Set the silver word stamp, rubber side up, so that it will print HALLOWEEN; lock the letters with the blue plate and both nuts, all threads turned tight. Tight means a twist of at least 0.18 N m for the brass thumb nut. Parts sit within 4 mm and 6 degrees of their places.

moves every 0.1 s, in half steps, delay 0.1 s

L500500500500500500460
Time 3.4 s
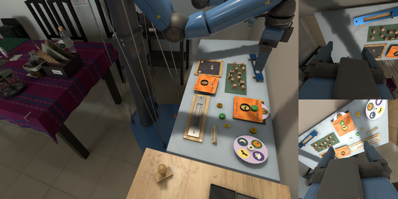C546 R587600377500600500442500418094e512566393 L633620500500600500442500418094e554576494

R494500496500502500500 L496498496500502500460
R486502490500504500500 L490496492500504500460
R464512468500510500500 L470492478500512500460
R436524444500518500500 L448488460500524500460
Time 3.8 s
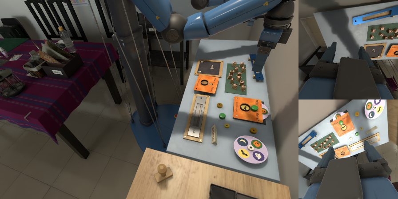C546 R585600375500600500440500420094e511566393 L632620499500600500440500420065e554576494

R408534426500524500500 L432484446500530500465
R394536418500528500500 L424482440500532500500
R386532420500532500500 L436486450500528500500
R384526428500532500500 L460492468500518500500
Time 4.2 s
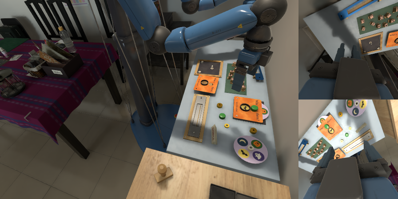C546 R561609356501600500424501436094e492575389 L615616486501600500422501437023e539580491

R386522434500530500500 L480496486498508502500
R386520440498530502500 L496500496498504502500
R384516446498532502500
R380512450500532502500
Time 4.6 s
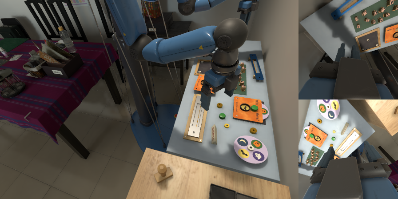C546 R535613343501600500410501456094e477579391 L613616484500600500420500441023e537580491

R376510454500532502500 L498498500
R374508460500532502500
R374506468498530502500
R372504474498530502500
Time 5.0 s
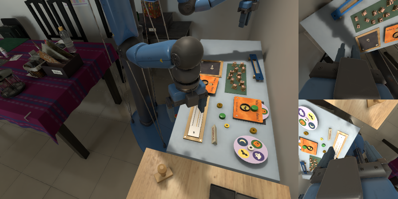C546 R511615335501600501403501475094e468581396 L613616484500600500420500440023e537580491

R370502480500532502500
R370500486500532502500
R366500492500532502500
R364500496500530502500
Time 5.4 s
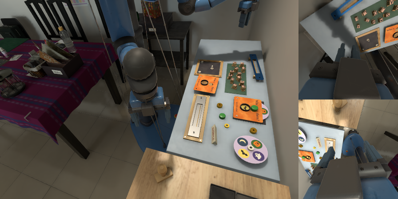C546 R482615331501600500400501499094e462581403 L613616484500600500420500440023e537580491

R364500502498530502500
R362500508500532502500
R370500514500530502500
R386504514500524504500
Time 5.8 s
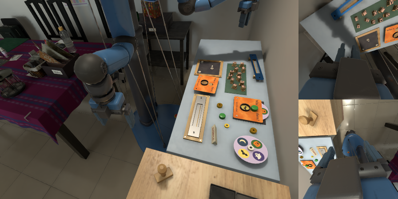C546 R449615333502600500403502526094e463581407 L613616484500600500420500440023e537580491

R418504512500516504500
R456502506500510502500
R482502502
hold
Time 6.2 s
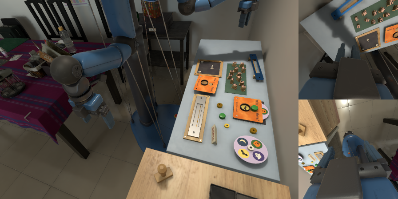C546 R437616335501600500406501534094e463581406 L613616484500600500420500440023e537580491

hold
hold
B501495496
B503483487
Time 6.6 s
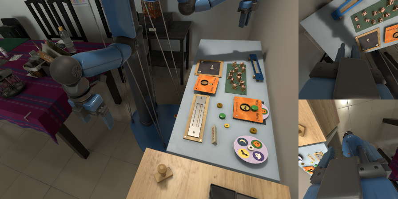C546 R437616334500600500406500534094e463581406 L613616483500600500419500441023e537580490

B506469477
B508460471
B508460472
B506469478
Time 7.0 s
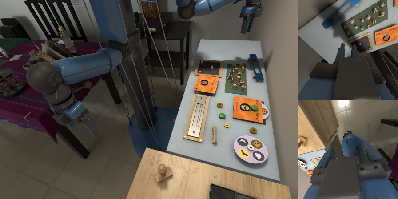C546 R420616323500600500409500541094e452581393 L608616458500600500415500447023e532580471

B502485489
hold
hold
hold
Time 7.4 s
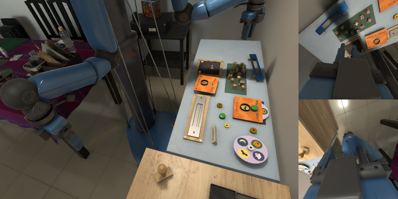C546 R415616321501600500410500543094e448581390 L605616452500600500414500449023e530580466

hold
hold
hold
hold
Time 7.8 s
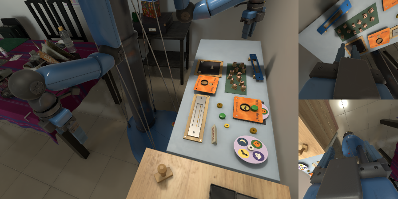C546 R416616321500600500410500543094e449581390 L606616452500600500414500449023e531580467

hold
hold
B500500500
R502504500 L502506502
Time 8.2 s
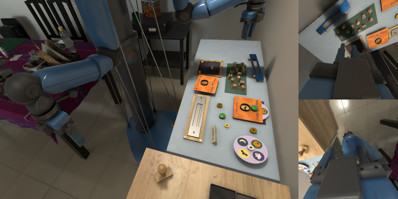C546 R416616321500600500410500543094e449581390 L606616452500600500414500449023e530580466

R498518494e500516500 L498514494e500516500
R496532494e500532500 L496524494e500532500
R498540498e500540500 L498536498e500540500
R500544502e500540502 L502548502e498540500
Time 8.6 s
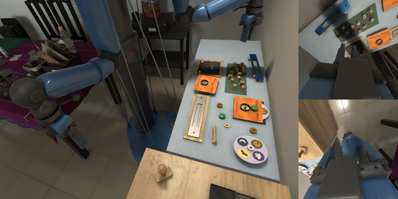C546 R415621321500600500410500543094e449585390 L605620451500600500414500449023e530584466

R502546504e502540502 L502552504e498540500
R502542502e500540502 L500544502e498540500
R500540500e500540500 L500538500e500540500
R498540498e500540500 L498538498e500540500
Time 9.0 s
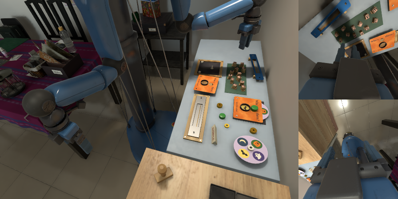C546 R416631321500600500410500543094e449594390 L606631452500600500414500449023e530593466

R498540498e500540500 L498538498e500540500
R500540500e500540500 L500538500e500540500
R500538502e500540500 L500540502e500540500
R500536502e500540500 L500538502e500540500
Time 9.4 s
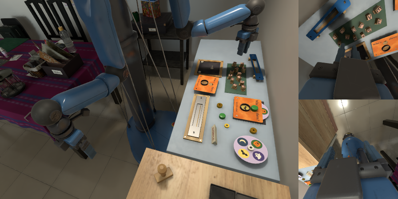C546 R415640321500600500410500543094e449602390 L606640451500600500414500449023e530602466

R500538500e500540500 L500540500e500540500
R500540500e500540500 L500540500e502540500
R500540500e500540500 L500538500e502540500
R500538500e500540500 L500538500e502540500
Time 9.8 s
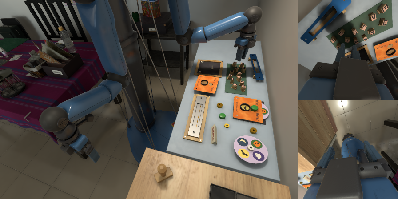C546 R416650321500600500410500543094e449614390 L606650452500600500414500449023e530613466

R500532500e498540498 L500534500e502540500
R500522500e498538496 L500524500e504536500
R500510500e498520498 Le504520500
hold
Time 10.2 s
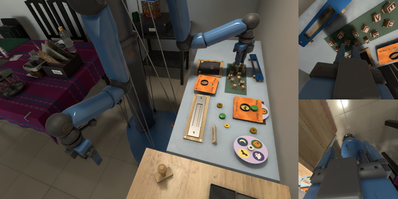C546 R416655321500600500410500543094e449621390 L606655452500600500414500449023e531620466

hold
hold
hold
L500506500
L500512502
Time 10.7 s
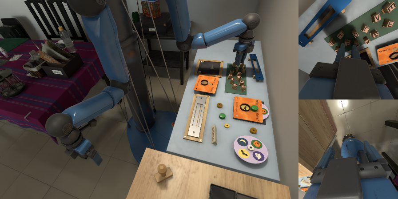C546 R416655321500600500410500543094e449621390 L606655452500600500414500449023e530620466

L500520502
L500526504
L500524502
L500518500
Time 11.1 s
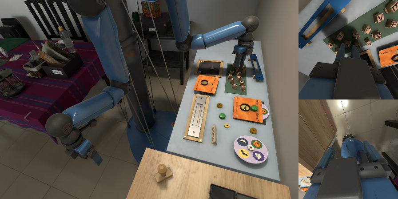C546 R416655321500600500410500543094e449621390 L606660452500600500414500449023e529620467

L500512500
L500506500
hold
hold
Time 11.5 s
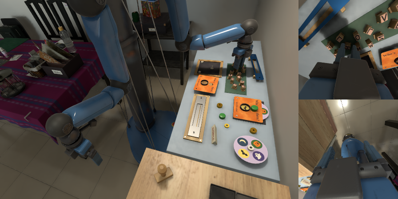C546 R416655321500600500410500543094e449621390 L606662452500600500414500449023e529620467

L500504500
L500510500
L500518500500498500500
L502522502
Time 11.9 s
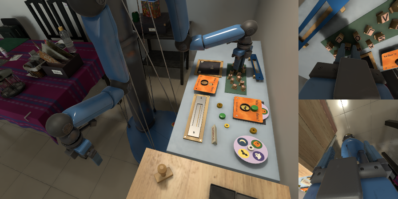C546 R416655321500600500410500543094e449621390 L606665452500600500414500448023e528620467

L500518502
L500512500
L500506500
hold
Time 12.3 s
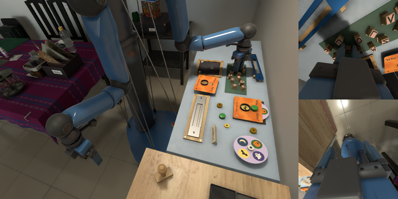C546 R416655321500600500410500543094e449621390 L606668452500600500414500448023e528620467

hold
L500500500500500500477
hold
hold
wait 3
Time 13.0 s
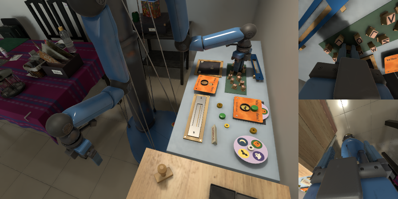C546 R416655321500600500410500543094e449621390 L606668452500600500414500448016e528620467

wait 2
L500490500
L498478500
L498458498500498500500
L494444490500494500500
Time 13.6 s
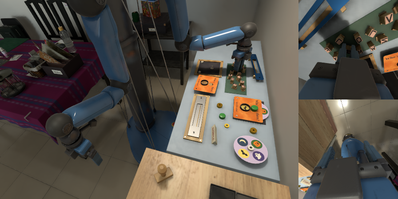C546 R416655321500600500410500543094e449621390 L606664452500600500415500448016e529620467

L476454470500480500500
L454472448500462500500
L434488424500444502500
L420496408500432502500
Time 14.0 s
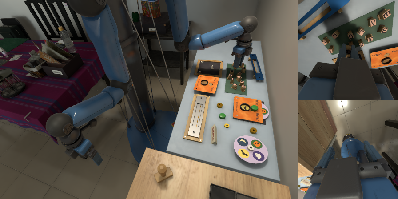C546 R416655321500600500410500543094e449621390 L601656446500600500424500435016e526620466

L416500402498430500500
L416502402498430500500
R500500500 L418502404498428502500
L418500404498428502500
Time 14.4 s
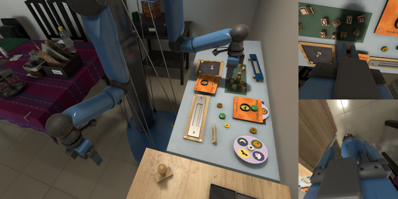C546 R415655321500600500410500543094e449621390 L580656422501600501473501404016e519621468

L416500402498428500500
L416502400498428500500
L414502398498426502500
L414500398498426502500
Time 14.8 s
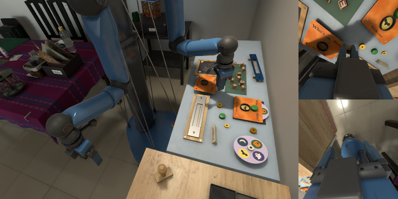C546 R416655321500600500410500543094e449621390 L564656403501600501521500402016e520621466

L414500398498426500500
L414502398498426500500
L416508400498426502500
L420514404498430502500
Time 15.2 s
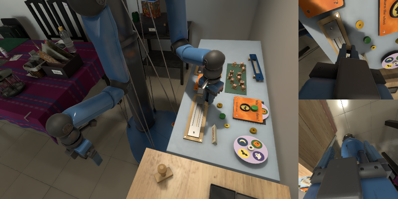C546 R416655321500600500410500543094e449621390 L543656378501600500575500434016e523619451

L436520422498444500500
L456524446498462500500
L478524472498480502500
L492520490
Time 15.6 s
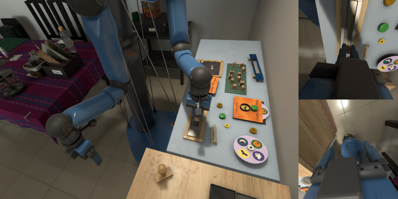C546 R415656321500600500410500543094e449621390 L530661364501600500594499465016e521617442

L498512500
L500506500500500500500
hold
hold
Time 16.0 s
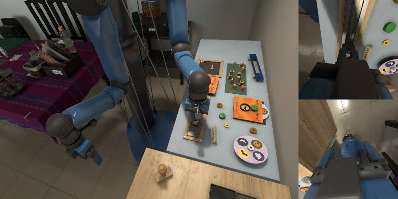C546 R416655321500600500410500543094e449621390 L530663363500600500594500467016e521617442

L500500500
hold
hold
L502500502
hold
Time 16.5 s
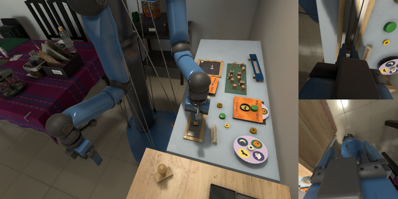C546 R416655321500600500410500543094e449621390 L530663363500600500594500467016e521617442

L502502500500498500500
L500504500
L500510500
L500514500
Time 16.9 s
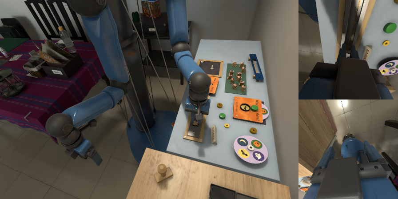C546 R416656321500600500410500543094e449621390 L530664363500600500595500467016e521617442

L500514498
L500508498
hold
L500502500
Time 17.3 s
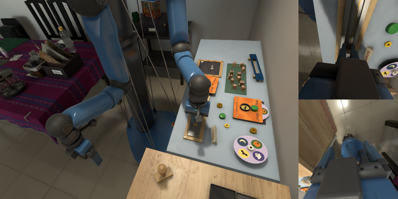C546 R416656321500600500410500543094e449621390 L530666363500600500595500467016e521617442

hold
hold
L500502500500500500510
L500502500500500500507
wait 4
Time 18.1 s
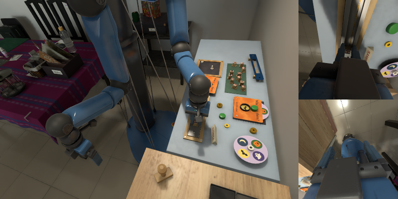C546 R416656321500600500410500543094e449621390 L530667363500600500595500467023e521617442

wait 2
L500490500
L500478502
L506464510500502500500
L516458522
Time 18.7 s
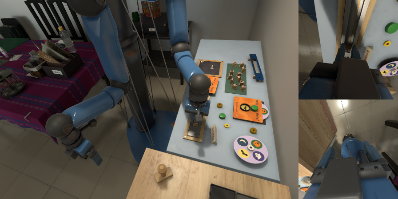C546 R416656321500600500410500543094e449621390 L530663363500600500594500467023e521617442

L536468548500504500500
L554484574500508500500
L566494590502508500500
L572498598502508500500
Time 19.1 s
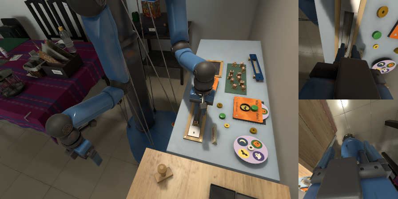C546 R415656321500600500410500543094e449621390 L538658373500600499593500464023e522619450

L574500602500510500500
L574502602500510498500
L572502600502510498500
L574500600502510498500
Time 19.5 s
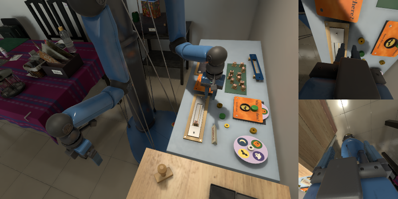C546 R416655321500600500410500543094e449621390 L556658398500600499590500457023e519621467

L574500600500510500500
L574500602502510500500
L576500602502510498500
L576500600502508498500
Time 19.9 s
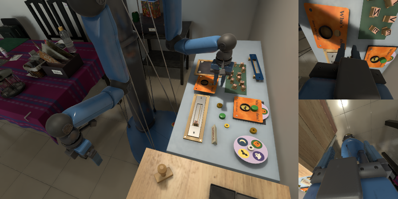C546 R416655321500600500410500543094e449621390 L572657420500600499587500450023e514621472

L574502600502508498500
L576502602502510498500
L576500602502510500500
L576502602502510500500
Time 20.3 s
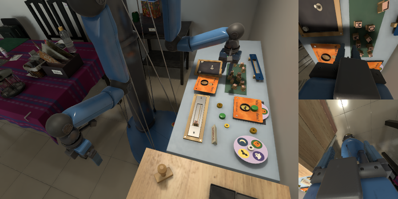C546 R415656321500600500410500543094e449621390 L586658440500600499583500445023e515621470

L574504598502510498500
L568508590502508498500
L552512568502506500500
L534514544502504500500
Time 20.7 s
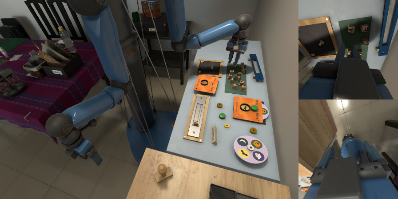C546 R416655321500600500410500543094e449621390 L603659463500600499579500439023e526620468

L516512522
L506510506
L502508500
L500504500
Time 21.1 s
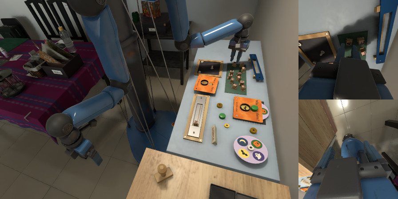C546 R416656321500600500410500543094e449621390 L606662467500600500578500438023e528620468

L500502500
hold
hold
hold
L500504500
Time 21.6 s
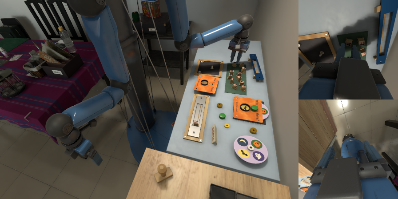C546 R416655321500600500410500543094e449621390 L606662467500600500578500438023e528620468

L500510498
L500518498
L502524500
L500520500
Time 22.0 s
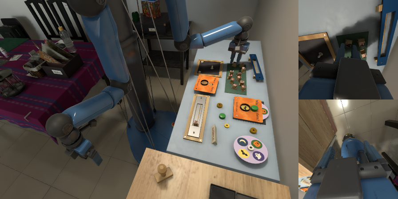C546 R416656321500600500410500543094e449621390 L606666466500600500578500438023e527620468

L500512500
L500506500
hold
hold
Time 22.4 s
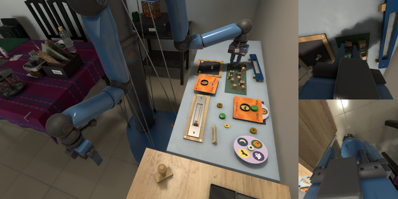C546 R416656321500600500410500543094e449621390 L606668466500600500578500438023e527620468

L500500500500500498477
hold
hold
hold
hold
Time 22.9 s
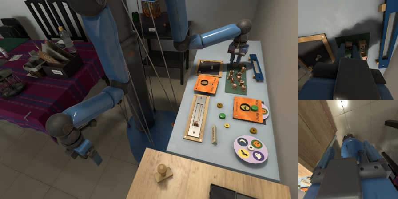C546 R416656321500600500410500543094e449621390 L606668466501600500578500438019e527620468

hold
hold
hold
L500490500
L500476500
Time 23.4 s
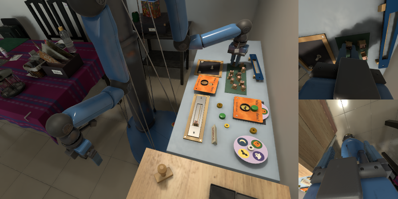C546 R416656321500600500410500543094e449621390 L606667466501600500578500438016e527620468

L498458498500502502500
L494444492500508502500
L480454472500524500500
L462474450500540500500
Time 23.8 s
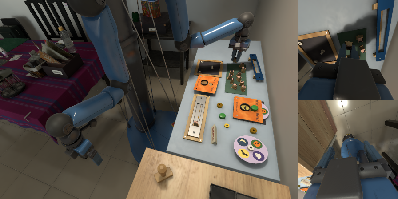C546 R416655321500600500410500543094e449621390 L605658465501600500575500434016e528620468

L442490426500558500500
L430496410498574500500
L426500402498580502500
L424500400500582502500
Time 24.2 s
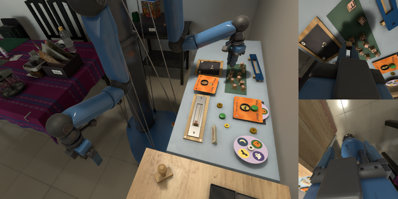C546 R415656321500600500410500543094e449621390 L590655445501600500529500404016e517621469

L424500398498582502500
L424502398498582502500
L424502398498582502500
L424500398498584502500
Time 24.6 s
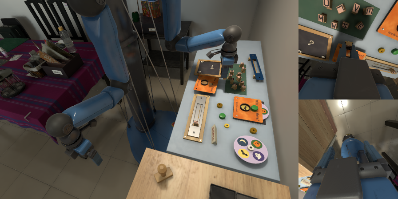C546 R416655321500600500410500543094e449621390 L575656425500600501474501403016e514621471

L424500398498584502500
L424500398498582502500
L424500398498582502500
L424500398498582500500
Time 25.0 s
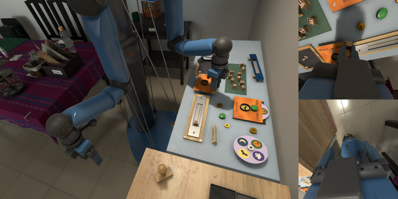C546 R416655321500600500410500543094e449621390 L556656400500600500417500444016e519621467

L424500396500582500500
L424500396500582502500
L426502400498580502500
L432506408498574502500
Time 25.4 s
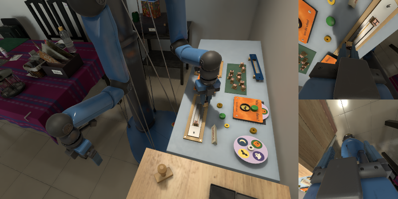C546 R416656321500600500410500543094e449621390 L540656378500600500400500503016e522619453

L448508430500556502500
L468510454500536502500
L486510478498518500500
L496508494
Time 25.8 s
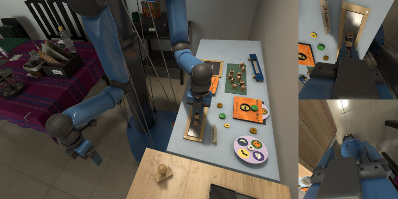C546 R415656321500600500410500543094e449621390 L532658367500600501405500532016e522617445

L500506498
L500504500
hold
hold
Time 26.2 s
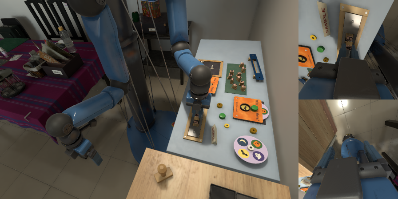C546 R416655321500600500410500543094e449621390 L532659367500600500406500533016e522617445

hold
L500502500
L500506502
L500514502
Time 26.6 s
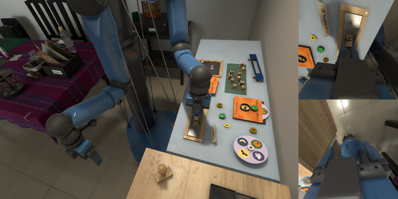C546 R416656321500600500410500543094e449621390 L532660367500600500406500533016e521618445

L500524502
L500528500
L500526500
L500518498
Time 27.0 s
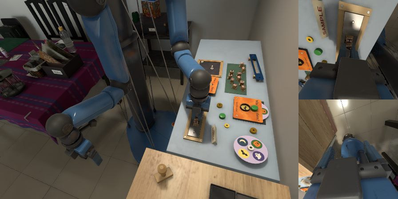C546 R416656321500600500410500543094e449621390 L532665367500600500406500533016e521618446

L498508498
hold
L500500500
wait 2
L500500502500500500510
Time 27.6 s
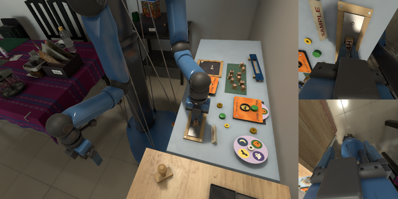C546 R416656321500600500410500543094e449621390 L531666367500600500406500533016e521618446

L500500502500500500507
L500500500
hold
hold
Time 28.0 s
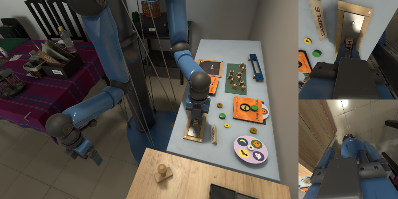C546 R416656321500600500410500543094e449621390 L531667367500600500406500533023e521618446

hold
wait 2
L500490500
L502480502500498500500
L508466508500494500500
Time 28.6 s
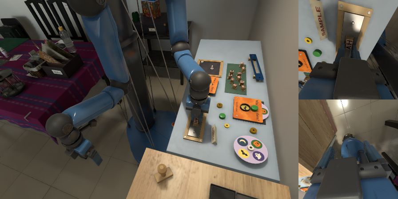C546 R416656321500600500410500543094e449621390 L531665367500600500406500533023e521618446

L520458522500486500500
L542468546500472500500
L564484568500458500500
L580494582500448500500
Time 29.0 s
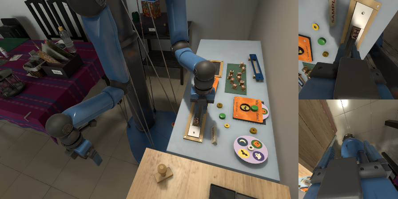C546 R415656321500600500410500543094e449621390 L538658374500600500402500517023e522619449

L586498590500444500500
L588502592502442500500
L588502592502442500500
L588500592500442500500
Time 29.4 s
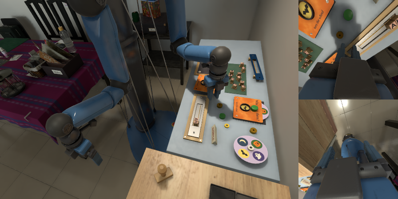C546 R416655321500600500410500543094e449621390 L560658397499600499405499469023e521621463

L588500592500442498500
L590500592502442498500
L590500592502442498500
L590500592502442498500
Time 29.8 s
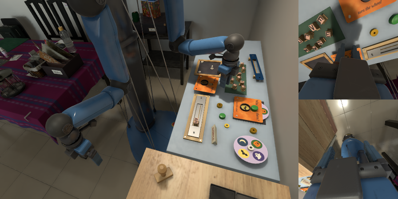C546 R415656321500600500410500543094e449621390 L577657414499600499424499435023e520621467

L590502592502442500500
L590502592502442500500
L590500592502442498500
L588502588502444498500
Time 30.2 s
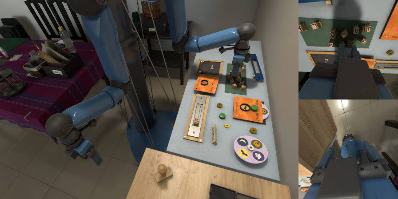C546 R416656321500600500410500543094e449621390 L599658437500600499464499407023e527620465

L582508582502448500500
L562512562502460500500
L540514540502474498500
L520514520502488498500
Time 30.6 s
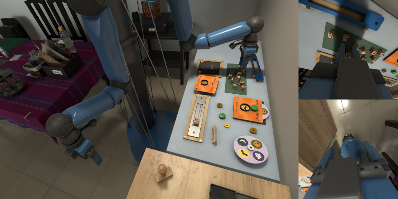C546 R416655321500600500410500543094e449621390 L611660450499600499492499400023e534619465

L508510506
L502508500
hold
hold
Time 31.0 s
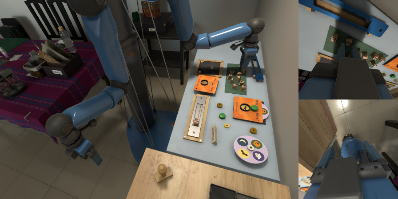C546 R416656321500600500410500543094e449621390 L613662452500600500495500400023e536619465

hold
L500504500
L498510498
L498518498
L500524500
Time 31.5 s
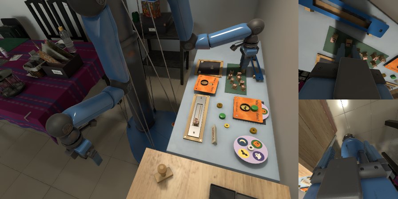C546 R416656321500600500410500543094e449621390 L613664452500600500495500400023e535619466

L502520500
L500512500
L500506500
hold
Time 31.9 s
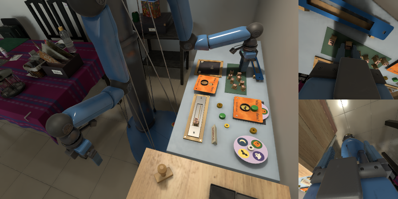C546 R416655321500600500410500543094e449621390 L613667452500600500495500400023e535619466

hold
L500498500500500500477
hold
hold
hold
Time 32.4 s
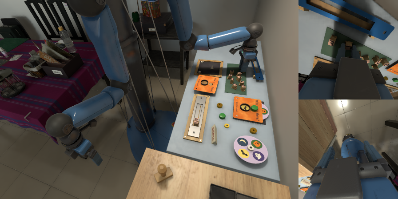C546 R416656321500600500410500543094e449621390 L613668452500600500495500400017e535619466

hold
hold
L500490500
L500478500
L498458498
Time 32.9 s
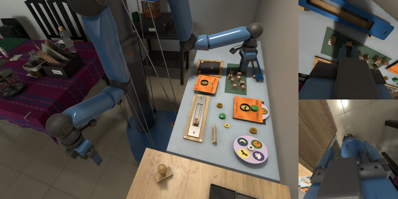C546 R416656321500600500410500543094e449621390 L613666452500600500495500400016e535619466

L492446492500504500500
L474454474500518500500
L452474454500532500500
L430488432500544500500
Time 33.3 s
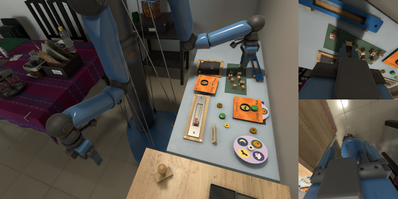C546 R416655321500600500410500543094e449621390 L610657449500600500489500401016e534619465

L416496416500554502500
L410500410500560502500
L408502408498562502500
L408502408498562502500
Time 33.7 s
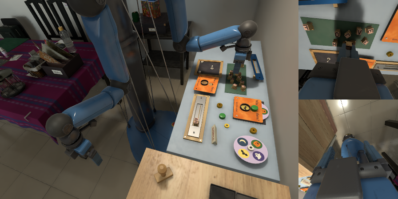C546 R415656321500600500410500543094e449621390 L591655429501600501447501415016e522621466

L410500408498562502500
L410500408498560502500
L408500408498560502500
L408500408498562502500
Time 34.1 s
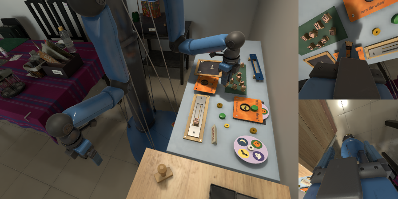C546 R416655321500600500410500543094e449621390 L570656409500600500414500449016e520621466

L408500406500562502500
L408502406500562500500
L410502406498562502500
L412502410498558502500
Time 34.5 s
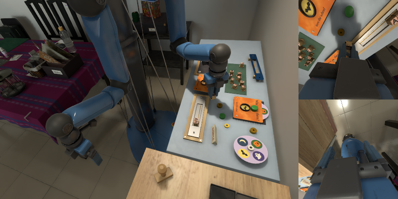C546 R416655321500600500410500543094e449621390 L553656391501600501401501488016e522620461

L418504416498554502500
L436508436498542502500
L460510458500528502500
L482512478500514500500
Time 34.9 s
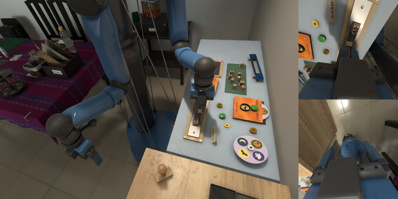C546 R415656321500600500410500543094e449621390 L534657373500600500404500529016e522618449

L494508492
L500506500
hold
hold
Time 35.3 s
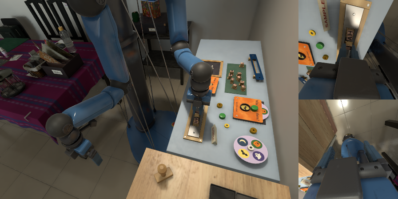C546 R416655321500600500410500543094e449621390 L533659371500600500406500533016e521618448

hold
L500502500
L500506500
L500516502
L500524502
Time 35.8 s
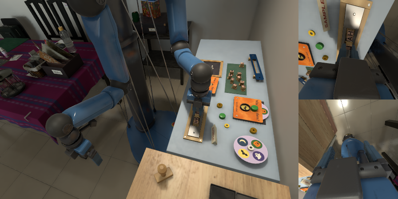C546 R416656321500600500410500543094e449621390 L533661371500600500406500533016e521618449

L500526500
L500526498
L500518498
L500508498
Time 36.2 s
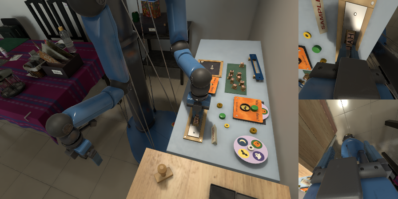C546 R416656321500600500410500543094e449621390 L533666371500600500406500533016e521619449

L500502498
hold
hold
L500500500500500500510
L500500500500500500507
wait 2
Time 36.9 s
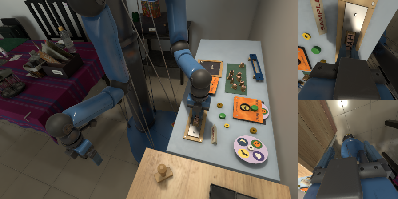C546 R416656321500600500410500543094e449621390 L533666371500600500406500533016e521619449

hold
hold
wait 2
L500490500
L502480502
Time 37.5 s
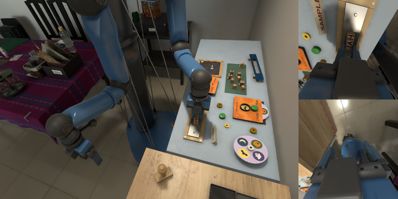C546 R416656321500600500410500543094e449621390 L533666371500600500406500533023e521619449

L510466508500492500500
L522458520500478500500
L546468544500454500500
L570484566500432500500
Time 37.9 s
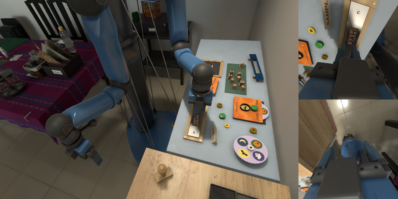C546 R416656321500600500410500543094e449621390 L535660373500600500403500525023e522619450

L586496580500418500500
L594500586500410500500
L596500588500406500500
L594500588502406500500
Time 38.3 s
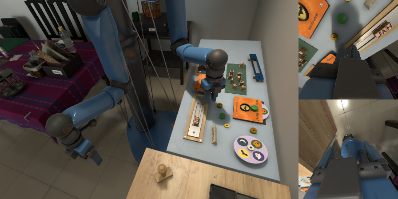C546 R416655321500600500410500543094e449621390 L553658389499600499406499466023e522620460

L594500588502406500500
L596502588502408498500
L598502588502408498500
L598502588502406498500
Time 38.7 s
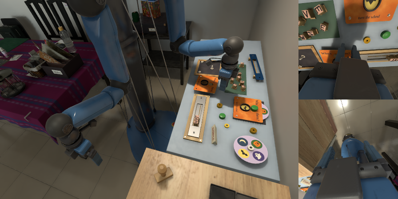C546 R415656321500600500410500543094e449621390 L577658411499600499459499409023e522621465

L594504584502410498500
L588506578502416500500
L566512560502436500500
L544514538502458498500
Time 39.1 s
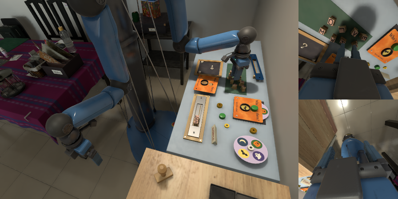C546 R416655321500600500410500543094e449621390 L594658427499600499517499401023e527620464

L522514518500480498500
L508512506500494498500
L502508500
L500504500
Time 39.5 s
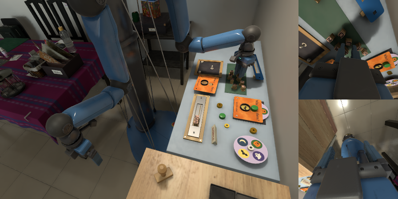C546 R416656321500600500410500543094e449621390 L600662433500600500537500407023e529620464

hold
hold
hold
L500504500
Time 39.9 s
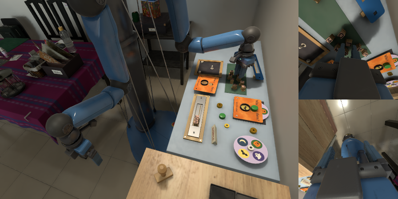C546 R416655321500600500410500543094e449621390 L600662433500600500536500407023e528620464

L500510500
L500518500
L500524500
L500520500
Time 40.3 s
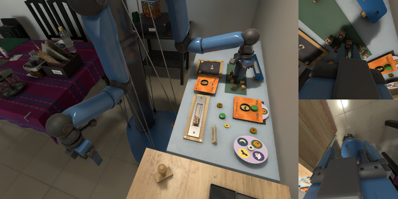C546 R416656321500600500410500543094e449621390 L600666433500600500536500407023e528620464

L500512500
hold
hold
L498500500500500500477
hold
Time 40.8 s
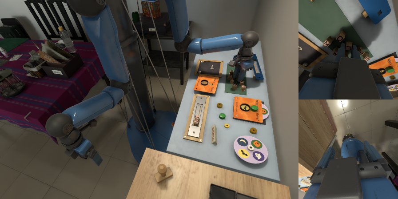C546 R416656321500600500410500543094e449621390 L600667433500600500536500407023e528620465

L500500500
hold
hold
hold
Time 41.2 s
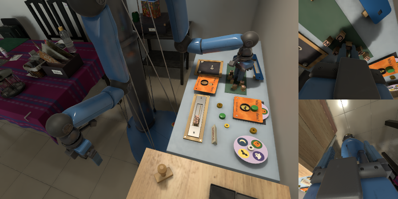C546 R416656321500600500410500543094e449621390 L600668433500600500536500407016e528620465

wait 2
L500490500
L500478500
L498458498500502500500
L492444492500510500500
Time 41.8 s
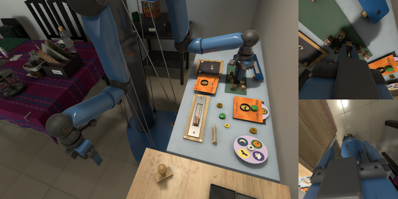C546 R416656321500600500410500543094e449621390 L600665433500600500536500407016e528620464

L472454474500530500500
L448474454500552500500
L424488434500574500500
L406496422500590502500
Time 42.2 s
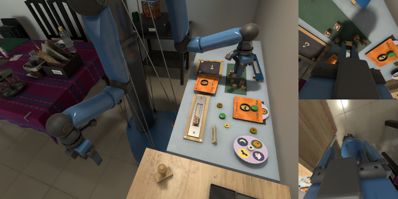C546 R416655321500600500410500543094e449621390 L592656425501600500507500400016e525620464

L400500416500598502500
L400500414500598502500
L400500412500600502500
L400502412498600502500
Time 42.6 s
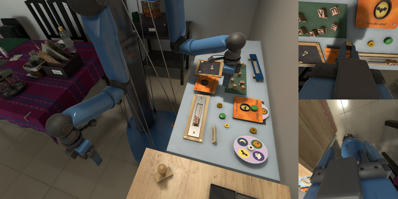C546 R415656321500600500410500543094e449621390 L573655409501600500446501416016e521621465

L400502412498600502500
L402500412500598502500
L402502414500596502500
L408506420498590502500
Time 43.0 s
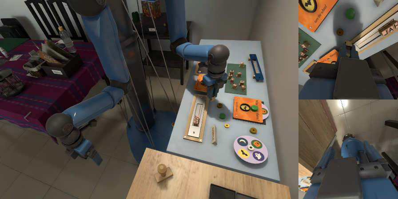C546 R416655321500600500410500543094e449621390 L548656387500600501401501486016e522620458

L430508438498570502500
L456510460498546502500
L478510480500522502500
L494508492500508500500
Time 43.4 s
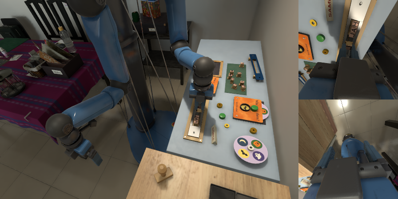C546 R415656321500600500410500543094e449621390 L535657376500600500405500530016e521619452

L500506498
hold
hold
L500500500
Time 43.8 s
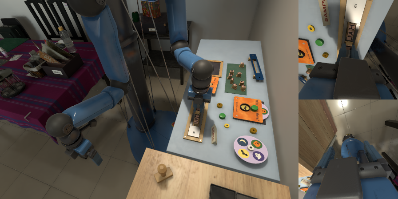C546 R416656321500600500410500543094e449621390 L534659375500600500406500533016e521619452

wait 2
L500502500
L500506500500498500500
L500516500
L498524500
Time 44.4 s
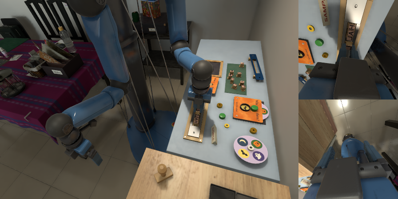C546 R416656321500600500410500543094e449621390 L534660375500600500405500533016e521619452

L498526500
L500526498
L500518498
L500508498
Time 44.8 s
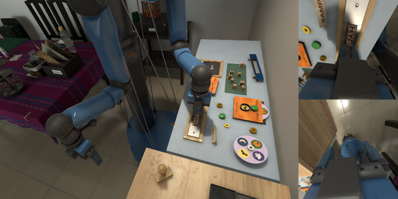C546 R416656321500600500410500543094e449621390 L534666375500600500405500532016e521619453

hold
hold
L500500500500500500510
L500500500500500500507
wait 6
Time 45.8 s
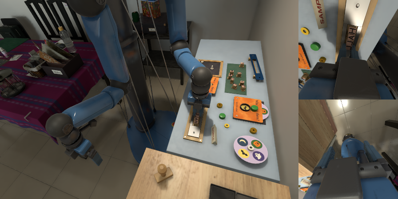C546 R416656321500600500410500543094e449621390 L534666375500600500405500533016e521619453

hold
hold
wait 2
L500490500
L500480502
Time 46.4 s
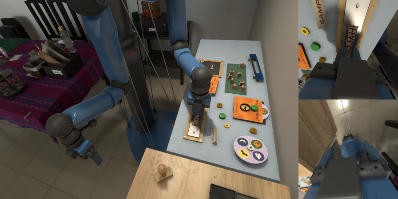C546 R416656321500600500410500543094e449621390 L534666375500600500405500532023e521619452

L508466508
L520458518
L542468540500498500500
L562484562500496500500
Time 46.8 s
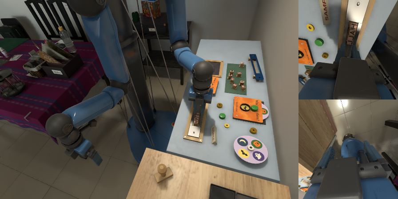C546 R416656321500600500410500543094e449621390 L536660376500600500405500533023e521619453

L578496576
L586500582500496500500
L588500586
L588500586500496498500
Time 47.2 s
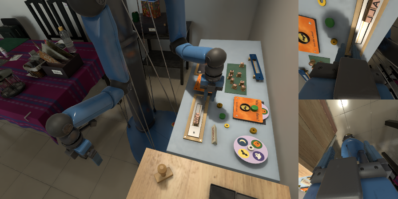C546 R416655321500600500410500543094e449621390 L555658395499600499404499529023e521621465

L590500586502496498500
L590500586502496500500
L590500586
L590500586502496498500
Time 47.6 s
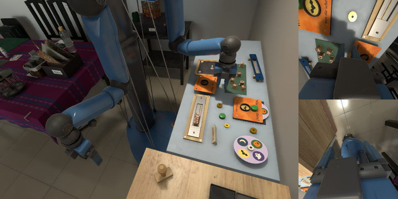C546 R415656321500600500410500543094e449621390 L572657411499600499404499527023e520621467

L590500586
L590502584502496498500
L586506582500496498500
L580508576500496498500
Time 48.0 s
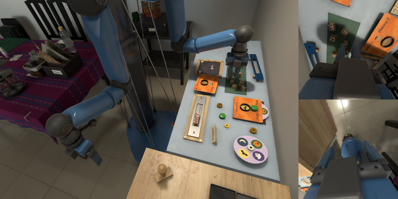C546 R416656321500600500410500543094e449621390 L591658430499600500403499525023e524621466

L560512558
L540514536
L520514518
L506512506
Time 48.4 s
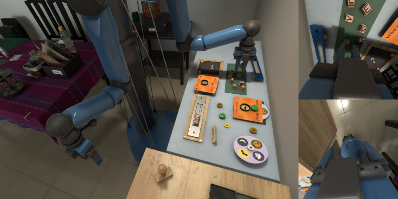C546 R416655321500600500410500543094e449621390 L605661443499600499403500523023e531620465

L500508500
hold
hold
L500504500
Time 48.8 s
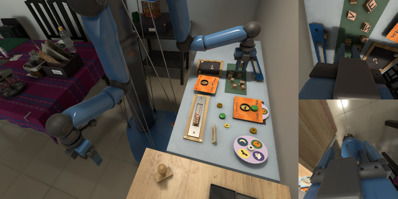C546 R416656321500600500410500543094e449621390 L605662444500600500403500523023e530620465

L500510500
L500518500
L500524500
L500520500
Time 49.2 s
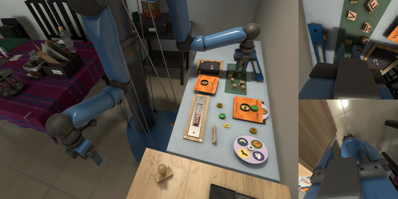C546 R416656321500600500410500543094e449621390 L606664444500600500403500523023e530620465

L502512500
L500506500
hold
hold
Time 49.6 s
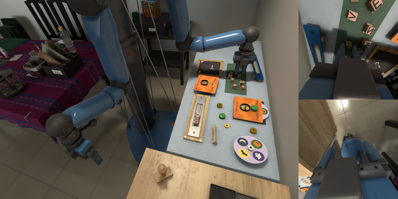C546 R416656321500600500410500543094e449621390 L606668444500600500403500523023e529620465

L500498500500498500477
hold
hold
hold
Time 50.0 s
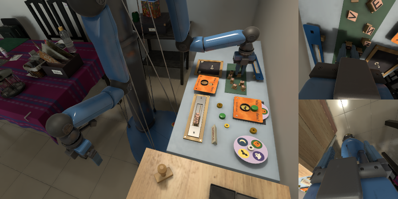C546 R416656321500600500410500543094e449621390 L606668444500600500402500522016e529620465

hold
hold
L500490500
L500478498
L498460498
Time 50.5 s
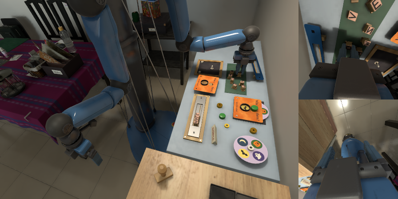C546 R416655321500600500410500543094e449621390 L606665444500600500402500522016e530620465

L492446494
L474454478500502500500
L454472458
L432488436500504502500
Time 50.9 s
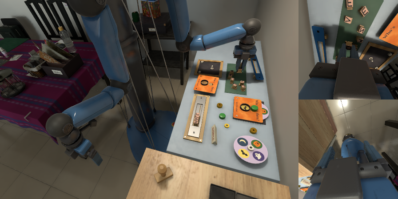C546 R416655321500600500410500543094e449621390 L602656440500600500403500523016e529620465

L416496422500504502500
L410500416500504500500
L408500416500504500500
L408500416498504502500
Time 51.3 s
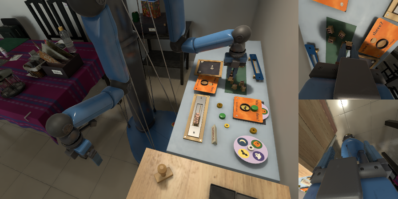C546 R416656321500600500410500543094e449621390 L583655423501600501403500526016e522621466

L408502416498504502500
L408502414498504502500
L408500414498504502500
L408500412498504502500
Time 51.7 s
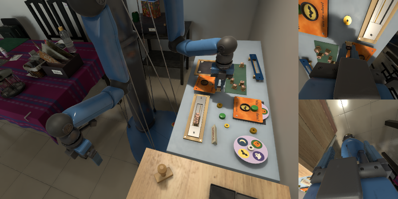C546 R416655321500600500410500543094e449621390 L560655402500600500404500529016e520621466

L408502414500506502500
L410502416
L418504422498504502500
L438508442
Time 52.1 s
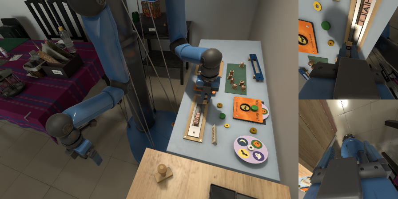C546 R416656321500600500410500543094e449621390 L543656386500600501405500532016e521620460

L460510462
L482510482
L496510494
L500506498
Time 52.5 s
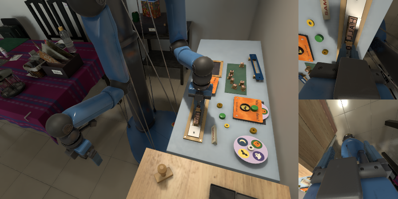C546 R416656321500600500410500543094e449621390 L536658379499600500406499533016e521620455

hold
L500500500
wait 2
L500504500
L500508500500502500500
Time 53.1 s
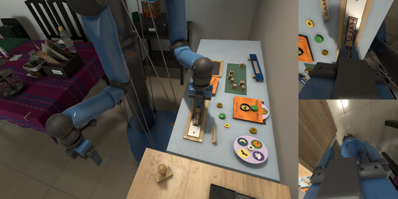C546 R416656321500600500410500543094e449621390 L536659378499600500406499533016e521620455

L500514500
L500522500
L500528500
L498526500
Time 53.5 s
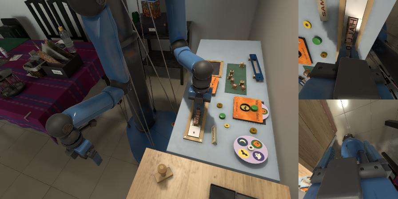C546 R416656321500600500410500543094e449621390 L536664378499600500406499534016e521620456

L498518498
L500508498
L500502498
hold
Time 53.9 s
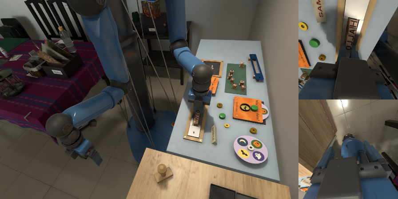C546 R416656321500600500410500543094e449621390 L535666378499600500406499534016e521620456

hold
hold
L500500500500500500510
L500500500500500500507
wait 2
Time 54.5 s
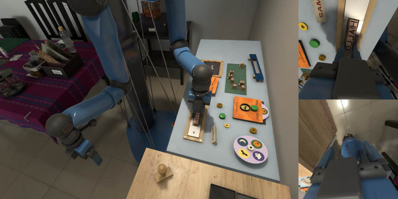C546 R416656321500600500410500543094e449621390 L535666378499600500406500534026e521620456

hold
hold
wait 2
L500490500
L502480502
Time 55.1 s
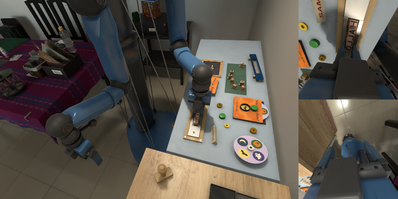C546 R416656321500600500410500543094e449621390 L535666378499600500406499534023e521620456

L508466508
L518458520
L538468542500498500500
L558486566500496500500
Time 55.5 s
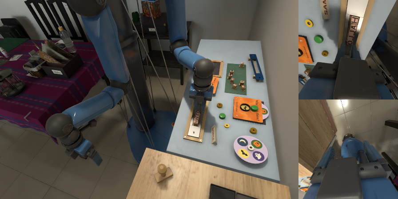C546 R416656321500600500410500543094e449621390 L538659381499600499406500533023e521620458

L572496582500496500500
L578498588502496498500
L582500590502496498500
L582500590502496500500
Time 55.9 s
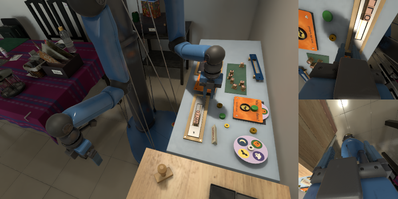C546 R416655321500600500410500543094e449621390 L554657399499600500405500530023e518621468

L582500592500494500500
L584500592500494498500
L584502592502496498500
L584502590502496498500
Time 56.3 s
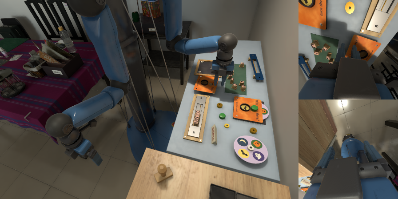C546 R416656321500600500410500543094e449621390 L573657419499600499404499527023e516621471

L580504588502496498500
L574508580502496498500
L556512560
L536516538
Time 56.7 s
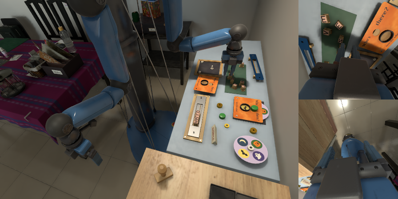C546 R416656321500600500410500543094e449621390 L589659437499600499403499524023e519621468

L518514518
L506512506
L500508502
L500504500
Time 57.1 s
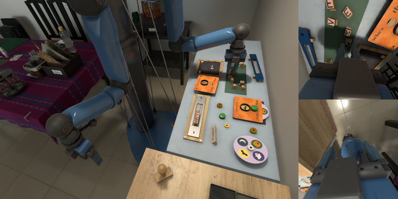C546 R416655321500600500410500543094e449621390 L592661441500600500403500524023e519621468

L500502500
hold
hold
hold
L500504500
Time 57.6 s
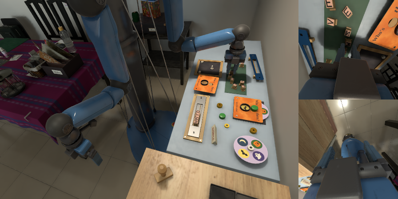C546 R416656321500600500410500543094e449621390 L592662441500600500403500524023e519621468

L500508500500498500500
L500518500
L502524500
L502520500
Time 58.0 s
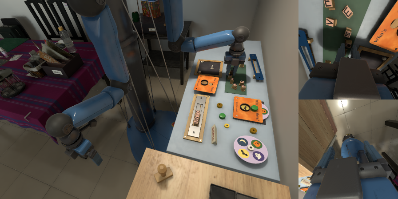C546 R416656321500600500410500543094e449621390 L592665441500600500403500523023e519621468

L500512500
L500506500
hold
hold
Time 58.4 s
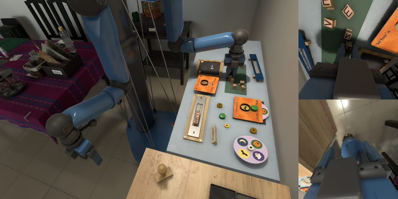C546 R416656321500600500410500543094e449621390 L593668441500600500403500523023e518621469

L500498500500500500477
hold
hold
hold
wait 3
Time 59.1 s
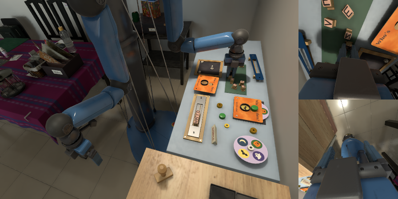C546 R416656321500600500410500543094e449621390 L593668441500600500403500523016e518621469

hold
L500490502
L500478500
L498458498
L492444492
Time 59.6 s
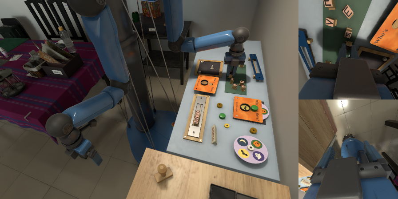C546 R416655321500600500410500543094e449621390 L592662441500600500403500523016e519621468

L476456476
L458474456500502502500
L438488434500504502500
L422496416500506500500
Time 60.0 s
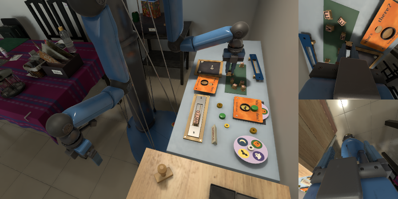C546 R416655321500600500410500543094e449621390 L586656434500600500403500524016e518621469

L414500410
L414500410498504502500
L414500408498506502500
L414500408498506502500
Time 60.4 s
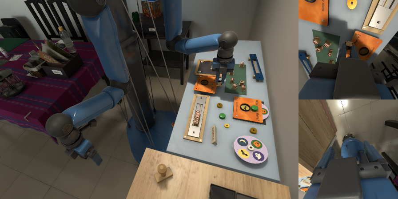C546 R415655321500600500410500543094e449621390 L565655411500600501404500528016e517621471

L414500408498504502500
L414502408498504502500
L418504412498504500500
L424506418498504500500
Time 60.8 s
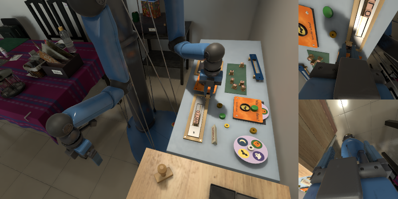C546 R416655321500600500410500543094e449621390 L548656394500600500405500531016e519621466

L442508438500504502500
L462510460
L482510480
L496508494
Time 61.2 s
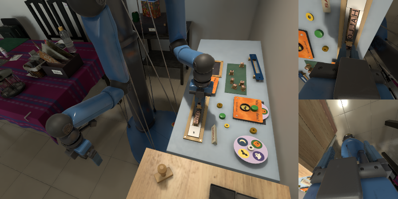C546 R416656321500600500410500543094e449621390 L537658382500600501406500533016e521620457

L500506498
hold
hold
L500500500
hold
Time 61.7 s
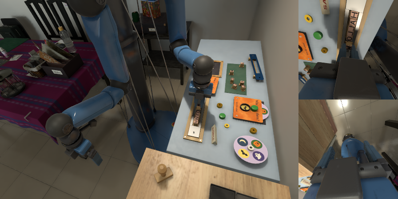C546 R416656321500600500410500543094e449621390 L537659382500600500406500533016e521620458

hold
L502502500
L500506500
L500516500
L500524502
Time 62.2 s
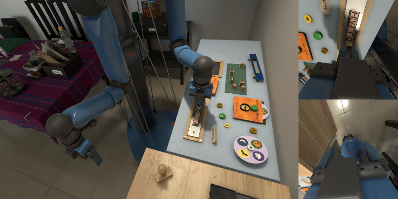C546 R416656321500600500410500543094e449621390 L537661382500600500406500533016e521620458

L500526500
L500526500
L500518498
L500508498
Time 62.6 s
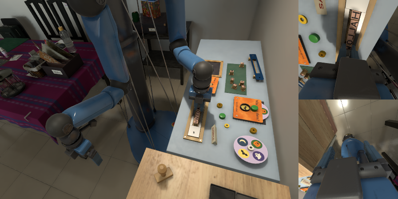C546 R416655321500600500410500543094e449621390 L537666382500600500406500533016e520620459

hold
L498500500
hold
hold
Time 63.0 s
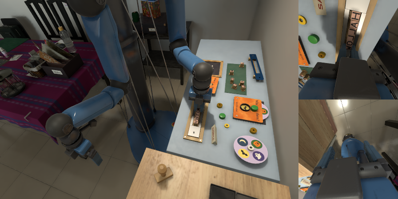C546 R416656321500600500410500543094e449621390 L537666381500600500406500533016e520620459

L500500500500500500510
L500500500500500500507
hold
hold
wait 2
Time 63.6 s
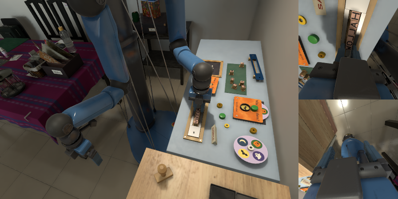C546 R416656321500600500410500543094e449621390 L537666381500600500406500533023e520620459

L500492500
L502480502500498500500
L508466506500490500500
L518458512500474500500
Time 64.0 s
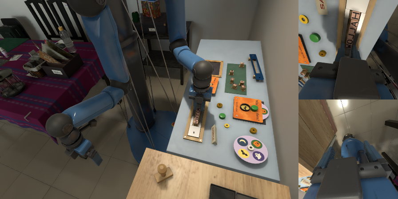C546 R416656321500600500410500543094e449621390 L537662382500600500405500530023e521620458

L538468526500446500500
L558484538500420500500
L568494546500404500500
L572498550500396500500
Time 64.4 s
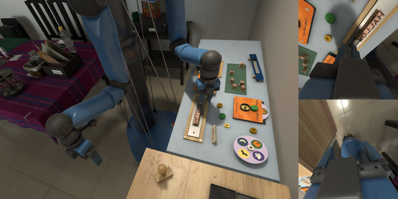C546 R416656321500600500410500543094e449621390 L549657390499600500403499474023e521620462

L574500550500394500500
L574500550502394498500
L574500550502394498500
L576500550500394500500
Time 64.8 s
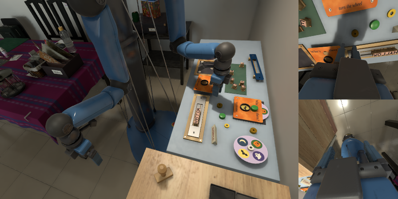C546 R416656321500600500410500543094e449621390 L565657401500600500453500412023e521621464

L576500548500394500500
L574502548502394498500
L572504548502396498500
L568508546500404500500
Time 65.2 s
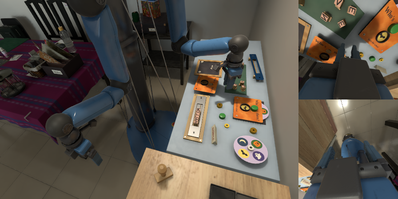C546 R416655321500600500410500543094e449621390 L582658412500600500531500405023e524620463

L552512534500426500500
L534514522502452498500
L516514512502476498500
L504512504500492498500
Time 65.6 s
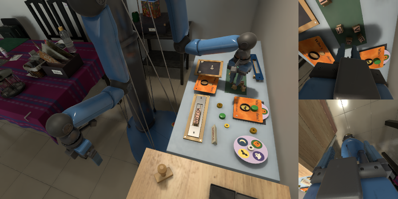C546 R416655321500600500410500543094e449621390 L590661417500600500566500425023e526620463

L500508500
hold
L500500498
hold
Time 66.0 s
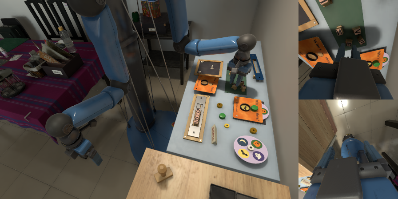C546 R416656321500600500410500543094e449621390 L590662417501600500567500426023e526620463

L500500500
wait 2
L500504500
L500510500
L500518498
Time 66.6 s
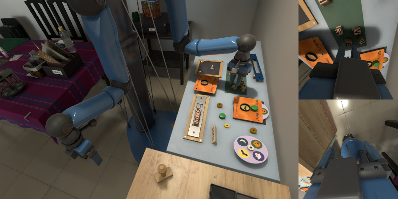C546 R416656321500600500410500543094e449621390 L590663417501600500567500425023e526620463

L500524498
L500520500
L500512500
hold
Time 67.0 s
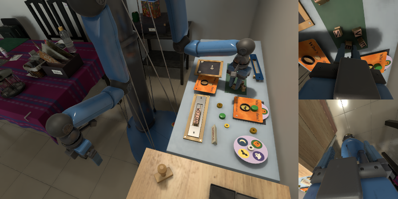C546 R416656321500600500410500543094e449621390 L590668417500600500567500425023e526620463

hold
L502500500500500500477
hold
hold
hold
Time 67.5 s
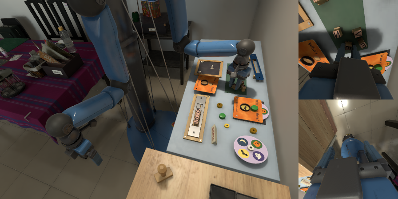C546 R416656321500600500410500543094e449621390 L590668417500600500567500425019e526620463

hold
hold
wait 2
L498490500
L498476500
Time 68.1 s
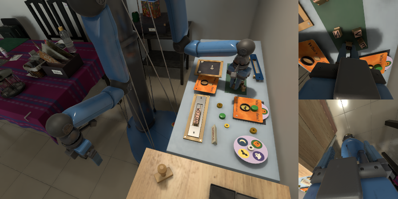C546 R416656321500600500410500543094e449621390 L590668417500600500567500425016e526620463

L498458500500502500500
L496444498500508500500
L482454488500526502500
L466474478500548502500
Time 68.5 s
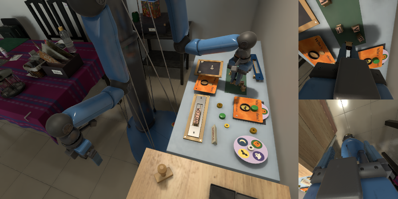C546 R416655321500600500410500543094e449621390 L588657416500600500559500419016e527620462

L450488470500572500500
L436496464500590500500
L432500460500598500500
L432500458500600500500
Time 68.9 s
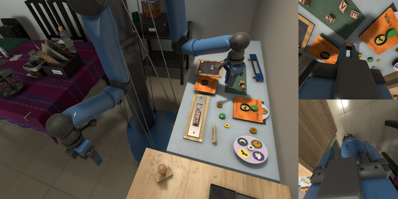C546 R416656321500600500410500543094e449621390 L577656409501600500509500400016e524620463

L432500458500600502500
L432500458500600502500
L432500458500600502500
L432500460500600502500
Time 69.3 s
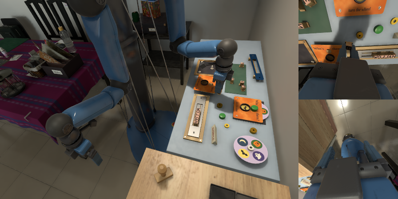C546 R416656321500600500410500543094e449621390 L560656399500600500429500429016e521621464

L432500460498600502500
L432500458498598502500
L434502460500596500500
L440504464500588500500
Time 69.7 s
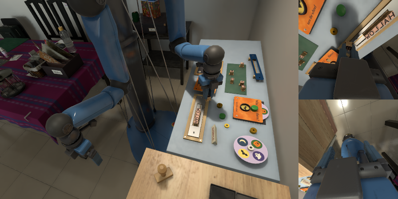C546 R416655321500600500410500543094e449621390 L545656390500600500400500497016e521620462

L454508472500566502500
L470512482500542502500
L486510492498522500500
L496508498
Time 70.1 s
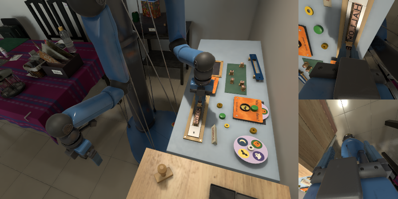C546 R416656321500600500410500543094e449621390 L538658385500600500405500532016e520620460

L500506500
hold
hold
hold
L502500502
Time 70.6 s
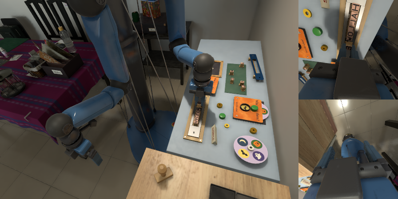C546 R416656321500600500410500543094e449621390 L538659385500600500406500533016e520620461

hold
L500502502
L500506500500498500500
L500516500
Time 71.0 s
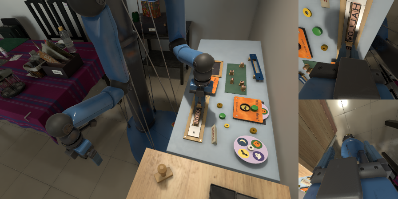C546 R416655321500600500410500543094e449621390 L538659386500600500406500533016e520620461

L500524500
L500528500
L500526500
L498518500
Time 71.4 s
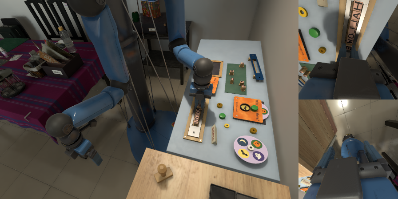C546 R416656321500600500410500543094e449621390 L538665385500600500405500532016e520620462

L498508500
L500504500
hold
hold
L500500500500500500510
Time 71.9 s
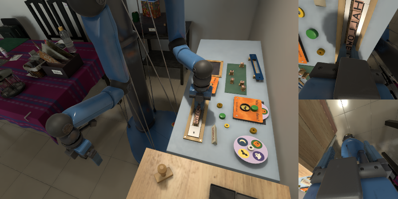C546 R415656321500600500410500543094e449621390 L538667385500600500405500532016e520620462

L500500500500500500507
hold
hold
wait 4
L500492500
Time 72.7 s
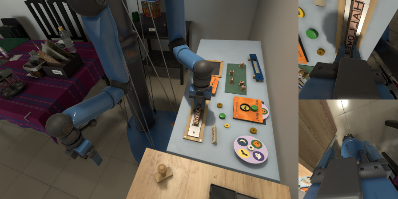C546 R416656321500600500410500543094e449621390 L538667385500600500405500532023e520621462

L502480502
L510464504500492500500
L522456510500480500500
L548466522500458500500
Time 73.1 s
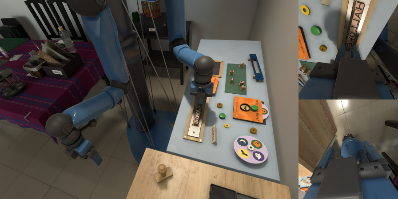C546 R416656321500600500410500543094e449621390 L540660386500600499403500525023e520620462

L574484534502434500500
L592496544502416500500
L602498546500408500500
L606500548500406500500
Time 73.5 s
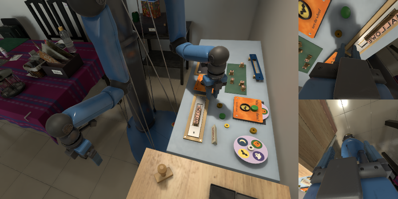C546 R416656321500600500410500543094e449621390 L556658394499600500403499475023e521620463

L608500550500406498500
L608500550502404498500
L606500548502406498500
L600504546500410498500
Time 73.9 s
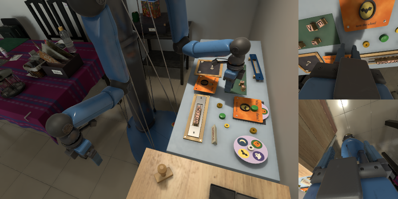C546 R415656321500600500410500543094e449621390 L583658406499600500451499413023e527620460

L594508542500418498500
L570512532502438498500
L544514520502462500500
L520514508500482498500
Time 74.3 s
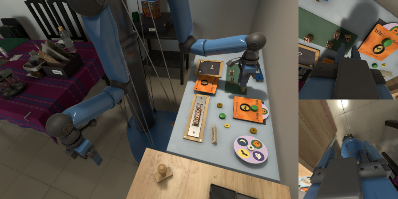C546 R416655321500600500410500543094e449621390 L597660413500600500495500400023e533619458

L506512502500494498500
L500508500
hold
hold
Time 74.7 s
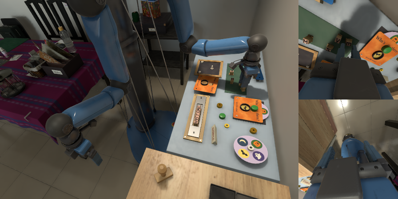C546 R415656321500600500410500543094e449621390 L599662414500600500500500400023e534619458

L500500500
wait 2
L500504500
L500510500
L500518500
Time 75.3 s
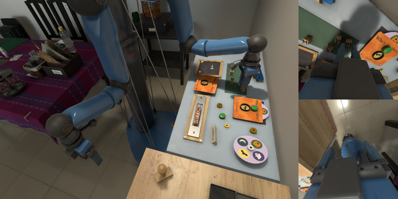C546 R416656321500600500410500543094e449621390 L599663414500600500500500400023e534619458

L500524500
L500522500
L500512500
hold
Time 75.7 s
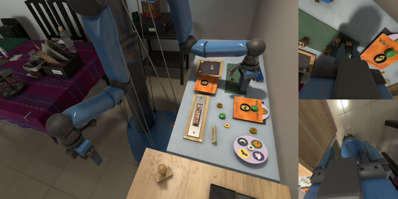C546 R416656321500600500410500543094e449621390 L599667414500600500500500400023e533619458

L500502502
L500500502500500500477
hold
hold
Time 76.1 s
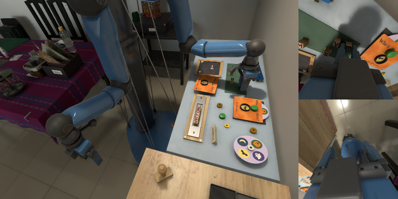C546 R416656321500600500410500543094e449621390 L599668414500600500500500400017e533619458

hold
hold
hold
L500490500
L500478500
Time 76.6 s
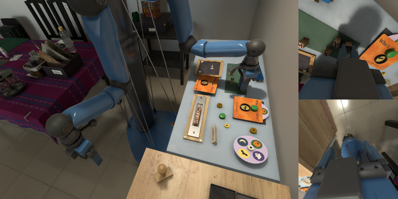C546 R416656321500600500410500543094e449621390 L599667414500600500500500400016e533619458

L498458498500502500500
L490444496500508500500
L468454488500528500500
L444472478500550500500
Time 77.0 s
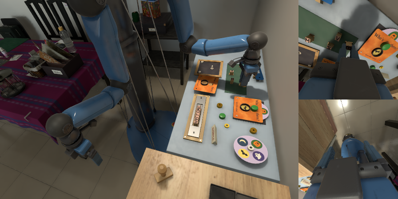C546 R416655321500600500410500543094e449621390 L598658413501600500494500400016e534619458

L418488466500574502500
L398496458500592502500
L390500456500600500500
L390502456500600500500
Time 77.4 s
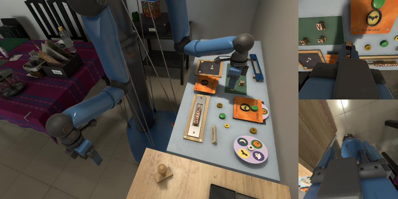C546 R416656321500600500410500543094e449621390 L575655404501600500431501428016e524620462

L390502456500600502500
L390500456500602502500
L394502456500598502500
L402506458500590502500
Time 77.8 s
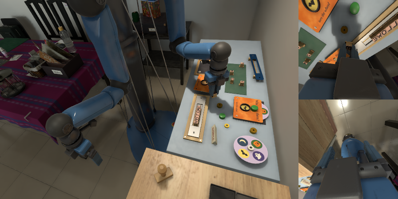C546 R416655321500600500410500543094e449621390 L551656394501600500400501496016e520621464

L424510470500568502500
L452512480498544502500
L478512490498522502500
L492510496500508502500
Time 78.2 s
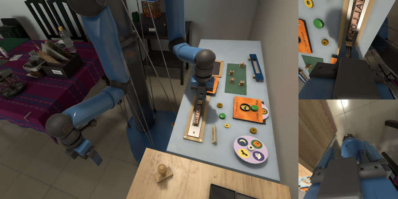C546 R415656321500600500410500543094e449621390 L539658389500600500405500532016e520621464

hold
L500502500
hold
hold
hold
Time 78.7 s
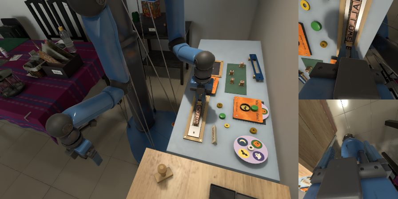C546 R416656321500600500410500543094e449621390 L539659389499600500406499533016e520621464

L502502500
L502508500
L500516500
L500524500
L500526500
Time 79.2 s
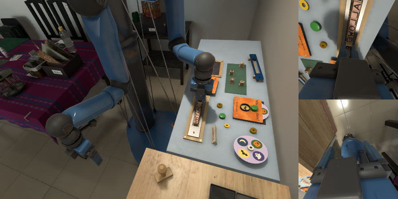C546 R416656321500600500410500543094e449621390 L539662389499600500406499533016e519621465

L500526500
L498518498
L498508498
L500502498
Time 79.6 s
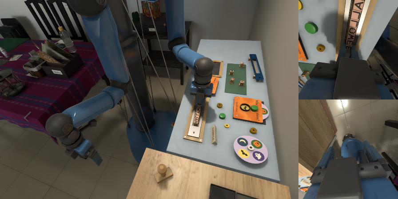C546 R416656321500600500410500543094e449621390 L539666389499600500406499533016e519621465

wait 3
L500500500500500500510
L500500500500500500507
hold
hold
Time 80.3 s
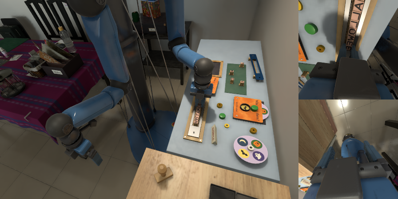C546 R416656321500600500410500543094e449621390 L539666389499600500406499533016e519621465

hold
hold
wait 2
L500492502
L502480502500498500500
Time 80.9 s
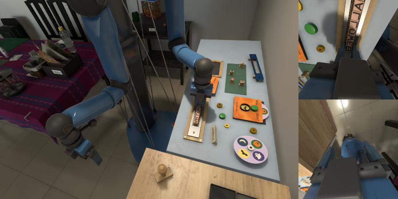C546 R416656321500600500410500543094e449621390 L539666389499600500406499533023e519621465

L510466508500490500500
L526456520500478500500
L554468544500454500500
L578484566500432500500
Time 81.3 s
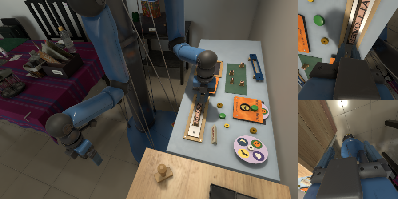C546 R415656321500600500410500543094e449621390 L544659392499600500402500520023e519621465

L594494580500418500500
L602500586502412500500
L606500586502410498500
L604502586502412498500
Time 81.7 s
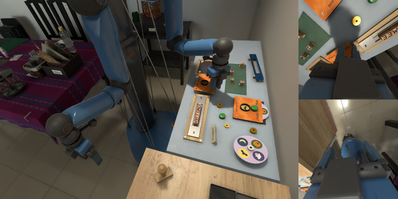C546 R416655321500600500410500543094e449621390 L567657412499600499413499451023e517621470

L602504584502412498500
L596508578502418498500
L574512562502436498500
L550516542502458498500
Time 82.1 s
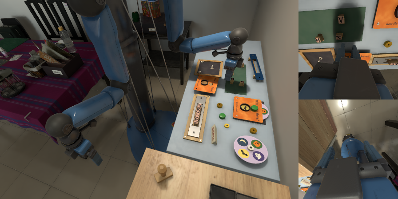C546 R416655321500600500410500543094e449621390 L587659429500600499454499411023e520621468

L526516520502478498500
L508512506
L500508500500500500500
L500504500
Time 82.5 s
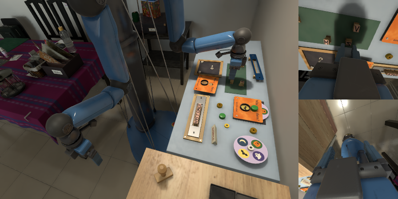C546 R416656321500600500410500543094e449621390 L590662431500600500463500407023e521621467

hold
hold
hold
L500504500
L500510500
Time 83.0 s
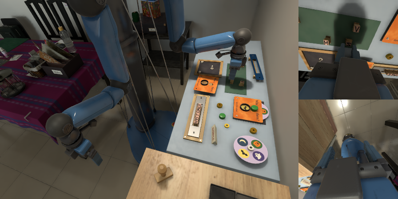C546 R416655321500600500410500543094e449621390 L590662431500600500463500407023e521621467

L500518500
L502524500
L502520500
L500512500
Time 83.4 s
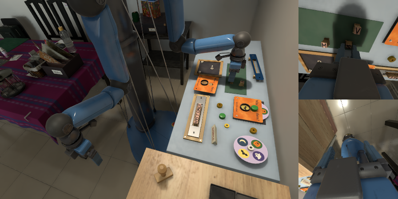C546 R416656321500600500410500543094e449621390 L590667431500600500463500407023e520621467

hold
hold
L500500500500500500477
hold
hold
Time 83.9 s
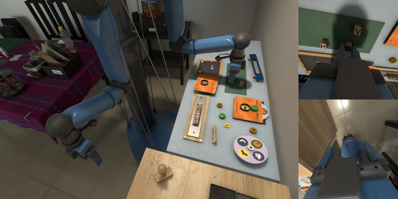C546 R416656321500600500410500543094e449621390 L590668431500600500463500407022e520621468

hold
hold
hold
L500490500
L498478500
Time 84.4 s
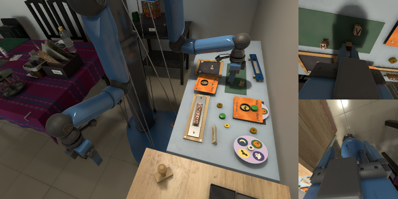C546 R416656321500600500410500543094e449621390 L590668431500600500463500407016e520621467

L498458498
L494444494500506500500
L476454482500522500500
L454474466500538500500
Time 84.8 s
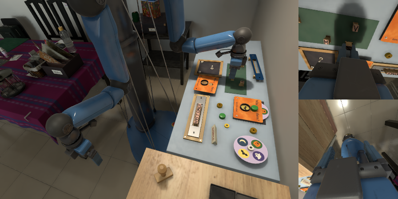C546 R416655321500600500410500543094e449621390 L589658430500600500459500409016e521621467

L432488450500558500500
L416496436500574500500
L408500430500582502500
L406500428500584502500
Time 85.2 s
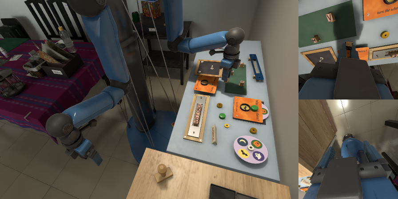C546 R416656321500600500410500543094e449621390 L573656418501600500422501438016e517621470

L404500428498584502500
L404502428498582502500
L410504430500580502500
L418506436500574502500
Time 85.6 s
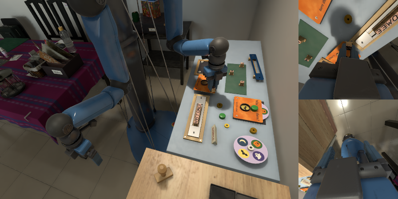C546 R416655321500600500410500543094e449621390 L555656404501600500401501489016e517621471

L438508452498554502500
L462510470498534502500
L482512486500516502500
L494510496
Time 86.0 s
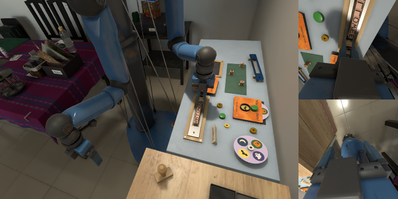C546 R416656321500600500410500543094e449621390 L541657393500600500405500531016e519621467

L500506500
L500504500
hold
hold
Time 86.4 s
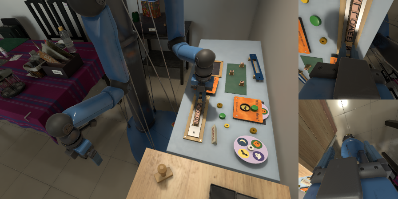C546 R416655321500600500410500543094e449621390 L540659393499600500405499533016e519621467

hold
L502502500
L502506500
L500516500500502500500
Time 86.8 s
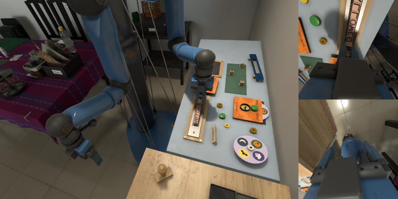C546 R416656321500600500410500543094e449621390 L541660393499600500405499533016e519621467

L498524500
L498526500
L500526500
L500518500
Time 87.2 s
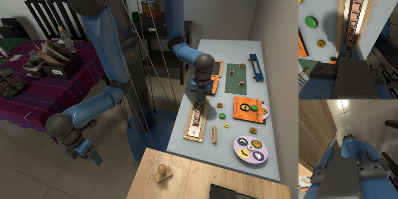C546 R416656321500600500410500543094e449621390 L540665393499600500406499533016e519621468

L500508500
L500502500
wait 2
L500502500500500500510
L500502500500500500507
hold
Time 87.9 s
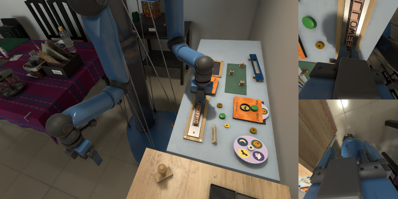C546 R416656321500600500410500543094e449621390 L540666393500600500406500533016e518621468

hold
hold
L500498500
hold
hold
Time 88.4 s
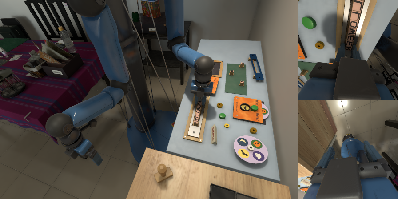C546 R416656321500600500410500543094e449621390 L540667393500600500406499533023e518621468

hold
L500492500500500500523
L502482500
L508468506
L520460516500498500500
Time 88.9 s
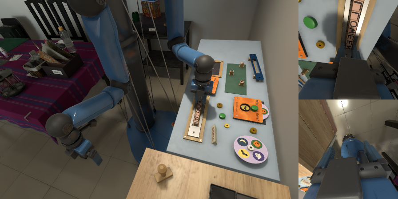C546 R416656321500600500410500543094e449621390 L541664393500600500406500534039e519621468

L546470532
L572486550500498500500
L590496562500496500500
L600500568
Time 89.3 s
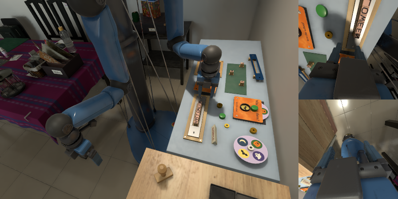C546 R415656321500600500410500543094e449621390 L550659399499600500405499532046e518621470

L602502570500496498500
L604500572
L604500570502496498500
L604500570
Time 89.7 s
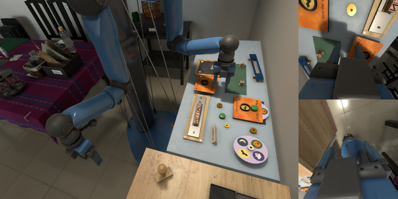C546 R416656321500600500410500543094e449621390 L575658417499600499404499529046e519621468

L604500572502496498500
L606500572
L606500572500496498500
L604500570
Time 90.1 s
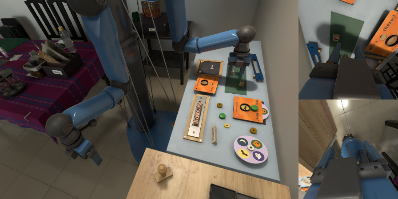C546 R416656321500600500410500543094e449621390 L595659430499600500404499527046e526620465

L604500570502496498500
L606502570
L602506568502496500500
L594510564
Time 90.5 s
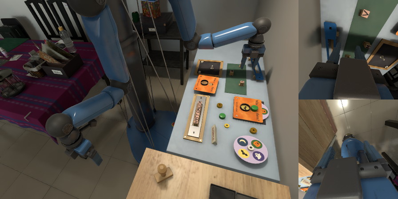C546 R416656321500600500410500543094e449621390 L621659448499600500403499524046e547616464

L570516548500498498500
L544520530
L522518514
L508514504
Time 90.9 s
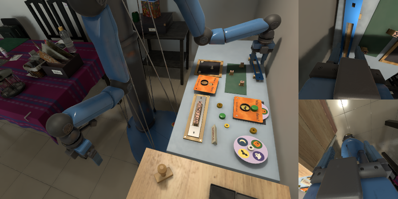C546 R416655321500600500410500543094e449621390 L633662457499600499403499523046e555613465

L500510500
L500506498
hold
L500500500
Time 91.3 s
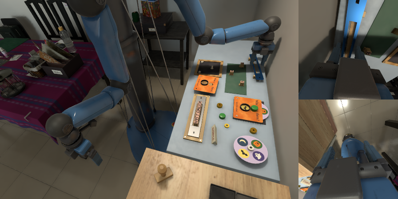C546 R416656321500600500410500543094e449621390 L634665457500600500403500523046e555613465

hold
hold
L500502500
L500506500
L500510502
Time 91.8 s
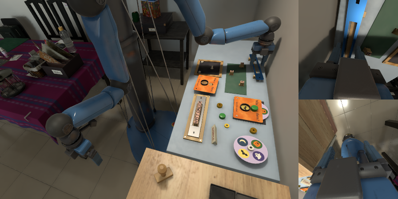C546 R416656321500600500410500543094e449621390 L634665457500600500403500523046e555613465

L500514502500498500500
L500512500
L500506500
hold
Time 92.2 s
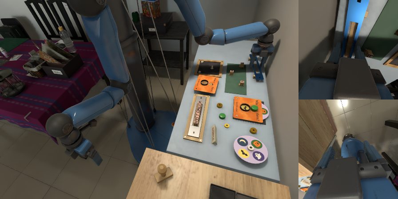C546 R416655321500600500410500543094e449621390 L634668457500600500402500522046e555613465

L500500500
L500500500500500500486
hold
hold
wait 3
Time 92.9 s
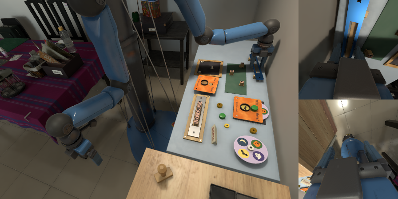C546 R416656321500600500410500543094e449621390 L635668457500600500402500522037e555613465

hold
L500498500500500500494
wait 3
L498490500
L498480500
L494466496
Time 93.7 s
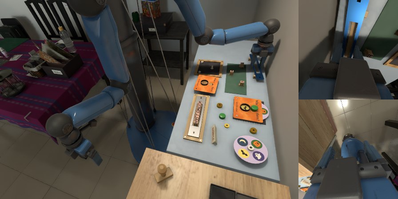C546 R416655321500600500410500543094e449621390 L634667457500600500402500522036e555613465

L488454490
L470464476500502500500
L450482460
L432494444500502500500
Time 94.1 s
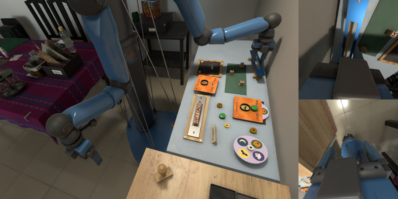C546 R416655321500600500410500543094e449621390 L630659454500600500403500522036e550615464

L422498436500504502500
L420500434
L418500436500502500500
L418500436500502500500
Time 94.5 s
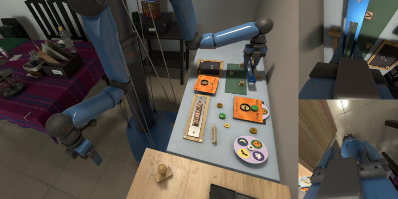C546 R416656321500600500410500543094e449621390 L613658440500600500403500524036e536619462

L420500434498504502500
L420500434
L418502434500502500500
L418502434500502500500
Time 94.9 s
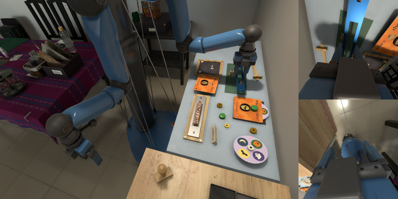C546 R416655321500600500410500543094e449621390 L595658425500600500404500526036e526620464

L420500434498502502500
L420498434498504502500
L420500434
L420500434
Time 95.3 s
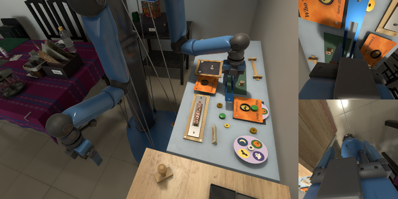C546 R416656321500600500410500543094e449621390 L579658412500600500404500528036e522621465

L420500434500502502500
L420500434500504502500
L420500432
L420500432498502500500
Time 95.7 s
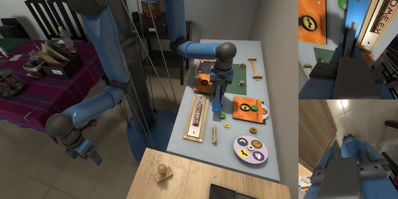C546 R416656321500600500410500543094e449621390 L559659396500600501405500530036e521620463

L420500432498504500500
L422502434
L428502438
L446504454500502502500
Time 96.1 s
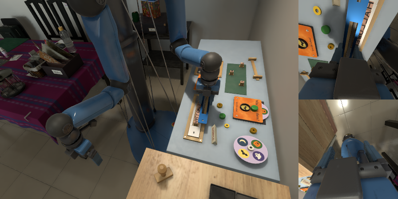C546 R416655321500600500410500543094e449621390 L543659384501600500405500532036e521620458

L466506470
L484508484
L496510496
L500510500
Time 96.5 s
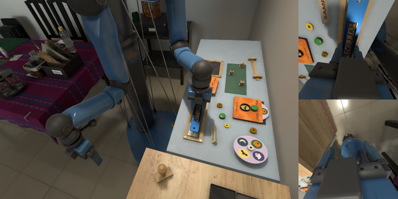C546 R416656321500600500410500543094e449621390 L535660376500600501406500533036e521619453

L500508500
L500506500
L500506500
hold
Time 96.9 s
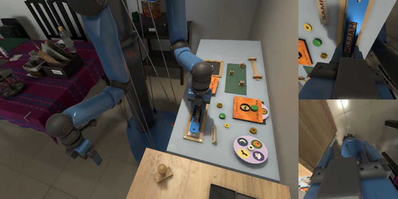C546 R416656321500600500410500543094e449621390 L535662376500600500406500533036e521619453

hold
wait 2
L500500502
hold
L502502500
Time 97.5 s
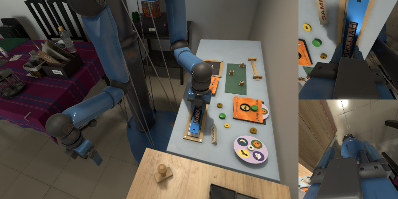C546 R416656321500600500410500543094e449621390 L535663377500600500406500533036e521619454

L502508500
L500514500
L500518500
L500518500
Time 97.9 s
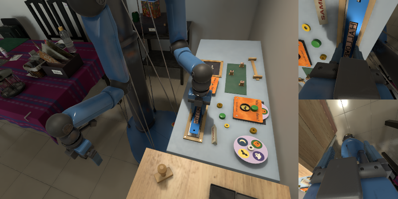C546 R416656321500600500410500543094e449621390 L535665377500600500406499533036e521619454

L500518500
L500516502
L500508500
L500504500
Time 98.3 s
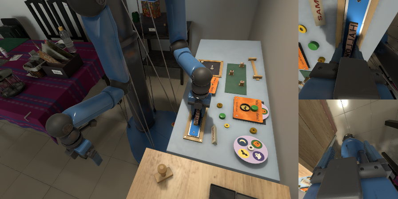C546 R416656321500600500410500543094e449621390 L535669377500600500406500533036e521620455

hold
L500504500500500500500
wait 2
L500500500
L500498500
L500496500
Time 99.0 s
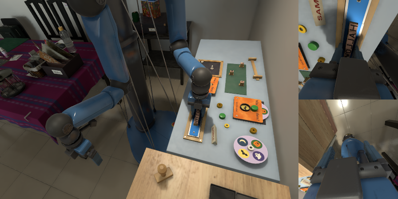C546 R416656321500600500410500543094e449621390 L535669377500600500406500533036e521620455

hold
L498496498
L498498498
L500502500
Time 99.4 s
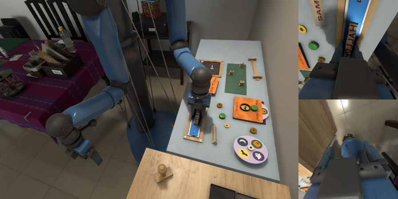C546 R416655321500600500410500543094e449621390 L535668376500600500406500533036e521620454

L500506500
hold
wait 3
L500498500
L500496500
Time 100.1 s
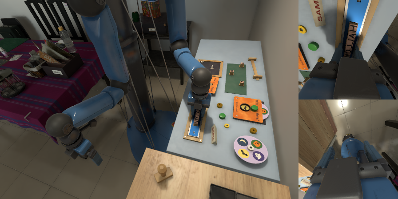C546 R416656321500600500410500543094e449621390 L535669376500600500406500533036e521620455

L500496500
hold
L500500500500498500500
L500502500
L500504500
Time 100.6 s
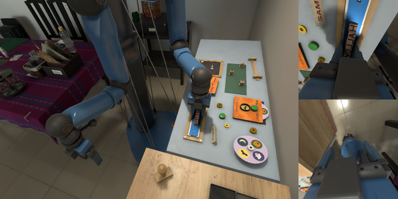C546 R416655321500600500410500543094e449621390 L535668376500600500405500532036e521620454

hold
L500504502
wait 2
L500500502
hold
L500496500
L500494500500502500500
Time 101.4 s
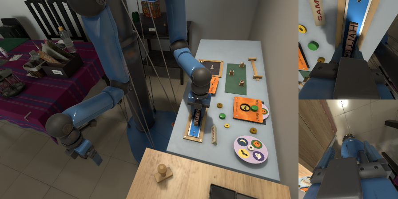C546 R416656321500600500410500543094e449621390 L535669376500600500405500532036e521620455

hold
L500500500
L500504500
L500506500
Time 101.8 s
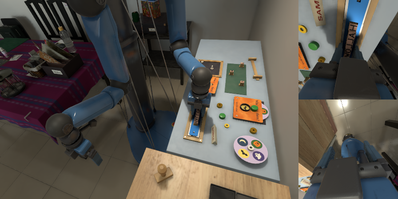C546 R416656321500600500410500543094e449621390 L535668376500600500406500533036e521620455

hold
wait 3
L500498500
L500496500
L500496500
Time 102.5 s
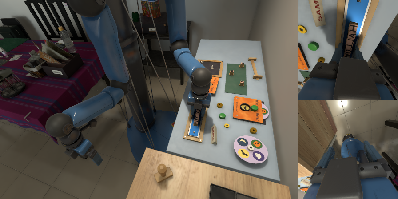C546 R416656321500600500410500543094e449621390 L535669376500600500406500533036e521620455

hold
hold
L500502500
L500504500
L500504500
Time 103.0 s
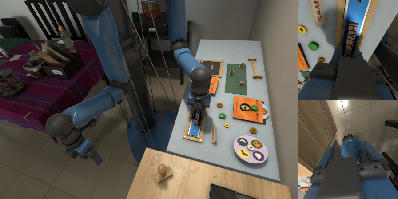C546 R416655321500600500410500543094e449621390 L535669376500600500406500533036e521620455

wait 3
L500498500
L500496500
L500496500
hold
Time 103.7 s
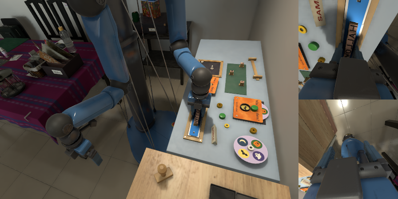C546 R416656321500600500410500543094e449621390 L535668376500600500406500533036e521620454

hold
L498502500500498500500
L498504500
L500504500
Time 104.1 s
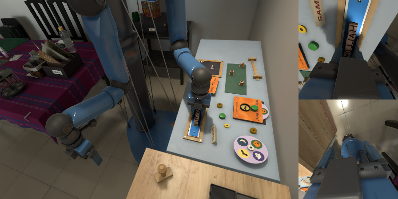C546 R416655321500600500410500543094e449621390 L535669376500600500405500532036e521620454

hold
hold
L500504500500500500510
L500504500500500500505
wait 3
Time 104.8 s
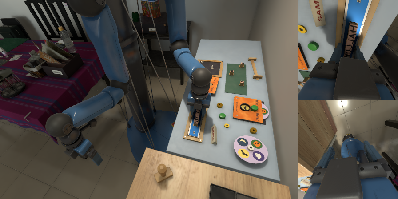C546 R416655321500600500410500543094e449621390 L535669376500600500405500532041e521620454

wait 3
L500494502
L500482502500500500492
L502460500500496500500
L506446502500486500500
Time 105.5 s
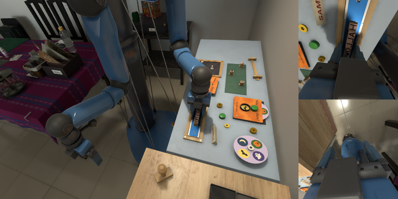C546 R416656321500600500410500543094e449621390 L535664376500600500405500531035e521620454

L516456508500464500500
L528474512500440500500
L536490516500418500500
L542498518500404500500
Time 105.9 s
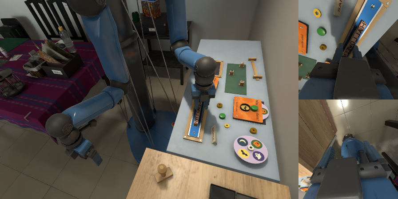C546 R415656321500600500410500543094e449621390 L540658379500600500401500488033e522619454

L544500518500400500500
L544498518500400500500
L544500520500400500500
L544500520500398500500
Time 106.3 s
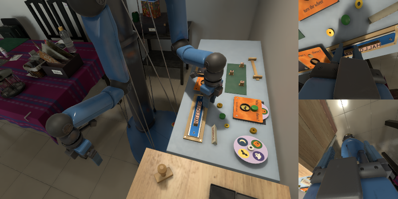C546 R416656321500600500410500543094e449621390 L550658383500600500437499422033e523620456

L544500518500398500500
L542502518500400500500
L542508518500402498500
L538514518502410498500
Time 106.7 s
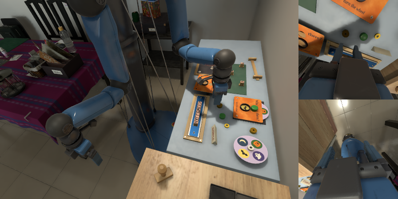C546 R416656321500600500410500543094e449621390 L559658387500600499500499400033e524620456

L528520514500432500500
L518524508500456500500
L510522504500478500500
L504518500
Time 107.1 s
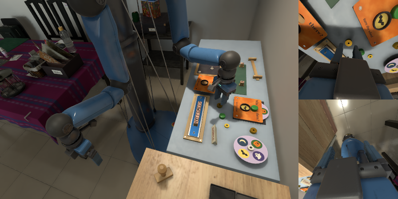C546 R416655321500600500410500543094e449621390 L564663389500600500545500411033e525620457

L500512500
L498506500
hold
hold
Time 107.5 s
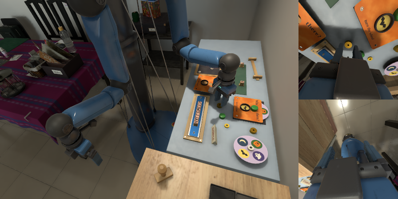C546 R416656321500600500410500543094e449621390 L564665389500600500545500411033e525620458

hold
L500504500
L500512500
L500522500
L500530500
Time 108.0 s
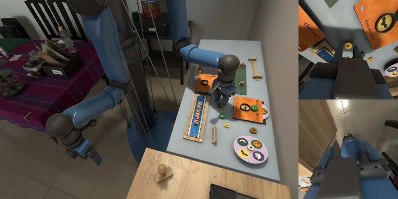C546 R416656321500600500410500543094e449621390 L564668389500600500545500411033e525620458

L500526500
L500514500
L500506500
hold
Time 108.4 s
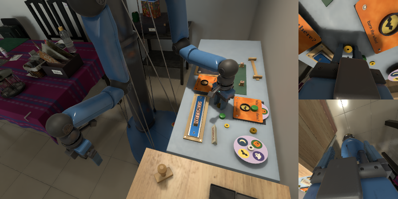C546 R416656321500600500410500543094e449621390 L564672389500600500545500411033e524620458

hold
L500498500500500500467
hold
hold
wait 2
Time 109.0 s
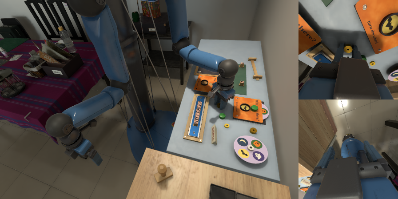C546 R416656321500600500410500543094e449621390 L564672389500600500545500411026e524620458

hold
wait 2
L500490500
L498478500
L496454502500498500500
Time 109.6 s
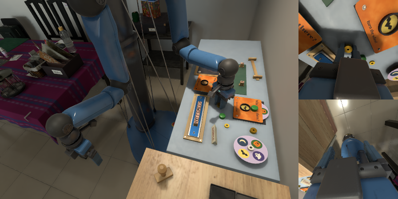C546 R416656321500600500410500543094e449621390 L564670389500600500545500411025e524620458

L490438508500494500500
L470446520500482500500
L450464534502466500500
L434482544500450500500
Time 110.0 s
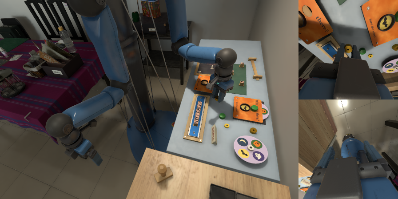C546 R416656321500600500410500543094e449621390 L560659392500600500554499416025e523620460

L426494550500436500500
L438500542500426500500
L456500530500422502500
L478500514500422502500
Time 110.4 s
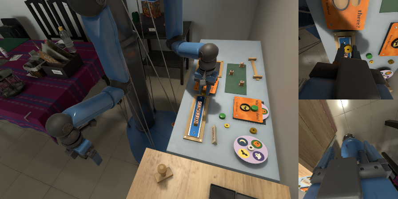C546 R415655321500600500410500543094e449621390 L545658402501600500588499452025e517621472

L492500504500424500500
L498500500500434500500
L500500500500446500500
L500500500500462500500
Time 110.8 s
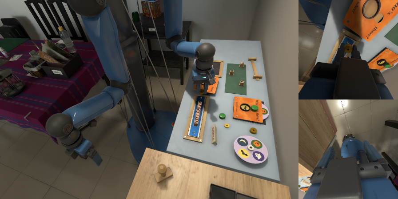C546 R416656321500600500410500543094e449621390 L543658403500600500600500508025e516620475

L500500500500478500500
hold
L500498500500498500500
hold
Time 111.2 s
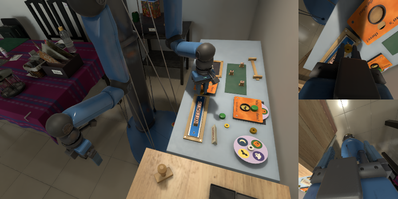C546 R416656321500600500410500543094e449621390 L543658403500600500598500518025e516620475

hold
L500500500
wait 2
L500502500
L500506498
L500516498
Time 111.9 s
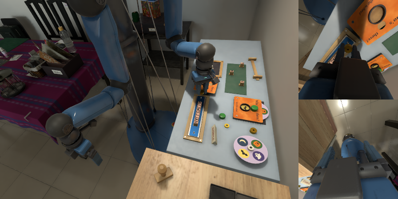C546 R416656321500600500410500543094e449621390 L543658403500600500598500518025e516620475

L502526498
L502528498
L500524500
L498516500
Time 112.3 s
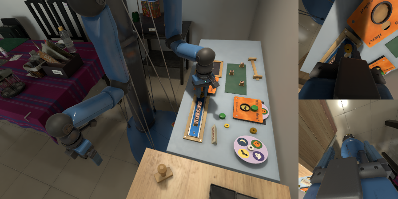C546 R416656321500600500410500543094e449621390 L544664402500600500598500518025e516620475

L500512500
L500508500
L500506500
hold
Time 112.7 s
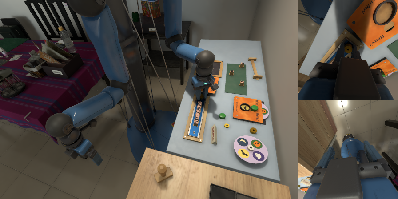C546 R416655321500600500410500543094e449621390 L544666402500600500598500518025e516620476

L500502500
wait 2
L500502500500510500500
L500502500500526500500
L500502500500556500500
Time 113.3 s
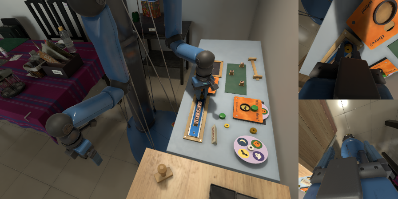C546 R416656321500600500410500543094e449621390 L544666402500600500599500512025e516620476

L500502500500586500500
L498502500500602500500
L498502500500608500500
L498502500500610500500
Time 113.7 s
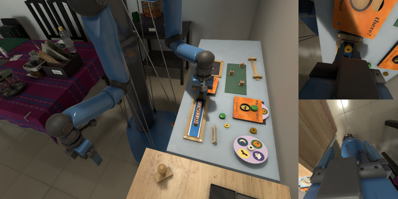C546 R416656321500600500410500543094e449621390 L544666402500600500586500450025e516620476

L498502500500610500500
L498502500500610500500
L500502500500610500500
L500502502500610500500
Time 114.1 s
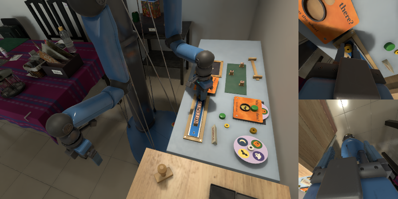C546 R416655321500600500410500543094e449621390 L544666402500600500521500402025e515620476

L500502502500610500500
L500502502500610500500
L500502502500608500500
L500502502500610500500
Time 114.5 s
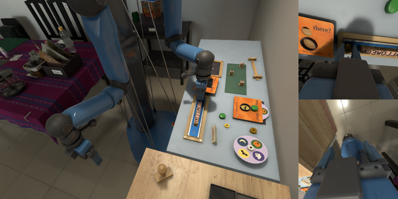C546 R415656321500600500410500543094e449621390 L544667402500600499451500413025e515620477

L500502502500610500500
L500502502500610500500
L500502502500610500500
L500502502500610500500
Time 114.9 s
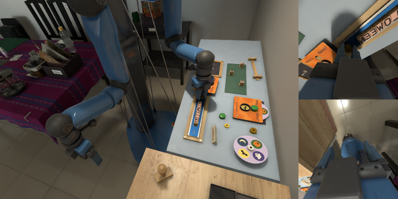C546 R415656321500600500410500543094e449621390 L544667402500600499401500488025e515620476

L500502502500610500500
L500502502500610500500
L502502502500608500500
L502502500500608500500
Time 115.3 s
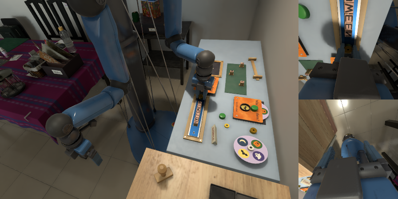C546 R416656321500600500410500543094e449621390 L544667402500600500418500557025e515620476

L500502500500610500500
L500502500500610500500
L500502500500610500500
L500502500500610500500
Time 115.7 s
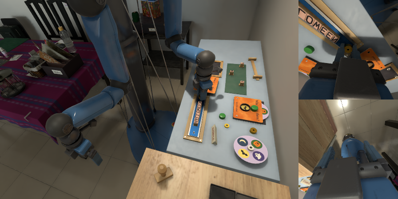C546 R416655321500600500410500543094e449621390 L544667402500600500486500599025e516620476

L500502500500608500500
L500502500500604500500
L500502500500598500500
L500502500500570500500
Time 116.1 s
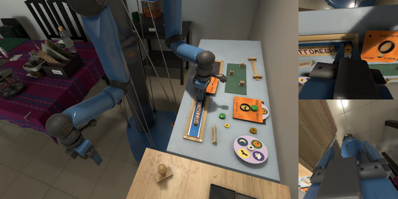C546 R416655321500600500410500543094e449621390 L544667402500600500569500572025e516620476

L500502500500540500500
L500502500500518500500
hold
hold
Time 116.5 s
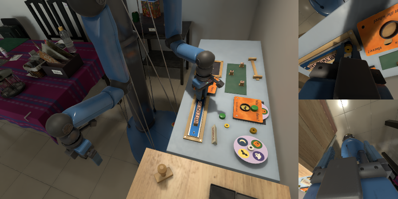C546 R416655321500600500410500543094e449621390 L544667402500600500586500551025e516620476

L500502500500498500510
L500502500500496500506
L500502500500488500500
L500502500500474500500
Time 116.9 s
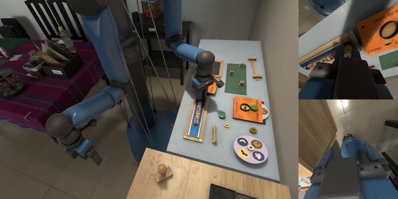C546 R416655321500600500410500543094e449621390 L544667402500600500585500553025e516620476

L500502500500444500500
L500500500500414500500
L500500500500398500500
L500500502500394500500
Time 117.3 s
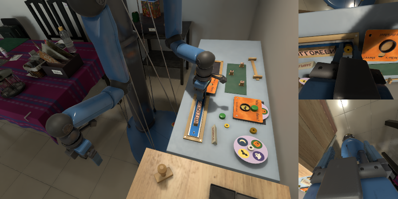C546 R416655321500600500410500543094e449621390 L544667402500600500540500592031e516620476

L500498502500392500500
L500498500500392500500
L500500500500392500500
L500500500500392500500
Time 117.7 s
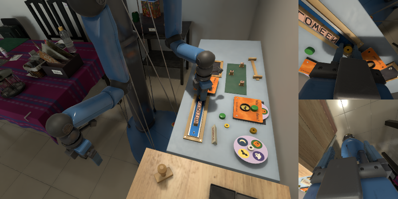C546 R416655321500600500410500543094e449621390 L544667402500600500469500595031e515620476

L500500502500392500500
L500500502500392500500
L498500500500392500500
L498498500500392500500
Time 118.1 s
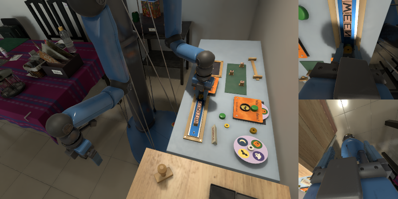C546 R416655321500600500410500543094e449621390 L544667403500600500405500532031e515620477

L500498500500390500500
L500500500500390500500
L500500500500392500500
L498500500500392500500
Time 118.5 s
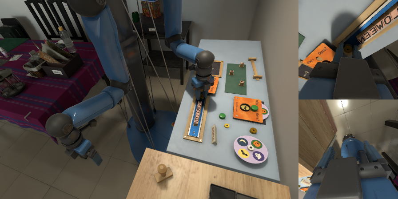C546 R416656321500600500410500543094e449621390 L544667403500600500413500452031e515620477

L498500498500392502500
L500500498500392502500
L500498500500392500500
L500498500500392500500
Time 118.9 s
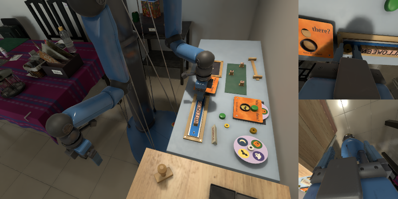C546 R416656321500600500410500543094e449621390 L543667402500600500467500406031e515620476

L500500500500392500500
L500500500500392500500
L500500500500392500500
L500500498500390500500
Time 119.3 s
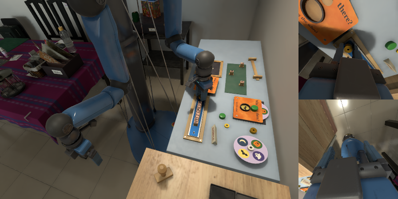C546 R416656321500600500410500543094e449621390 L543667402500600500547500412031e515620476

L500500498500390500500
L500500500500392500500
L502498502500396500500
L502498502500406500500
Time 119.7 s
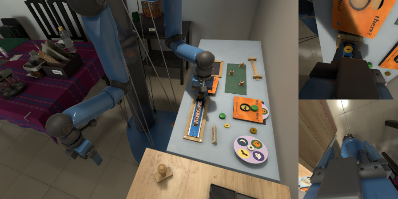C546 R416656321500600500410500543094e449621390 L544667402500600500597500475031e516620476

L500500500500432500500
L500500500500462500500
L500500500500484500500
hold
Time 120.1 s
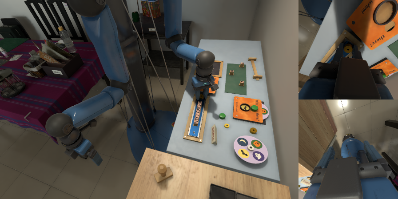C546 R416656321500600500410500543094e449621390 L544667402500600500598500518031e516620476

hold
L500500500500512500488
L500500500500528500500
L500500500500556500500
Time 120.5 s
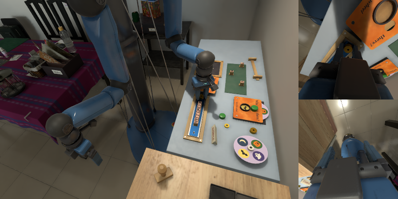C546 R416656321500600500410500543094e449621390 L544667402500600500600500509031e516620476

L498498500500584500500
L498498500500600500500
L500498500500608500500
L500500500500608500493
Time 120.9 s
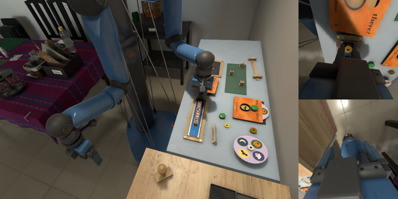C546 R416656321500600500410500543094e449621390 L544667402500600500586500450024e516620476

L498500500500608500500
L498498502500608500504
L500498502500608500500
L500500500500608500500
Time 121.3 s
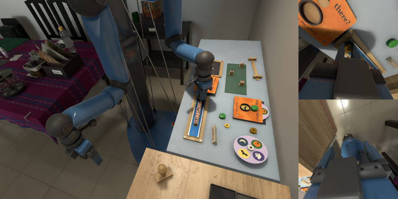C546 R416656321500600500410500543094e449621390 L543667402500600500521500402024e515620476

L500498500500608500500
L500498500500608500500
L500500500500608500500
L500500500500610500500
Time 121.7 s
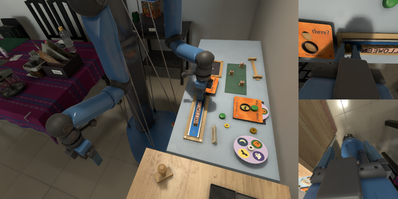C546 R416655321500600500410500543094e449621390 L543667402500600500434500425024e515620476

L500498502500610500500
L500498502500608500500
L500498500500608500500
L500500500500608500500
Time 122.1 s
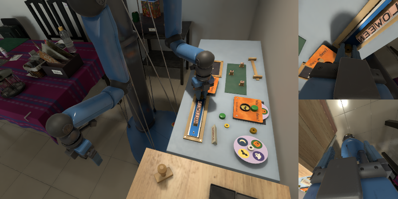C546 R416656321500600500410500543094e449621390 L544667402500600500400500498024e515620477

L500500500500608500500
L500498500500608500500
L500498500500608500500
L500498500500608500500
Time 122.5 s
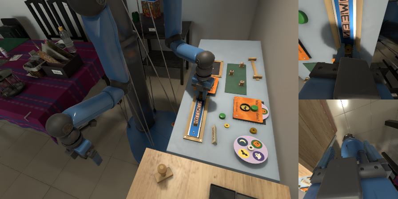C546 R416656321500600500410500543094e449621390 L544667402500600500431500572024e515620476

L500498500500610500500
L500498500500610500500
L500500500500608500500
L500500500500608500500
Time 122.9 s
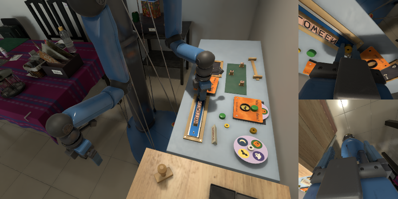C546 R416656321500600500410500543094e449621390 L544667402500600500497500600024e515620476

L500498500500608500500
L500498500500604500500
L500498500500596500500
L500500500500568500500
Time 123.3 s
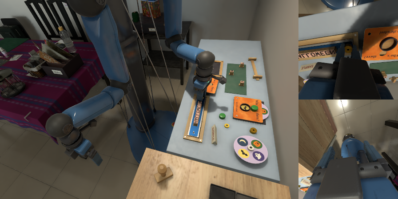C546 R416656321500600500410500543094e449621390 L544667402500600500570500572024e515620476

L500500500500538500500
L500498500500518500500
hold
hold
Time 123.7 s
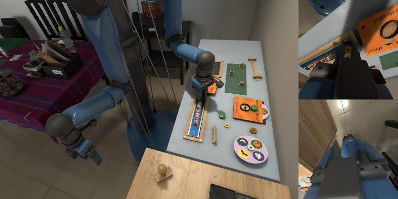C546 R416656321500600500410500543094e449621390 L544667402500600500586500551024e516620476

hold
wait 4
L498496500500488500510
L500496500500472500507
L500498500500444500500
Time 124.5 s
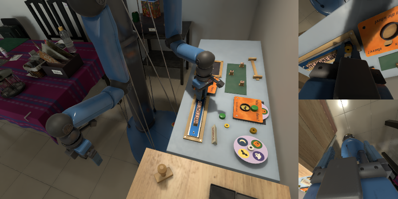C546 R416656321500600500410500543094e449621390 L544667402500600500581500559024e516620476

L500498500500416500500
L500500502500400500500
L500500502500394500500
L500500502500392500500
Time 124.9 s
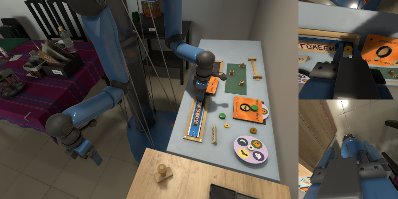C546 R416656321500600500410500543094e449621390 L544667402500600500522500598031e516620476

L500500500500390500500
L500500500500390500500
L500500500500392500500
L498500502500392500500
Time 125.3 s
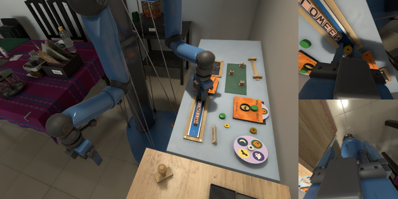C546 R416656321500600500410500543094e449621390 L544667402500600500442500582031e515620476

L498500502500392500500
L500500500500392500500
L500498500500392500500
L500498500500392500500
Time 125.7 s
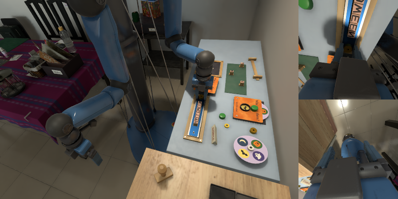C546 R416656321500600500410500543094e449621390 L544667403500600500403500523031e515620477

L498500500500392500500
L498500500500392500500
L500500500500392500500
L500500500500390500500
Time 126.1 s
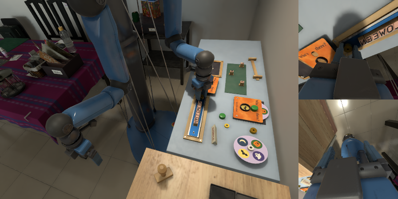C546 R416656321500600500410500543094e449621390 L543667403500600500417500444031e515620477

L500500498500392500500
L500498498500392500500
L500498500500392500500
L500500500498392500500
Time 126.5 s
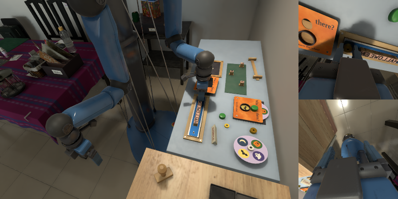C546 R416656321500600500410500543094e449621390 L543667402500600500496500400031e516620476

L500500500498392500500
L500500500500392500500
L500500500500390500500
L500500500500390500500
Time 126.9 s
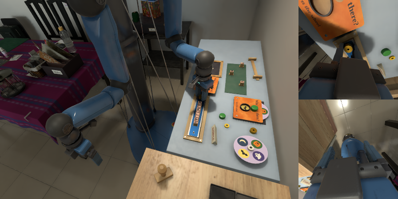C546 R416656321500600500410500543094e449621390 L543667402500600500572500430031e515620476

L500500500500392500500
L500500500500396500500
L500498500500404500500
L502498500500432500500
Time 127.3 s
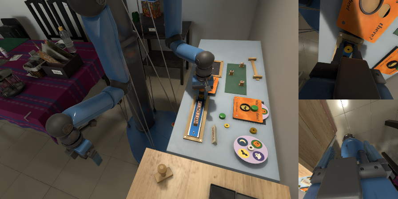C546 R416656321500600500410500543094e449621390 L543667402500600500600500493031e516620476

L502500500500462500500
L500500500500482500500
hold
hold
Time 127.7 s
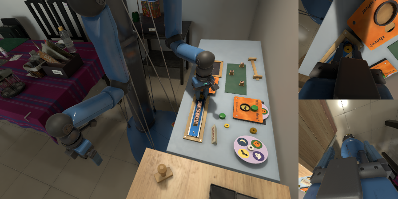C546 R416656321500600500410500543094e449621390 L544667402500600500598500520031e516620476

hold
L500500500500512500488
L500500500500528500500
L498500500500558500500
L498500500500586500500
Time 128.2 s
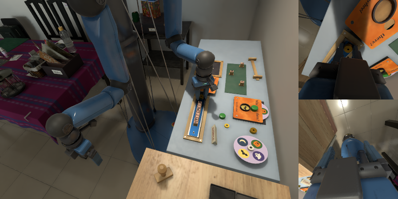C546 R416656321500600500410500543094e449621390 L544667402500600500600500504031e516620476

L500500500500600500500
L500500502500606500500
L500500502500608500500
L500500500500608500493
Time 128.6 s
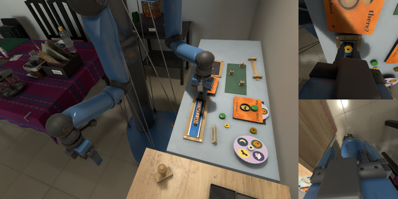C546 R416656321500600500410500543094e449621390 L544667402500600500574500433024e516620476

L500500500500608500504
L500500500500608500500
L500500500500608500500
L500500500500610500500
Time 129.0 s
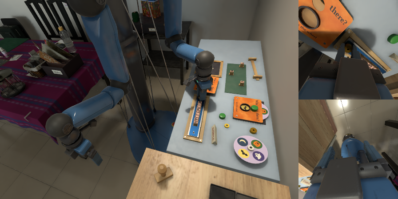C546 R416655321500600500410500543094e449621390 L543667402500600500511500401024e515620476

L500500502500610500500
L500500502500608500500
L500500500500608500500
L500500500500608500500
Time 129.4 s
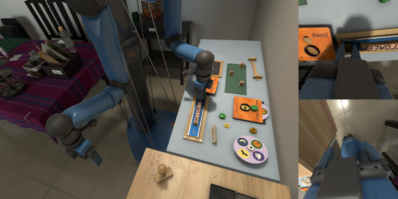C546 R416656321500600500410500543094e449621390 L544667403500600499427500432024e515620477

L500500500500608500500
L500500500500608500500
L500500500500608500500
L500500500500608500500
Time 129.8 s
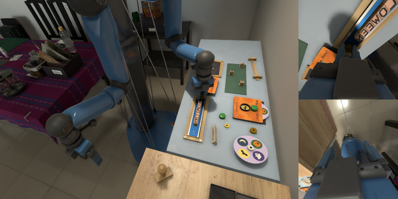C546 R416656321500600500410500543094e449621390 L544667403500600500400500508024e515620477

L500500500500610500500
L500500500500610500500
L500500500500608500500
L500500500500608500500
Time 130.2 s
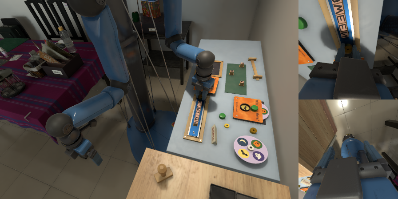C546 R416656321500600500410500543094e449621390 L544667402500600500439500579024e515620476

L500500500500608500500
L500500500500608500500
L500500500500608500500
L500500500500608500500
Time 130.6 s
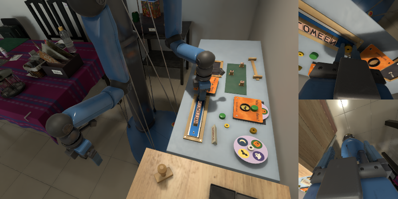C546 R416656321500600500410500543094e449621390 L544667402500600500517500599024e516620476

L500500500500606500500
L500500500500596500500
L500500500500568500500
L500500500500540500500
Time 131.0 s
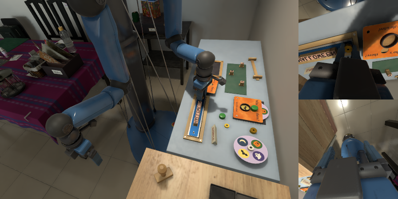C546 R416656321500600500410500543094e449621390 L544667402500600500575500566024e516620476

L500500500500518500500
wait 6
L500502500
hold
hold
L500502500500488500510
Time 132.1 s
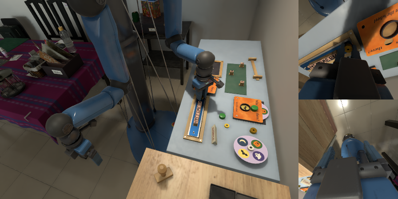C546 R416655321500600500410500543094e449621390 L544667402500600500586500551024e516620476

L500502500500472500507
L500502500500444500500
L500500500500414500500
L500498502500398500500
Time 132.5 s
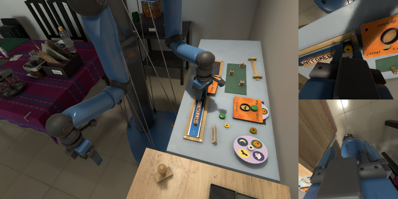C546 R416656321500600500410500543094e449621390 L544667402500600500572500569034e516620476

L500500502500394500500
L500500502500392500500
L500500500500392500500
L500500500500392500500
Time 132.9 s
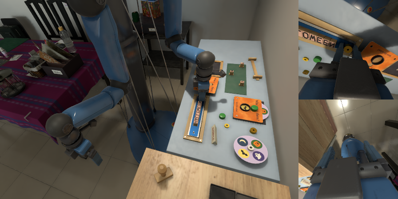C546 R416655321500600500410500543094e449621390 L544667402500600500490500600031e515620476

L500500500500392500500
L500498500500392500500
L500498500500392500500
L500500500502392500500
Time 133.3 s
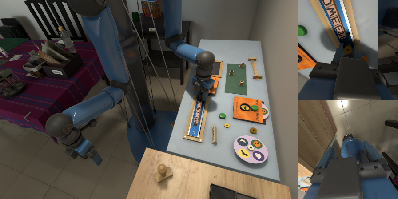C546 R416656321500600500410500543094e449621390 L544667402500600500420500560031e515620477

L498500500502392500500
L498500500500392500500
L500500502500392500500
L500500500500390500500
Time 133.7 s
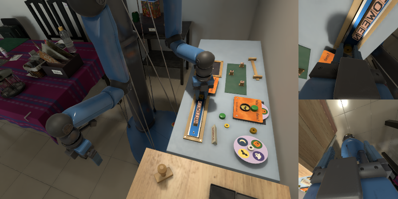C546 R416656321500600500410500543094e449621390 L544667402500600500402500482031e515620476

L500500500500390500500
L500500500500392500500
L498498500500392500500
L498498498500392500500
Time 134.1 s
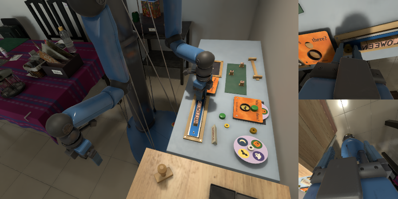C546 R416656321500600500410500543094e449621390 L544667402500600500447500415031e515620476

L500500498500392500500
L500500500500392500500
L500500500500392500500
L500500500500392500500
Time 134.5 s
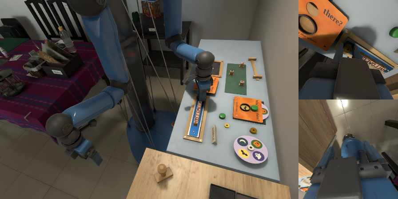C546 R416656321500600500410500543094e449621390 L543667402500600500517500402031e515620476

L500500500500392498500
L500500500500392498500
L502498500500392500500
L502498500500394500500
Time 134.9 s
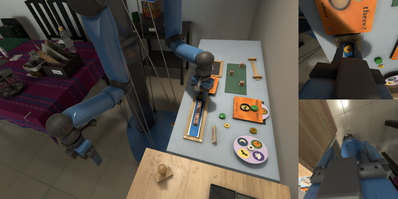C546 R416656321500600500410500543094e449621390 L543667402500600500589500455031e516620476

L500500500500404500500
L500500500500432500500
L500500500500460500500
L500500500500482500500
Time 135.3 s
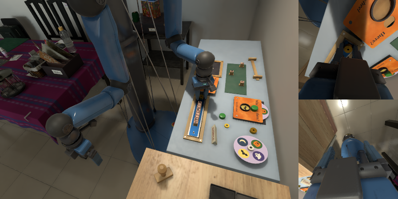C546 R416656321500600500410500543094e449621390 L544667402500600500599500515031e516620476

hold
hold
L500500500500512500488
L500500500500528500500
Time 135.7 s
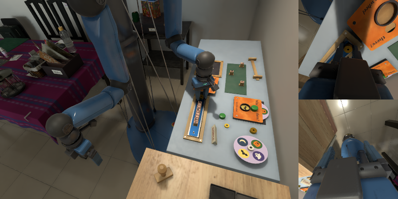C546 R416656321500600500410500543094e449621390 L544667402500600500598500519031e516620476

L500498500500558500500
L498498500500586500500
L498500500500600500500
L500500500500606500500
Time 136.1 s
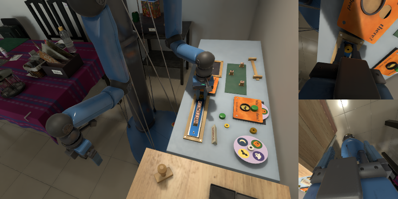C546 R416656321500600500410500543094e449621390 L544667402500600500595500468025e516620476

L500498500500608500500
L500498502500608500490
L500500502500608500500
L500500500500608500500
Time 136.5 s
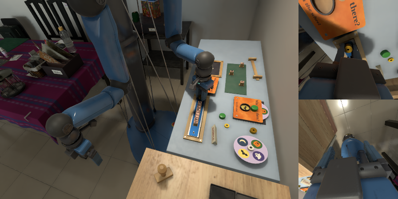C546 R416656321500600500410500543094e449621390 L544667402501600500541500409025e515620477

L500498500500608500500
L500498500500610502500
L500500500500610502500
L500500500500608500500
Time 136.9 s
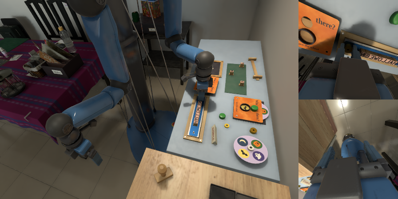C546 R416656321500600500410500543094e449621390 L544667402500600500460500408025e515620476

L500498502500608500500
L500500502500608500500
L500500500500608500500
L500498500500608500500
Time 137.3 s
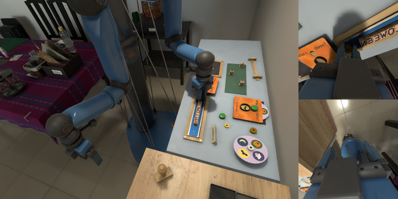C546 R416656321500600500410500543094e449621390 L544667403500600500405500468025e515620476

L500498500500608500500
L500500500500608500500
L500500500500610500500
L500500500500610500500
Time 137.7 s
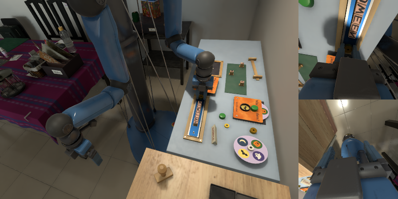C546 R416656321500600500410500543094e449621390 L544668402500600500408500538025e515620476

L500498500500608500500
L500498500500608500500
L500500500500608500500
L500500500500608500500
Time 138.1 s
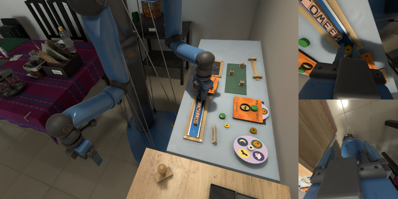C546 R416656321500600500410500543094e449621390 L544668402500600500476500597025e515620476

L500500500500608500500
L500500500500608500500
L500498500500606500500
L500498500500596500500
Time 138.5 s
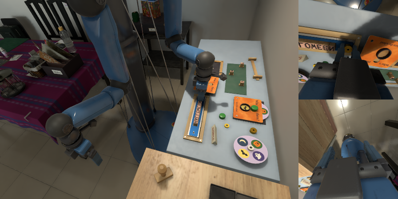C546 R416656321500600500410500543094e449621390 L544668402500600500546500589025e515620476

L500498500500568500500
L500500500500540500500
L500498500500518500500
hold
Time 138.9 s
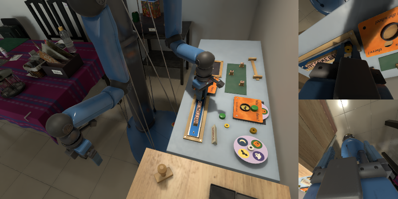C546 R416655321500600500410500543094e449621390 L544668402500600500585500553025e515620476

hold
hold
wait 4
L498498500500488500510
L498498500500472500506
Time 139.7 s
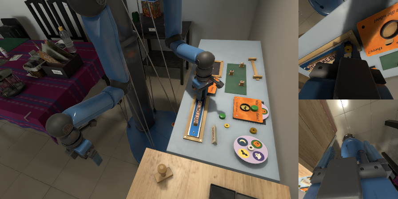C546 R416656321500600500410500543094e449621390 L544668402500600500584500554025e516620476

L500498500500444500500
L500498500500416500500
L500498500500400500500
L500498502500394500500
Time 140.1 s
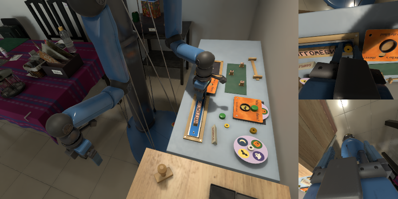C546 R416655321500600500410500543094e449621390 L544667402500600500550500587031e516620476

L500500502500390500500
L500500502500390500500
L500500502500392500500
L500500500500392500500
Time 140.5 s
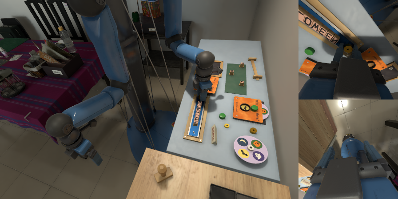C546 R416656321500600500410500543094e449621390 L544667402500600500470500595031e515620476

L500500500500392500500
L498500500500392500500
L498500500500392500500
L500500500500392500500
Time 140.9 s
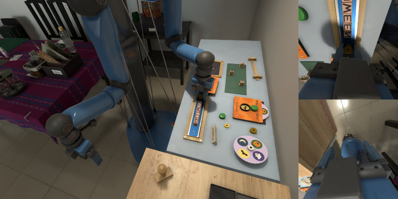C546 R416656321500600500410500543094e449621390 L544667402500600500406500533031e515620476

L500498500500392500500
L500498500500390500500
L498500500500390500500
L498500500500392500500
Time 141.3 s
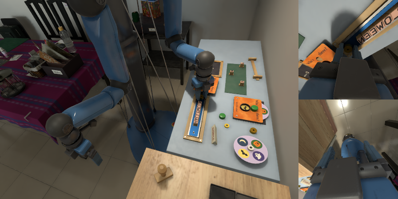C546 R416656321500600500410500543094e449621390 L544667402500600500408500461031e515620476

L500500500500392500500
L500500500498392500500
L500500500498392500500
L500498500500392500500
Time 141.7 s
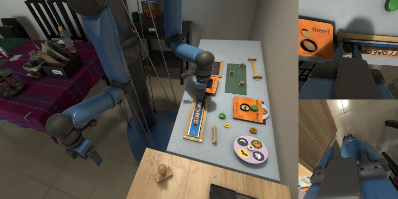C546 R416656321500600500410500543094e449621390 L543667402500600500476500403031e515620477

L500498498500392500500
L500500498500392500500
L500500500500392500500
L500500500500392500500
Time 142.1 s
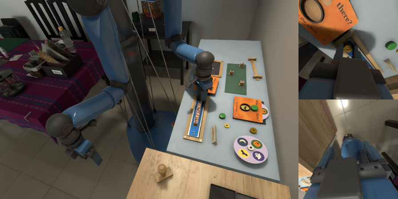C546 R416656321500600500410500543094e449621390 L544667402500600500546500411031e515620476

L500500500500392500500
L500500500500392500500
L502500500500396500500
L502500500500404500500
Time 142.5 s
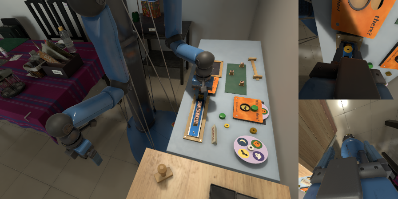C546 R416656321500600500410500543094e449621390 L544667402500600500596500474031e516620476

L500498500500430500500
L500498500500460500500
L500500500500484500500
L500500500500496500500
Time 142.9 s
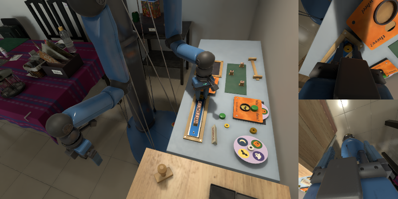C546 R416656321500600500410500543094e449621390 L544667402500600500598500519031e516620476

hold
hold
L500500500500512500488
L498500500500528500500
L498500500500556500500
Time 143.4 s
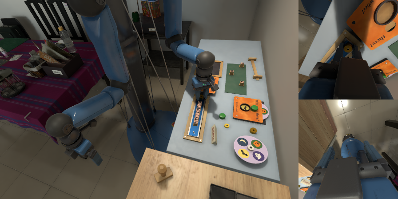C546 R416656321500600500410500543094e449621390 L544667402500600500599500513031e516620476

L500500502500586500500
L500500502500600500500
L500500500500606500500
L500500500500608500500
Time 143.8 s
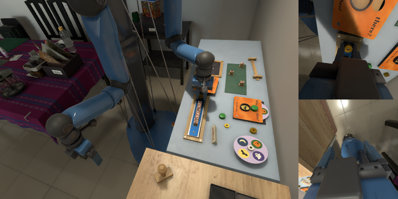C546 R416656321500600500410500543094e449621390 L544667402500600500586500450025e516620476

L500500500500608500490
L498500502500608500500
L498500502500608500500
L500500500500610500500
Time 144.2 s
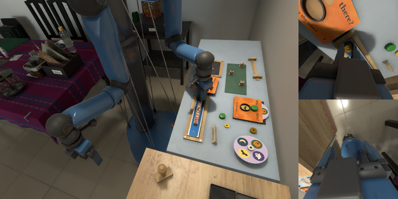C546 R416656321500600500410500543094e449621390 L543667402500600500532500405025e515620476

L500500500500608500500
L500500500500608500500
L500500500500610500500
L502500500500610500500
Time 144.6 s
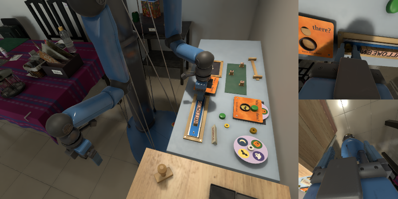C546 R416655321500600500410500543094e449621390 L543667402500600500442500418025e515620477

L502500500500608500500
L500500500500608500500
L500500500500608500500
L500500500500608500500
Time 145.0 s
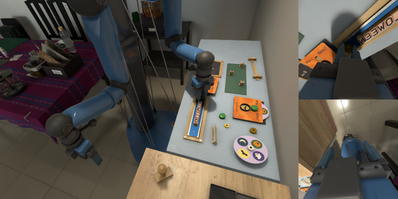C546 R416655321500600500410500543094e449621390 L544667403500600500403500477025e515620477

L500500500500608500500
L500500500500608500500
L500500500500608500500
L500500500500610500500
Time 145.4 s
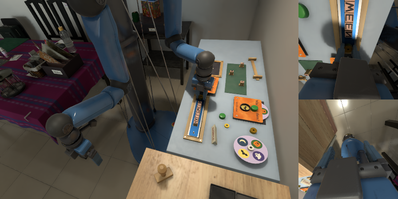C546 R416656321500600500410500543094e449621390 L544667402500600500424500565025e515620477

L500500500500608500500
L500500500500608500500
L500500500500608500500
L498500500500608500500
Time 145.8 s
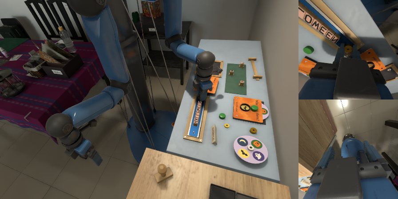C546 R416656321500600500410500543094e449621390 L544667402500600500497500600025e515620476

L498500500500608500500
L498500500500606500500
L498500500500596500500
L498500502500568500500
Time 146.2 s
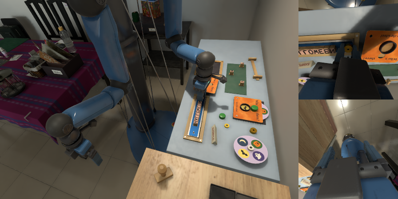C546 R416656321500600500410500543094e449621390 L544668402500600500570500572025e516620476

L500500502500540500500
L500500502500518500500
hold
hold
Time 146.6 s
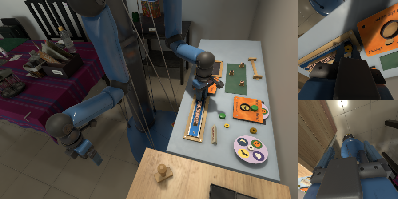C546 R416656321500600500410500543094e449621390 L544668402500600500586500551025e516620476

L500500500500488500510
L500500500500470500506
L500500500500440500500
L500500500500412500500
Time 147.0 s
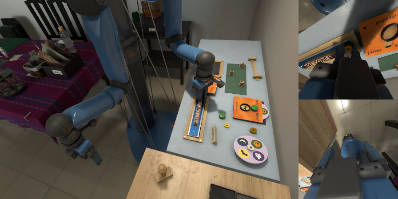C546 R416656321500600500410500543094e449621390 L544668402500600500576500565031e516620476

L500498500500398500500
L500498502500394500500
L500500502500392500500
L500500500500392500500
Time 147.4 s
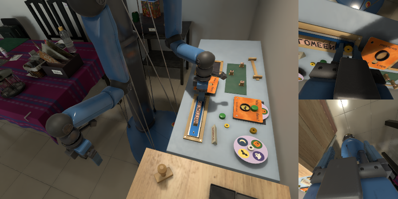C546 R416656321500600500410500543094e449621390 L544667402500600500520500598031e515620476

L500500500500392500500
L500500500500392500500
L500500500500394500500
L498498500500402500500
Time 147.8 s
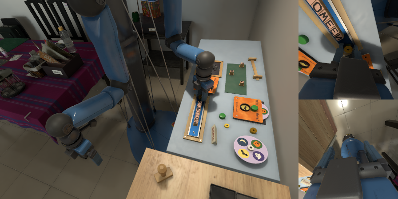C546 R416656321500600500410500543094e449621390 L544668402500600500433500574031e515620476

L498498502500430500500
L500500502500458500500
L500500500500482500500
hold
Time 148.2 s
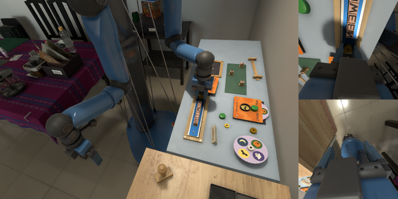C546 R416656321500600500410500543094e449621390 L544667403500600500407500536031e515620477

L500500500500500500500
L500500500500500500469
hold
hold
hold
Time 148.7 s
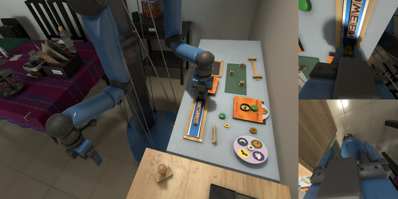C546 R416656321500600500410500543094e449621390 L544668402500600500407500536025e515620477

hold
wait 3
L500500500500504500500
L500500500500510500500
L500500500500528500500
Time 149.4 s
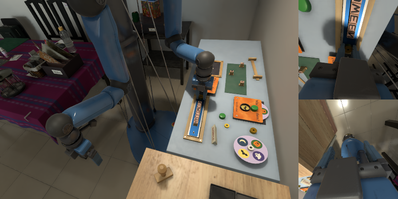C546 R416656321500600500410500543094e449621390 L544668402500600500408500539023e515620477

L500500500500548500500
L500500500500570500500
L500500500500590500500
L500500500500600500500
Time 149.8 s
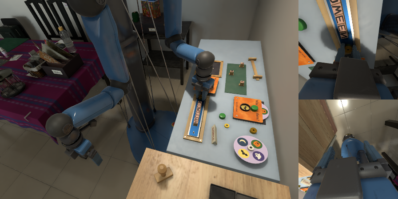C546 R416656321500600500410500543094e449621390 L544668402500600500439500579024e515620477

L500500500500606500500
L500500500500606500500
L500500500502602500500
L498500500500586500500
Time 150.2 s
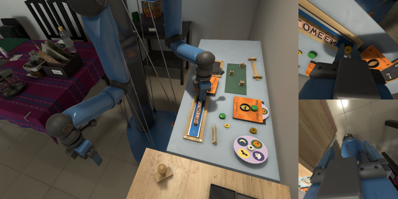C546 R416656321500600500410500543094e449621390 L544668402500600500501500600025e515620476

L498500500500564500500
L500500498500540500500
L502500498500520500500
L500500500500506500500
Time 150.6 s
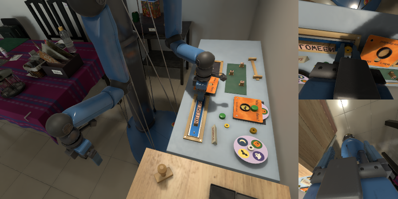C546 R416655321500600500410500543094e449621390 L544668402500600500542500591024e516620476

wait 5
L502500500
hold
hold
L500500500500512500500
L500500500500528500500
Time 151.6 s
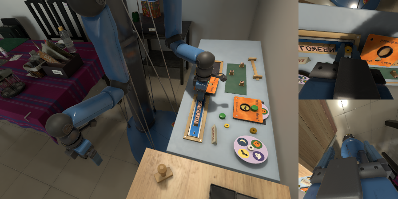C546 R415656321500600500410500543094e449621390 L544668402500600500544500590024e516620476

L500502500500558500500
L500502500500582500504
L498500500500572500500
L498500500500546500490
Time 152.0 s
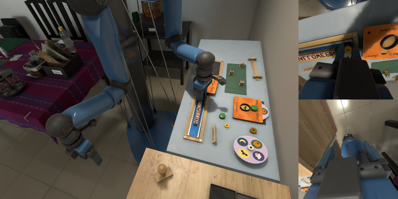C546 R416656321500600500410500543094e449621390 L544668402500600500573500568026e516620476

L500500500500522500490
L500500498500508500500
hold
hold
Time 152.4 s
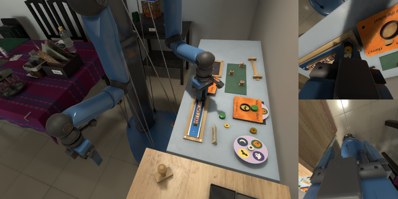C546 R416655321500600500410500543094e449621390 L544668402500600500586500551025e516620476

hold
hold
L500500500500492500510
L500500500500480500506
L500500500500452500500
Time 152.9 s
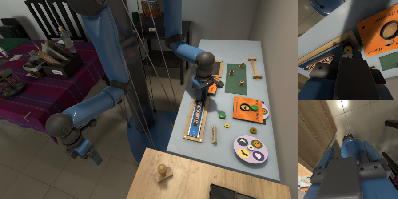C546 R416656321500600500410500543094e449621390 L544668402500600500583500555035e516620476

L500500500500424500500
L500500500500406500500
L500500502500396500500
L500500502500392500500
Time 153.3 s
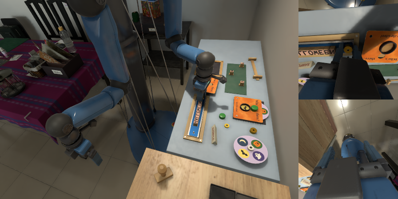C546 R416655321500600500410500543094e449621390 L544668402500600500538500593031e515620476

L500500500500392500500
L500498500500392500500
L500498500500392500500
L500500502500400500500
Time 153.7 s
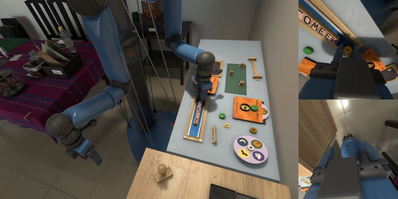C546 R416656321500600500410500543094e449621390 L544668402500600500457500590031e515620476

L500500502500412500500
L500500500500440500500
L500500500500468500500
hold
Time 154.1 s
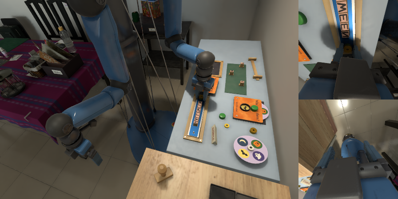C546 R416655321500600500410500543094e449621390 L544668403500600500416500554031e515620477

hold
L500500500500500500500
L500500500500500500469
hold
hold
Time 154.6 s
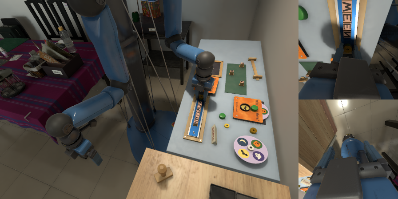C546 R416656321500600500410500543094e449621390 L544668403500600500414500551031e515620477

hold
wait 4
L500498500500504500500
L500498500500510500500
L498498500500530500500
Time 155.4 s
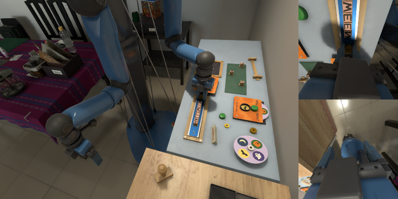C546 R416656321500600500410500543094e449621390 L544668403500600500414500552024e515620477

L496498500502554500500
L496498500502578500500
L498498500500596502500
L498500500500606502500
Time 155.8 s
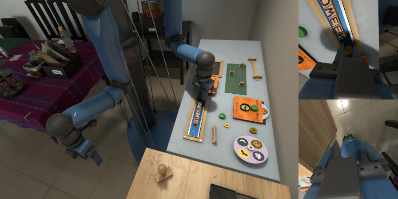C546 R416656321500600500410500543094e449621390 L544668402500600500452500588025e515620476

L500500500500608500500
L500500502500606500500
L498500500500600500500
L498500500500582500500
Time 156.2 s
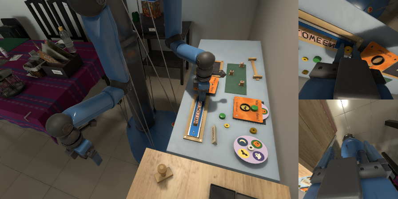C546 R416656321500600500410500543094e449621390 L544668402500600500519500598026e515620476

L500500500500562500500
L500500500500538500500
L500500500500520500500
hold
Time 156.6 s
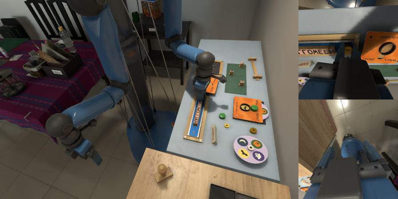C546 R416656321500600500410500543094e449621390 L544668402500600500554500584024e515620476

hold
L500500500500506500510
L500500500500506500509
hold
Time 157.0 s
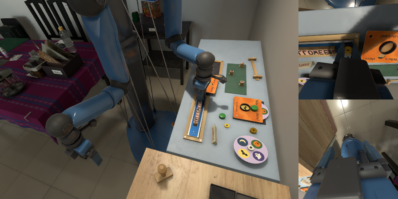C546 R416656321500600500410500543094e449621390 L544668402500600500555500583031e516620476

hold
hold
hold
hold
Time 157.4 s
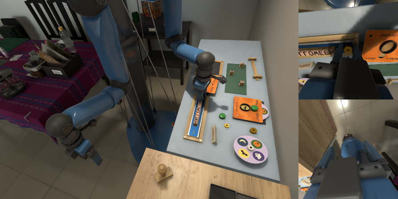C546 R416656321500600500410500543094e449621390 L544668402500600500557500582033e516620476

hold
L500490500
L500478500
L504462494500494500500
L514452484500482500500
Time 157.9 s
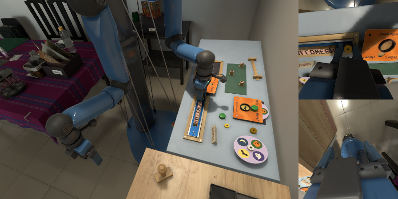C546 R416656321500600500410500543094e449621390 L544665402500600500557500582033e516620475

L534462462500456500500
L552480438500430500500
L566492422502412500500
L576498412502402500500
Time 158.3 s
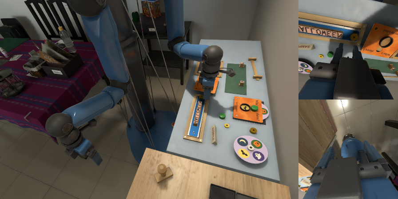C546 R415655321500600500410500543094e449621390 L553658392500600500519500598033e523620459

L578498410500396500500
L576498410498394498500
L576500410500396498500
L578502410500396500500
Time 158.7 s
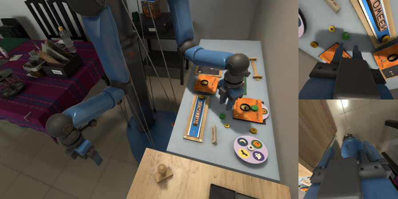C546 R416656321500600500410500543094e449621390 L570658372500600501444499583033e535614438

L576508412498398498500
L570514418498406498500
L552520438498428498500
L534524458498452498500
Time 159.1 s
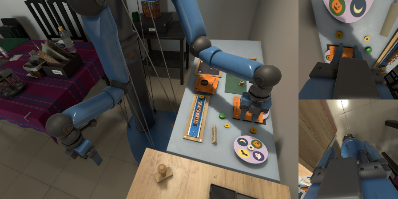C546 R416656321500600500410500543094e449621390 L584659355499600501405499530033e544605424

L516524480498476500500
L504518496
L500512500
L498506500
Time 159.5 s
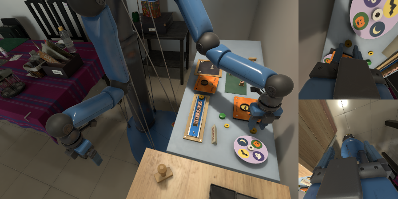C546 R416656321500600500410500543094e449621390 L589664350499600500400499508033e549599418

hold
hold
L500500500
hold
hold
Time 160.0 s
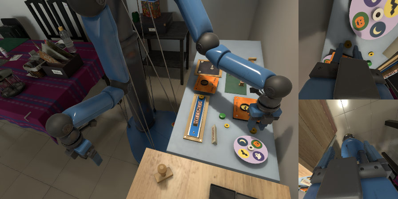C546 R416656321500600500410500543094e449621390 L589665349499600499400500508033e548599418

L500504500
L500512500
L500522500502498500500
L500530500
L500524500
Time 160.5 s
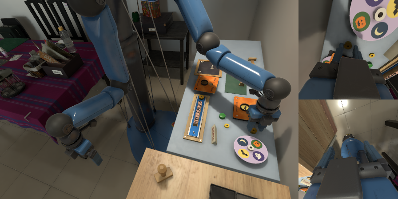C546 R416656321500600500410500543094e449621390 L589668349499600500400499508033e549599417

L500514500
L500506500
hold
hold
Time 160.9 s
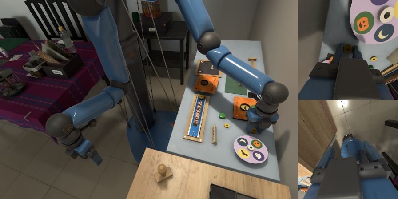C546 R416656321500600500410500543094e449621390 L589672349499600500400499507033e549598417

L500498500498500500467
hold
L500500500
hold
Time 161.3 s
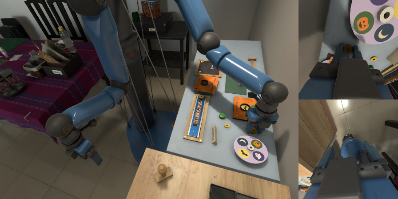C546 R416656321500600500410500543094e449621390 L589672349499600499400500507032e549598417

hold
hold
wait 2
L500490500
L500476500
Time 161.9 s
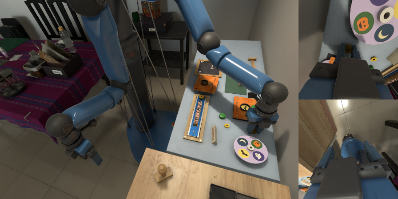C546 R416656321500600500410500543094e449621390 L589672349499600499400500507023e549598417

L496454502500496500500
L486438502502488500500
L464446502502466500500
L440464502500440500500
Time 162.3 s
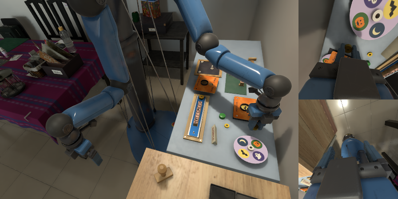C546 R416655321500600500410500543094e449621390 L587661349500600500400500500023e546601419

L414484502500420500500
L398494502500410500500
L392498502500404502500
L390500502500402502500
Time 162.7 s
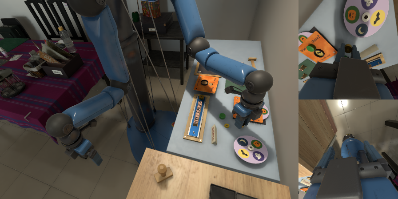C546 R416656321500600500410500543094e449621390 L567658350501600499419500442023e535608424

L390502504500404502500
L392500504500404500500
L394500504500402500500
L398500502500402502500
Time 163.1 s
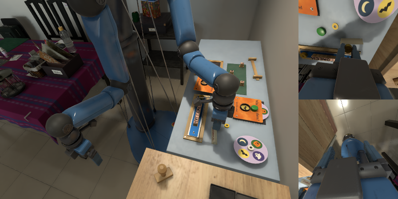C546 R416656321500600500410500543094e449621390 L546658350501600500470500405023e528611428

L416500502500400502500
L440500502500400500500
L464500502500398500500
L486500500500398502500
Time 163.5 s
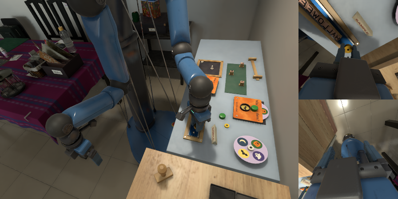C546 R415656321500600500410500543094e449621390 L527658351501600500544500410023e521612430

L498500500498400502500
L502498500500406500500
L500498500500426500500
L500498498500452500500
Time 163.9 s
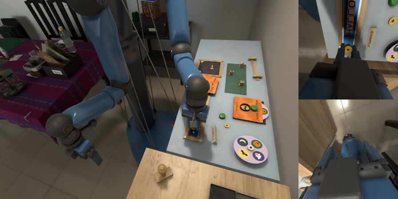C546 R416656321500600500410500543094e449621390 L526658351500600500596500471023e521612430

L500500500500474500500
hold
hold
hold
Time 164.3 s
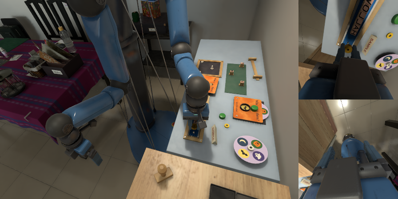C546 R416656321500600500410500543094e449621390 L526658351500600500599500488023e521612430

L500502500
L500506498
L500516498
L498524498
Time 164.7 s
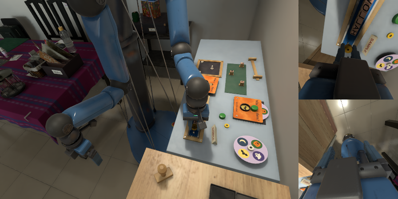C546 R416656321500600500410500543094e449621390 L526659350500600500599500488023e521612430

L498526498
L500524500
L500516500
L500510500
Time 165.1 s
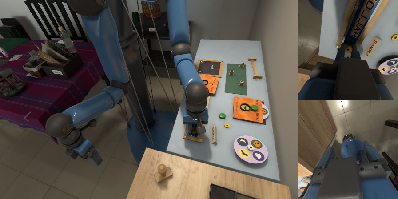C546 R416656321500600500410500543094e449621390 L525665350500600500599500488023e521612430

L500508500
L500506500
L500504500
L500502500
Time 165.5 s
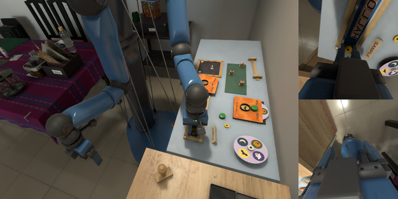C546 R416656321500600500410500543094e449621390 L525666350500600500599500488023e521612430

hold
hold
L500500500500510500500
L500500500500526500500
L500500500500556500500
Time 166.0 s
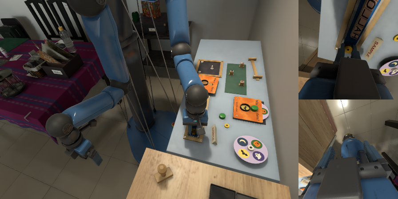C546 R416656321500600500410500543094e449621390 L525666350500600500599500485023e521612430

L500500500500584500504
L498500500500600500500
L498500500500606500500
L500500500500608500500
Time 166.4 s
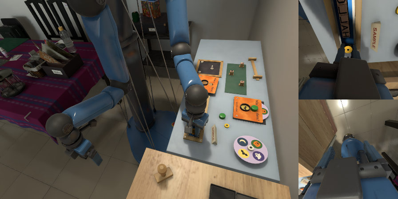C546 R416656321500600500410500543094e449621390 L525666350501600500567499426023e521612430

L500500502500610500500
L500500502500608500500
L498500502500608500500
L498500502500608500500
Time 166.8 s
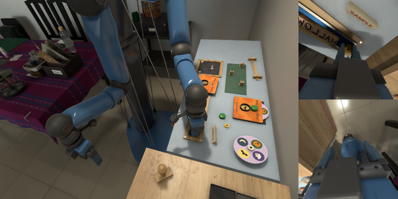C546 R416656321500600500410500543094e449621390 L525667350500600499491499400024e521612431

L498500502500610500500
L500500502500608500500
L500500502502608500500
L500500502500608500500
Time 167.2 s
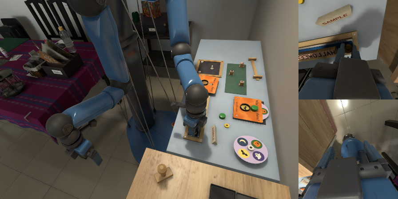C546 R416656321500600500410500543094e449621390 L525667350500600499427499432024e521612431

L500500502500610500500
L500500500500608500500
L500500500500608500500
L500500500500608500500
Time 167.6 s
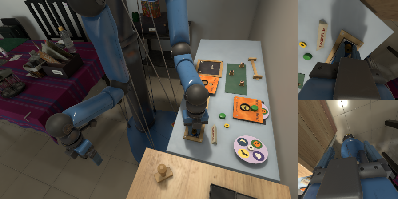C546 R416656321500600500410500543094e449621390 L525667351500600500400500508024e521612431

L500500500500610500500
L500500500500608500500
L500500500500608500500
L500500500500608500500
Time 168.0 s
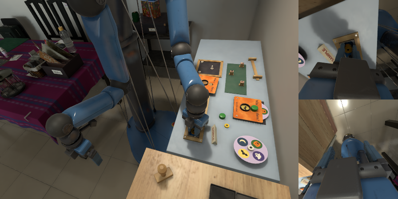C546 R416656321500600500410500543094e449621390 L525667351499600500447500585024e521612430

L500500498500610500500
L500500498500610500500
L500500500500608500500
L500500500500608500500
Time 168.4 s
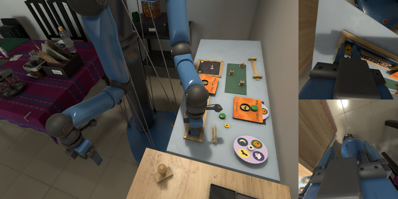C546 R416656321500600500410500543094e449621390 L526667350500600500527500596024e521612430

L500500500500608500500
L500500500500604500500
L500500500500594500500
L500500500500568500500
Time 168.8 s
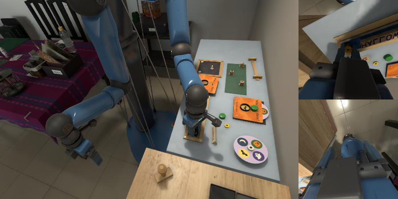C546 R416656321500600500410500543094e449621390 L526667350500600500584500555024e521612430

L500500500500540500500
L500500500500516500500
L500500500500504500500
hold
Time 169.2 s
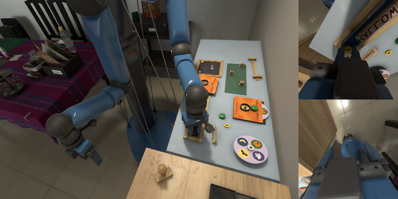C546 R416656321500600500410500543094e449621390 L526667350500600500597500523024e521612430

hold
L500500500500488500510
L500500500500472500507
L500500500500444500500
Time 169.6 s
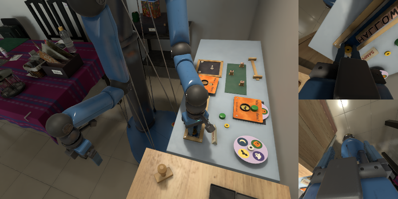C546 R416656321500600500410500543094e449621390 L526667350500600500596500529024e521612430

L500500500500416500500
L500500500500400500500
L500500500500394500500
L500500500500392500500
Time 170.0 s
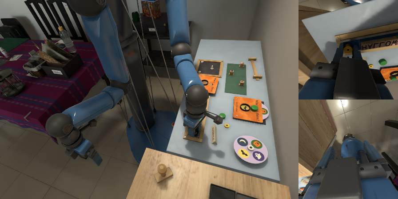C546 R416656321500600500410500543094e449621390 L526667350500600500550500587031e521612430

L500498500500390500500
L500498502500390500500
L500500502500392500500
L500500502500392500500
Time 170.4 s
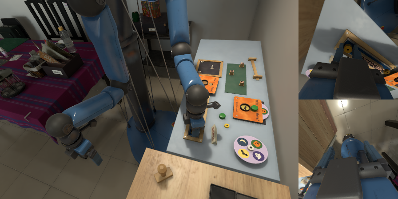C546 R416656321500600500410500543094e449621390 L526667350500600500479500598031e521612430

L500500500500392500500
L500500500500392500500
L500500500500392500500
L500498500500392500500
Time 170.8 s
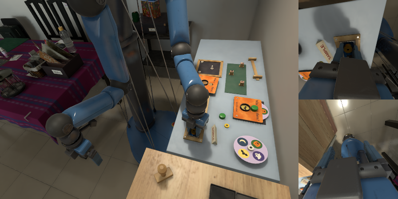C546 R416656321500600500410500543094e449621390 L526667350500600500409500542031e521612430

L498498500500392500500
L498500500500390500500
L500500500500392500500
L500500500500392500500
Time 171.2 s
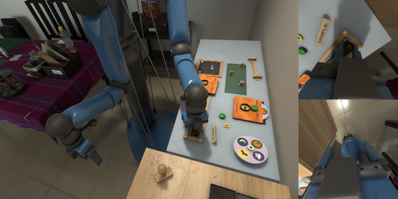C546 R416656321500600500410500543094e449621390 L525667350500600500408500461031e521612430

L500498500500392500500
L500498500500390500500
L500500500500390500500
L500500500500392500500
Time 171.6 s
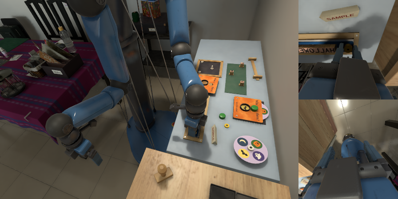C546 R416656321500600500410500543094e449621390 L525667350500600500467500406031e521612430

L500500500500392500500
L500500500500392500500
L500498500500392500500
L500498500498392500500
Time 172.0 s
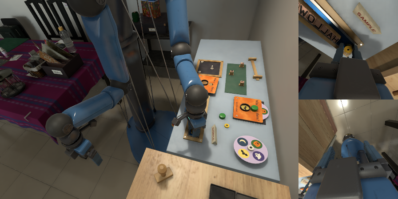C546 R416656321500600500410500543094e449621390 L525667350500600500538500407031e521612430

L500500500498392500500
L500500500500396500500
L500500500500404500500
L500500500500432500500
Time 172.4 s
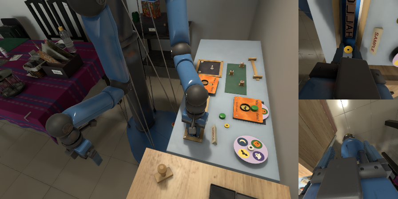C546 R416655321500600500410500543094e449621390 L525667350500600500593500463031e521612430

L500500500500462500500
L500498500500482500500
hold
hold
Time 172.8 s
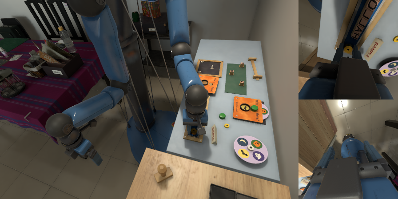C546 R416656321500600500410500543094e449621390 L525667350500600500599500489031e521612430

hold
L500500500500512500489
L500500500500528500500
L500500500500556500500
L500500500500586500500
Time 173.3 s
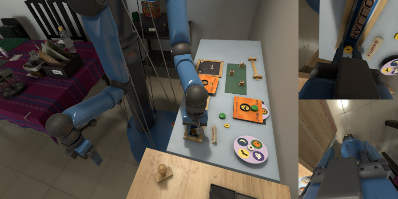C546 R416656321500600500410500543094e449621390 L525667350500600500598500479031e521612430

L500500500500600500492
L500500500500606500500
L500500500500608500500
L500500500500608500504
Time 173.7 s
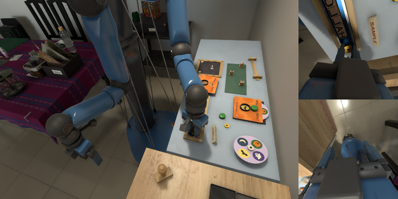C546 R416656321500600500410500543094e449621390 L525667350500600500551500414024e521612430

L500500502500608500500
L500500502500608500500
L500500500500608500500
L500500500500610500500
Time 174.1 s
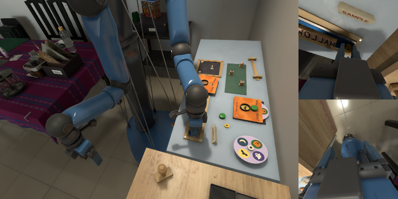C546 R416656321500600500410500543094e449621390 L525667350500600500481500402024e521612430

L500500500500610500500
L500500500500608500500
L500500500500608500500
L500500500500608500500
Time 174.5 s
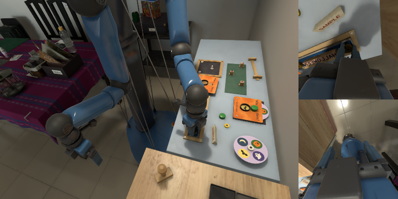C546 R416656321500600500410500543094e449621390 L525667350500600500410500457024e521612430

L500500500500608500500
L500500500500608500500
L500500500500608500500
L500500500500610500500
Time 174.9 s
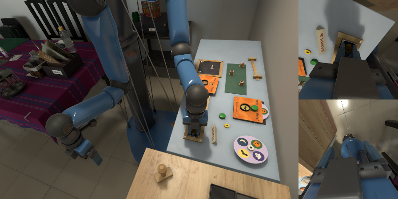C546 R416656321500600500410500543094e449621390 L525667350500600500407500538024e521612430

L500500500500610500500
L500500500500608500500
L500500500500608500500
L500500500500608500500
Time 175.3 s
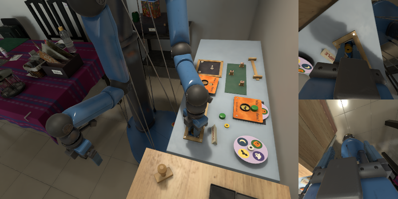C546 R416656321500600500410500543094e449621390 L526667350500600500456500590024e521612430

L500500500500608500500
L500500500500608500500
L500500500500608500500
L500500500500608500500
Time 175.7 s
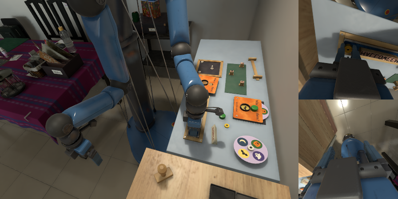C546 R416656321500600500410500543094e449621390 L526667350500600500546500589024e521612430

L500500500500606500500
L500500500500596500500
L500500500500568500500
L500500500500538500500
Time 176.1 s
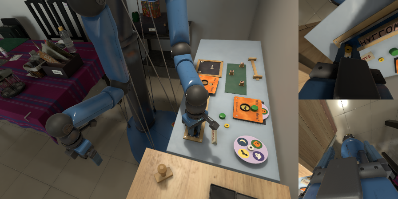C546 R416656321500600500410500543094e449621390 L525667350500600500594500534024e521612430

L500500500500518500500
hold
hold
L500500500500488500510
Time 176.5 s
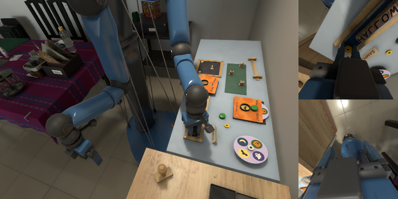C546 R416656321500600500410500543094e449621390 L525667350500600500597500523024e521612430

L500500500500472500507
L500500500500444500500
L500500500500416500500
L500500500500398500500
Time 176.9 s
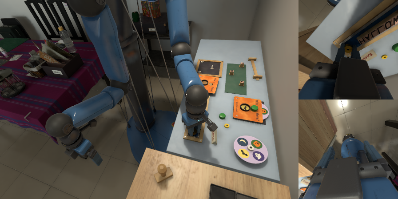C546 R416656321500600500410500543094e449621390 L525667350500600500590500545024e521612430

L502498500500392500500
L502498502500392500500
L500500502500392500500
L498500502500392500500
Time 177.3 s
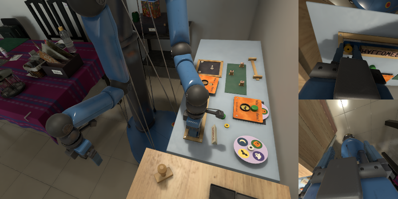C546 R416656321500600500410500543094e449621390 L526667350500600500530500595031e521612430

L500500500500392500500
L500500500500392500500
L500500500500392500500
L498500502500390500500
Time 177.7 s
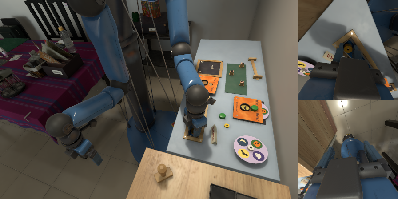C546 R416656321500600500410500543094e449621390 L526667350500600500442500581031e521612430

L498498502500392500500
L500498500500392500500
L500500500500392500500
L500500500500392500500
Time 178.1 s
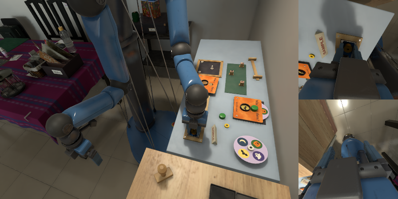C546 R416656321500600500410500543094e449621390 L525667351500600500402500522031e521612430

L500500500500392500500
L500500500500392500500
L498500500500392500500
L498498500500390500500
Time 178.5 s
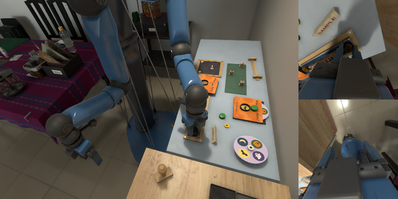C546 R416656321500600500410500543094e449621390 L525667350500600500424500435031e521612430

L500498500500390500500
L500500498498392500500
L500500498498392500500
L500500500500392500500
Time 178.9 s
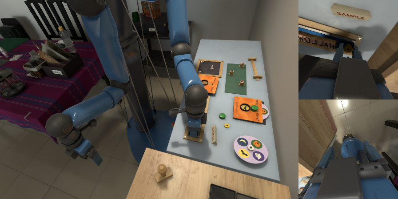C546 R416656321500600500410500543094e449621390 L525667350500600500497500400031e520612430

L500500500500392500500
L500500500500392500500
L500498500500392500500
L502498500500394500500
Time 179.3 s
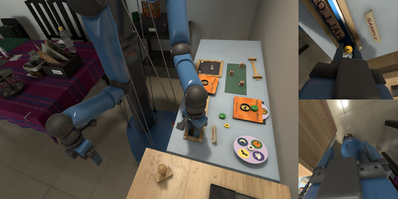C546 R416656321500600500410500543094e449621390 L525667350500600500564500423031e521612430

L502500500500404500500
L500500500500432500500
L500500500500462500500
L500500500500482500500
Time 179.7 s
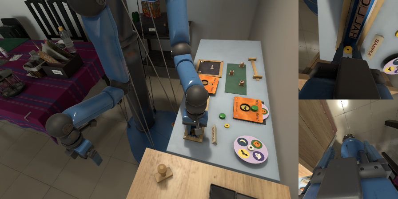C546 R416656321500600500410500543094e449621390 L525667350500600500599500484031e521612430

hold
L500498500
hold
hold
hold
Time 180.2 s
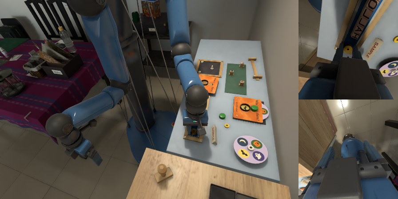C546 R416656321500600500410500543094e449621390 L525667350500600500599500489031e521612430

L500500500500512500488
L500500500500528500500
L500500502500558500500
L498500502500586500500
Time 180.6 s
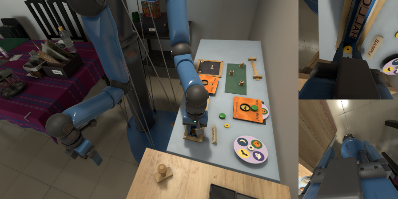C546 R416656321500600500410500543094e449621390 L525667350500600500594500465031e521612430

L498500500500600500500
L500500500500606500500
L500500500500608500500
L500500500500608500493
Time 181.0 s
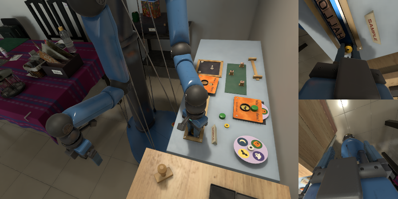C546 R416656321500600500410500543094e449621390 L525667350501600500541500409024e521612430

L500500500500608500504
L500500502500608502500
L500500502500608502500
L500500500500608500500
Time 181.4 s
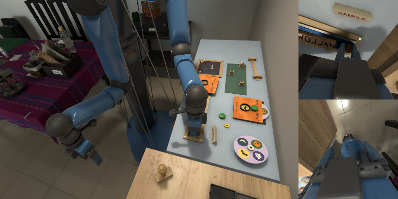C546 R416656321500600500410500543094e449621390 L525667350500600500461500408024e521612430

L500500500500608500500
L500500502500608500500
L500500502500608500500
L500500500502610500500
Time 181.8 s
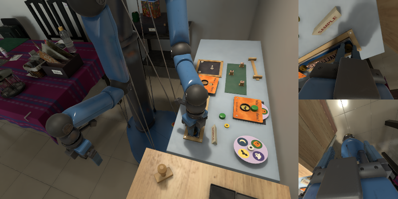C546 R416656321500600500410500543094e449621390 L525667350500600499410500457024e521612431

L500500500502608500500
L500500500500608500500
L500500500500610500500
L500500500500608500500
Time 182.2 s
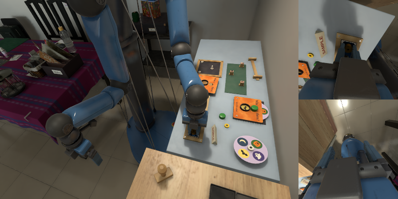C546 R416656321500600500410500543094e449621390 L525667350500600500407500538024e521612430

L500500500500608500500
L500500500500608500500
L500500500500608500500
L500500500500610500500
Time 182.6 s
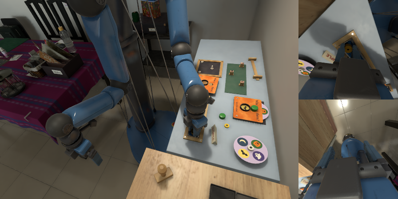C546 R416656321500600500410500543094e449621390 L526667350500600500475500597024e521612430

L500500500500608500500
L500500500500608500500
L500500500500608500500
L500500500500608500500
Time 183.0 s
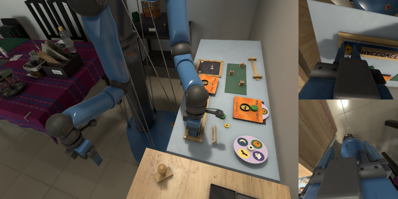C546 R416656321500600500410500543094e449621390 L526667350500600500546500589024e521612430

L500500500500606500500
L500500500500596500500
L500500500500568500500
L500500500500538500500
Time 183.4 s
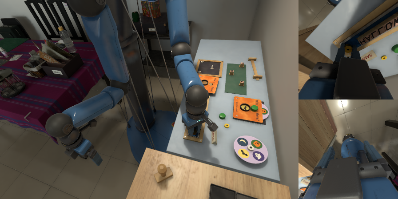C546 R416656321500600500410500543094e449621390 L525667350500600500595500530024e521612430

L500500500500518500500
hold
hold
L500500502500488500510
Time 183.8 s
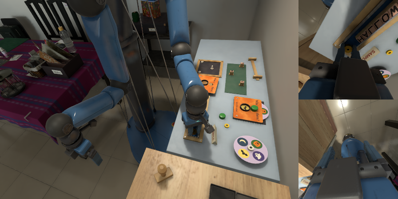C546 R416656321500600500410500543094e449621390 L525667350500600500597500522024e521612430

L500500502500472500507
L500500500500442500500
L500498500500414500500
L500498500500400500500
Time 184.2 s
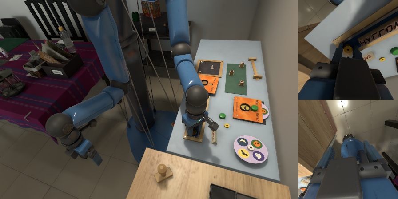C546 R416656321500600500410500543094e449621390 L525667350500600500580500561031e521612430

L502500500500394500500
L502500502500392500500
L500500502500392500500
L498500500500392500500
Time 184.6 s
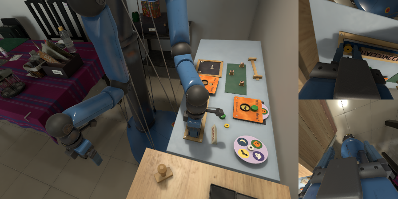C546 R416656321500600500410500543094e449621390 L526667350500600500520500598031e521612430

L498498500500392500500
L500498500500392500500
L500500502500392500500
L500500502500390500500
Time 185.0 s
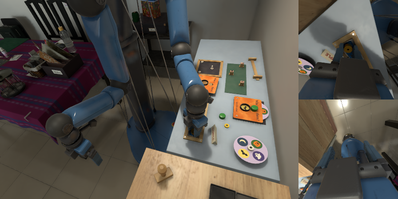C546 R416656321500600500410500543094e449621390 L526667350500600500442500581031e521612430

L500500500500390500500
L500500500500392500500
L498500500500392500500
L498500500500392500500
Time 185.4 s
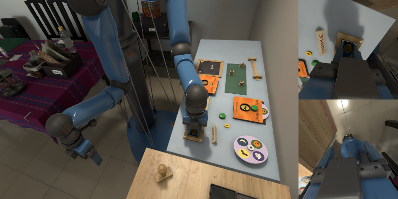C546 R416656321500600500410500543094e449621390 L525667350500600500401500512031e521612431

L500500500500392500500
L500498500500392500500
L500498500500392502500
L500500500500392500500
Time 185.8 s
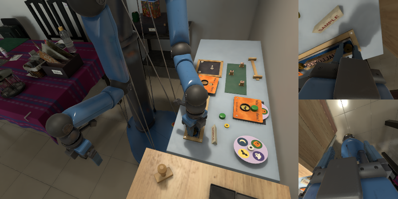C546 R416656321500600500410500543094e449621390 L525667350500600500431500427031e521612430

L500500500500392500500
L500498500500392500500
L500498500500390500500
L500500498500390500500
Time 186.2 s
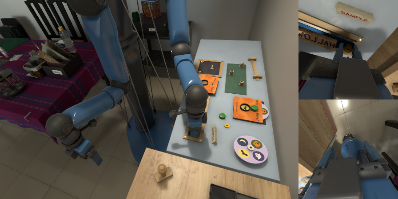C546 R416656321500600500410500543094e449621390 L525667350500600500507500400031e521612430

L500500500500392500500
L500500500500392500500
L500500500500392500500
L500500500500396500500
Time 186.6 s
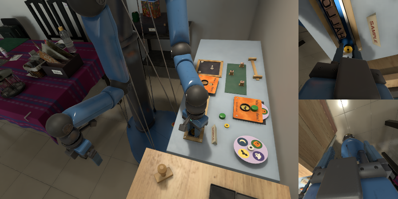C546 R416656321500600500410500543094e449621390 L525667350500600500579500438031e521612430

L500498500500404498500
L500498500500432498500
L500500500500460500500
L500500500500482500500
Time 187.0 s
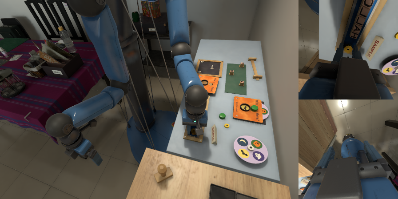C546 R416656321500600500410500543094e449621390 L525667350500600500599500487031e521612430

hold
hold
hold
L500500500500512500489
L500500500500528500500
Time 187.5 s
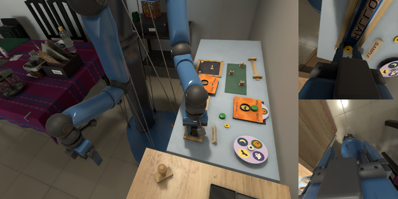C546 R416656321500600500410500543094e449621390 L525667350500600500599500485031e521612430

L500500500500556500500
L500500500500586500500
L500500502500602500500
L500500502500606500500
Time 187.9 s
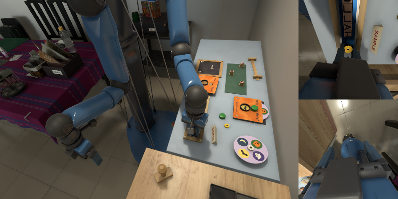C546 R416656321500600500410500543094e449621390 L525667350501600500581500441025e521612430

L500500500500608502500
L500500500500608502490
L500500500500608500500
L500500500500608500500
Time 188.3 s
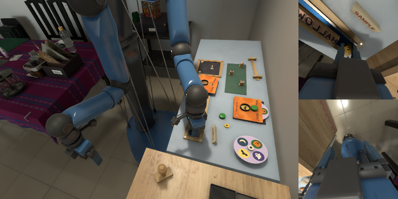C546 R416656321500600500410500543094e449621390 L525667350500600500512500401025e521612430

L500500500500608500500
L500500502500608500500
L500500502500610500500
L500500500500610500500
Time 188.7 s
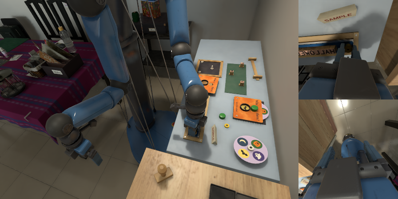C546 R416656321500600500410500543094e449621390 L525667350500600500434500424025e521612430

L500500500500608500500
L500500500500608500500
L500500500500608500500
L500500500500608500500
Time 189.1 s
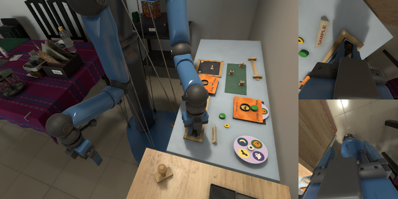C546 R416656321500600500410500543094e449621390 L525667350500600500400500508025e521612430

L500500500500608500500
L500500500500608500500
L500500500500608500500
L500500500500610500500
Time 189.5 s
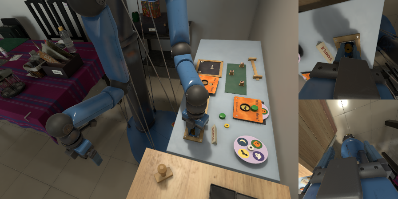C546 R416656321500600500410500543094e449621390 L526667350500600500438500579025e521612430

L500500500500610500500
L500500500500608500500
L500500500500608500500
L500500500500608500500
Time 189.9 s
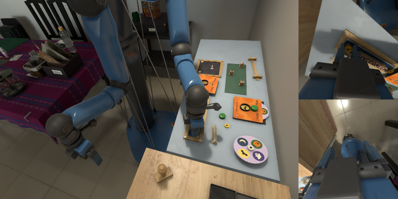C546 R416656321500600500410500543094e449621390 L526667350500600500517500599025e521612430

L500500500500608500500
L500500500500608500500
L498500500500604500500
L498500502500596500500
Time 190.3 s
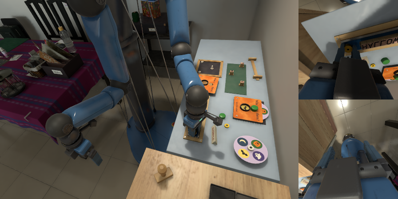C546 R415656321500600500410500543094e449621390 L526667350500600500577500563025e521612430

L500500502500570500500
L500500500500540500504
L500500500500518500500
hold
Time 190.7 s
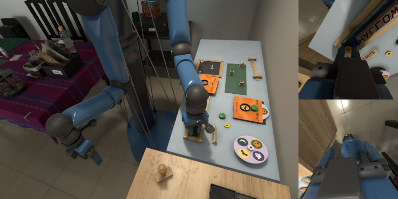C546 R416656321500600500410500543094e449621390 L525667350500600500597500522023e521612430

hold
hold
hold
L500500500500488500510
L500500500500472500507
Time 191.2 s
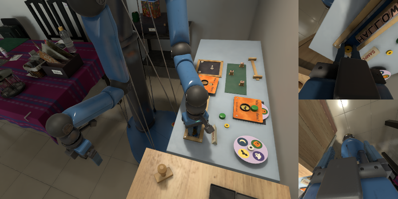C546 R416656321500600500410500543094e449621390 L525667350500600500597500526034e521612430

L500498500500442500500
L500498500500414500500
L500498500500400500500
L500500502500394500500
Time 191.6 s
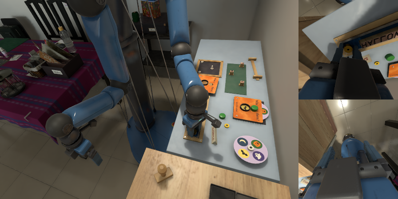C546 R416656321500600500410500543094e449621390 L525667350500600500573500568031e521612430

L502500502500392500500
L502500500500392500500
L500500500500392500500
L498500500500392500500
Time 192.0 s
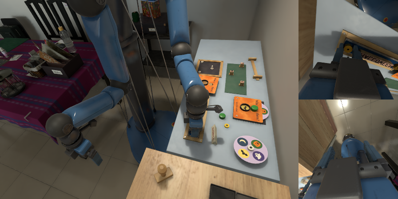C546 R416656321500600500410500543094e449621390 L526667350500600500500500600031e521612430

L498500502500390500500
L500498502500392500500
L500498500500392500500
L500500500500392500500
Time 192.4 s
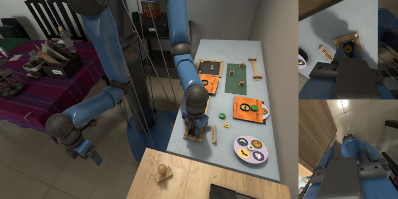C546 R416656321500600500410500543094e449621390 L526667350500600500420500559031e521612430

L500500500500392500500
L498500500500392500500
L498500500500392500500
L500500500500392500500
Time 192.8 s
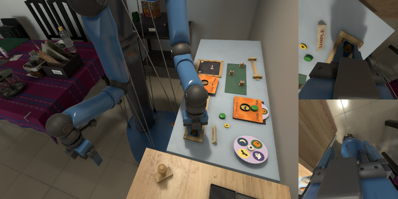C546 R416656321500600500410500543094e449621390 L525667350500600500402500481031e521612431

L500500500500390500500
L500498500500390502500
L500498500500392500500
L500500500500392500500
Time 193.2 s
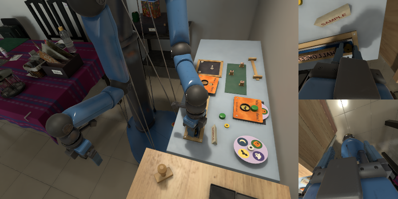C546 R416656321500600500410500543094e449621390 L525667350500600500448500415031e521612430

L500500500500392500500
L500500500500392500500
L500500500500392500500
L500500500500392500500
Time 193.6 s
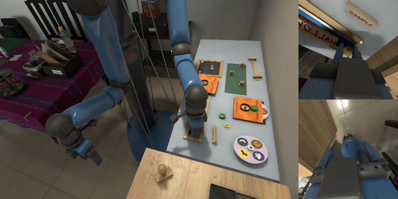C546 R416656321500600500410500543094e449621390 L525667350500600500518500402031e521612430

L500498500500392500500
L500498500500392500500
L500500498500394500500
L500500500500404498500
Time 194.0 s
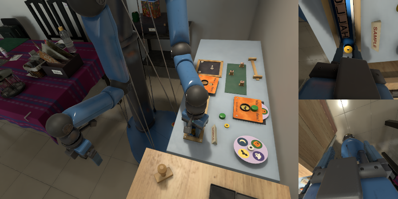C546 R416656321500600500410500543094e449621390 L525667350500600500584500446031e521612430

L500498500500432498500
L500500500500462500500
L500500500500482500500
hold
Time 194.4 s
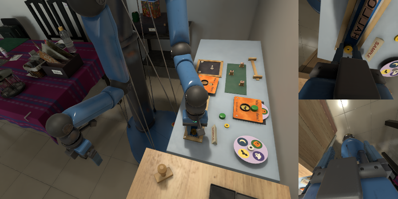C546 R416656321500600500410500543094e449621390 L525667350500600501599500488031e521612430

hold
L500500500500512500489
L500500500500528500500
L500500500500558500500
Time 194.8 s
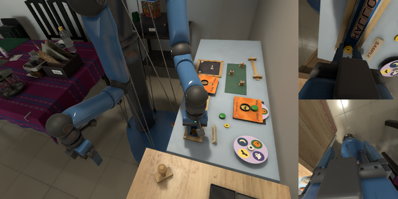C546 R416656321500600500410500543094e449621390 L525667350500600501598500479031e521612430

L500498502500586500500
L500498502500600500500
L500500500500606502492
L500500500500608502500
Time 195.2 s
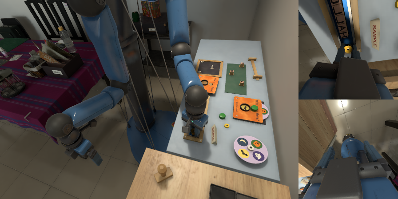C546 R416656321500600500410500543094e449621390 L525667350501600500567500426024e521612430

L500500500500608500500
L500500500500608500504
L500500500500608500500
L500500502500608500500
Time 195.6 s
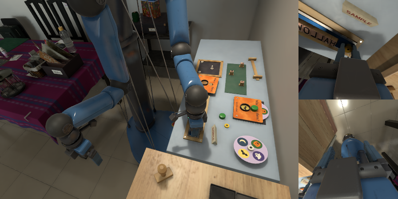C546 R416656321500600500410500543094e449621390 L525667350500600500481500402024e521612430

L500500502500610500500
L500500500500610500500
L500500500500608500500
L500500500500608500500
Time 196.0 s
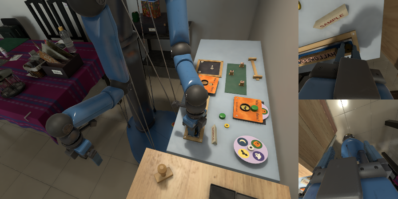C546 R416655321500600500410500543094e449621390 L525667350500600499414500448024e521612431

L500500500500608500500
L500500500500608500500
L500500500500608500500
L500500500500608500500
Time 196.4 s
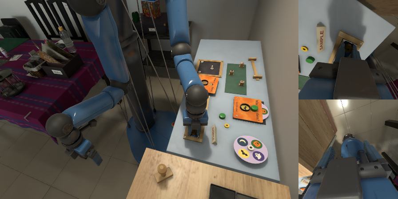C546 R416656321500600500410500543094e449621390 L525667350500600500404500528024e521612431

L500500500500610500500
L500500500500610500500
L500500500500608500500
L500500500500608500500
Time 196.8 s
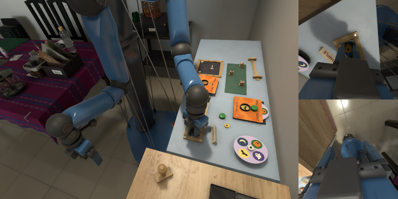C546 R416656321500600500410500543094e449621390 L526667350500600500456500590024e521612430

L500500500500608500500
L500500500500608500500
L500500500500608500500
L500500500500608500500
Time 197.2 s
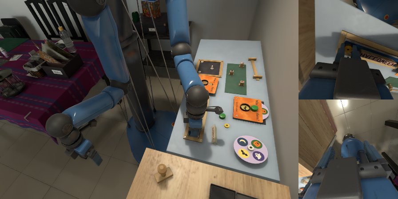C546 R416656321500600500410500543094e449621390 L526668350500600500536500593024e521612430

L500500500500608500500
L500500500500606500500
L500500500500596500500
L500500502500568500500
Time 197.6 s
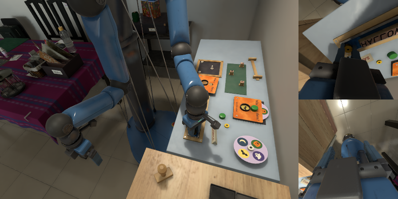C546 R415656321500600500410500543094e449621390 L526668350500600500592500540024e521612430

L500500502500538500500
L500500500500518500500
hold
hold
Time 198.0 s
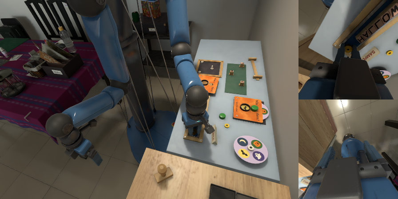C546 R416656321500600500410500543094e449621390 L526668350500600500597500522024e521612430

L500500500500482500510
L500500500500460500507
L500500500500432500500
L500500500500408500500
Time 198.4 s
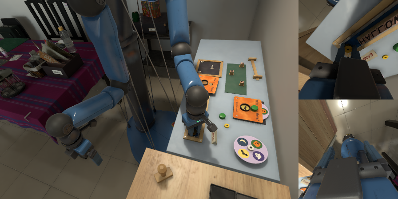C546 R416656321500600500410500543094e449621390 L526668350500600500586500550034e521612430

L500498502500396500500
L500498502500392500500
L500500500500390500500
L500500500500392500500
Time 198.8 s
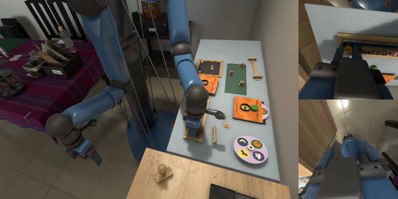C546 R416656321500600500410500543094e449621390 L526668350500600500523500597031e521612430

L500500500500392500500
L500500502500392500500
L500498502500392500500
L500498500502392500500
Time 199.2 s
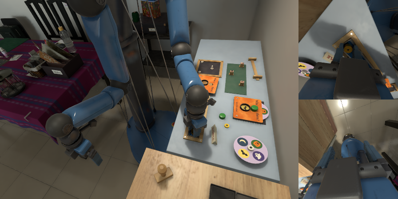C546 R416656321500600500410500543094e449621390 L526667350500600500444500583031e521612431

L500500500502392500500
L500500500500396500500
L500500500500422500500
L498500500500450500500
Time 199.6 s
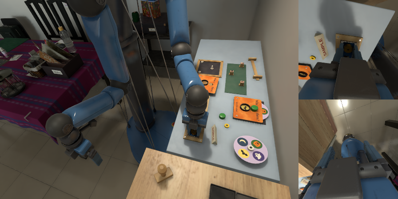C546 R416656321500600500410500543094e449621390 L526668350500600500404500529031e521612430

L500500500500476500500
hold
L500498500
L500498500500500500469
hold
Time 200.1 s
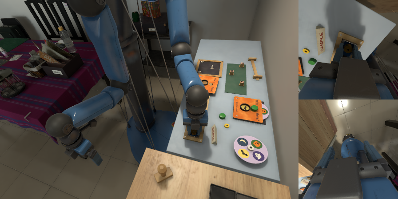C546 R416656321500600500410500543094e449621390 L526667350500600500401500513031e521612430

hold
hold
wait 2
L500500500500504500500
L500500500500512500500
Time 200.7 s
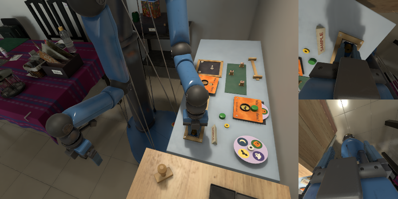C546 R416656321500600500410500543094e449621390 L526667350500600500401500514025e521612430

L500500500500532500500
L500500500500554500500
L500500500500578500500
L500500500500596500500
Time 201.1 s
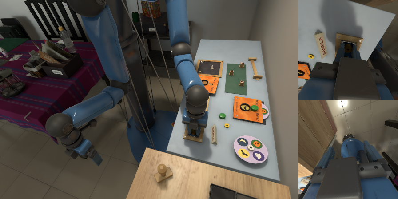C546 R416656321500600500410500543094e449621390 L526667350500600500410500544025e521612430

L500500500500604500500
L500500500500608500500
L500500500500608500500
L500500500500608500500
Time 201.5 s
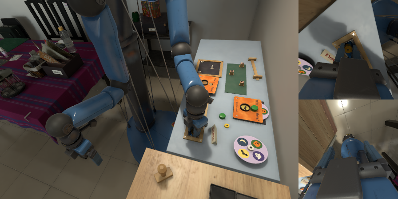C546 R416656321500600500410500543094e449621390 L526668350500600500459500591025e521612430

L500500500500606500500
L500500500500604500500
L500500498500588500500
L500500500500570500500
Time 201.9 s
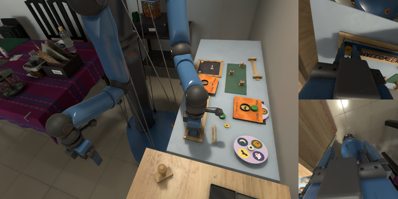C546 R416656321500600500410500543094e449621390 L526668350500600500536500593024e521612430

L500500500500548500500
L500500500500526500500
hold
hold
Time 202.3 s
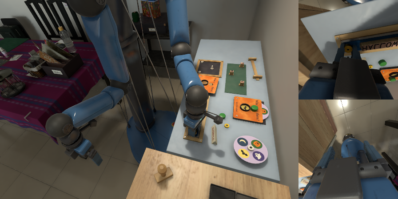C546 R416656321500600500410500543094e449621390 L526668350500600500566500575025e521612430

L500500500500502500510
L500500500500502500508
hold
hold
hold
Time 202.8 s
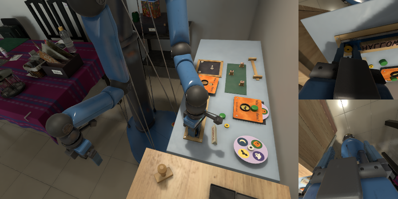C546 R416656321500600500410500543094e449621390 L526668350500600500567500574035e521612430

hold
hold
hold
L500492500
L500484500
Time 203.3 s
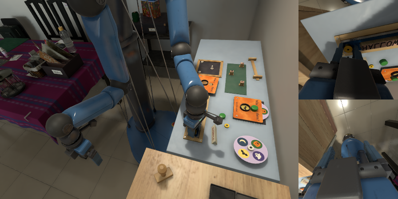C546 R416656321500600500410500543094e449621390 L526667350500600500567500574033e521612430

L502468500
L508454500
L530452498500494500500
L556462496502486500500
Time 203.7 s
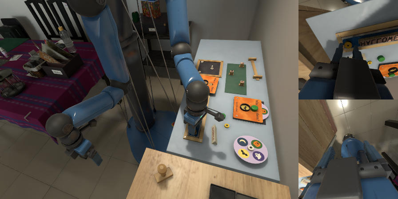C546 R416656321500600500410500543094e449621390 L527659350500600500567500574033e522612429

L580478494502480500500
L590492492500480500500
L568498496500484500500
L538500498500492500500
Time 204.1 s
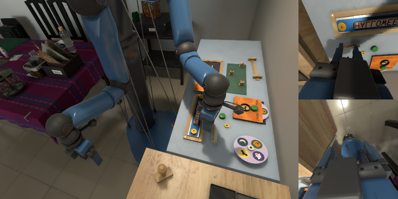C546 R416656321500600500410500543094e449621390 L544656349500600501556500583033e528609426

L514498498
L502498500
hold
L500500502500498500500
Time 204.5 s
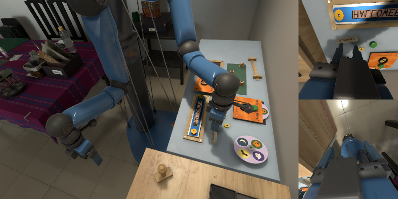C546 R415656321500600500410500543094e449621390 L547655349500600500554500584033e529609425

hold
L500500500
hold
hold
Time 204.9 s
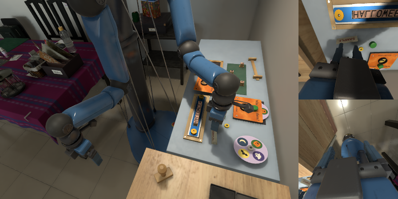C546 R416656321500600500410500543094e449621390 L548655349500600500553500585033e529609425

hold
hold
hold
hold
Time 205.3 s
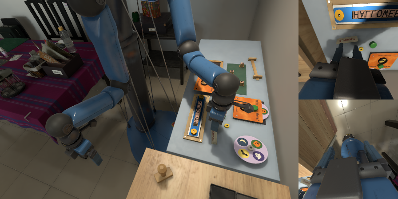C546 R416656321500600500410500543094e449621390 L547655349500600500553500585033e529609425

hold
hold
hold
hold
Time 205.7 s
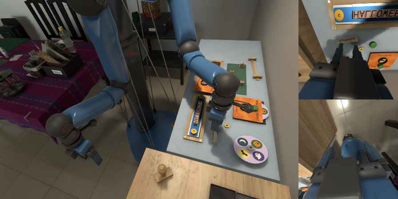C546 R416656321500600500410500543094e449621390 L547655349500600500553500585033e529609425

done
